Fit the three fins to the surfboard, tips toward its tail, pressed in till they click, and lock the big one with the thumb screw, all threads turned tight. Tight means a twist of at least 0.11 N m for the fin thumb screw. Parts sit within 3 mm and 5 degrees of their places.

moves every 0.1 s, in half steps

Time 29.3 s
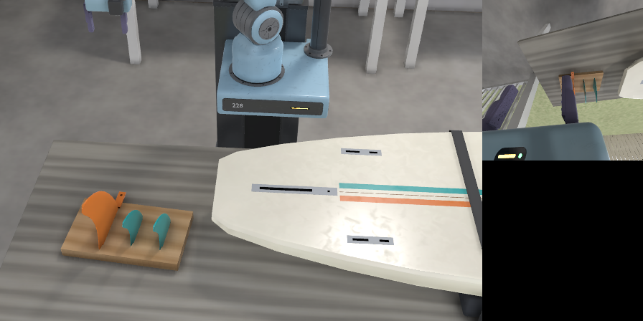C542 R427720614499600500600501492072e492646658

R500500500500500500460
R500500488500500500460
R500500470500500500460
R497510444500502500462
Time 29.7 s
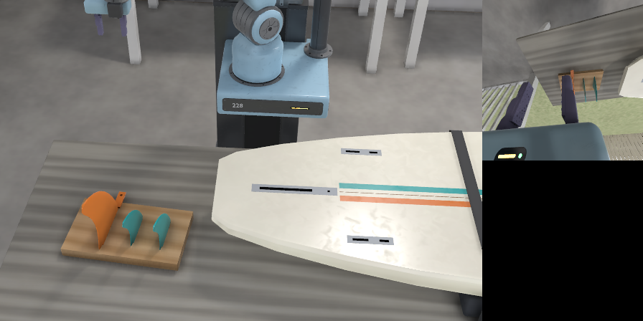C542 R427721610499600500600501492039e491647656

R495524424500504500500
R495538408500504500500
R497542406500504500500
R497542408
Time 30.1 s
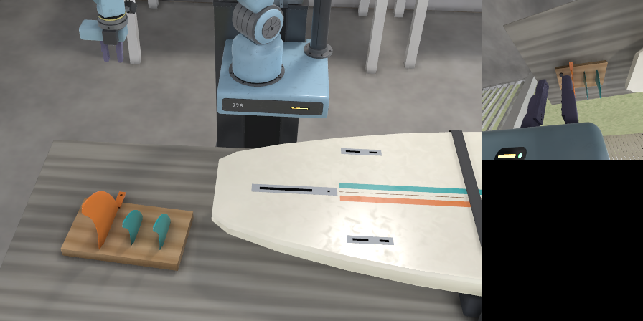C542 R426728590500600500599500489022e482651646

R495542408500502500500
R495544406500504500500
R495544406
R495544406498504500500
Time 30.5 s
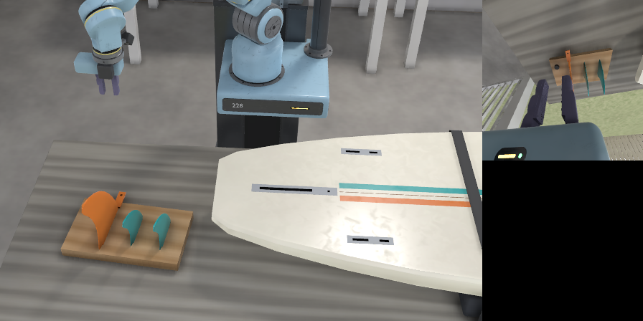C542 R425738570500600501599500487022e474660632

R495542408
R495544408500504500500
R495544406
R495544410500502500500
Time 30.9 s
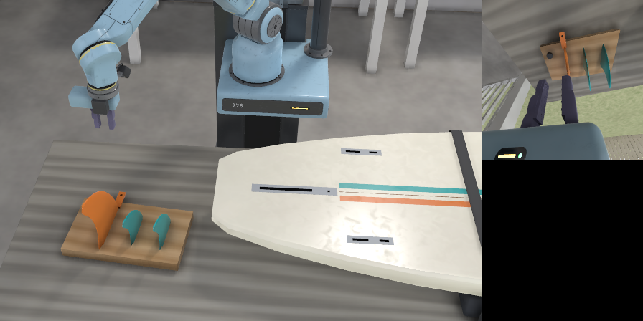C542 R424747550500600501599500484022e468672616

R497546414498504500500
R497546432
R498538458
R498524480
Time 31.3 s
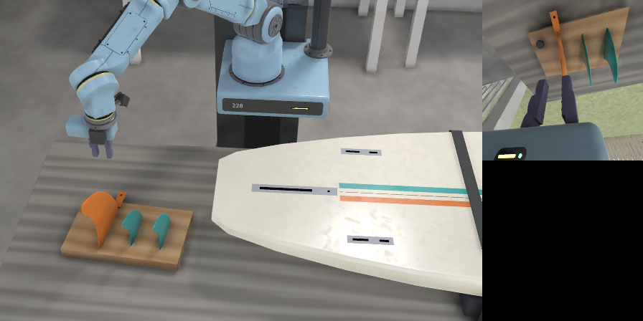C542 R423756537500600500599500483022e465684605

R498512492
hold
hold
hold
hold
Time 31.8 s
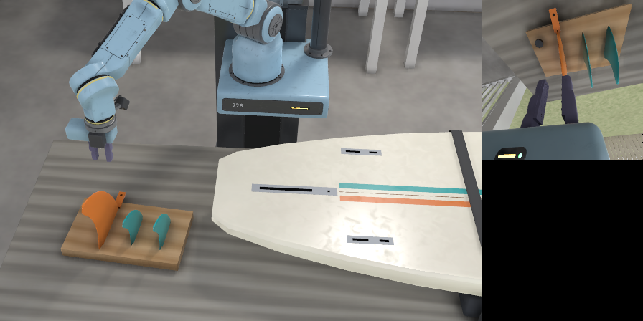C542 R423757537500600500599500483022e465685604

R498520490
R496542476
R494566462
R494574458
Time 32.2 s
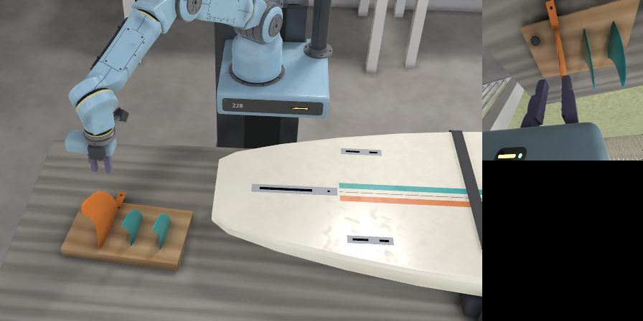C542 R422764532500600500599500483022e463692599

R494568462
R494552474
R494536488
R494530494
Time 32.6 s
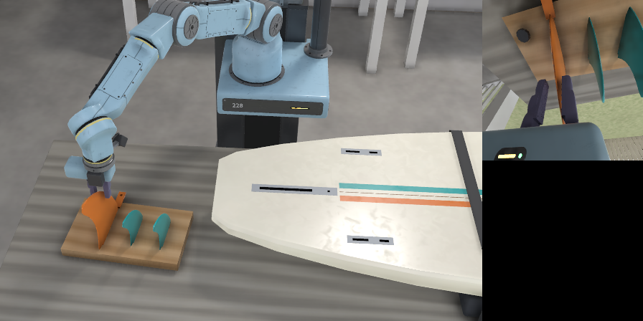C542 R421777526500600500599500483022e461703593

R496518496
hold
hold
R500500500500500500478
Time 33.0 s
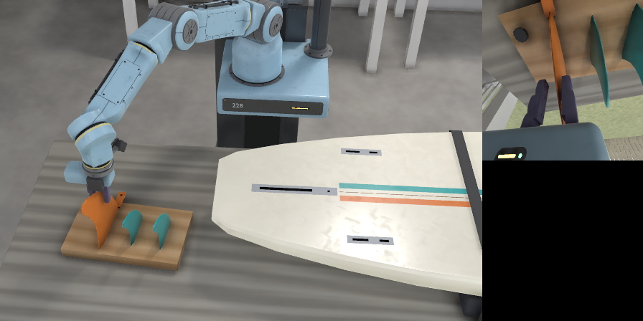C542 R420779526500600500599500483022e460705593

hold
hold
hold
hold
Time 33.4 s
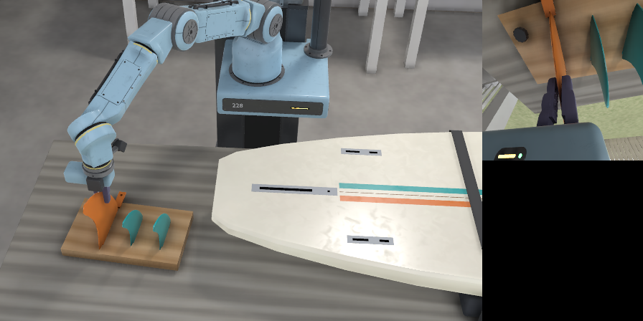C542 R420779526500600500599500483006e460705593

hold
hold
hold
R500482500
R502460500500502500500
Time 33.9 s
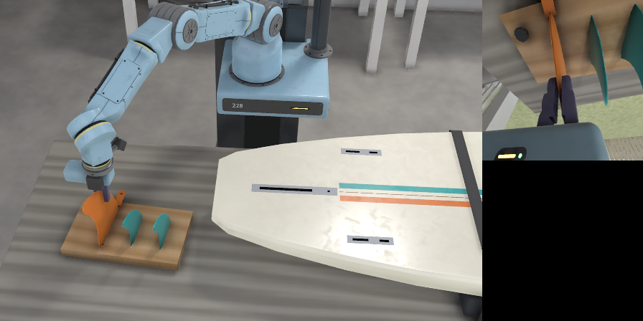C542 R420777526500600500598500483007e461705593

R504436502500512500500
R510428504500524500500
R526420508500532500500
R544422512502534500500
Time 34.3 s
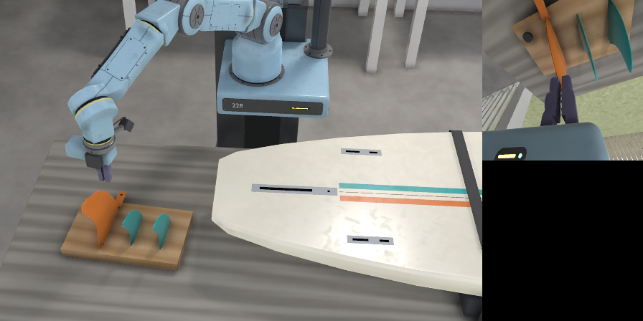C542 R424761527500600500593500464000e464696595

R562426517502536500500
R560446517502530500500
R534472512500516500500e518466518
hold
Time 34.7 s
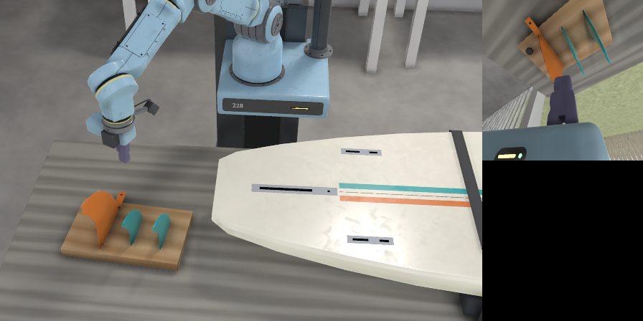C542 R434751530500600500586500449000e473684600

hold
hold
hold
R500498500500498500522
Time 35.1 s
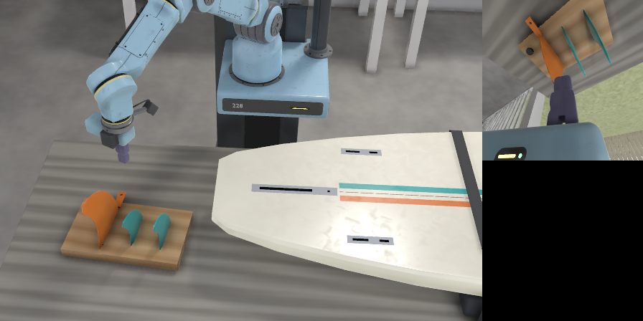C542 R434751530500600500586500449000e472684600

R498492502500492500500
R492486506500484500500
R478494514500474500500
R464504522500468500500
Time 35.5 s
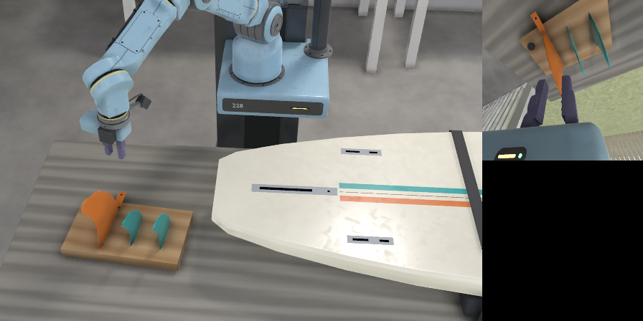C542 R431750532500600500593500462022e471684601

R458514526500466500500
R462520524500466500500
R472526516500476500500
R484528510500490498500
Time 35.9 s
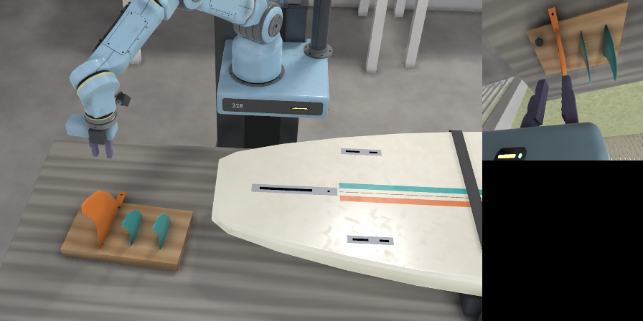C542 R423754537500600500598500482022e465685604

R494520504
R498508502
hold
hold
hold
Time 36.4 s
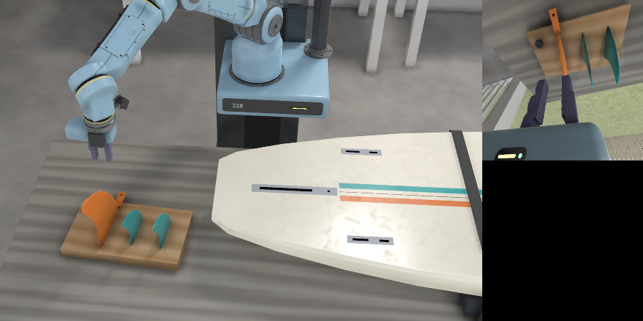C542 R423756537501600500598499482022e464686604

R498520488
R496542474
R494566462500498500500
R492574458
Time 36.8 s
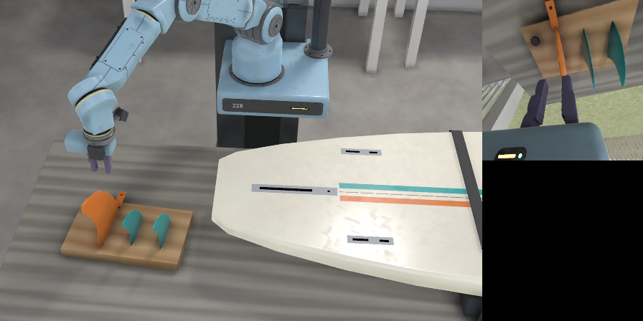C542 R422764532500600500599500483022e462692599

R492570462
R494554472
R494538486
R494530494
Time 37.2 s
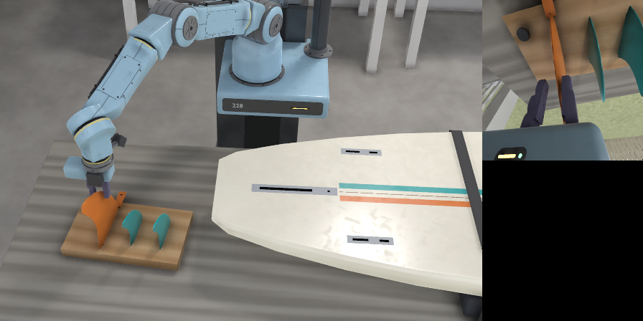C542 R421777526500600500599500483022e460704593

R496518498
hold
hold
R500500500500500502478
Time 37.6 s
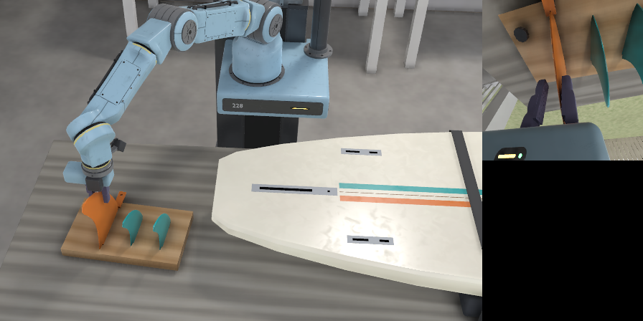C542 R420779526500600500599500483022e460706593

hold
R500500500500500500500
hold
hold
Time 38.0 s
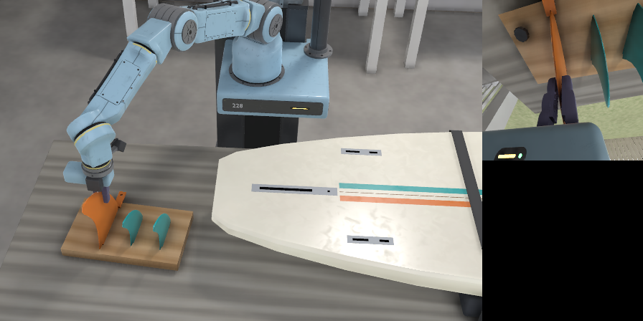C542 R420779526500600500599500483006e460706593

hold
hold
hold
R500482500
R502462500500502500500
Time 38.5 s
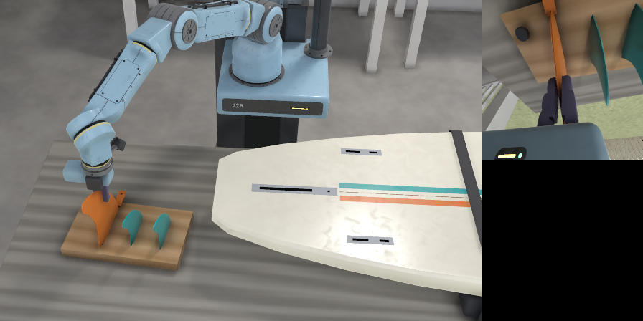C542 R420777526500600500599500483006e460705593

R504438500500512500500
R512428502500522500500
R526424506500530500500
R544424510500534500500
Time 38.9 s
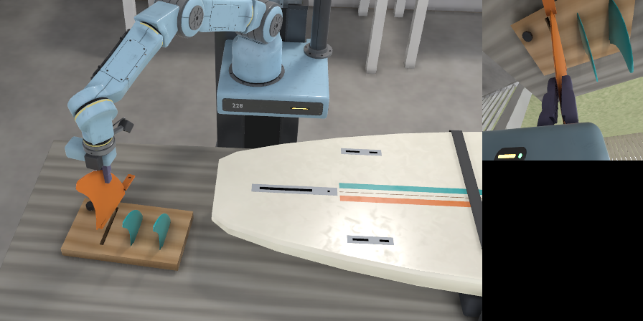C542 R424761527500600500594500465006e464697595

R562436511500536500500
R576446515502536500500
R586452517502536500500
R592456519500536500500
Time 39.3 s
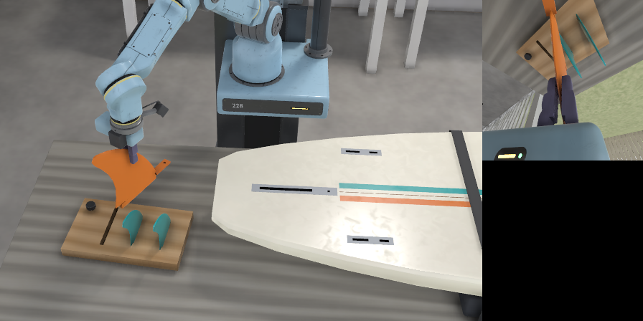C542 R441750530500600500581500441006e475682600

R598460519500536500500
R598464515502536500500
R600468511502536498500
R598472511500534500500
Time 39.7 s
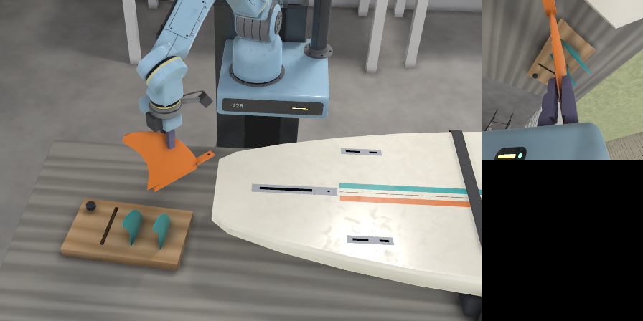C542 R462743533500600500562500421006e490671605

R602476509500536500500
R604480505502536500500
R602484501502536500500
R602488501500536500500e548484512
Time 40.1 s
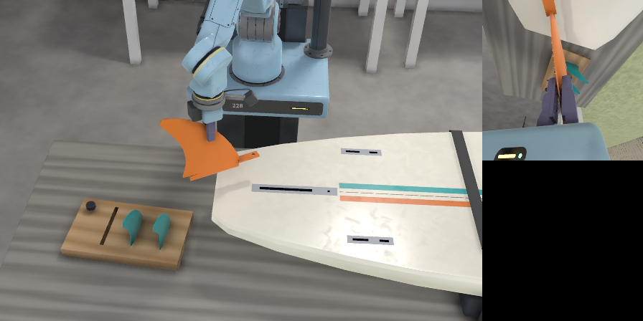C542 R485739534500600500538500407006e503665609

R604494499500536500500e546490510
R604498495500536500500
R604502493500536500500
R600502493500536500500
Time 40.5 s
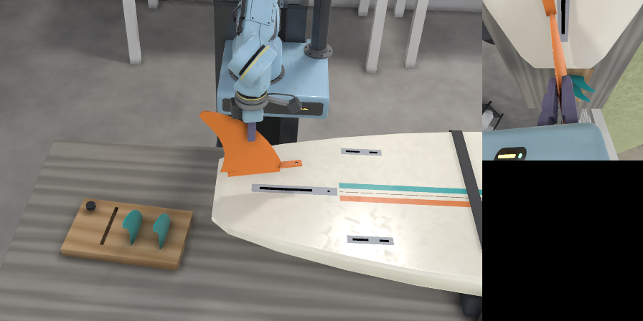C542 R507739533500600500511500401006e513663610

R590508493500536498500
R576512493500532498500
R554516496500520500500
R538520496
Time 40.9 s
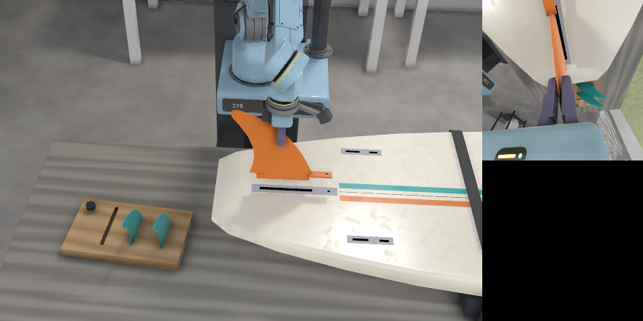C542 R522742532500600500492500400006e522665609

R518514498
R504506500
hold
hold
hold
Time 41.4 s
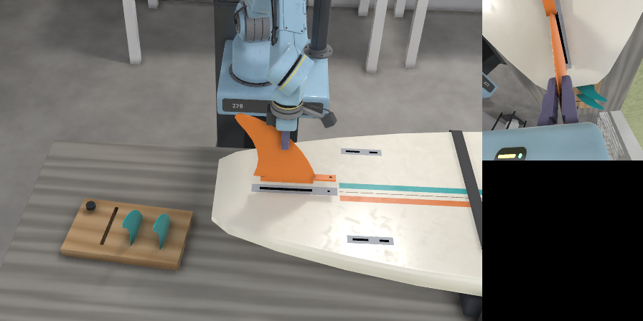C542 R523743532500600500493500400006e523665608

R500508496
R498516494
R498520496
R498518500498500500500
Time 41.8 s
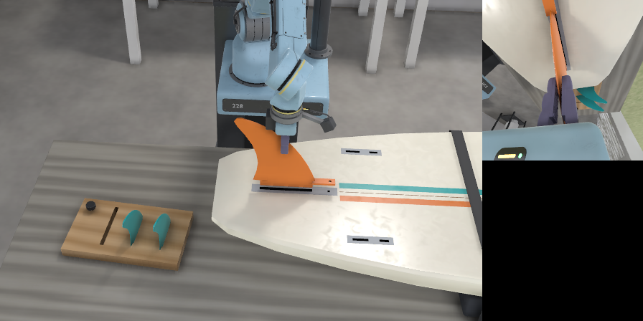C542 R523746531500600500493500400006e523667607

R500516500
R500512500
R500508500
R500508500
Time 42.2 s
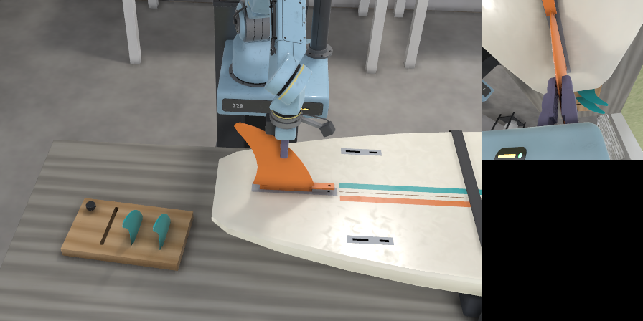C542 R523749531500600499493499400006e523667606

hold
hold
hold
R500508500
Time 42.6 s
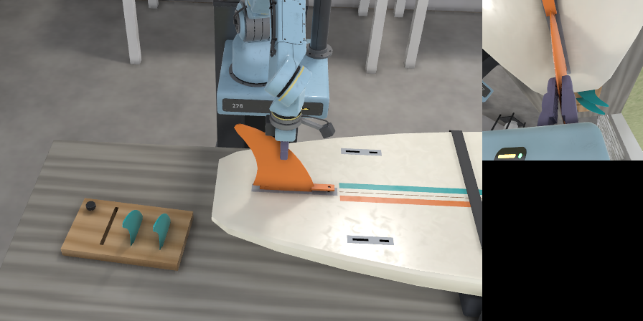C542 R523750531500600499493499400006e523667606

R500518500
R500522500
R500522502
R500528500
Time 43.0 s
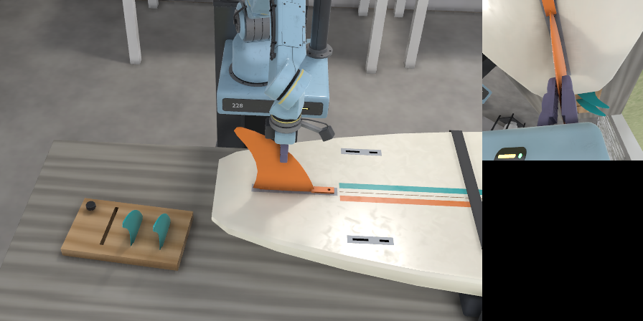C542 R523752531500600498493498400006e524668605

R500536500
R500536500
hold
hold
R500524500
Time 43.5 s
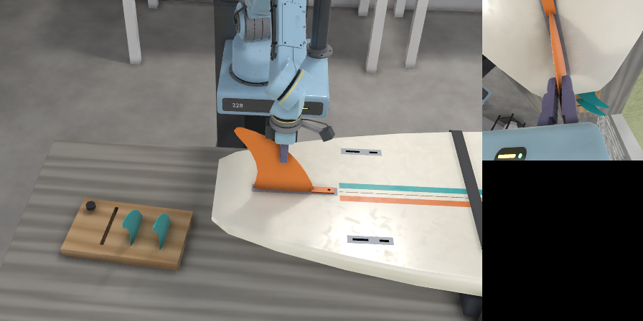C542 R523752531500600498492498400006e524668605

R500512500
R500502500
R500492500
hold
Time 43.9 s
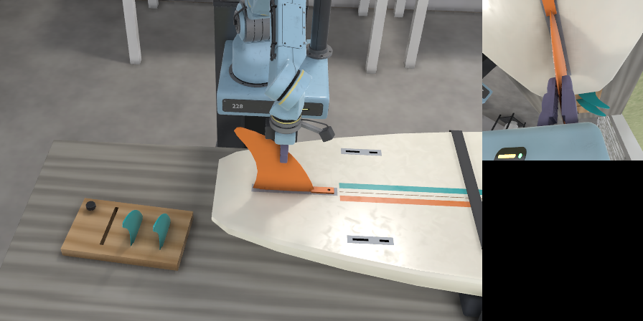C542 R523752531500600499493499400006e524668605

R500490500
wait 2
R500494500
R500498500500500500515
R500500500
hold
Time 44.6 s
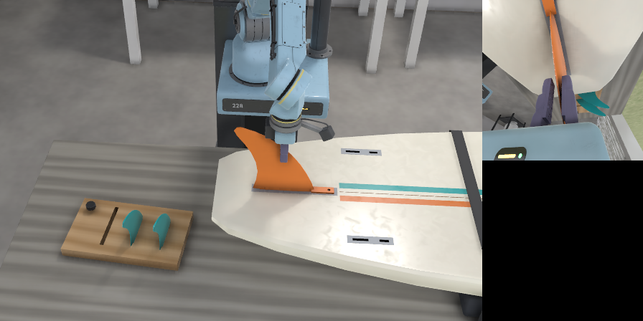C542 R523752531500600499492499400019e524668605

hold
hold
hold
hold
R504478496
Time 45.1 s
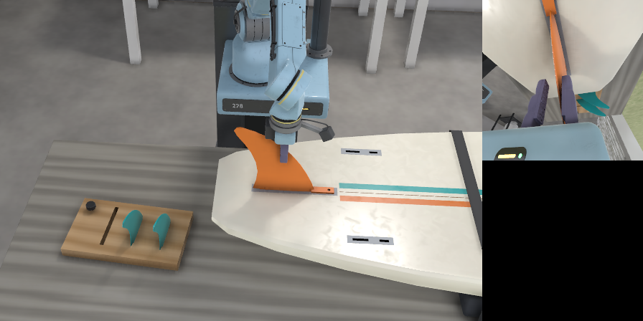C542 R523752531500600499492499400021e524668605

R508454494500498500500
R506428498500492500500
R500418506500486500500
R478428522500476500500
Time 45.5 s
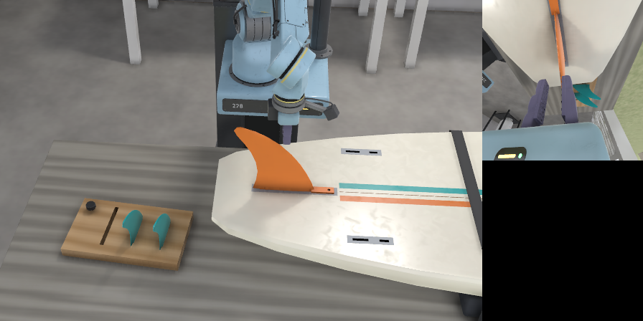C542 R523737531500600499501499400021e523665609

R456454540500466500500
R438478551500462500500
R427490557500462500500
R414504551502462500500
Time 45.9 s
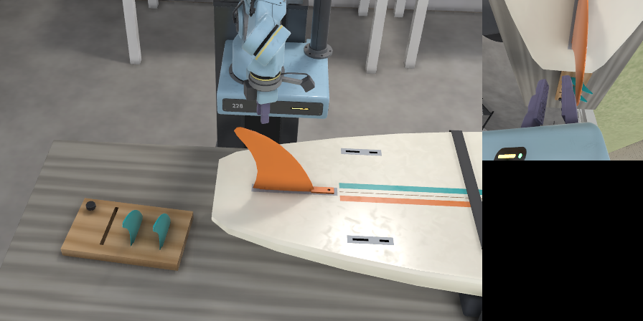C542 R509732542500600499528499404021e516658619

R408516539502462500500
R410528523500462500500
R418532509500464500500
R426536497500464500500
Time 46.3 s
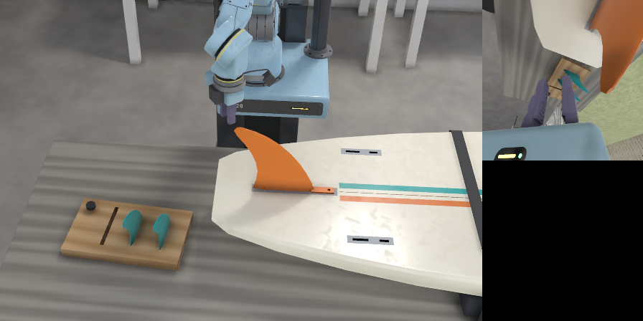C542 R491738546501600499554499416021e508657621

R424540489500462500500
R426544481500464500500
R424548477500464502500
R420552473500464502500
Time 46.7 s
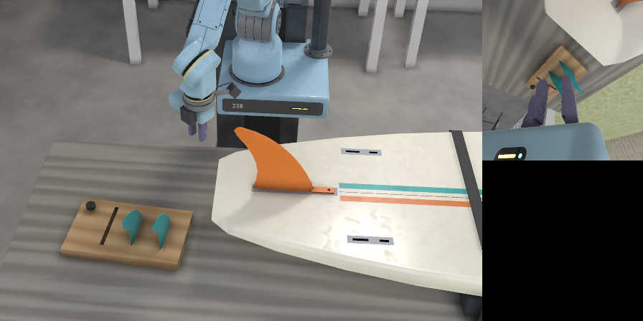C542 R474748542500600500575500434021e498662613

R416556469500462500500
R416556467500462500500
R416556467498462500500
R416556467498462500500
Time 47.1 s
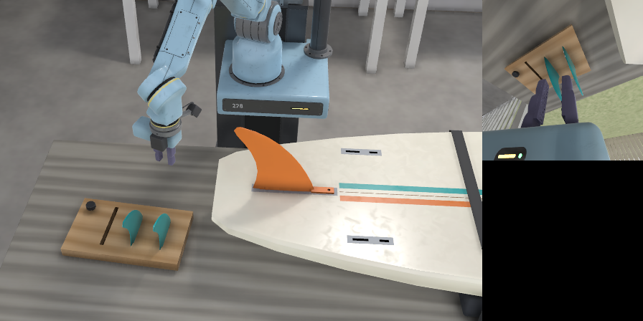C542 R456760535501600500591500458021e486673604

R418556469498462500500
R428554471498464502500
R442548477500468502500
R462540482500482500500
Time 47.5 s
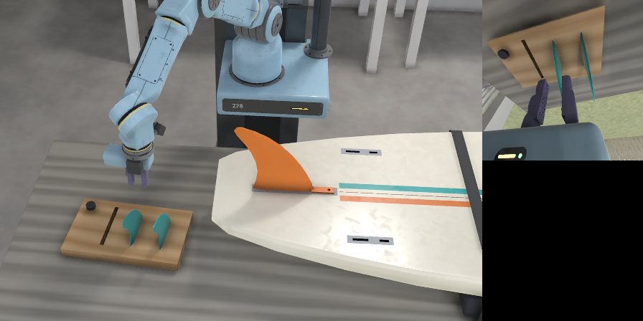C542 R441771529500600501598500482021e474686597

R474534490498494500500
R486522494
R496510498
hold
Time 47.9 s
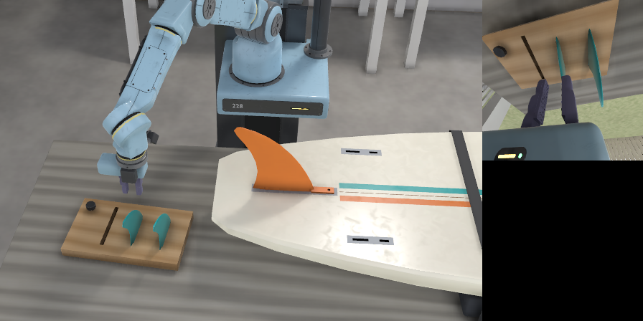C542 R439775528500600500599500483021e471691595

hold
hold
R498518492
R498536486
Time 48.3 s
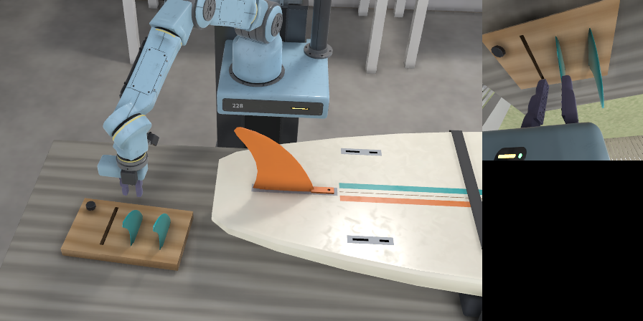C542 R439777527500600500599500483021e471692595

R496554478
R496558476
R496552480
R496540488
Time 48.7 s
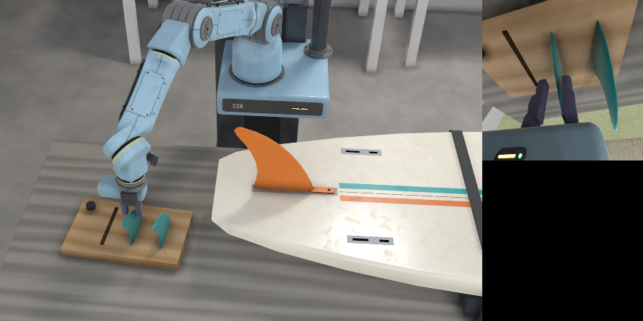C542 R438789523500600500599500483021e469701590

R494530494
R494526496
R498516498
hold
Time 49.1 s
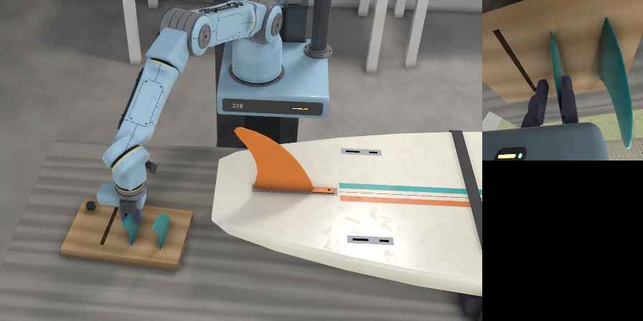C542 R437793522500600500599500483021e468706588

R500498500
R500498500500500500479
hold
hold
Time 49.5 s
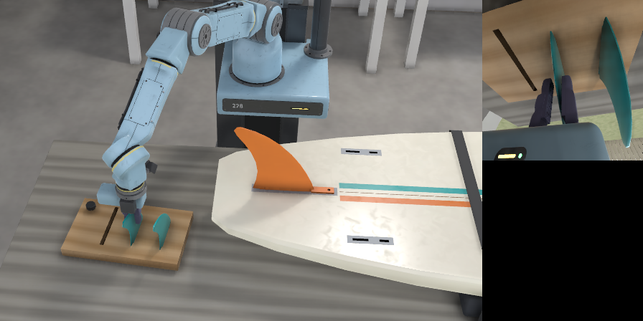C542 R437793522500600500599500483008e468706588

hold
hold
R500500500
hold
hold
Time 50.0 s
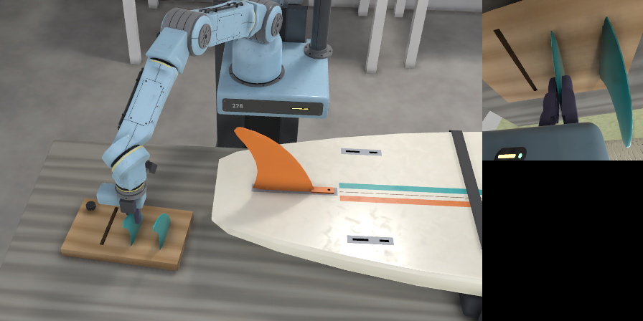C542 R437793522500600500599500483005e468706588

R500482500
R504462502500502500500
R516444512500508500500
R534440524502516500500
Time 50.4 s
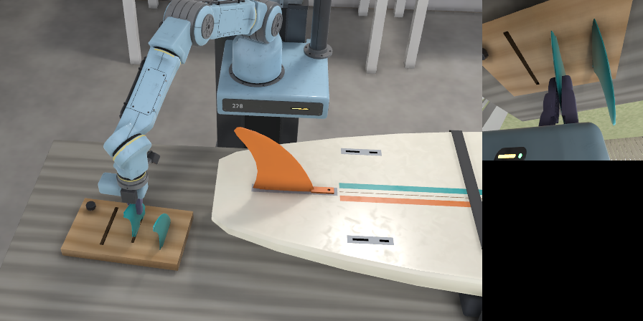C542 R439784524500600500598500479005e470700590

R550432538502524500500e532418536
R562428547500530500500
R566428551500530500500
R572430551502530500500
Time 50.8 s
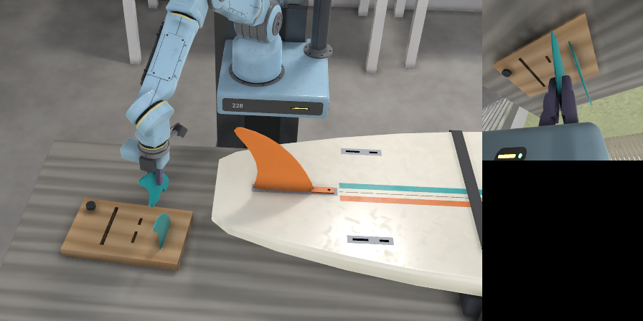C542 R453769534500600499591500458005e479682598

R578432551502530500500
R580438549502530500500
R584446545502532498500
R590454541500532498500
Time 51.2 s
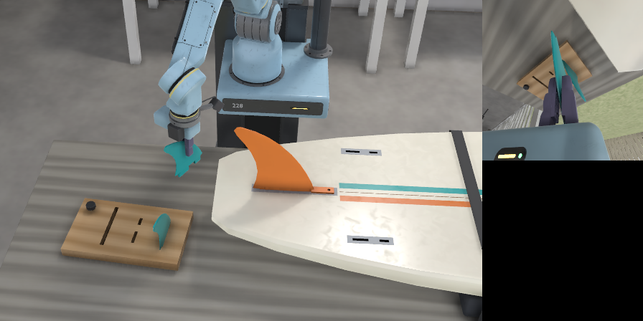C542 R471757544500600500579500438005e492667609

R598460539500532500500
R604468535502532500500
R606480531502532500500
R610488527500532500500
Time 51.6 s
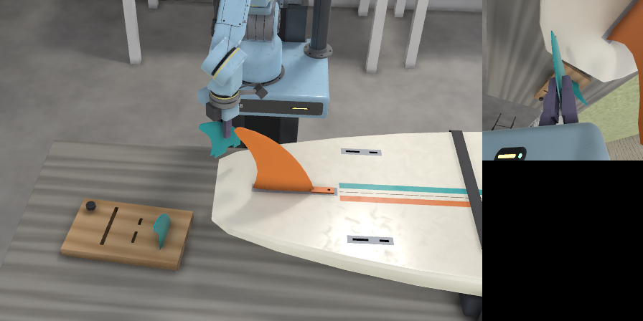C542 R493751551500600500561500421005e505658619

R610496523500530500500
R610502519502530500500
R610504519502528500500
R612506519500528500500
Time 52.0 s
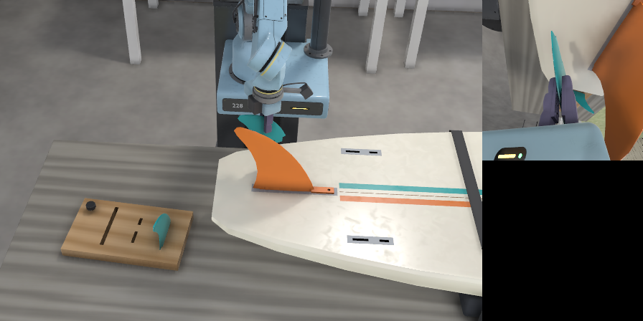C542 R517751556500600500543500410005e516655623

R610506517500530500500
R610506515500530500500
R610506517500528500500
R612506519500528498500
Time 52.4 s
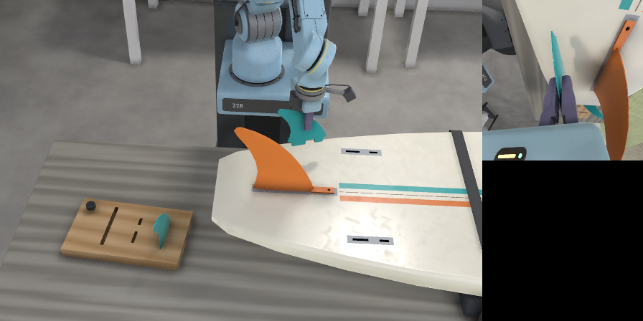C542 R541753559500600500522500402005e527655625

R610508517500530498500
R608508515500530500500
R606510517500532500500
R596512515500530500500
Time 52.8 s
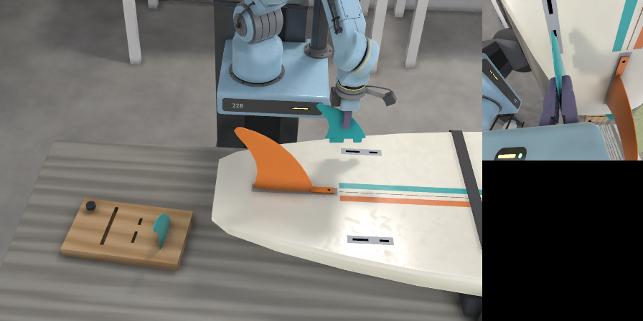C542 R564755563500600500498500400005e538658625

R570518511500520500500
R544522506
R518516502
R506508502
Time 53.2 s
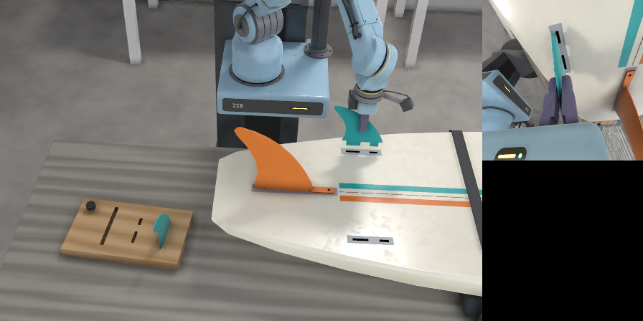C542 R573758564500600500493500400005e545660624

hold
hold
hold
R500506498
R502514494
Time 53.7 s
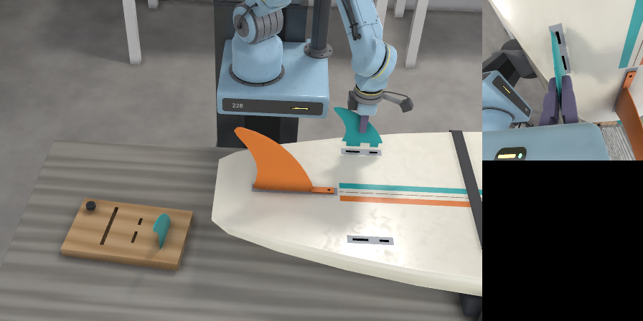C542 R573759564500600500493500400005e545661624

R502520496
R500518498498500500500
R500514500
R500512500
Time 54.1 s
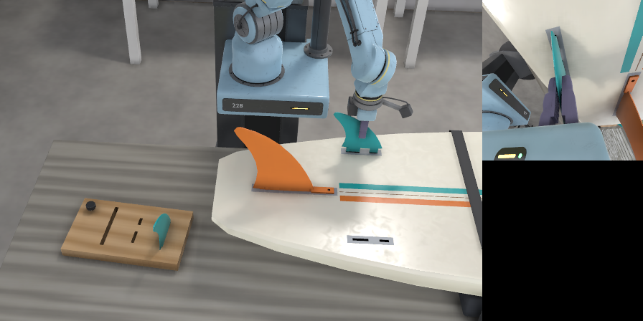C542 R573763563500600499493499400005e546662622

R500510500
R500508500
R500506500
hold
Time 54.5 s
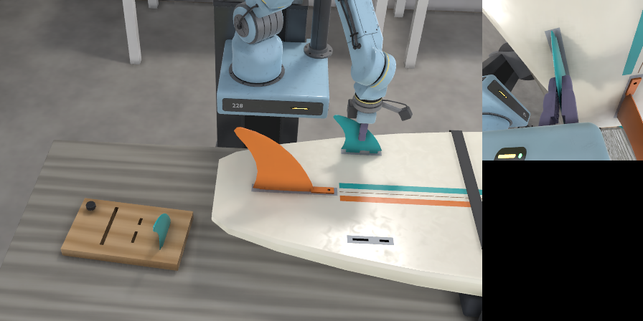C542 R573765563500600499493499400005e547663622

hold
hold
R500510500
R500522500
R500528500
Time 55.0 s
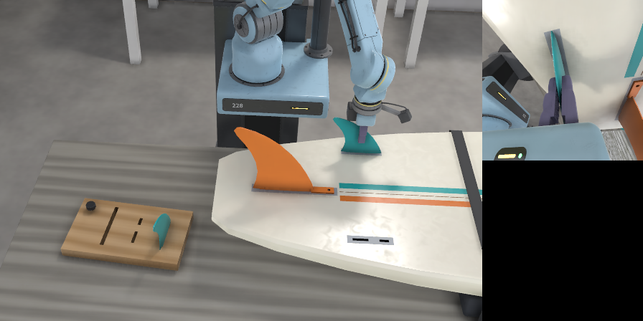C542 R573767563500600499493499400005e547664621

R500528500
R500528500
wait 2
R500518500
R500510500
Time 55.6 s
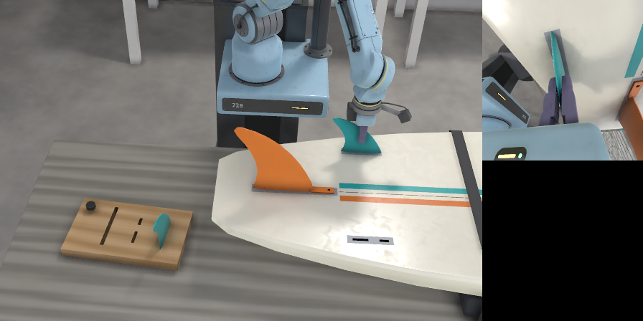C542 R573767563500600499493499400005e548664621

R500500500
R500494500
R500492500
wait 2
R500496500
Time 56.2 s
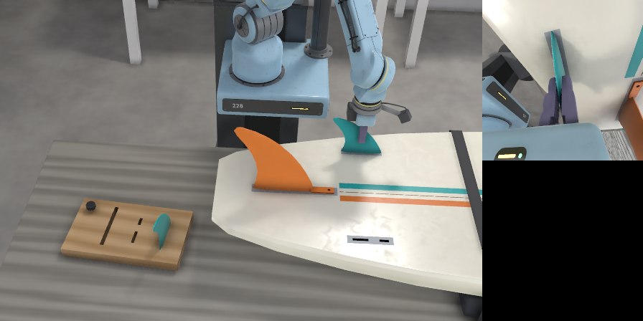C542 R573767563500600499493499400005e547664621

R500498500500500500516
R500500500
hold
hold
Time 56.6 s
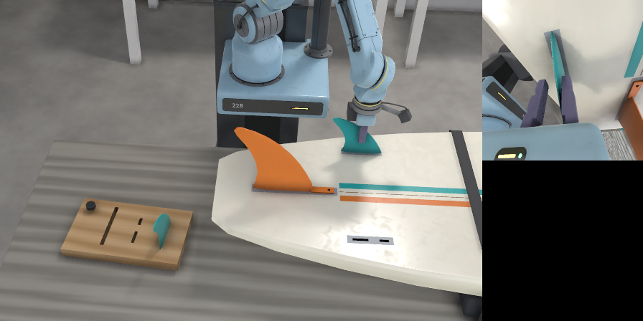C542 R573766563500600499493499400022e547663621

hold
hold
R502480498
R506456494
R508428494500496500500
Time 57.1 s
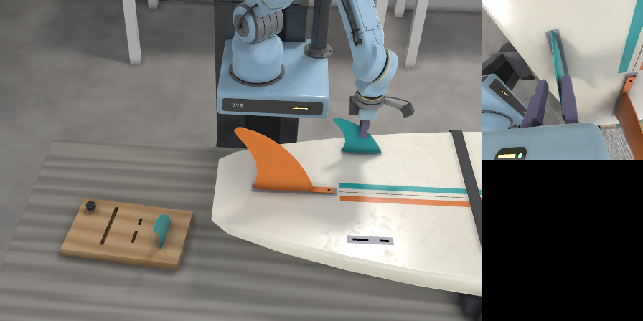C542 R574760563500600499493499400022e547662622

R502418496500490500500
R472426500500480500500
R438444503500470500500
R412468503500466500500
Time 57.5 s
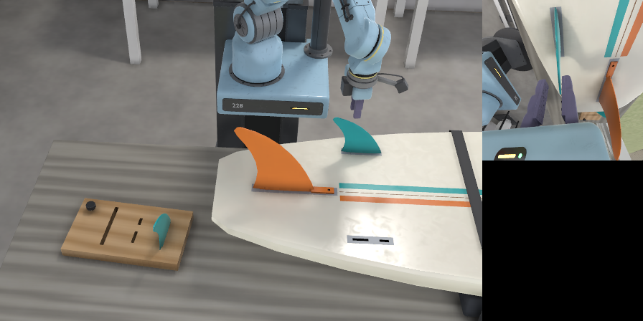C542 R565746563500600499510499401022e539656628

R404486503500468500500
R398494503502468500500
R392496505502468500500
R392498503500468500500
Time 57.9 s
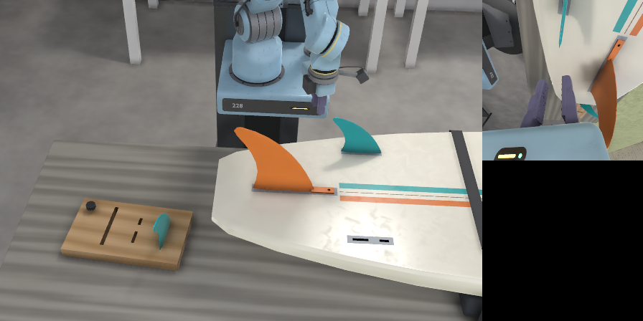C542 R543744564501600500534500406022e528652632

R394500499500468500500
R392502495500468502500
R394506489500468502500
R398510483500468500500
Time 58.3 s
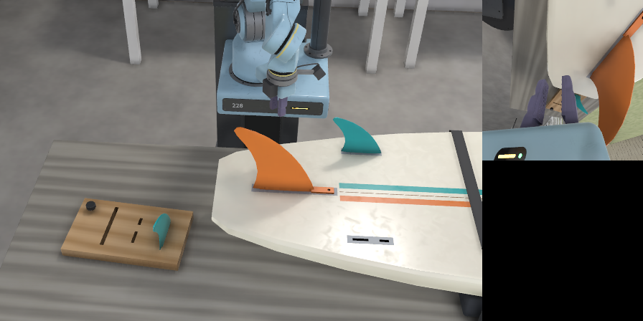C542 R520745562500600500556500417022e519651632

R400514475500468500500
R400518467500466500500
R404522463500466500500
R410526457500468500500
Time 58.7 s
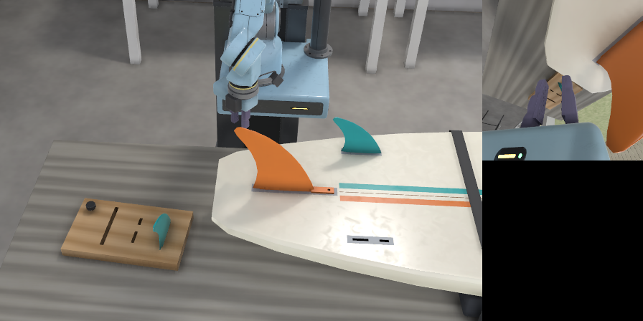C542 R498749555501600500575500434022e511655624

R412528451500468500500
R415532445498468502500
R419534443498470502500
R421534441500470500500
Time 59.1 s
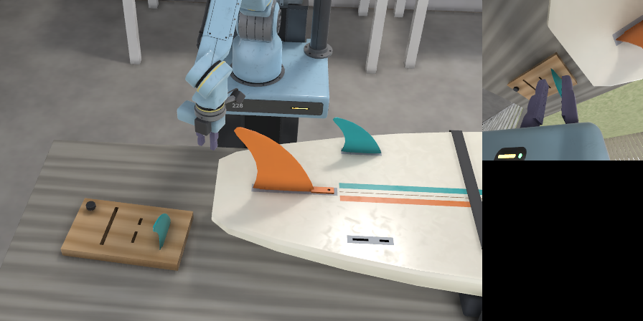C542 R480756543500600500588500453022e501663612

R419536439500468500500
R419538439498468500500
R425538441498470500500
R431548447500474500500
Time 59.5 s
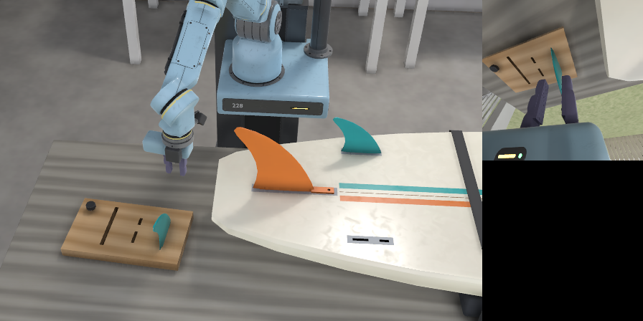C542 R463764530500600500597500475022e489676600

R446556459500478500500
R466552472498486500500
R484542486
R498524496
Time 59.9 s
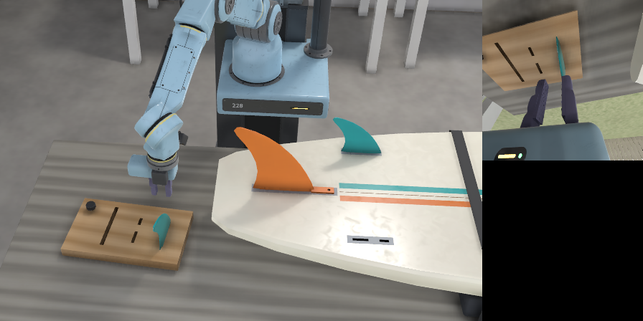C542 R456774525500600500599500483022e482687593

hold
R502502500
hold
hold
hold
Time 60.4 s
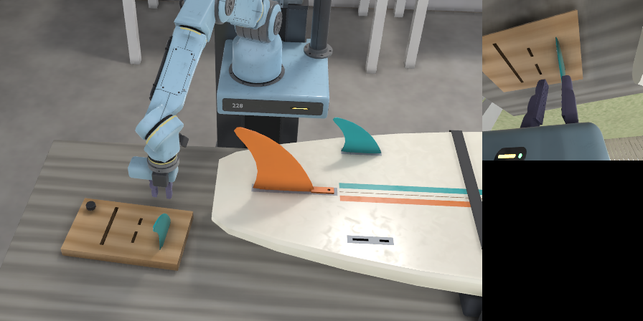C542 R456775525500600500599500483022e482687593

R498516494
R498536486
R496554478
R496558476
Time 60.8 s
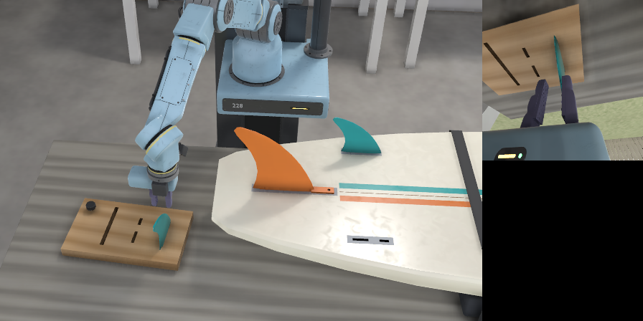C542 R456782523500600500599500483022e481692589

R496552480
R496540486
R494530492
R494526496
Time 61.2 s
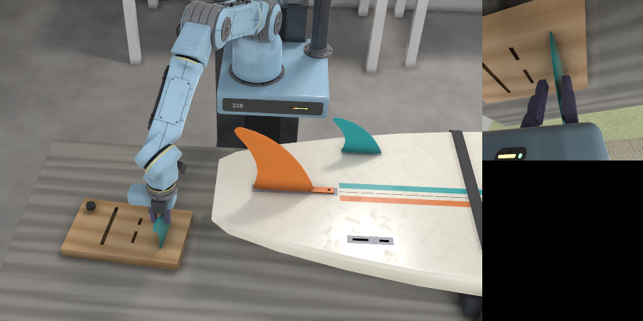C542 R455791519500600500599500483022e480700585

hold
R500504500
R500500500
R500500500500500500478
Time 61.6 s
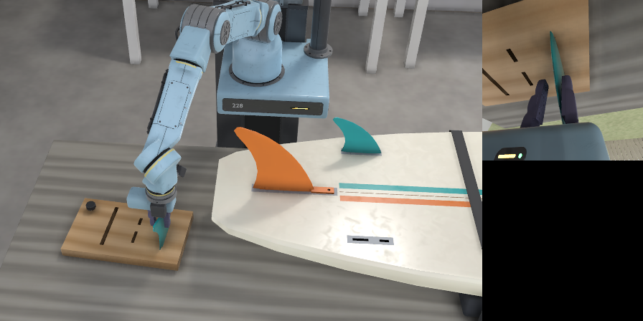C542 R454793519500600500599500483022e479701585

hold
hold
hold
hold
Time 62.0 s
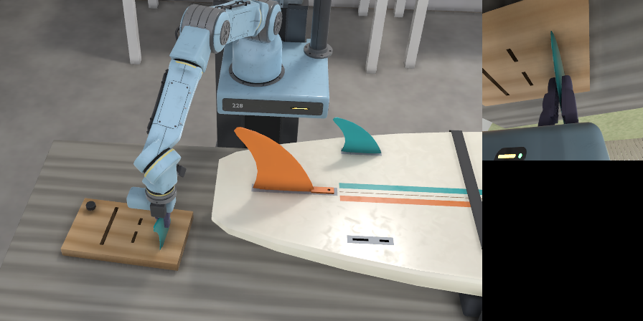C542 R454793519500600500599500483005e479701585

R500500500
hold
hold
R500482500
R500462500500502500500
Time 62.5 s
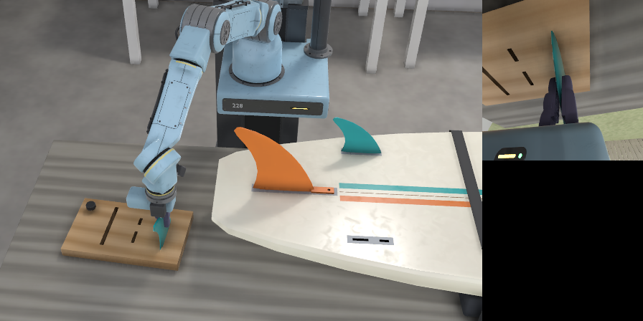C542 R454792519500600500599500483005e479701585

R500448500500512500500
R502444498500524500500
R504436498500532500500
R506432496500536500500
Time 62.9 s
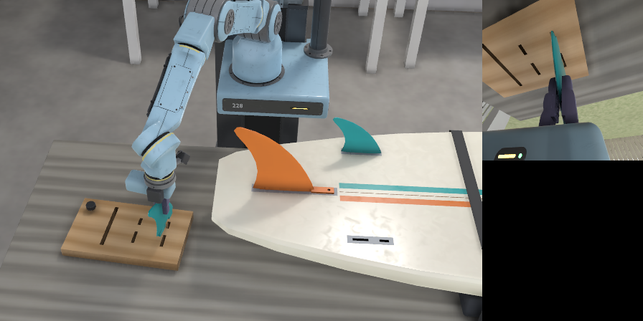C542 R455779519500600500595500468005e482694588

R512436494502536500500
R520438492502536500500
R532444486500536500500
R546448480500538500500
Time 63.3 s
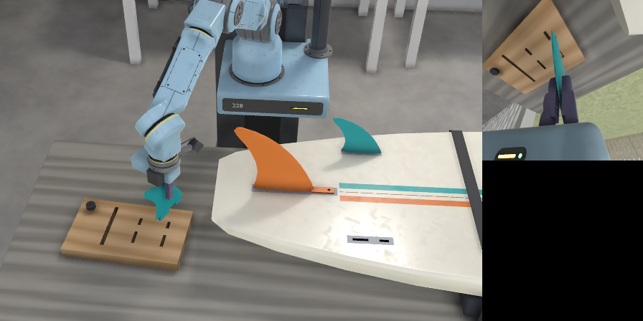C542 R459766517500600500582500443005e488690589

R558456473500538500500
R566466471500536500500
R566472471500536498500
R568472471500536498500
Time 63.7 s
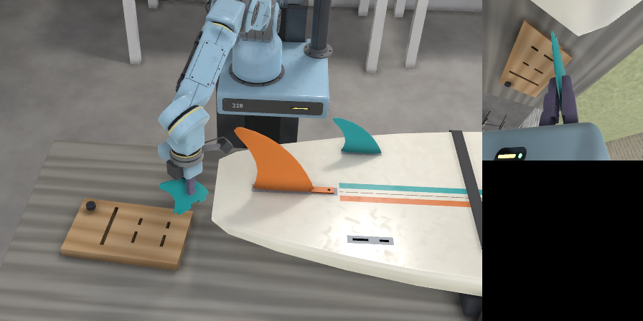C542 R472758511500600500563499422005e497689587

R568472471500536500500
R564472471500536500500
R560476473500538500500
R550486478500534500500
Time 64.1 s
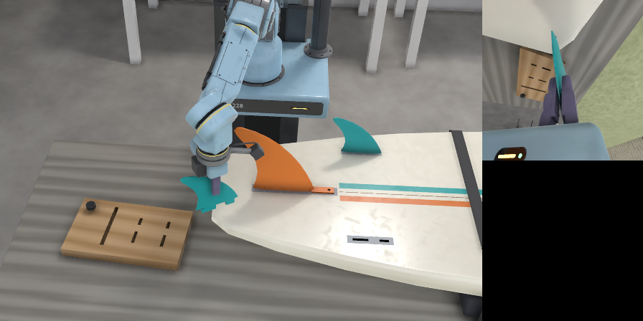C542 R486752505500600499539499408005e505692584

R538498482500522500500
R528508486500510500500
R514508494
R504506498
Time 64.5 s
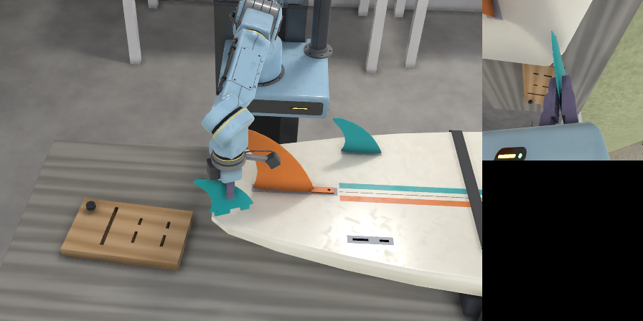C542 R493752502500600499529499404005e509695582

hold
R500500500
hold
hold
B500503500
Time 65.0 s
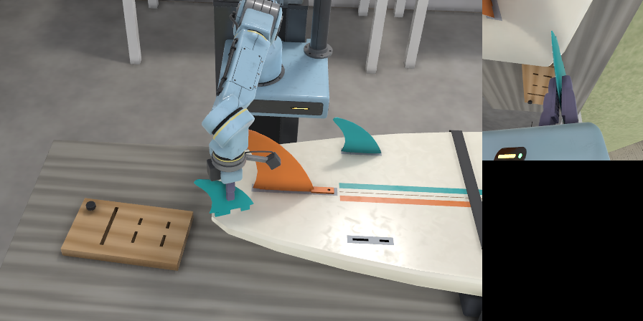C542 R493753502500600499529499404005e509695582

B500512500
B500524500
B500537500
B500547501
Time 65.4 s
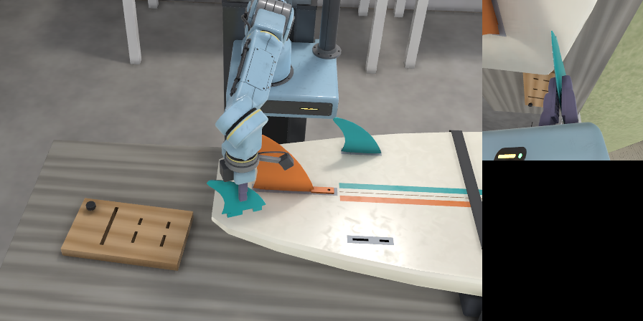C542 R502753501500600499529499404005e518695581

B499555501
B499559501
B500562500
B500562500
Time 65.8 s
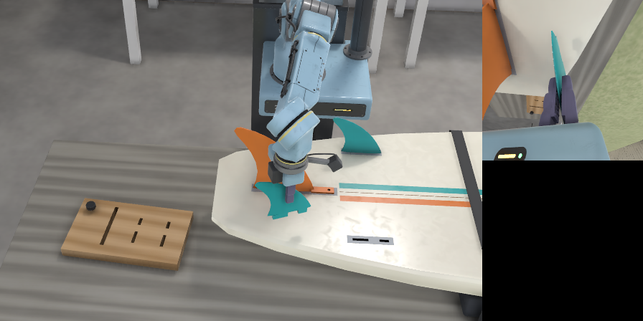C542 R527753500500600499529499404005e543695579

B500558501
B500551501
B500542501
B500531500
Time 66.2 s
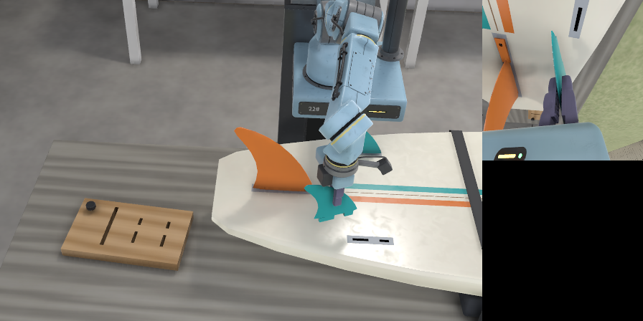C542 R551753498500600499529499404005e566695578

B500519500
hold
hold
hold
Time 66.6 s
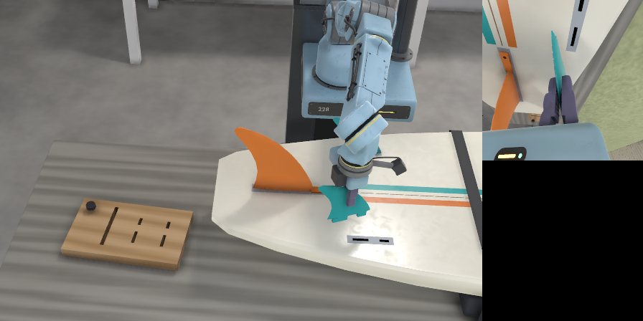C542 R555753497500600499529499404005e571695577

hold
hold
hold
R504492498500508500500
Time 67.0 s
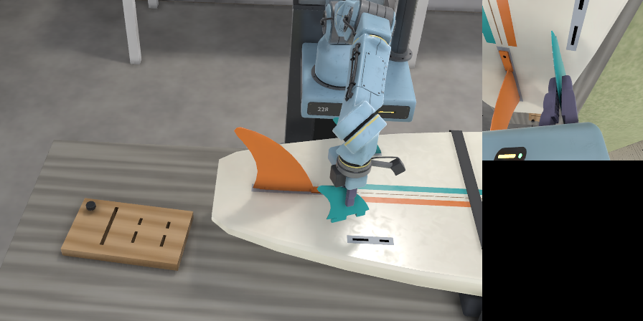C542 R555753497500600499529499404005e571695577

R510486496500518500500
R526492488500526500500
R542506482500532500500
R548516478500536500500
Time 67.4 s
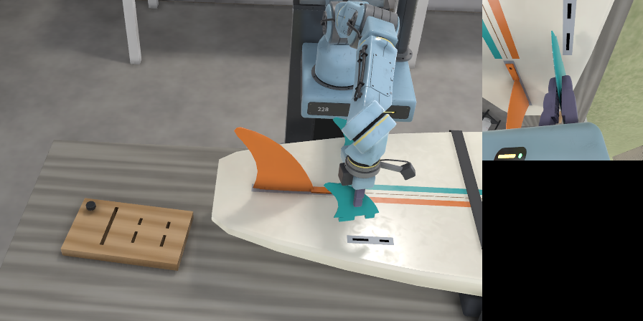C542 R560751495500600499512499401005e574698576

R546518480500534500500
R534524484500524498500
R520526492500512498500
R506520498
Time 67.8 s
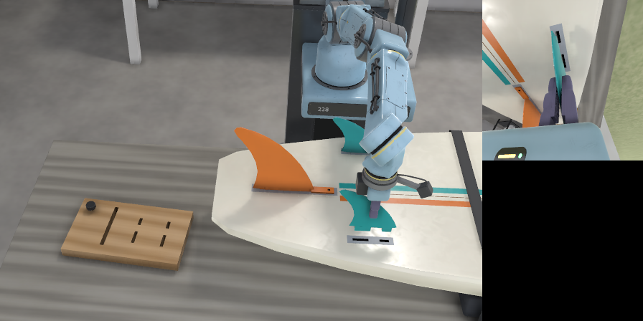C542 R568756492501600499493499400005e577704573

hold
R500502500
hold
hold
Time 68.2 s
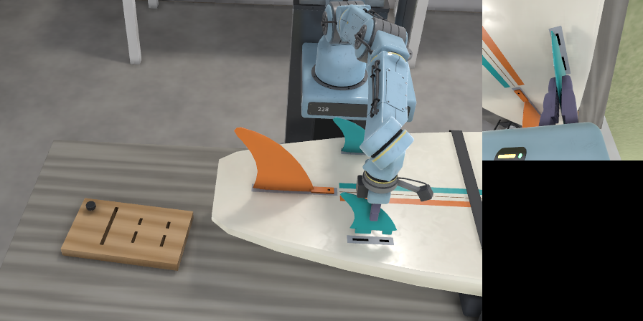C542 R568758492501600499493499400005e578704573

R500498500
R500500500
R498508500500500502500
R498518498
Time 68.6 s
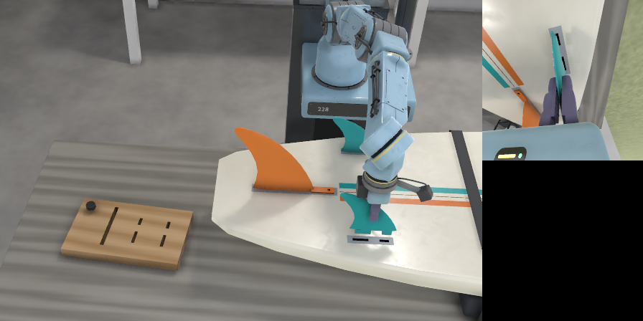C542 R568758492500600499493499400005e578704573

R498520498
R500520500
R500516500
R500512500
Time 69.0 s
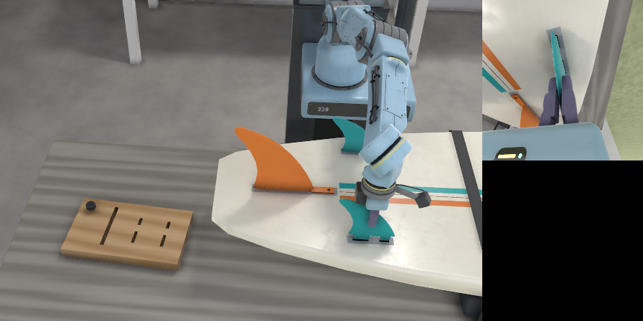C542 R568762491500600499493499400005e578705572

R500510500
R500508500
R500506500
hold
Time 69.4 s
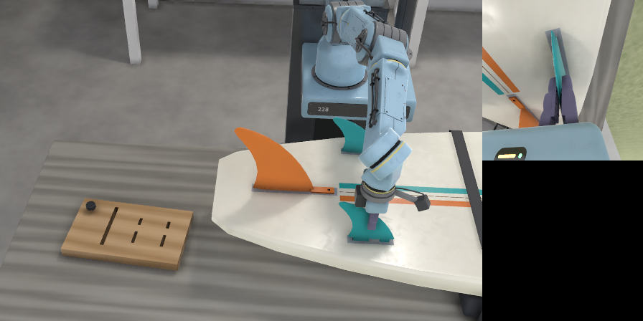C542 R567764491500600499493499400005e578706572

hold
hold
R500512500
R500522500
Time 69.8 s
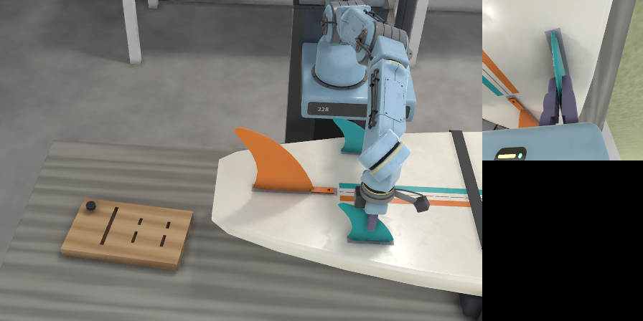C542 R567766491500600499493499400005e578706572

R502528500
R500528500
R500530500
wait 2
R500518500
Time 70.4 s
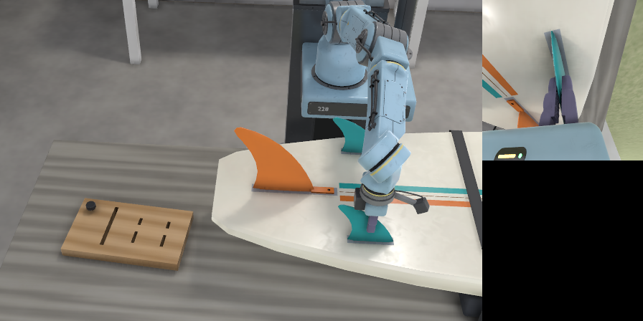C542 R567766491500600499493499400005e578706572

R500510500
R500500500
R500494500
R500492500
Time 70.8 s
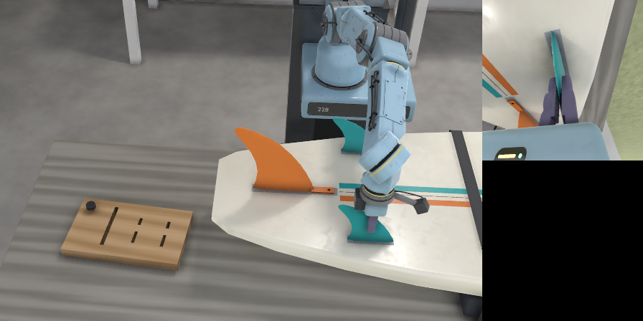C542 R567766491500600499493499400005e578706572

hold
hold
R500496500
R500500500500500500516
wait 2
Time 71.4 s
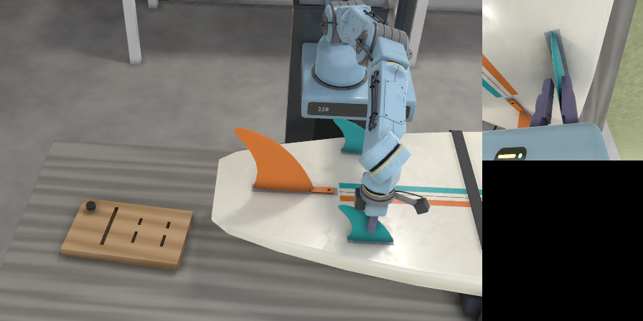C542 R567766491500600499493499400019e578706572

hold
hold
hold
R504484498
R506462494500500500514
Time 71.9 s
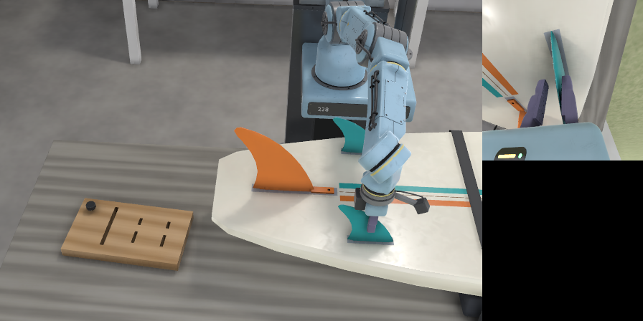C542 R568765491500600499493499400022e578706572

R508436494
R504424500500496500500
R476430512500488500500
R442440524500482500500
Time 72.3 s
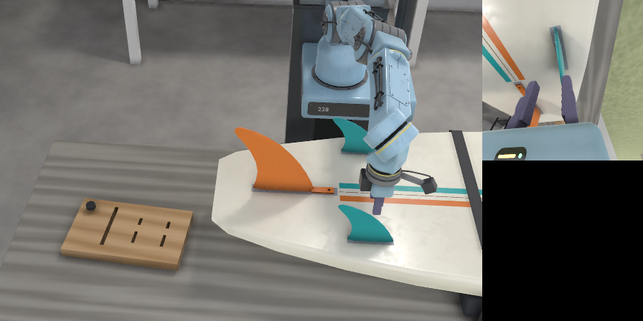C542 R567751491500600499497499400036e576704573

R422452530502480500500
R420456532502480500500
R422464530500480500500
R426470528500480500500
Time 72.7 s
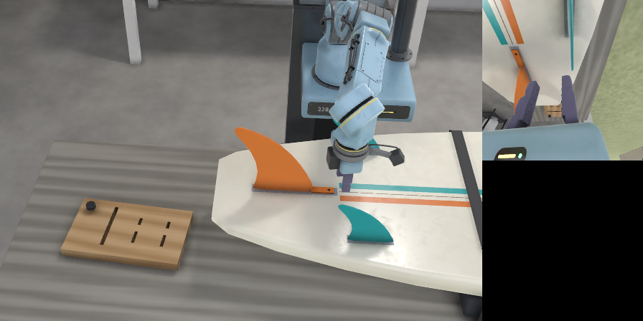C542 R550741498500600500512500401036e568695578

R444486522500486500500
R468504512500494500500
R488508506
R496506502
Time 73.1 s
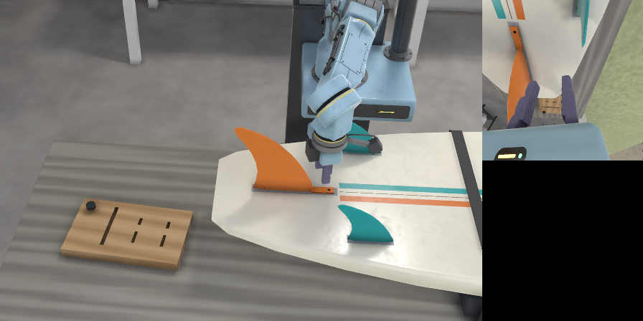C542 R542740502500600499519499402036e564691580

hold
hold
B500496500
B500486500
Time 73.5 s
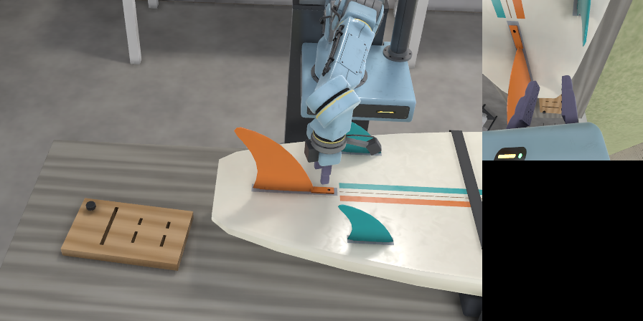C542 R541740502500600500518500402036e564691580

B500472500
B500459500
B500450500
B500443501
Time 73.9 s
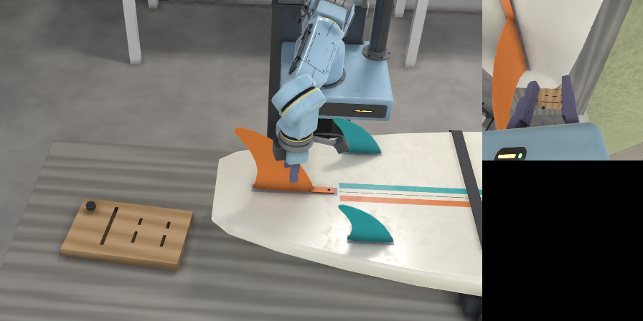C542 R522740503500600500518500402036e548691581

B500442501
B500444500
B500451500
B500460500
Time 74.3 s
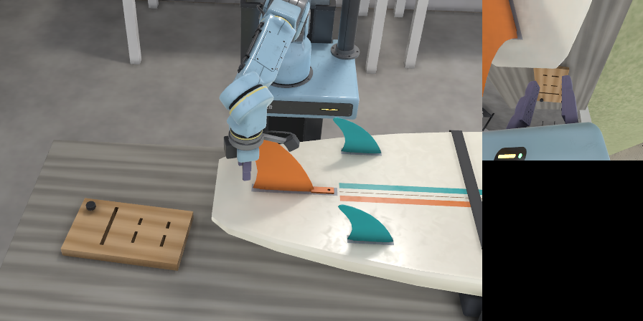C542 R499740505500600500519500402036e524691583

B500474500
B500489500
hold
hold
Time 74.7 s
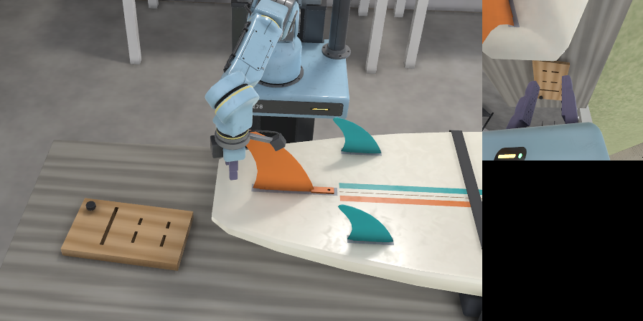C542 R495740505500600499519500402036e517691583

hold
hold
hold
R482502508500496500500
R460506516500490500500
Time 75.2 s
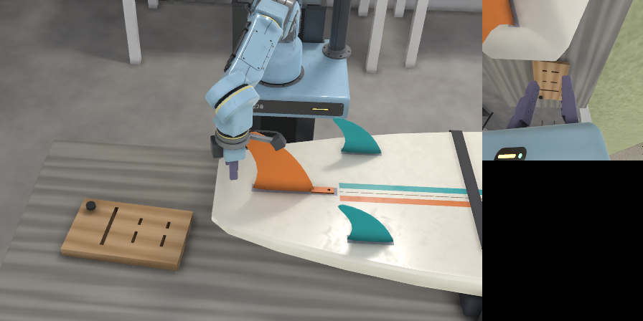C542 R494741506500600500520500402036e517691584

R434520526500480500500
R418538532500474500500
R412548536500474500500
R412550536500476500500
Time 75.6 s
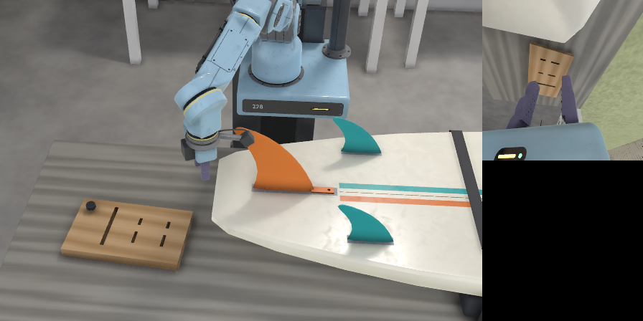C542 R477748512500600500536500407036e508688587

R410550536500478500500
R410550534500478500500
R410552536500476500500
R410552536500476500500
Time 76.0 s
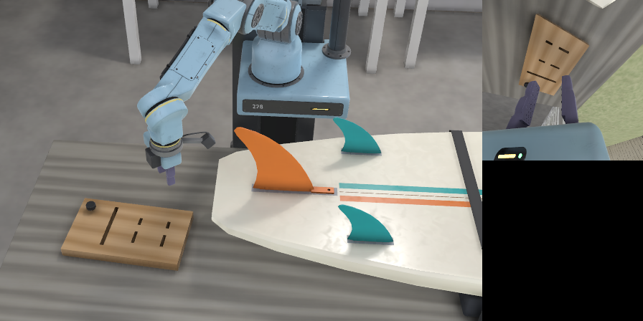C542 R457759520500600500552500415036e497691589

R412550536500478500500
R410552536500478500500
R408552536500478500500
R410552536500478500500
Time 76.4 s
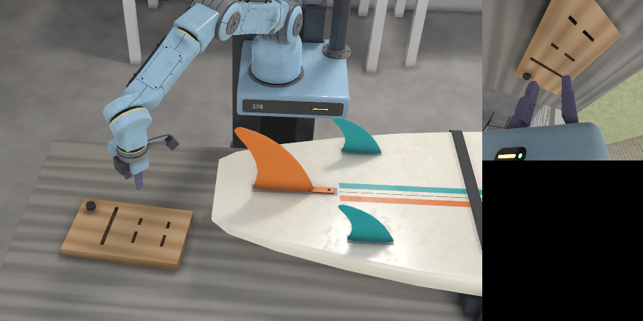C542 R438770528501600500566500425036e484697591

R410552536500476502500
R410552536498476502500
R414554534498476500500
R420554532500476500500
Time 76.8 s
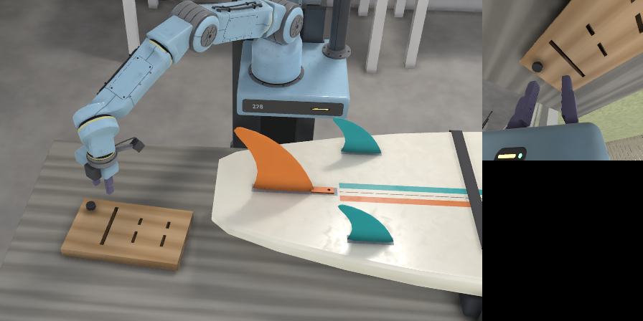C542 R419781535500600500578500438036e470707594

R440550524500484500500
R468538512
R488520504
R496508502
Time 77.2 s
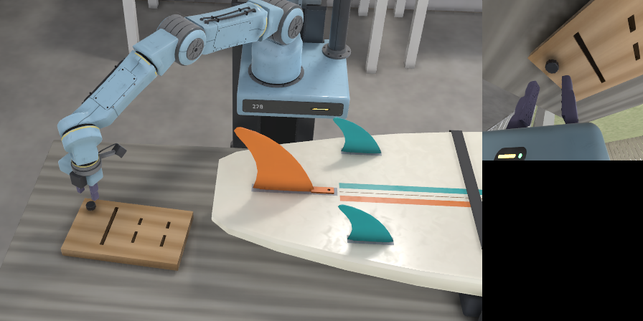C542 R410790539500600500583500444036e464715595

hold
hold
hold
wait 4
R500518500
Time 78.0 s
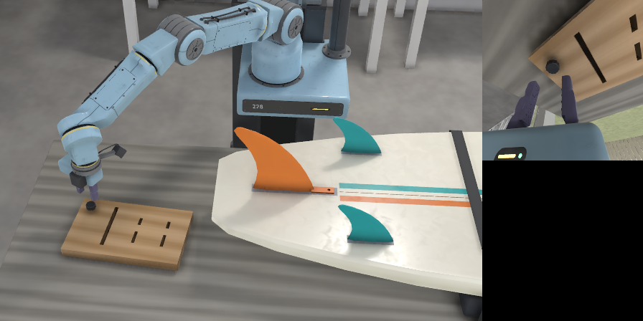C542 R410790539500600500583500444036e464715595

R500536502
R500542502
R498536504
R496532504
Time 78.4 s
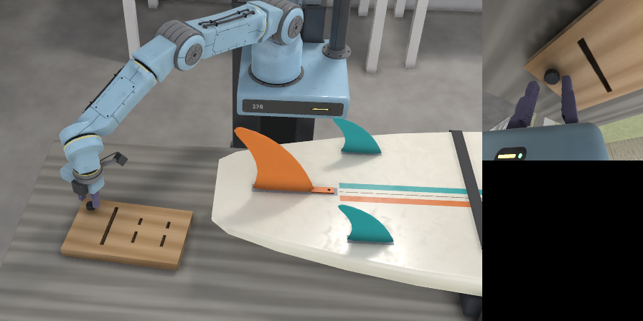C542 R410798539500600500583500444036e463719595

R494526504
R496512502
R500504500
hold
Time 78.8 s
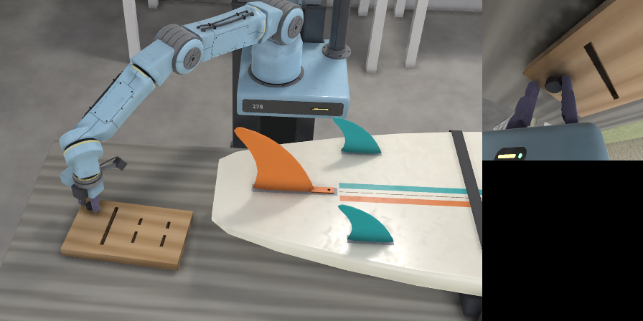C542 R409801540500600500583500444036e462721595

R500500500500500500464
R500500500
hold
hold
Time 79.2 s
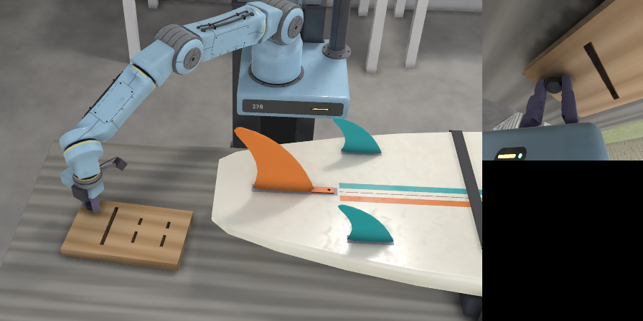C542 R409801540500600500583500444023e462721595

hold
hold
hold
hold
R500482500
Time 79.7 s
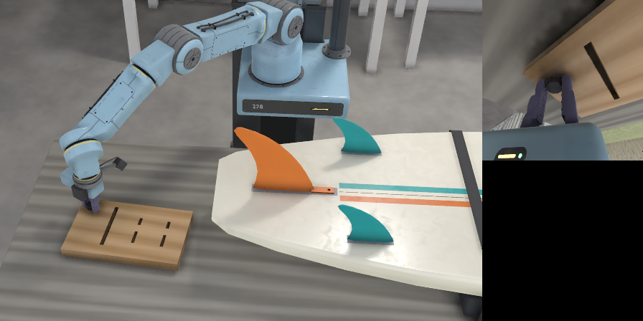C542 R409801540500600500583500444022e462722594

R504464500
R526452506
R552452512
R576452518
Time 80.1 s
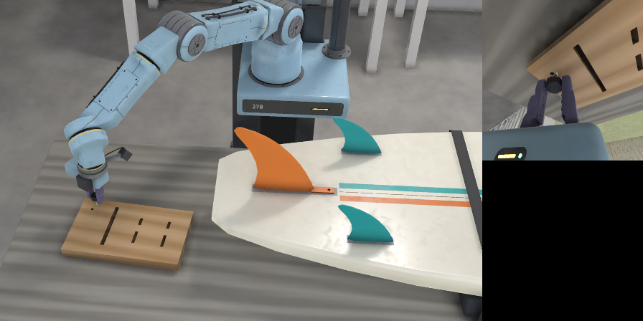C542 R414793541500600500583500444022e466710596

R592456522
R600460524
R602462524
R600464524
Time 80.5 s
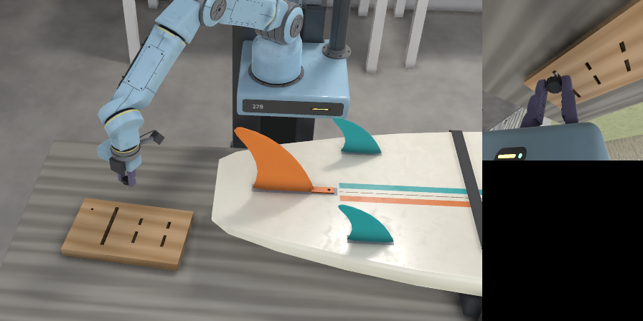C542 R435784546500600499583500443022e479689599

R602464524
R598464524502500500500
R600462524
R600464524
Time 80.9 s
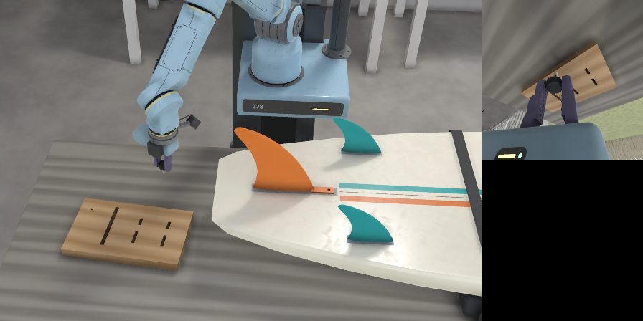C542 R457776551500600500582500443022e493675604

R602464524
R600464522
R598464522
R600464520
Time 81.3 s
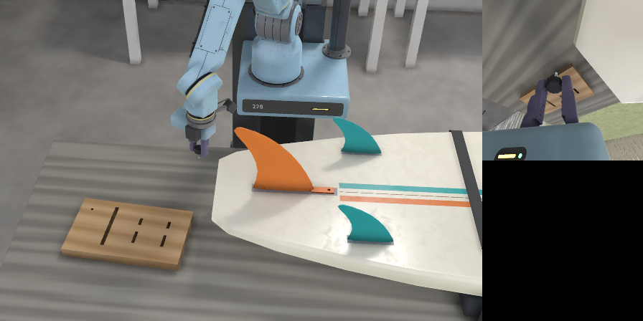C542 R479768556500600500582500443022e507664611

R602466516
R602468510
R606470500
R606476488
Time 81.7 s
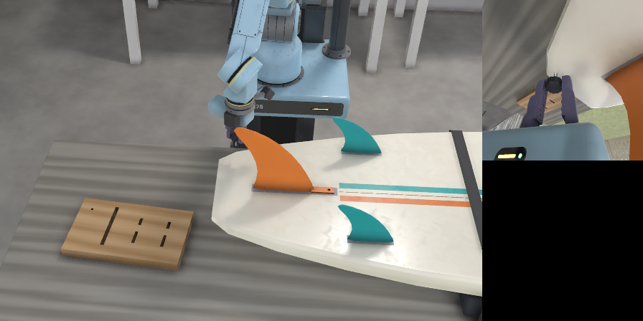C542 R501761558500600500582500443022e519658618

R604482478
R602484468
R600488456
R592496446
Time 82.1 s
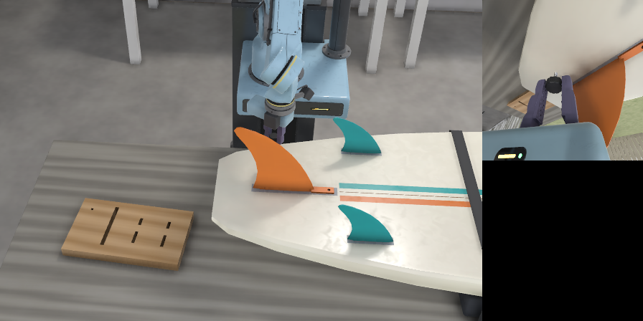C542 R524758551500600500582500443022e529658616

R590500440
R588502434
R582508430
R576520432
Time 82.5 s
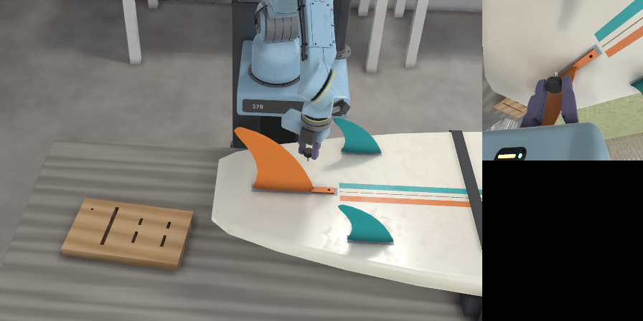C542 R542758537500600500582500443022e537666607

R570534440
R544540460
R520538482
R504524494
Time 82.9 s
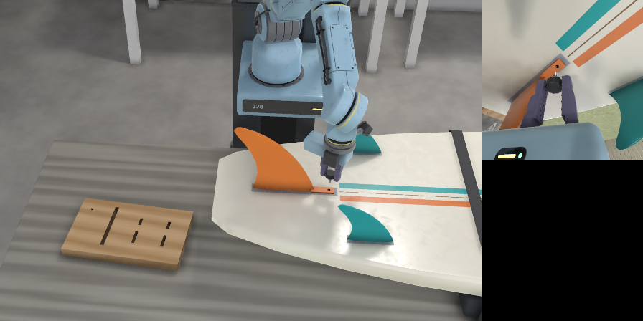C542 R553766528500600500582500443022e543674598

R502512500
hold
hold
hold
R498504500
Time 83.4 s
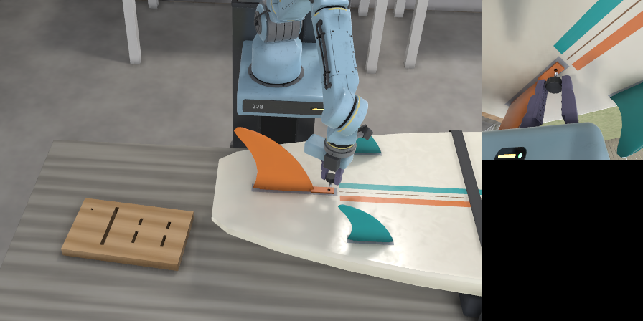C542 R553767528500600500582500443022e543675597

R496508498502498500500
R496510498
R498508500
R500508502
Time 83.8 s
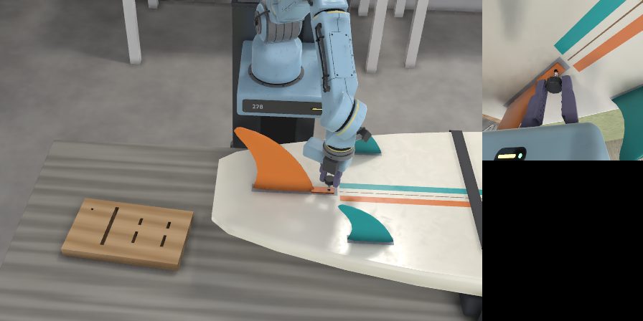C542 R552769528500600501583500444022e543676596

R500510500
R500512500
R500512500
hold
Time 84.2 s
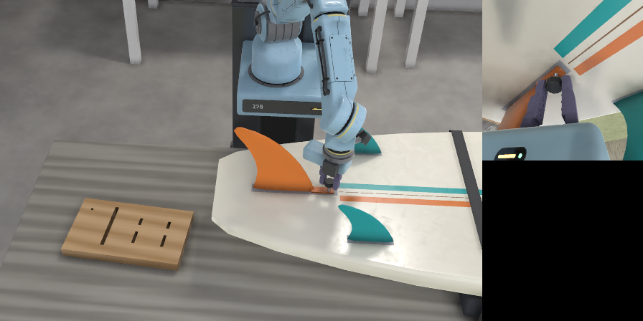C542 R552771528500600501583500444022e543677596

hold
hold
R500506500
R498510500500506500500
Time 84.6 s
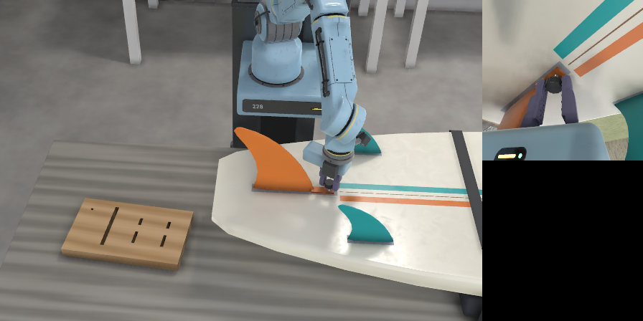C542 R552773528500600501583500444022e543677595

R496508498500540502500
R494504496500576502500
R492504494500600502500
R490504496500612502500
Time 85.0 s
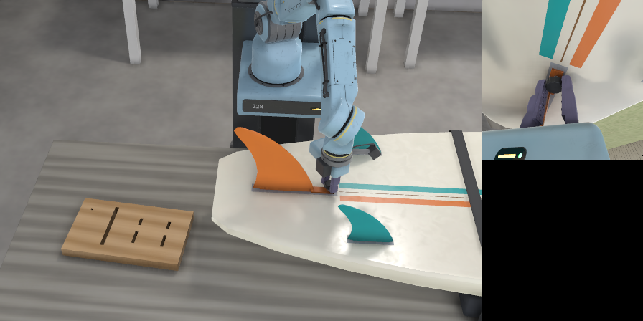C542 R551773527500600500537500407022e548678595

R488504498500616502500
R488504500500618500500
R488504504500620500500
R490504506502620502500
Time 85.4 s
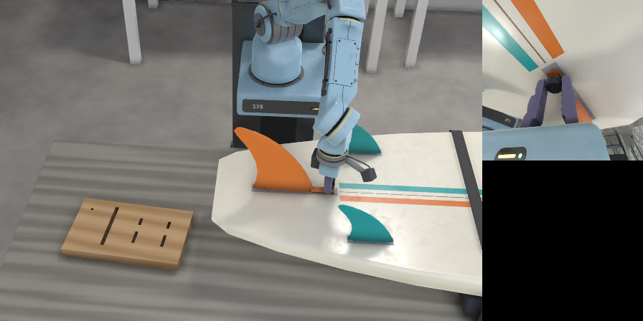C542 R549773527501600500453500412022e556680596

R492504508502618502500
R492504508500616500500
R494504510500620500500e540514508
R496504510500618502500e542516508
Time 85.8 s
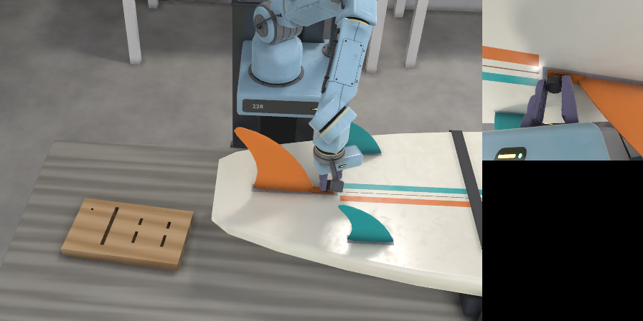C542 R548773529501600500402501480022e564683598

R500502510500618502500
R502502510500614502500
R502504508500600502500e566544508
R502502506500578502500e570558504
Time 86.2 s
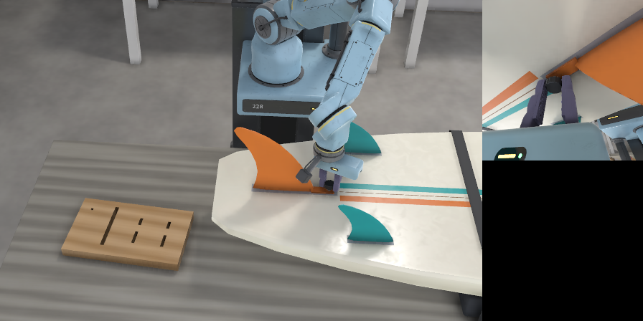C542 R548773531501600500416501554022e575689600

R502502502500544502500
hold
hold
R500502498500502502510e510512498
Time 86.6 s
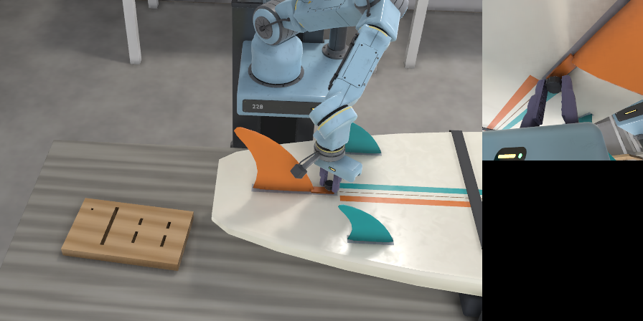C542 R548773531501600500423501564022e581693600

R498502498500496502509e514518498
R494502498500466500500e502508496
R492500496500432500500
R492498492500408500500
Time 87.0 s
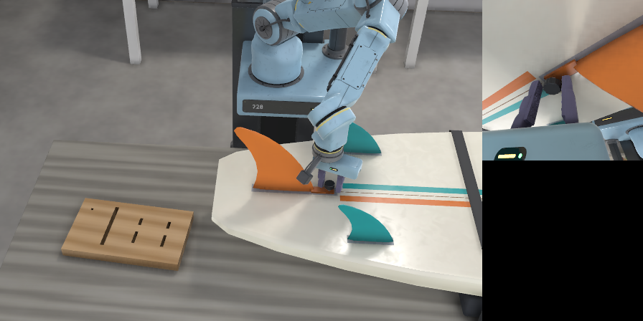C542 R547773531500600500406500535031e581694600

R496498488500392500500
R500498486500384500500
R504500486500384498500
R506500486502384498500
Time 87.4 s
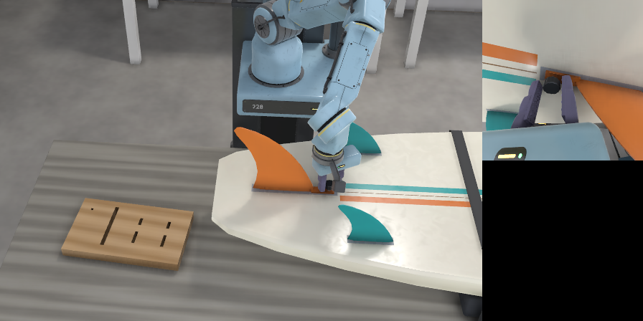C542 R547773528500600500413500452031e570687598

R508498486500384500500
R512498490500386500500
R514500494500386498500
R514502496500386498500
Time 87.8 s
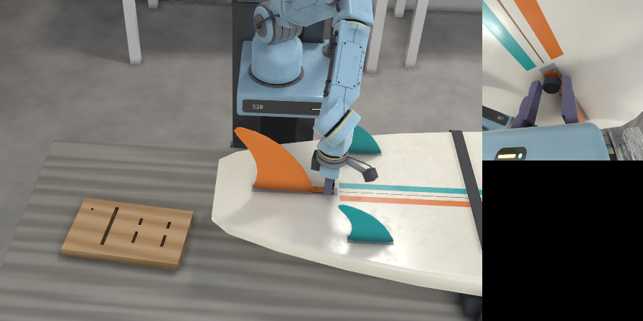C542 R549773526500600500479500402031e561683596

R514500500500384500500
R516498502500382500500
R514498506500386500500
R510500508500402500500
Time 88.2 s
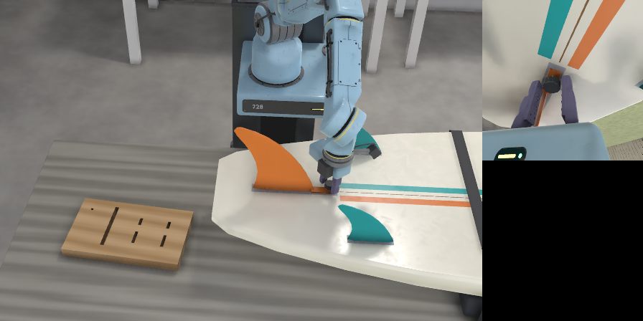C542 R552773526500600500561500421031e553680596

R504500510500420500469
R500500508500452500500
hold
hold
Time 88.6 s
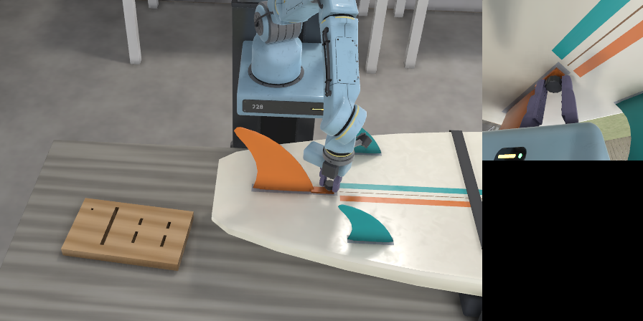C542 R552773528499600500581500442022e550678596

R502500500500504500500
R500500498500532500500
R496500496500568500500
R492500496500596500500
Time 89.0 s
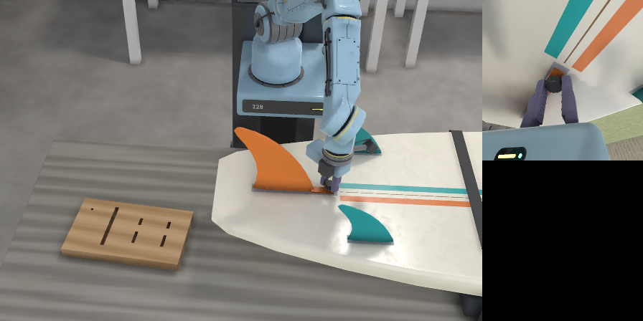C542 R552773527500600500557500418022e552679596

R492502496500608500500
R490502498500612500500
R490502500500616500500
R490502502500616500500
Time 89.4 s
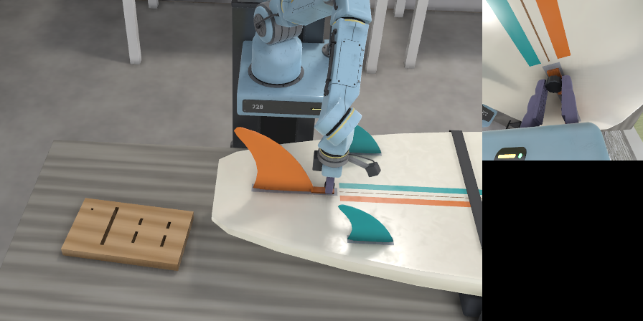C542 R549773527500600500475500403022e560682597

R490502504500614500500
R492502506500614500500
R494502508500616500500
R496502508500618500500
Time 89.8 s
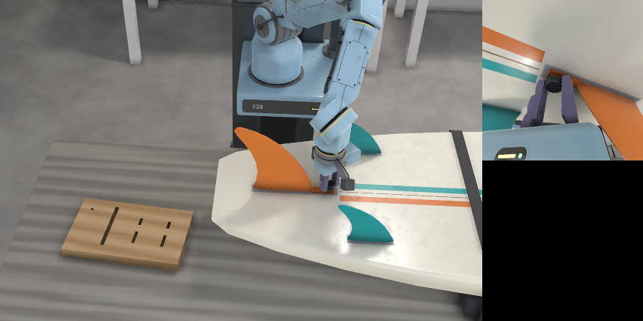C542 R548773528500600500410500456022e568685598

R498502510502618500500
R500502510500618502500
R502502508500614502500
R502502506500600500500
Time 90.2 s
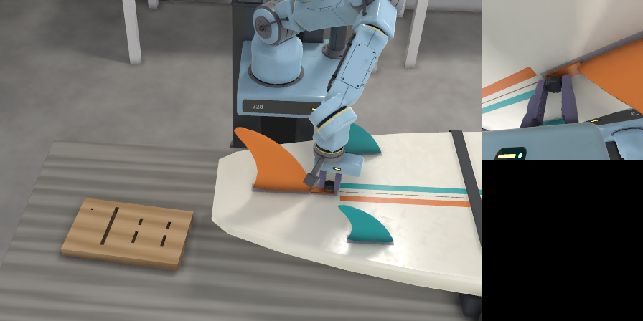C542 R548773531501600500408500539022e578692599

R502502504500582502510e544542504
R502500502500550502509
hold
hold
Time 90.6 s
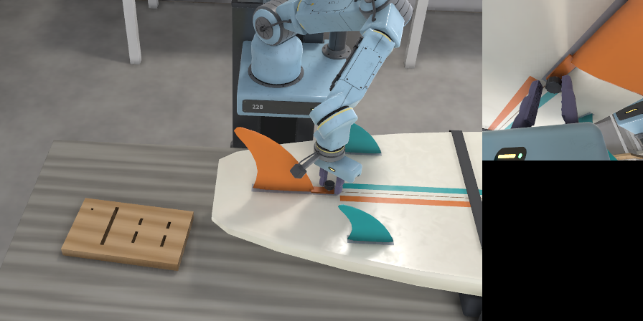C542 R548773531500600500424500565031e584697600

R500502498500496500500
R496502498500468500500
R492502496500430498500
R490500492500404498500
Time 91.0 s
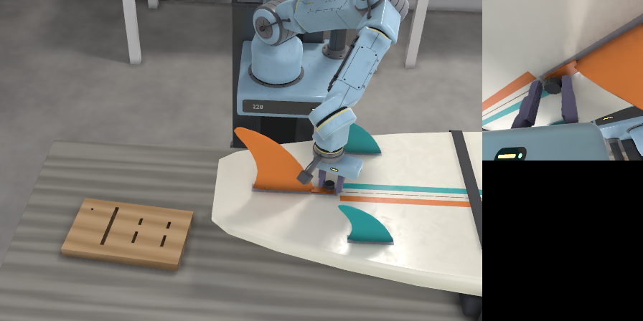C542 R547773531500600500407500536031e581695599

R494498488500390498500
R500498486500382500500
R502500486500384500500
R506500486500384498500e460480490
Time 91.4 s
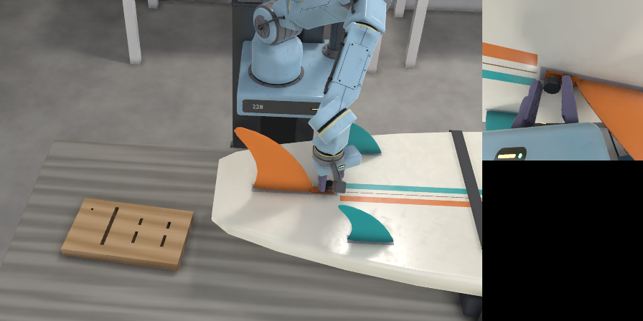C542 R547773528500600500412500452031e571688598

R508500486500384498500
R512500490500386498500
R514498492500382498500
R514500498500384500500
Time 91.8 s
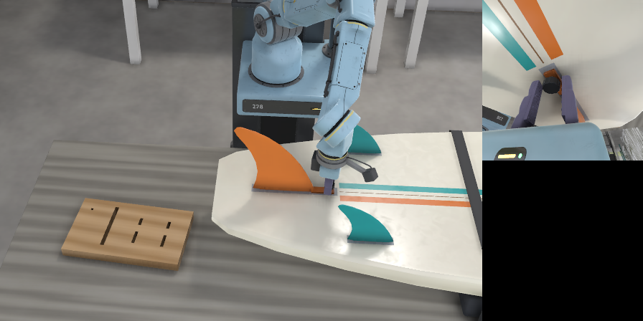C542 R549773526500600500480500402031e562684596

R516500500500386500500
R514500502500386500500
R512500504500386498500
R510500508500398498500
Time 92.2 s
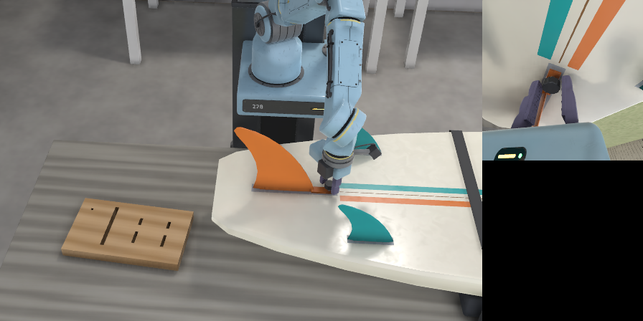C542 R552773526500600500561500421031e554680596

R504500510500420500469
R502498508500454500500
R500500504500482500500
hold
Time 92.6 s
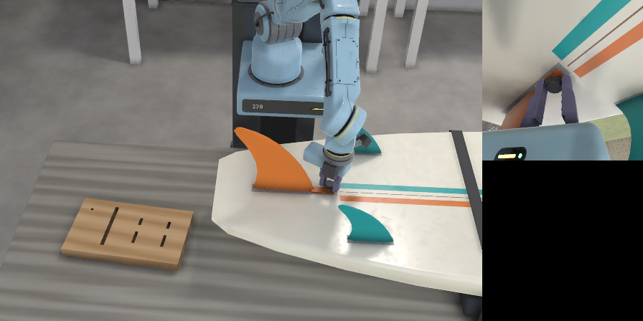C542 R552773528500600500582500442022e551678596

R500500498500504500500
R498500496500534500500
R496500494500570500500
R492500494500596500500
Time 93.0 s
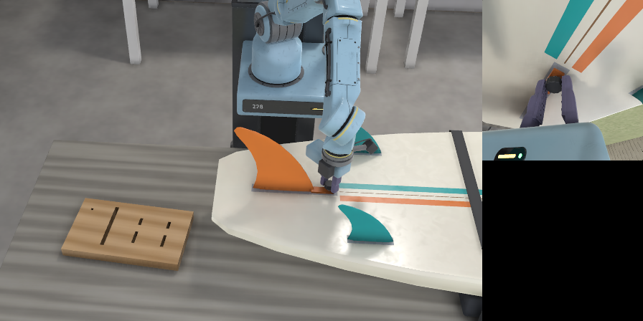C542 R552773527500600500558500419022e553679596

R490500496500610502500
R490500498500618502500
R490500500500616502500
R490500502500614500500
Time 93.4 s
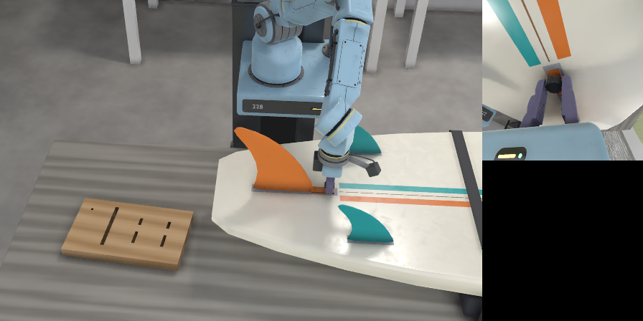C542 R550773527500600500475500403022e561682597

R490500504500616500500
R492500506500616500500
R492500508500618500500
R494500508500614502500
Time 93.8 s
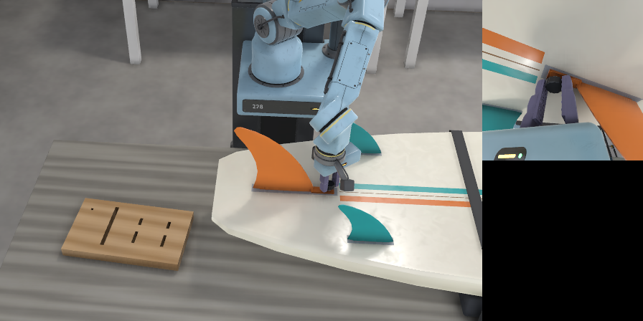C542 R548773528500600500410500457022e569686598

R496500510500614502500
R500500510500616500500e554538506
R502500510500616502500e554542506
R502500508500602502500e544538506
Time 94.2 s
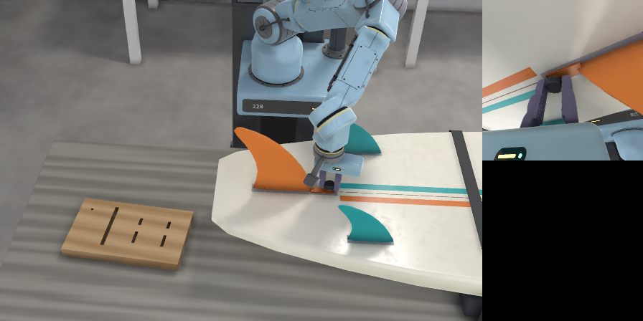C542 R548773531501600500408501540022e580694599

R502500506500582502500e538538504
R502500502500546502500
R500500500500518502500
hold
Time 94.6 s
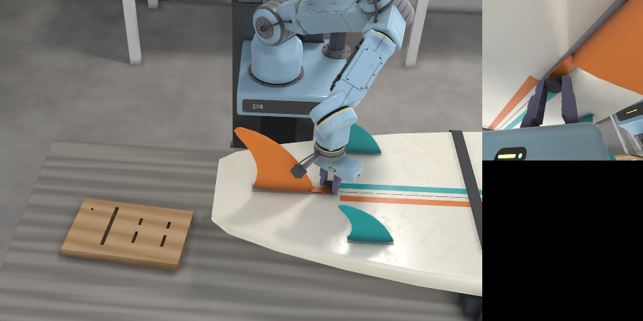C542 R548773531500600500424500565022e585699600

hold
R500500498500498500510
R500500498500498500509
hold
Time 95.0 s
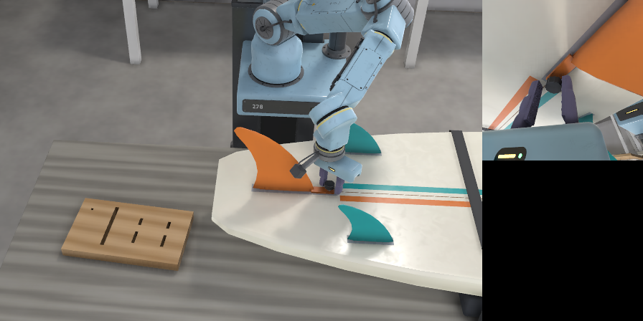C542 R548773531501600500424501565031e585699600

hold
R498502498500484500500
R494502496500448500500
R490502494500414500500
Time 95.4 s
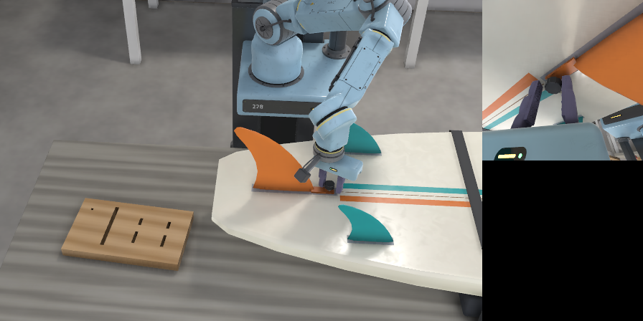C542 R547773531500600500410500544031e583697600

R492500490500394500500
R496498486500386500500
R502500484500382498500
R504500486500384498500
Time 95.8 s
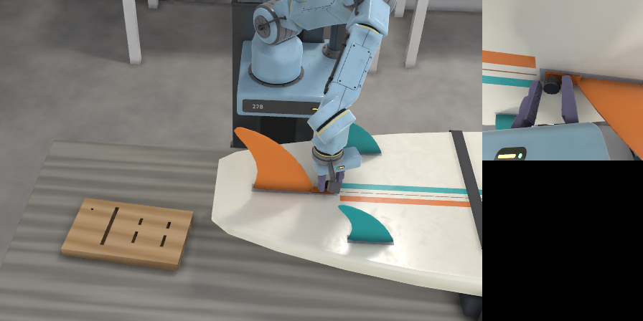C542 R547773528500600500408500461031e573689598

R508498488500384500500
R510500490500386500500
R514500492500382498500
R514500494500384498500e466484496
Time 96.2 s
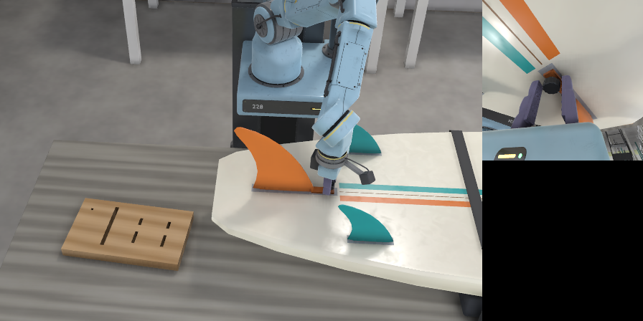C542 R549773526500600500470500405031e564684596

R514500498500384500500
R516500500500386500500
R514498504500384500500
R512498506500390500500
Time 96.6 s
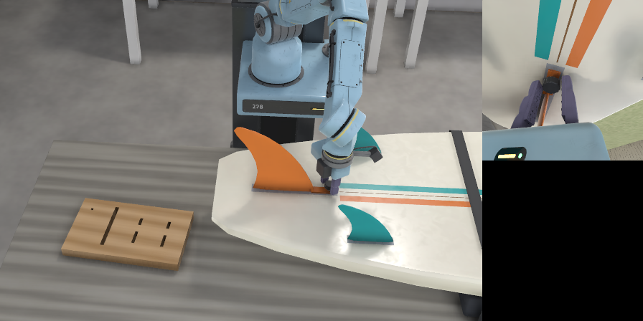C542 R552773526500600500553500415031e557681596

R506500510500408500500
R502500508500436500469
R500500506500468500500
hold
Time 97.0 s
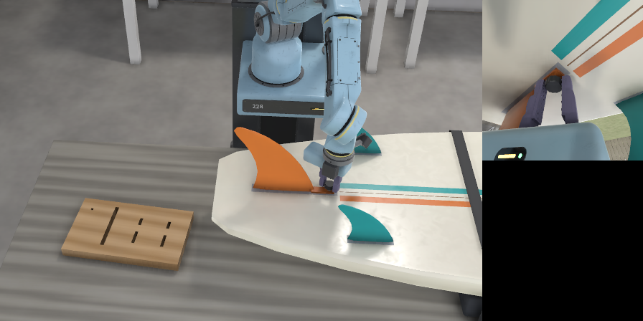C542 R552773528500600500582500442023e552679596

hold
hold
hold
R500500498500516500500
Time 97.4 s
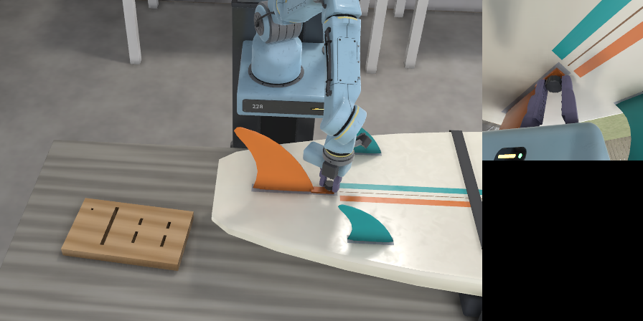C542 R552773528500600500581500441022e552679596

R498502496500552500500
R494502496500584500500
R492502496500604500500
R490502496502614500500
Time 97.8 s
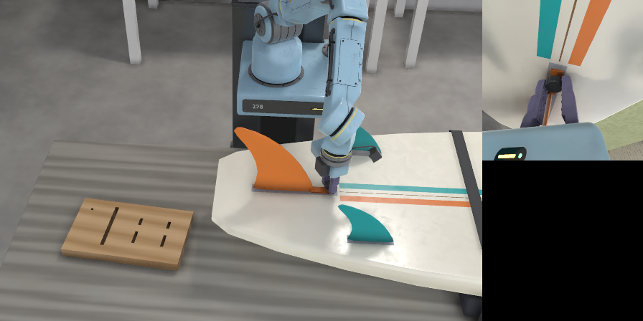C542 R551773527500600500530500404022e557680597

R490502498500616500500
R490502500500616500500
R490502504500618500500
R492502504500618502500
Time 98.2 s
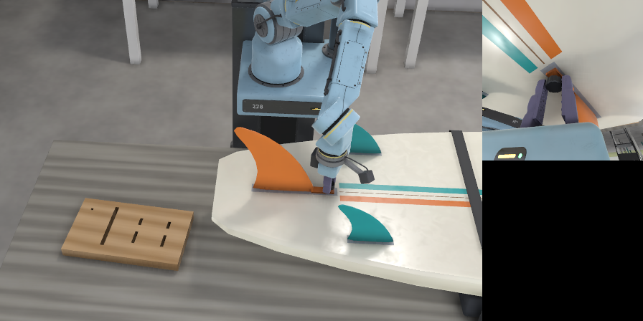C542 R549773527500600500446500416022e565684597

R492502506500616502500
R494502508500616502500
R496502508500618500500e552534506
R498502510500620502500
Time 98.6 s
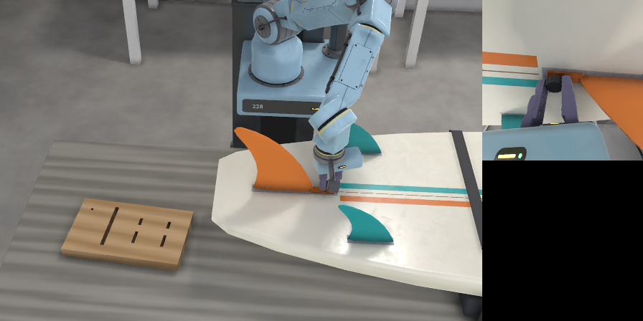C542 R548773529500600501401501488022e575690598

R500502508498616502500
R502502508498608502500
R502502506500592502500
R502502504500566502510
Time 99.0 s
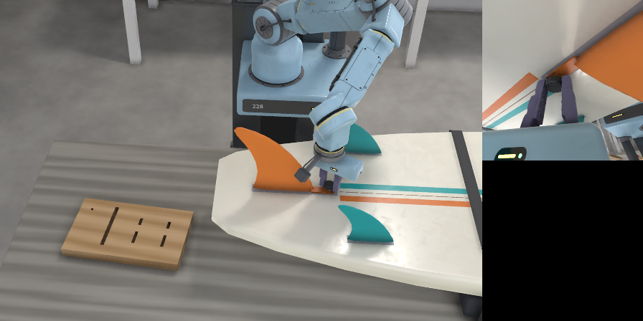C542 R548773531501600500418501557022e584697600

R500502500500532502509
R500502498500510502500
hold
R500500498500484500500
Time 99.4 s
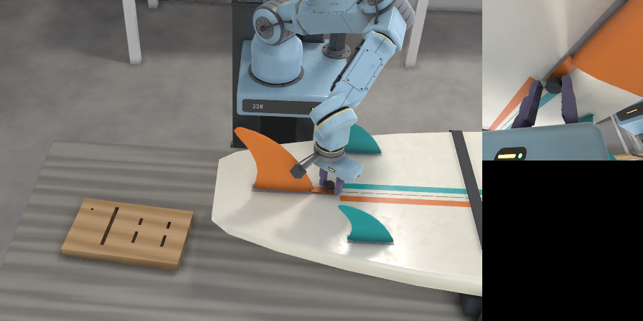C542 R548773531500600500423500564031e586700600

R494500496500448500500
R490500494500414498500
R492500490500394498500
R496500486500388500500
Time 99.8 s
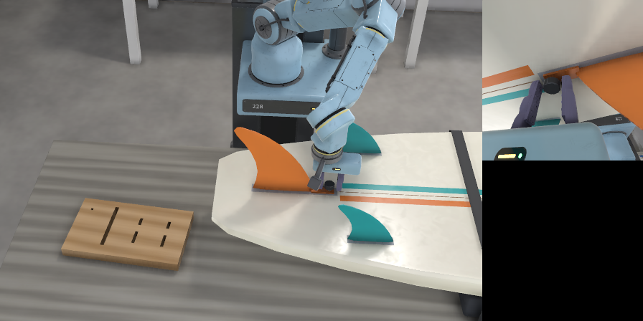C542 R547773530500600500400500505031e579693599

R502500486500384500500
R506500486500382498500
R508498488500384498500
R510500490500386498500
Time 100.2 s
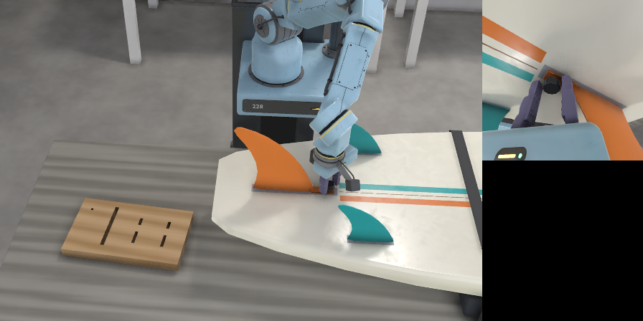C542 R548773527500600500433500426031e569687597

R512498492500384498500
R514498494500386500500
R514500498500386500500
R516500500500386500500
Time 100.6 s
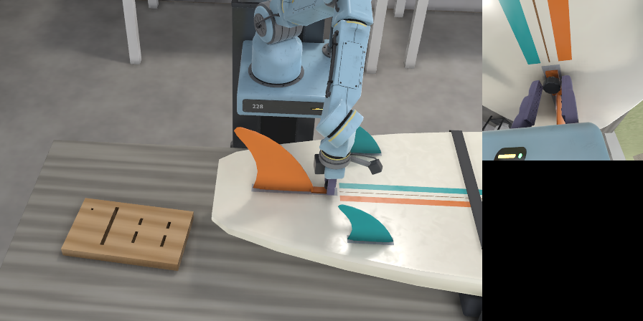C542 R551773526500600500513500401031e560683596

R514500504500384498500
R512500506500392498500
R506500510500412500500
R502500510500436500469
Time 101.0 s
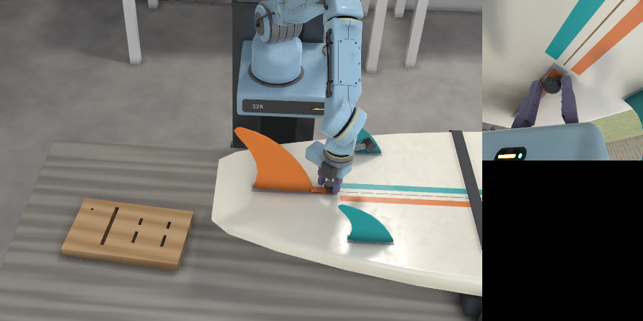C542 R553773527500600500576500435031e553679596

R500500506500468500500
hold
hold
hold
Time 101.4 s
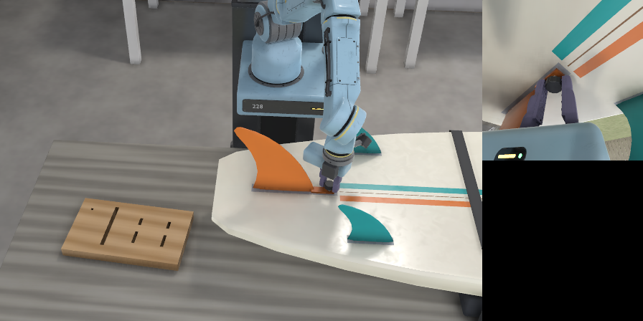C542 R552773528500600500582500442022e551678596

hold
R500500498500514500500
R498500496500550500500
R494500494500586500500
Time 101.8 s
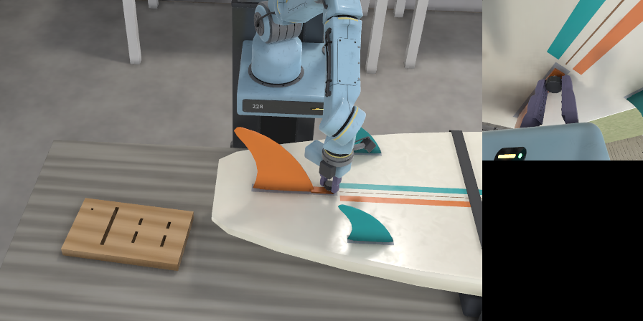C542 R552773527500600500564500423022e553679596

R492500496500604500500
R490500496500612502500
R490500498502616502500e546522502
R490500500502616500500e546522502
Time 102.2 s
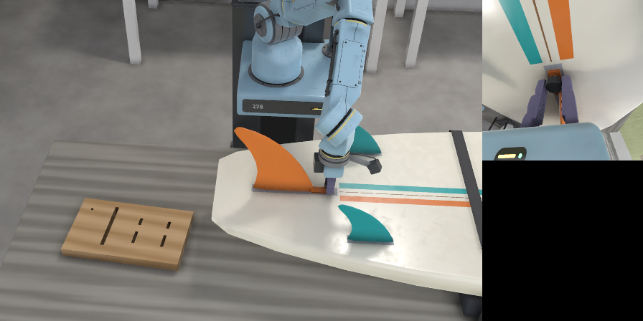C542 R550773527500600500486500401022e561682597

R490500504500618500500
R490500504500616500500
R492500506500618500500
R494500508500614502500
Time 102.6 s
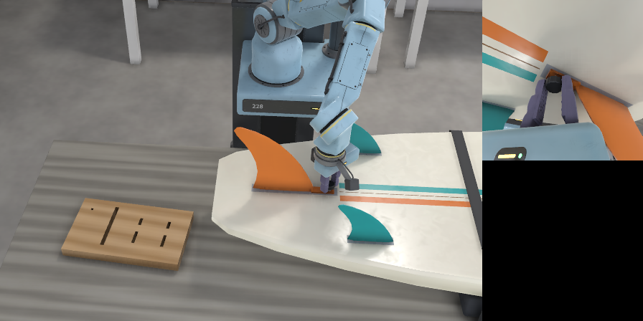C542 R548773528500600500415500447022e570687598

R496500510500616502500
R498500510500614502500
R500500510500614502500
R502500508500608502500
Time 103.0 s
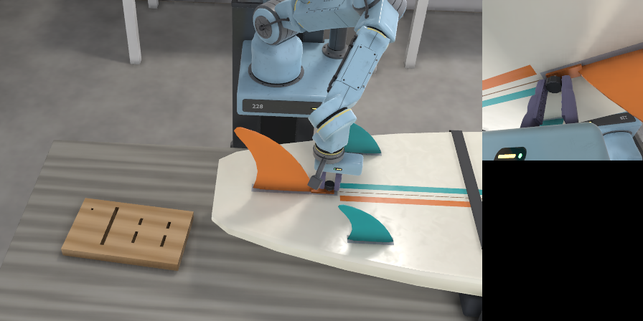C542 R548773530501600500405501530022e580693599

R502500506500594502500
R502500504500566502500
R500500500500532502500
hold
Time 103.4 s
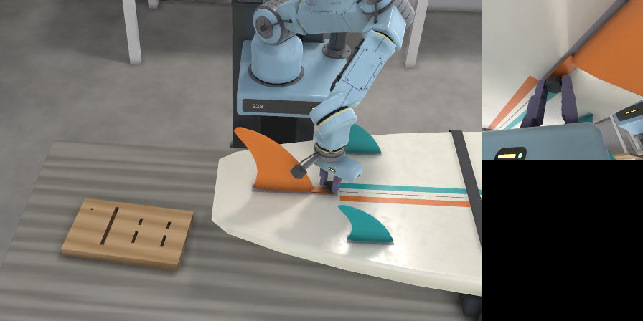C542 R548773531501600500424500565022e585699600

hold
R498500498500498502510
R498500498500498502509
hold
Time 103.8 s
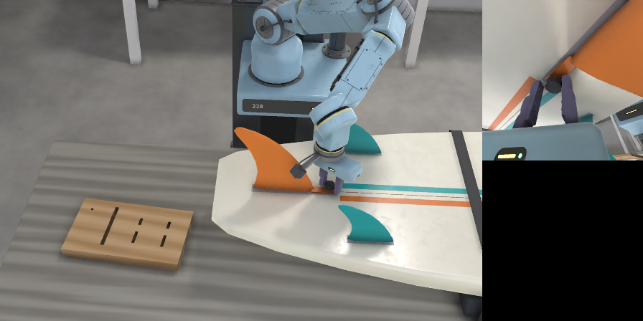C542 R548773531500600500424500565032e585699600

hold
R500502498500496500500
R496502498500468500500
R492502496500430500500
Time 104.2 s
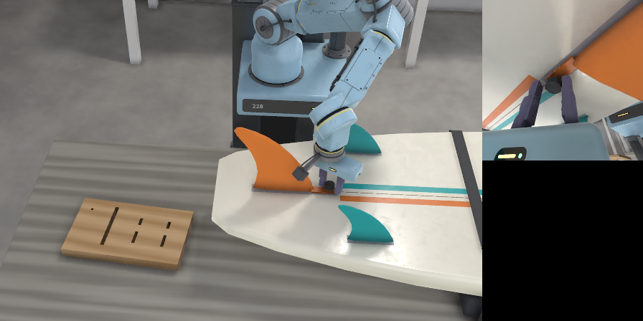C542 R548773531500600500414500552031e585698600

R490500492500402500500
R494500488500390498500
R500500486500388498500
R502500486500386498500
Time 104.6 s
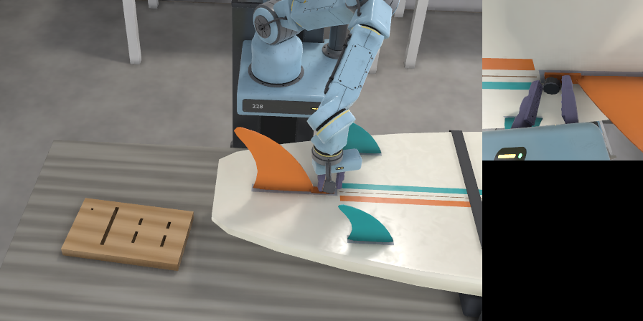C542 R547773528500600500404500473031e575690598

R506498488500386500500
R508498488500384500500
R512500490500386498500
R512500492500386498500
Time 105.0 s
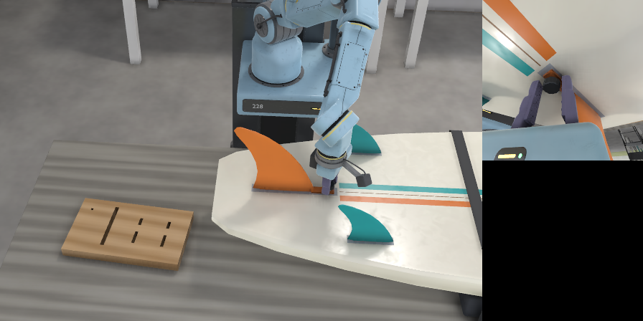C542 R549773526500600500459500409031e565685596

R514500496500384500500
R516500500500386500500
R514500502500388500500
R514500504500386500500
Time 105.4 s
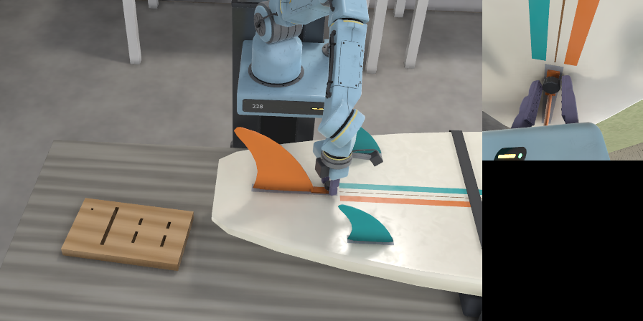C542 R552773526500600500542500409031e557681596

R510498508500402500500
R504500510500420500469
R500500508500452500500
hold
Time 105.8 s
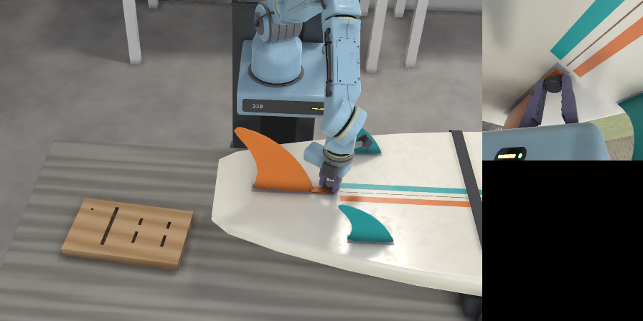C542 R552773528500600500580500440023e551679596

R502500500502498500500
R502500500
hold
R502500500500504500500
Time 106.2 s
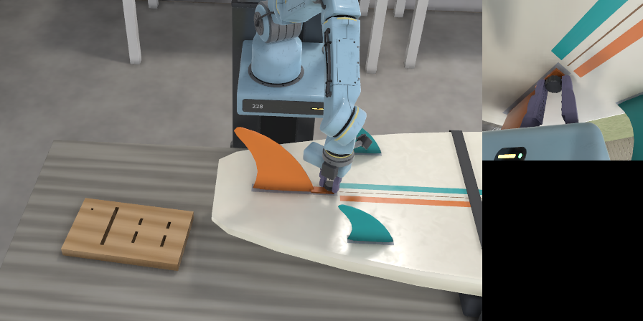C542 R552773528500600500580500440022e551679596

R500500498500532500500
R496500496500568500500
R494500496500594500500e538514504
R492500496500610500500
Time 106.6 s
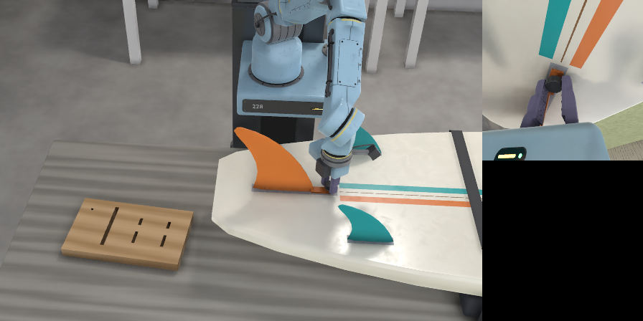C542 R551773527500600500538500408022e556680596

R490500498500616502500
R490500500500616500500
R490500502500614500500
R492500504500616500500
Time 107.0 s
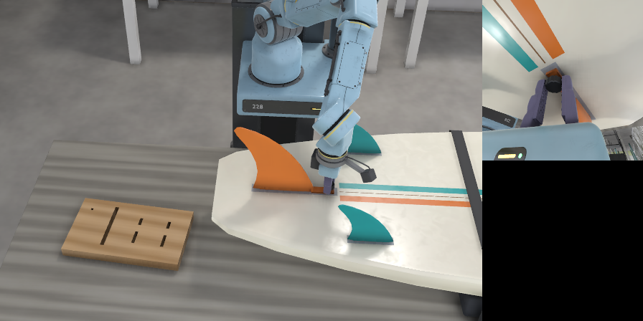C542 R549773527500600500454500411022e564684597

R492500506500614502500
R494500506500614502500
R496500508500614500500
R498500508498614500500
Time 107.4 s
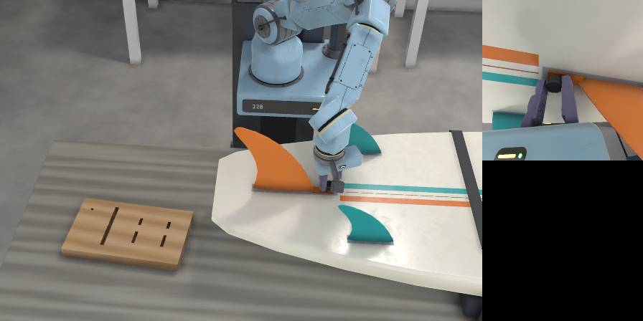C542 R548773529501600500402501478022e573689598

R500500508500614502500
R502500508500614502500
R502500506498602502500
R502500504498580502510
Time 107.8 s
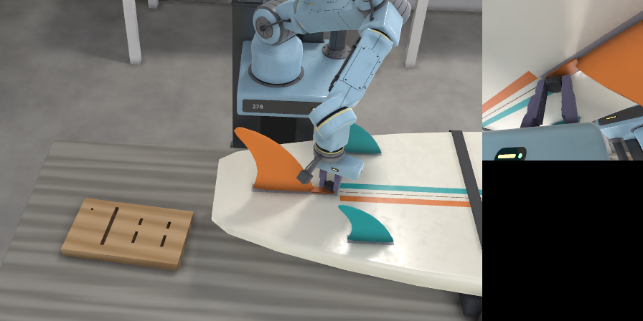C542 R548773531501600500415501553022e583696600

R502500502500548502509
R500500498500518502500
hold
R500502498500496500500
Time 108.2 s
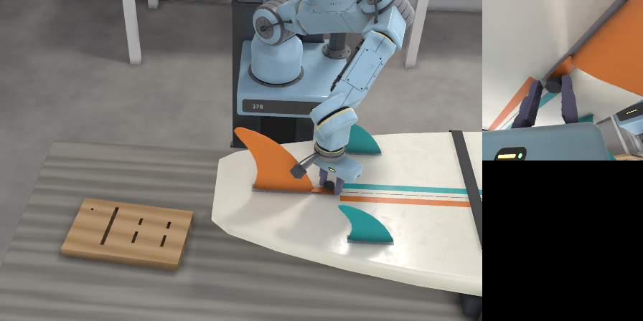C542 R548773531500600500424500565031e585699600

R496502498500468500500
R490502496500430500500
R490500492500402498500
R494500488500388498500
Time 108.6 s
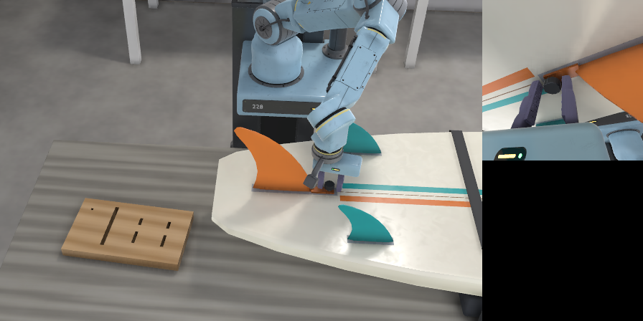C542 R547773530500600500401500516031e580694599

R500500486500386500500
R502500484500384500500
R504498486500384498500
R508498488500384498500
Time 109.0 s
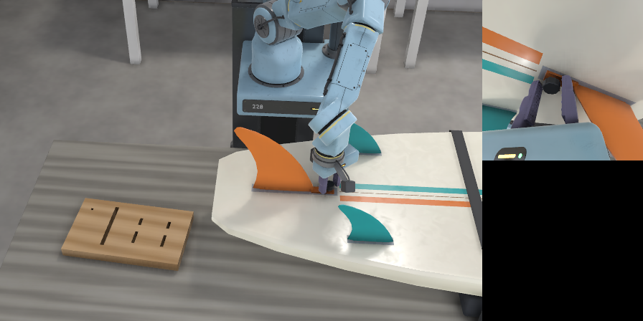C542 R547773527500600500424500435031e570687597

R512500492500386500500
R514500492500386500500
R514500496500388500500
R514500498500384498500
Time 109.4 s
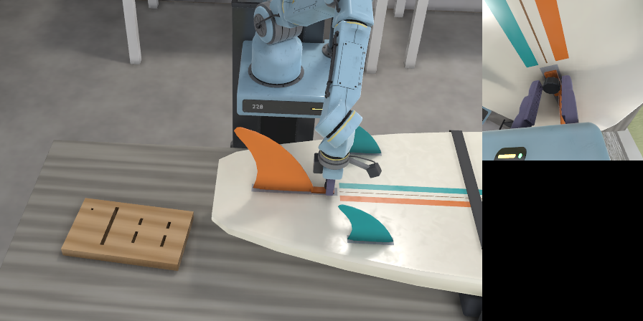C542 R550773526500600500501500400031e561683596

R514500502502386498500
R512500504500388500500
R510498508500400500500
R504498510500422500469
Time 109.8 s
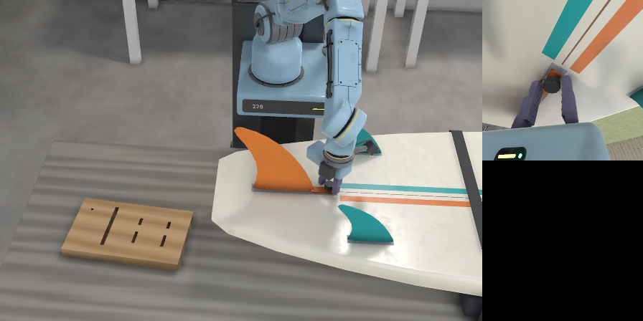C542 R553773527500600500571500430031e553680596

R502500508500454500500
R500500504500482500500
hold
R502502500500504500500
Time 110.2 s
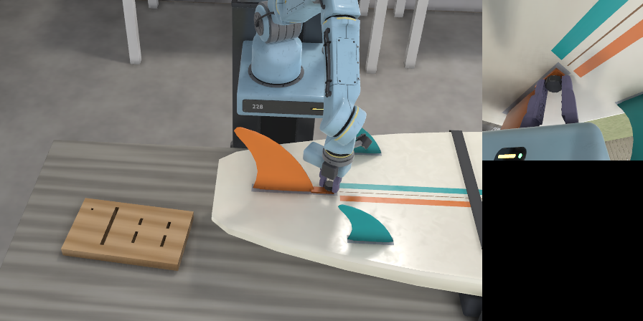C542 R552773528500600500580500441022e551679596

R500502498500534500500
R496502496500570500500e530510502
R494502496500596500500
R492502496500610500500
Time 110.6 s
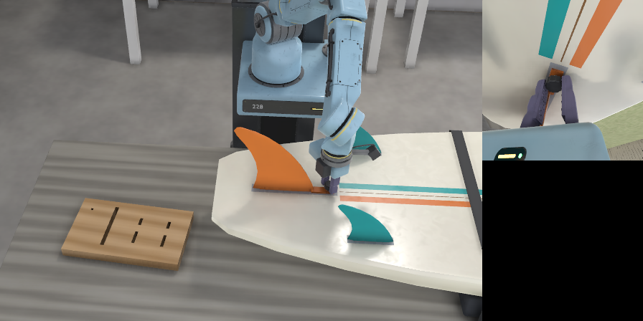C542 R551773527500600500539500408022e556680596

R490502498500616500500
R490502500500618500500
R492502502500616500500
R492502504500616500500
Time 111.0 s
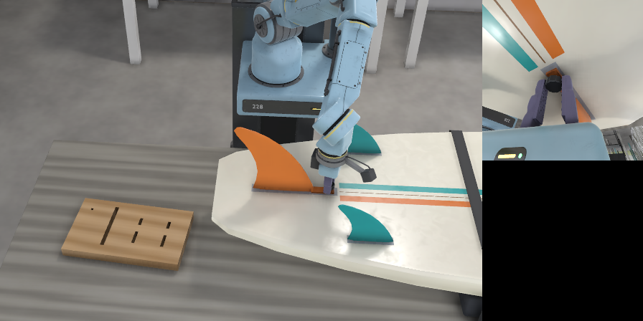C542 R549773527500600500454500411022e564684597

R492502506500614500500
R494502506500614500500
R496502508500616500500
R498502508500618502500
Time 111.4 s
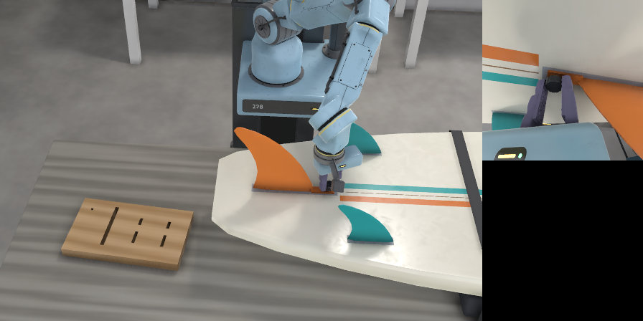C542 R548773529500600500403500478022e573689598

R500502508500616502500
R502502508500614500500
R502502506500598502500
R502502504500578502500
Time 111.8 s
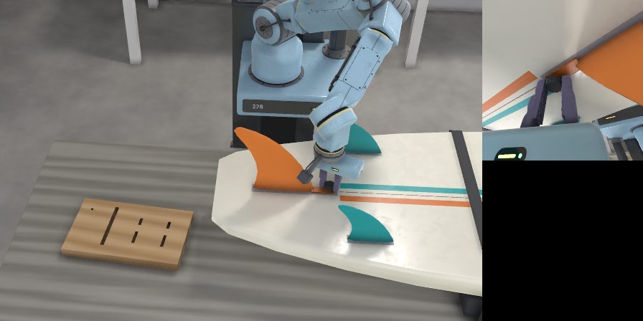C542 R548773531501600500415500553022e582696600

R502502500498550502500
R500502498
hold
R498502498500500500500
R498502498500500500510
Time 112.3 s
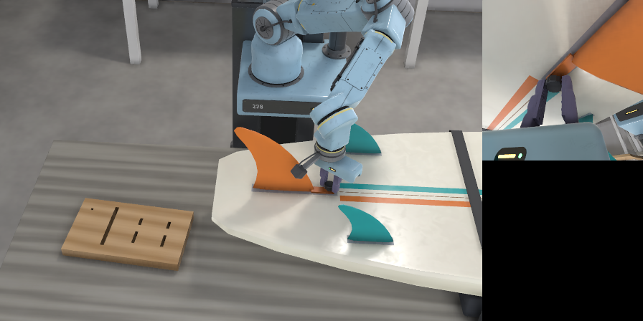C542 R548773531500600500424501565022e585698600

R498502498500500500509
hold
hold
R500500498500496500500
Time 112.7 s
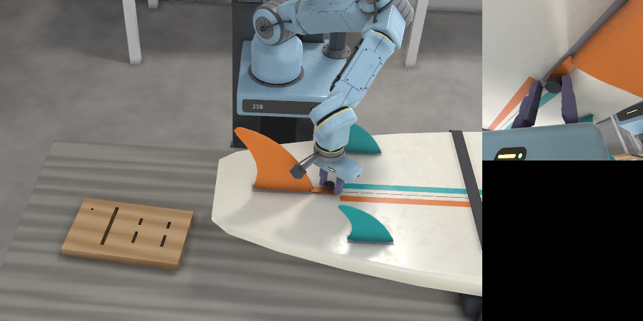C542 R548773531500600500424500565031e585698600

R496500496500468500500
R490500494500430500500
R490500490500402500500
R494500488500388500500
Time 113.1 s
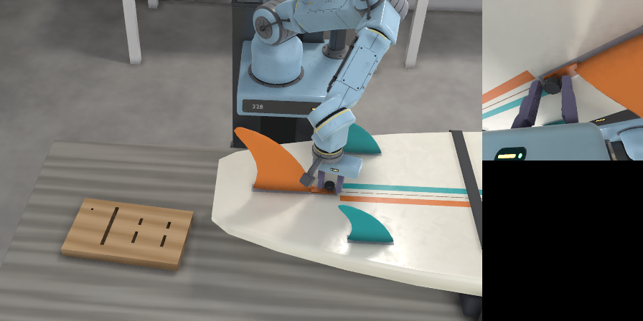C542 R547773530500600500404500526031e580694599

R500500486500384498500
R502500486500384498500e456474492
R506498486500384498500e460478492
R510500488500386500500
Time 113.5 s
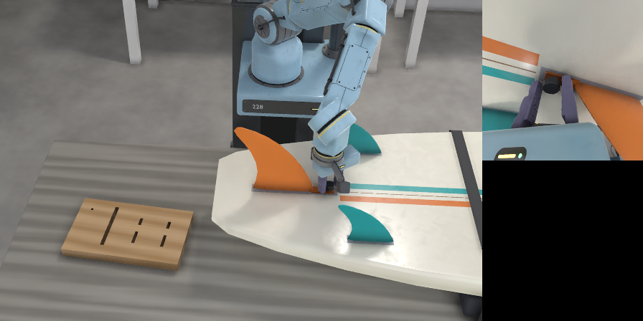C542 R547773527500600500417500443031e570688597

R510500490500382500500
R512500492500382498500
R514498496500384498500
R516500500500386500500
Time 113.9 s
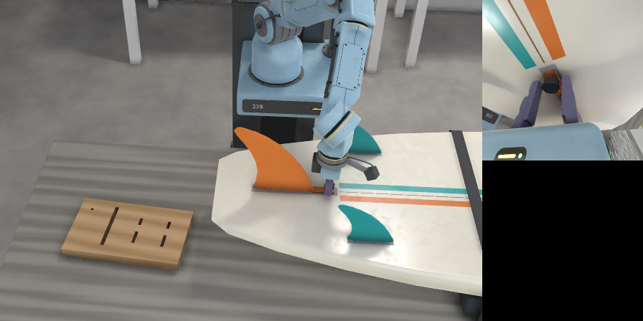C542 R550773526500600500490500400031e561683596

R516500502500384500500
R514500506500388500500
R508498508500402498500
R504500510500420500469
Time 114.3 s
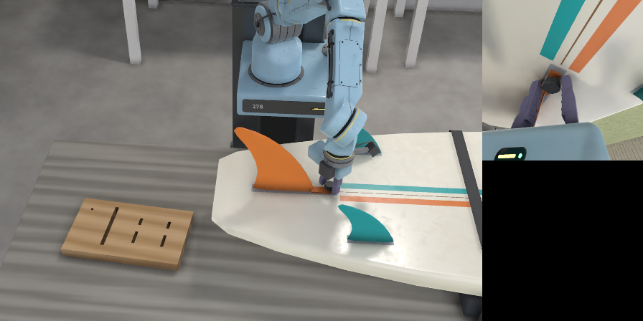C542 R553773527500600500567500426031e554680596

R500500508500454500500
R502500504500482500500
hold
R502500500500502500500
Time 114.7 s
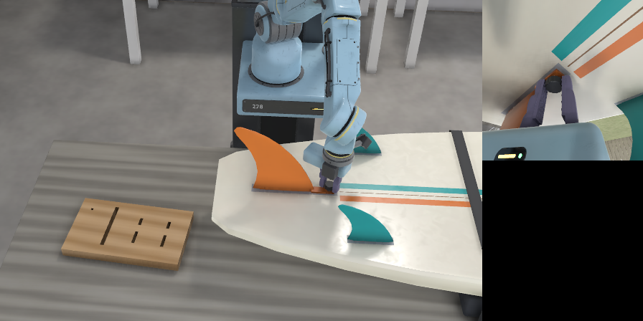C542 R552773528500600500581500442022e551679596

R498500498500532500500
R496500496500570500500
R492500496500596500500
R492500496502610500500
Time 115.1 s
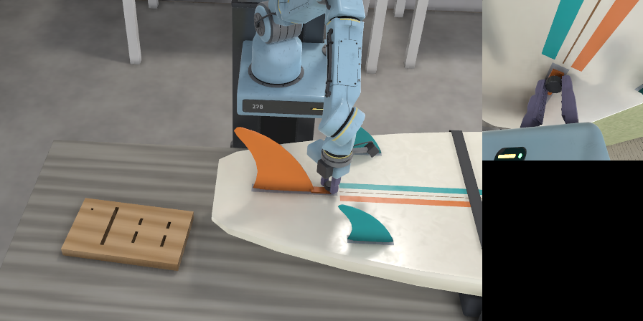C542 R551773527500600500549500413022e555680596

R490500498502618500500
R490500500500614502500
R490500502500616502500
R490500504500614500500
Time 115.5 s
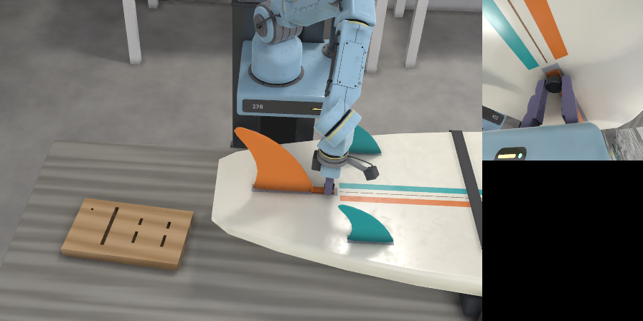C542 R549773527500600500464500407022e564684597

R492500506500616500500
R494500508500616500500
R496500508500614500500e550530506
R496500508500616502500
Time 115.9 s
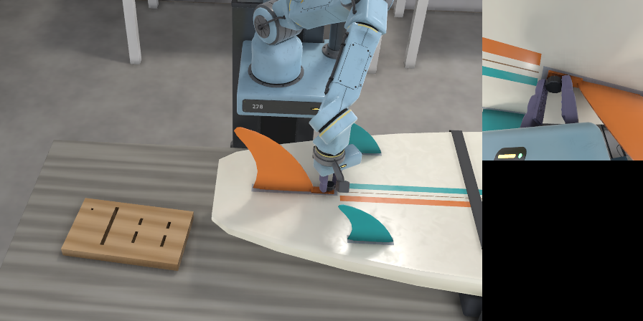C542 R548773529500600500405500467022e574689598

R500500508500614502500
R502500508500616502500
R502500506498600502500
R502500504498580502510
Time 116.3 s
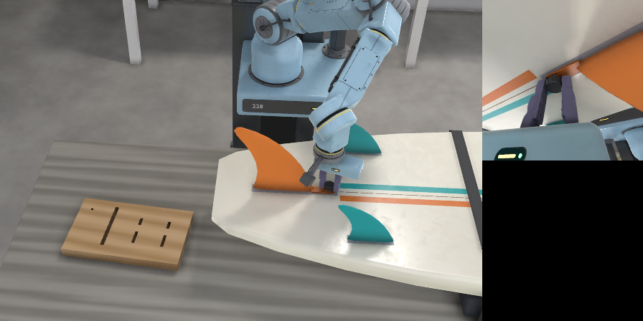C542 R548773531501600500411500546022e583697599

R502500502500548502509
R500500500500520502500
hold
R500500498500496500500
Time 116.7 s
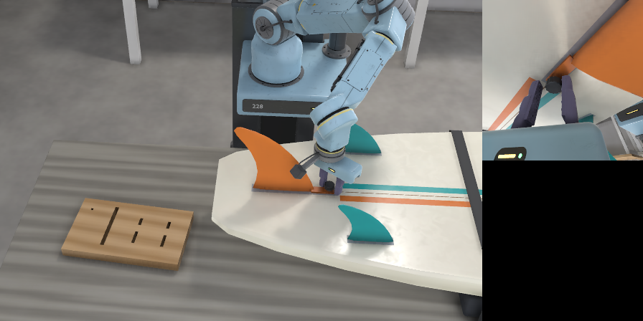C542 R548773531500600500424500565031e586699600

R496500498500466498500
R492500496500430498500
R490502492500402500500
R494500486500388500500
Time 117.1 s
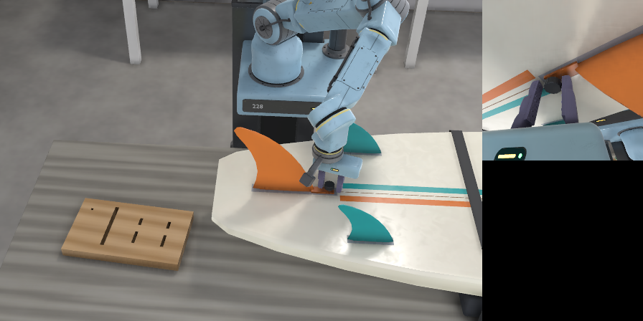C542 R547774530500600500403500526031e580694599

R498500484500384500500
R502500486500386498500
R506500488500384498500
R508498488500386498500
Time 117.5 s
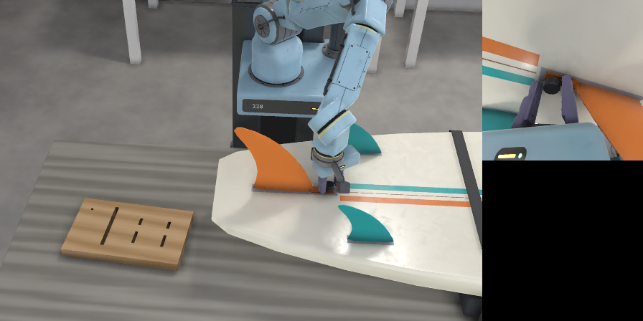C542 R547774527500600500418500443031e570688597

R512498490500384500500
R514500492500384500500
R514500498500386500500
R514500500500386498500
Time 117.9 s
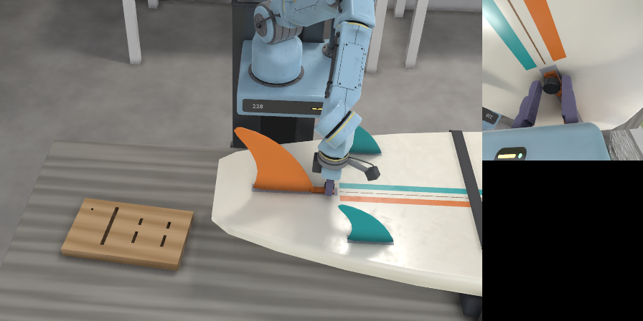C542 R550774526500600500491500400031e561683596

R514500502500384498500
R514500504500384500500
R510498508500398500500
R504500510500420500469
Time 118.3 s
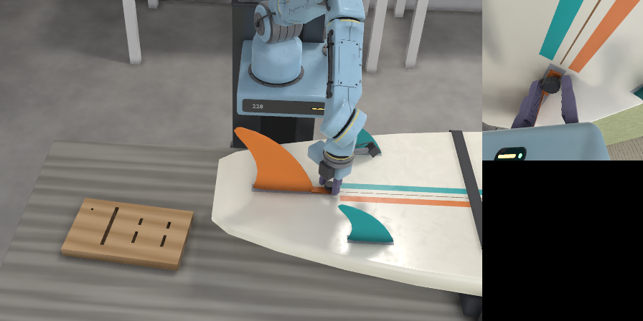C542 R553773527500600500567500425031e553680596

R500500508500452500500
R502500504500482500500
hold
R502500500
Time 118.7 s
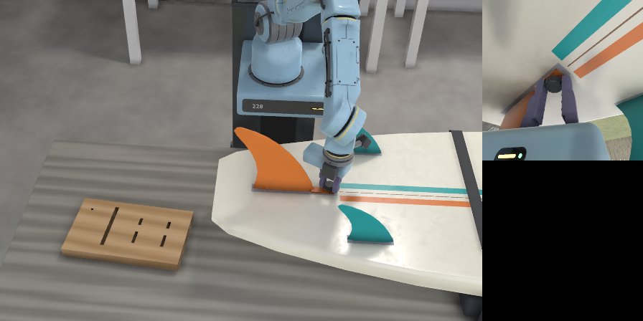C542 R552773528500600500582500442022e551679596

hold
R502500500500504500500
R500500498500534500500
R496500496500570500500
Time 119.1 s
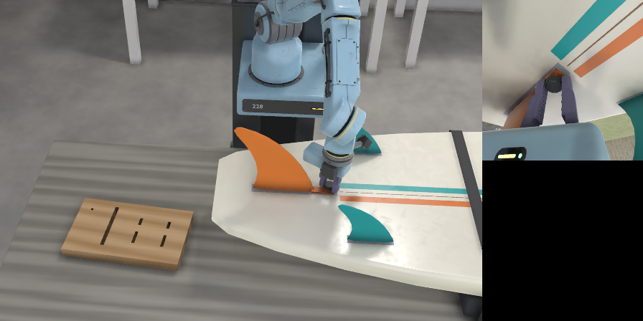C542 R552773527500600500576500435022e552679596

R494500496502596500500
R492500496502610500500
R490500498500616500500
R490500500500616502500e548522504
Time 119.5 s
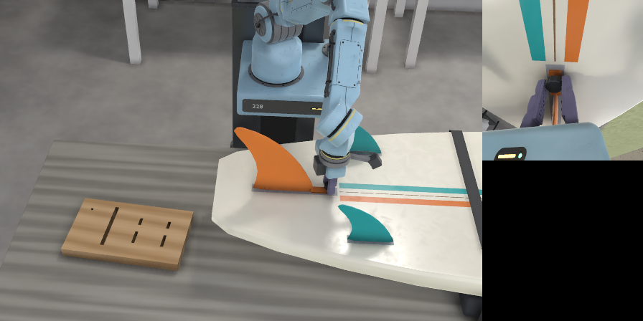C542 R550773527500600500508500400022e559682596

R492500502502616502500
R492500504500616500500
R492502506500616500500
R494502506500616500500
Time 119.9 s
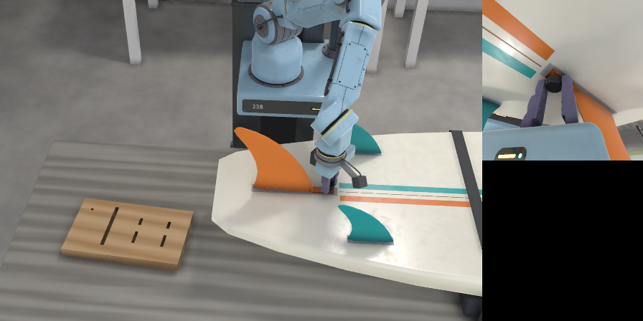C542 R548773528500600500429500430022e569686597

R496502508500616500500
R498502508500614502500
R500502508500616502500
R502502508498616502500
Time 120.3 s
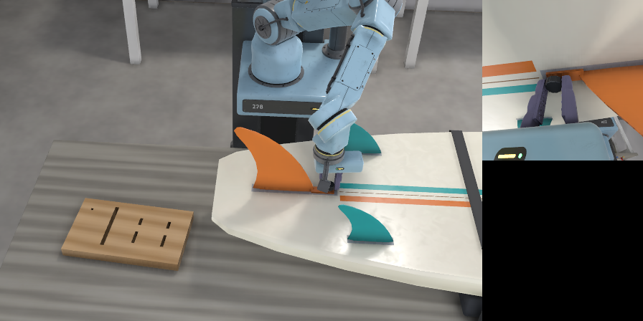C542 R548773530501600501400501509022e578693599

R502500506498600502500
R502500504500582502500
R502500500500548502500
R500500498500518502500
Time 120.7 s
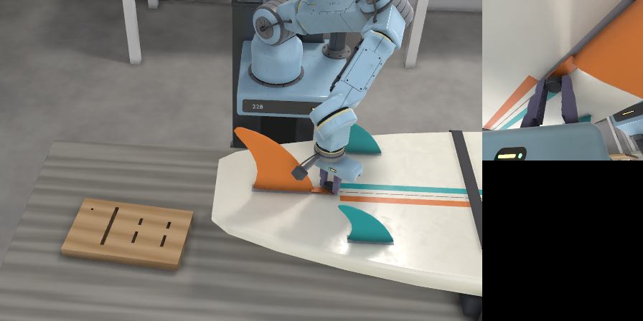C542 R548773531501600500423500563022e585699600

hold
hold
R498500498500498502510
R498500498500498502509
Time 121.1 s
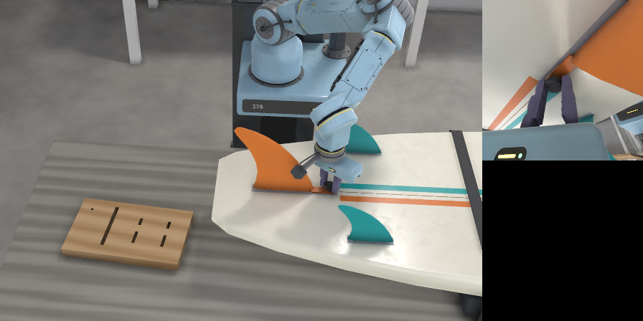C542 R548773531500600500424500565024e585699600

hold
hold
R498502496500484500500
R492502496500450498500
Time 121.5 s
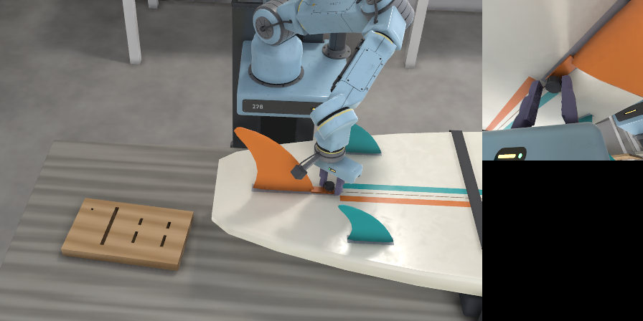C542 R548773531500600500421500562031e585699600

R490502494500416498500
R492500490500398500500
R496498486500390500500
R500500484500386498500
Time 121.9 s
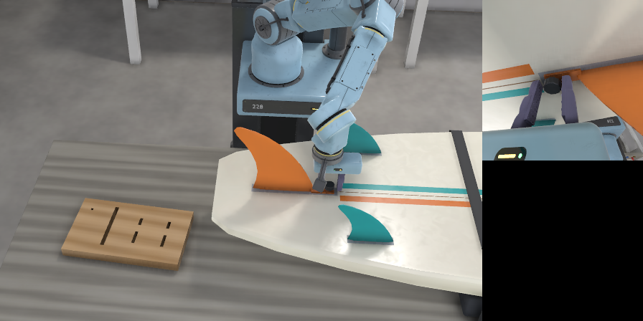C542 R547774529500600500400500495031e576692598

R504500486500386498500
R508498488500386498500
R510498490500384500500
R510500492500386500500
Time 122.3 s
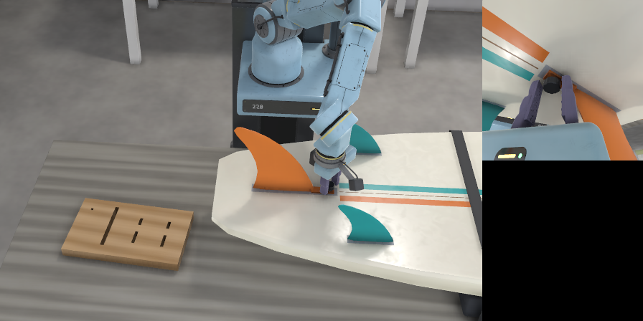C542 R548774526500600500439500421031e566686597

R514500494500388498500
R514500496500388498500
R514500500500386500500
R516500504500384500500
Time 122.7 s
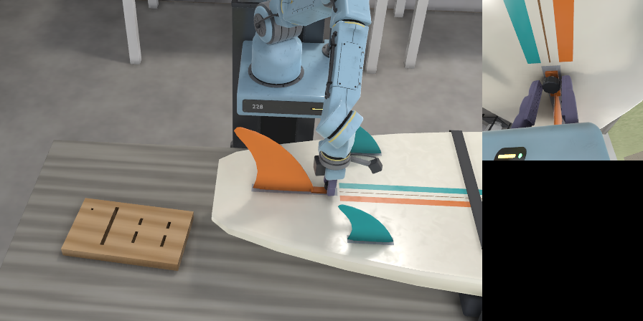C542 R551774526500600500519500402031e558682596

R512498506500392498500
R506498510500410498500
R502500510500438500469
R502500506500470500500
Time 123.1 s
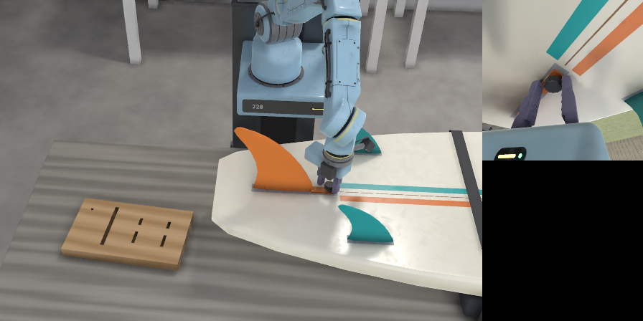C542 R552773527500600500576500435030e552679596

hold
R500502498
hold
hold
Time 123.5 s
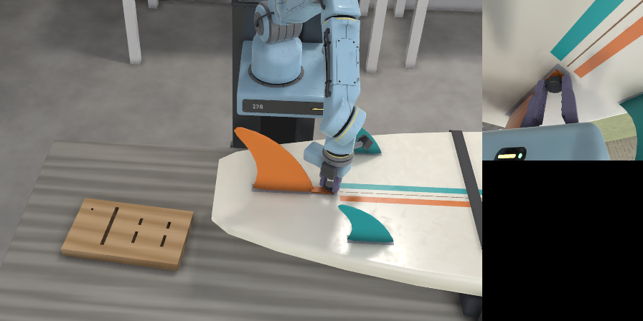C542 R552773528500600500578500438022e551679596

R500502498500514500500
R496502496500550500500
R494502494500584502500e536512502
R490502494500604502500
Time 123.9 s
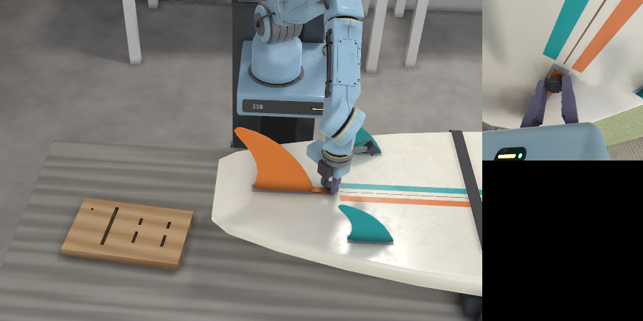C542 R552773527500600500553500415022e555680596

R490502496500610500500
R488502498500616500500
R488502502500616502500
R490502504500614502500
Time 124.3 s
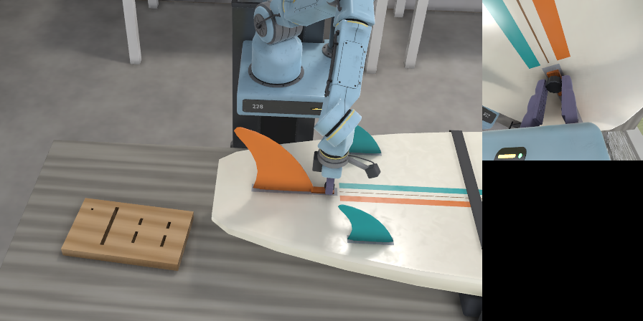C542 R550773527500600500472500404022e563683597

R490502506502614500500
R492502508500616500500
R494502508500614502500
R496502510500614502500
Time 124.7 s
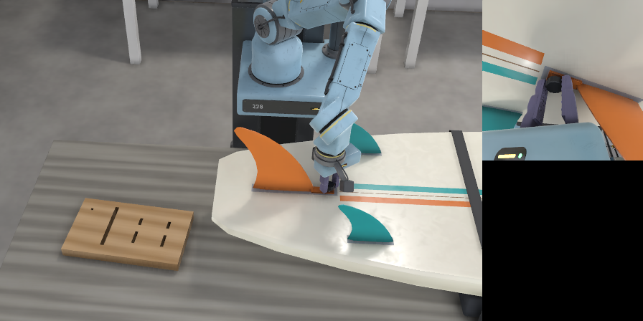C542 R548773528500600500409500458022e572688598

R498502510500616502500
R500502510500612502500
R502502510500608502500e550544506
R502502508500590502500
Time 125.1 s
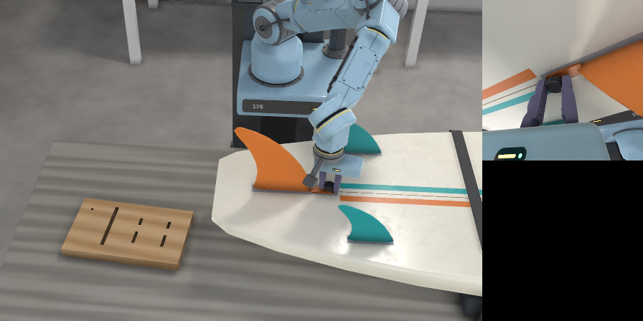C542 R548773531501600500408501540022e582696599

R502502504500564502500
R502502502500534502500
hold
R500502500500502500500
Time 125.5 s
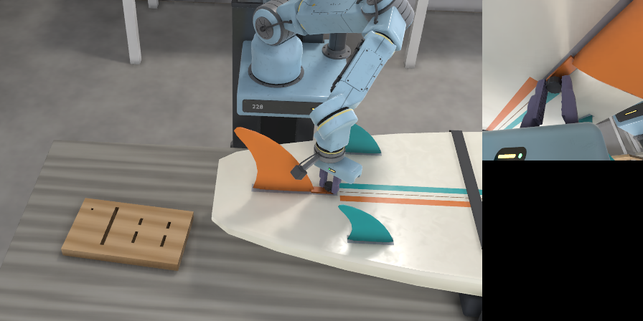C542 R548773531500600500423500564022e585699600

hold
R500502500500502500510
R500502500500502500509
hold
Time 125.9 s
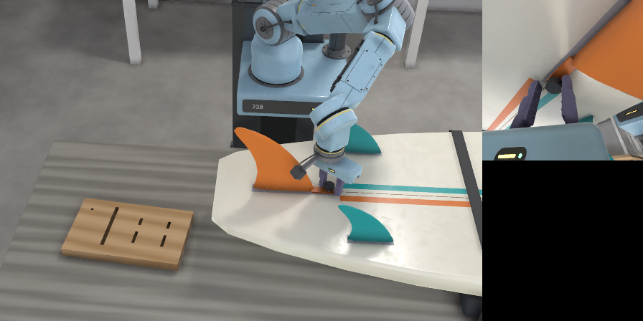C542 R548774531500600500424500565032e586699600

R502500500
R502492500
R498472502
R504446504500500498540e500480514
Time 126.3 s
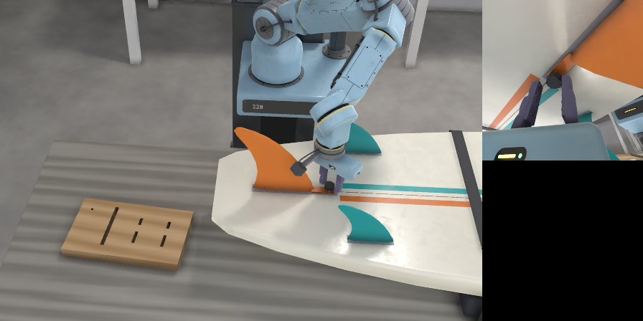C542 R548769531500600500424500565031e585698600

R518420502500500500540e512486520
R532408498500498500539e518490522
R540406496e514490520
R540414496e508486518
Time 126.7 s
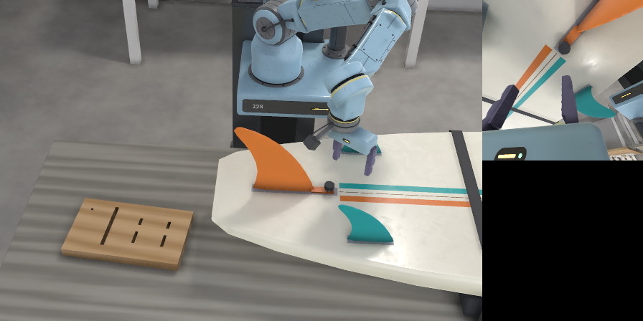C542 R555750531500600499423501564072e588695605

R532436498e506494510
R520458498e504502504
R508484498
hold
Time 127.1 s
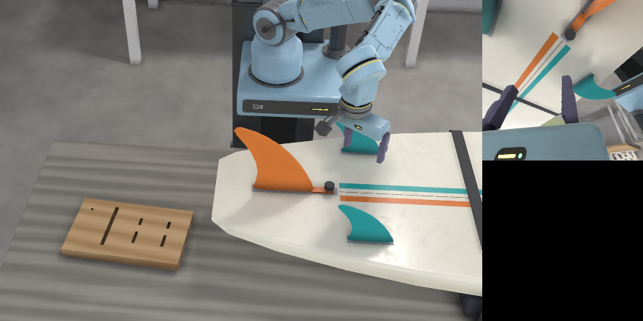C542 R559742531500600500423501564072e589694607

hold
R500500500
R500500500
hold
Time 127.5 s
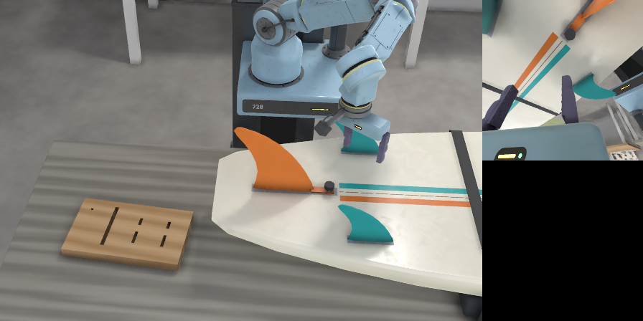C542 R559742531500600500423500564072e589694607

hold
hold
hold
hold
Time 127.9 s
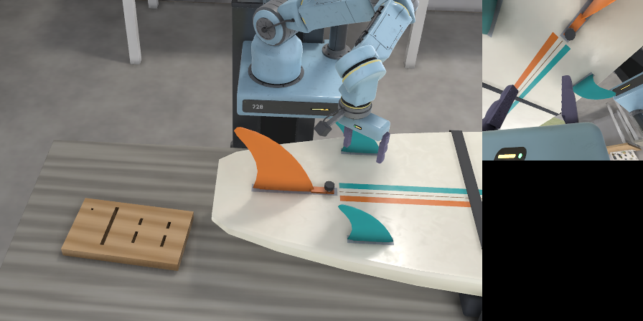C542 R559742531500600500423500564072e589694607

done
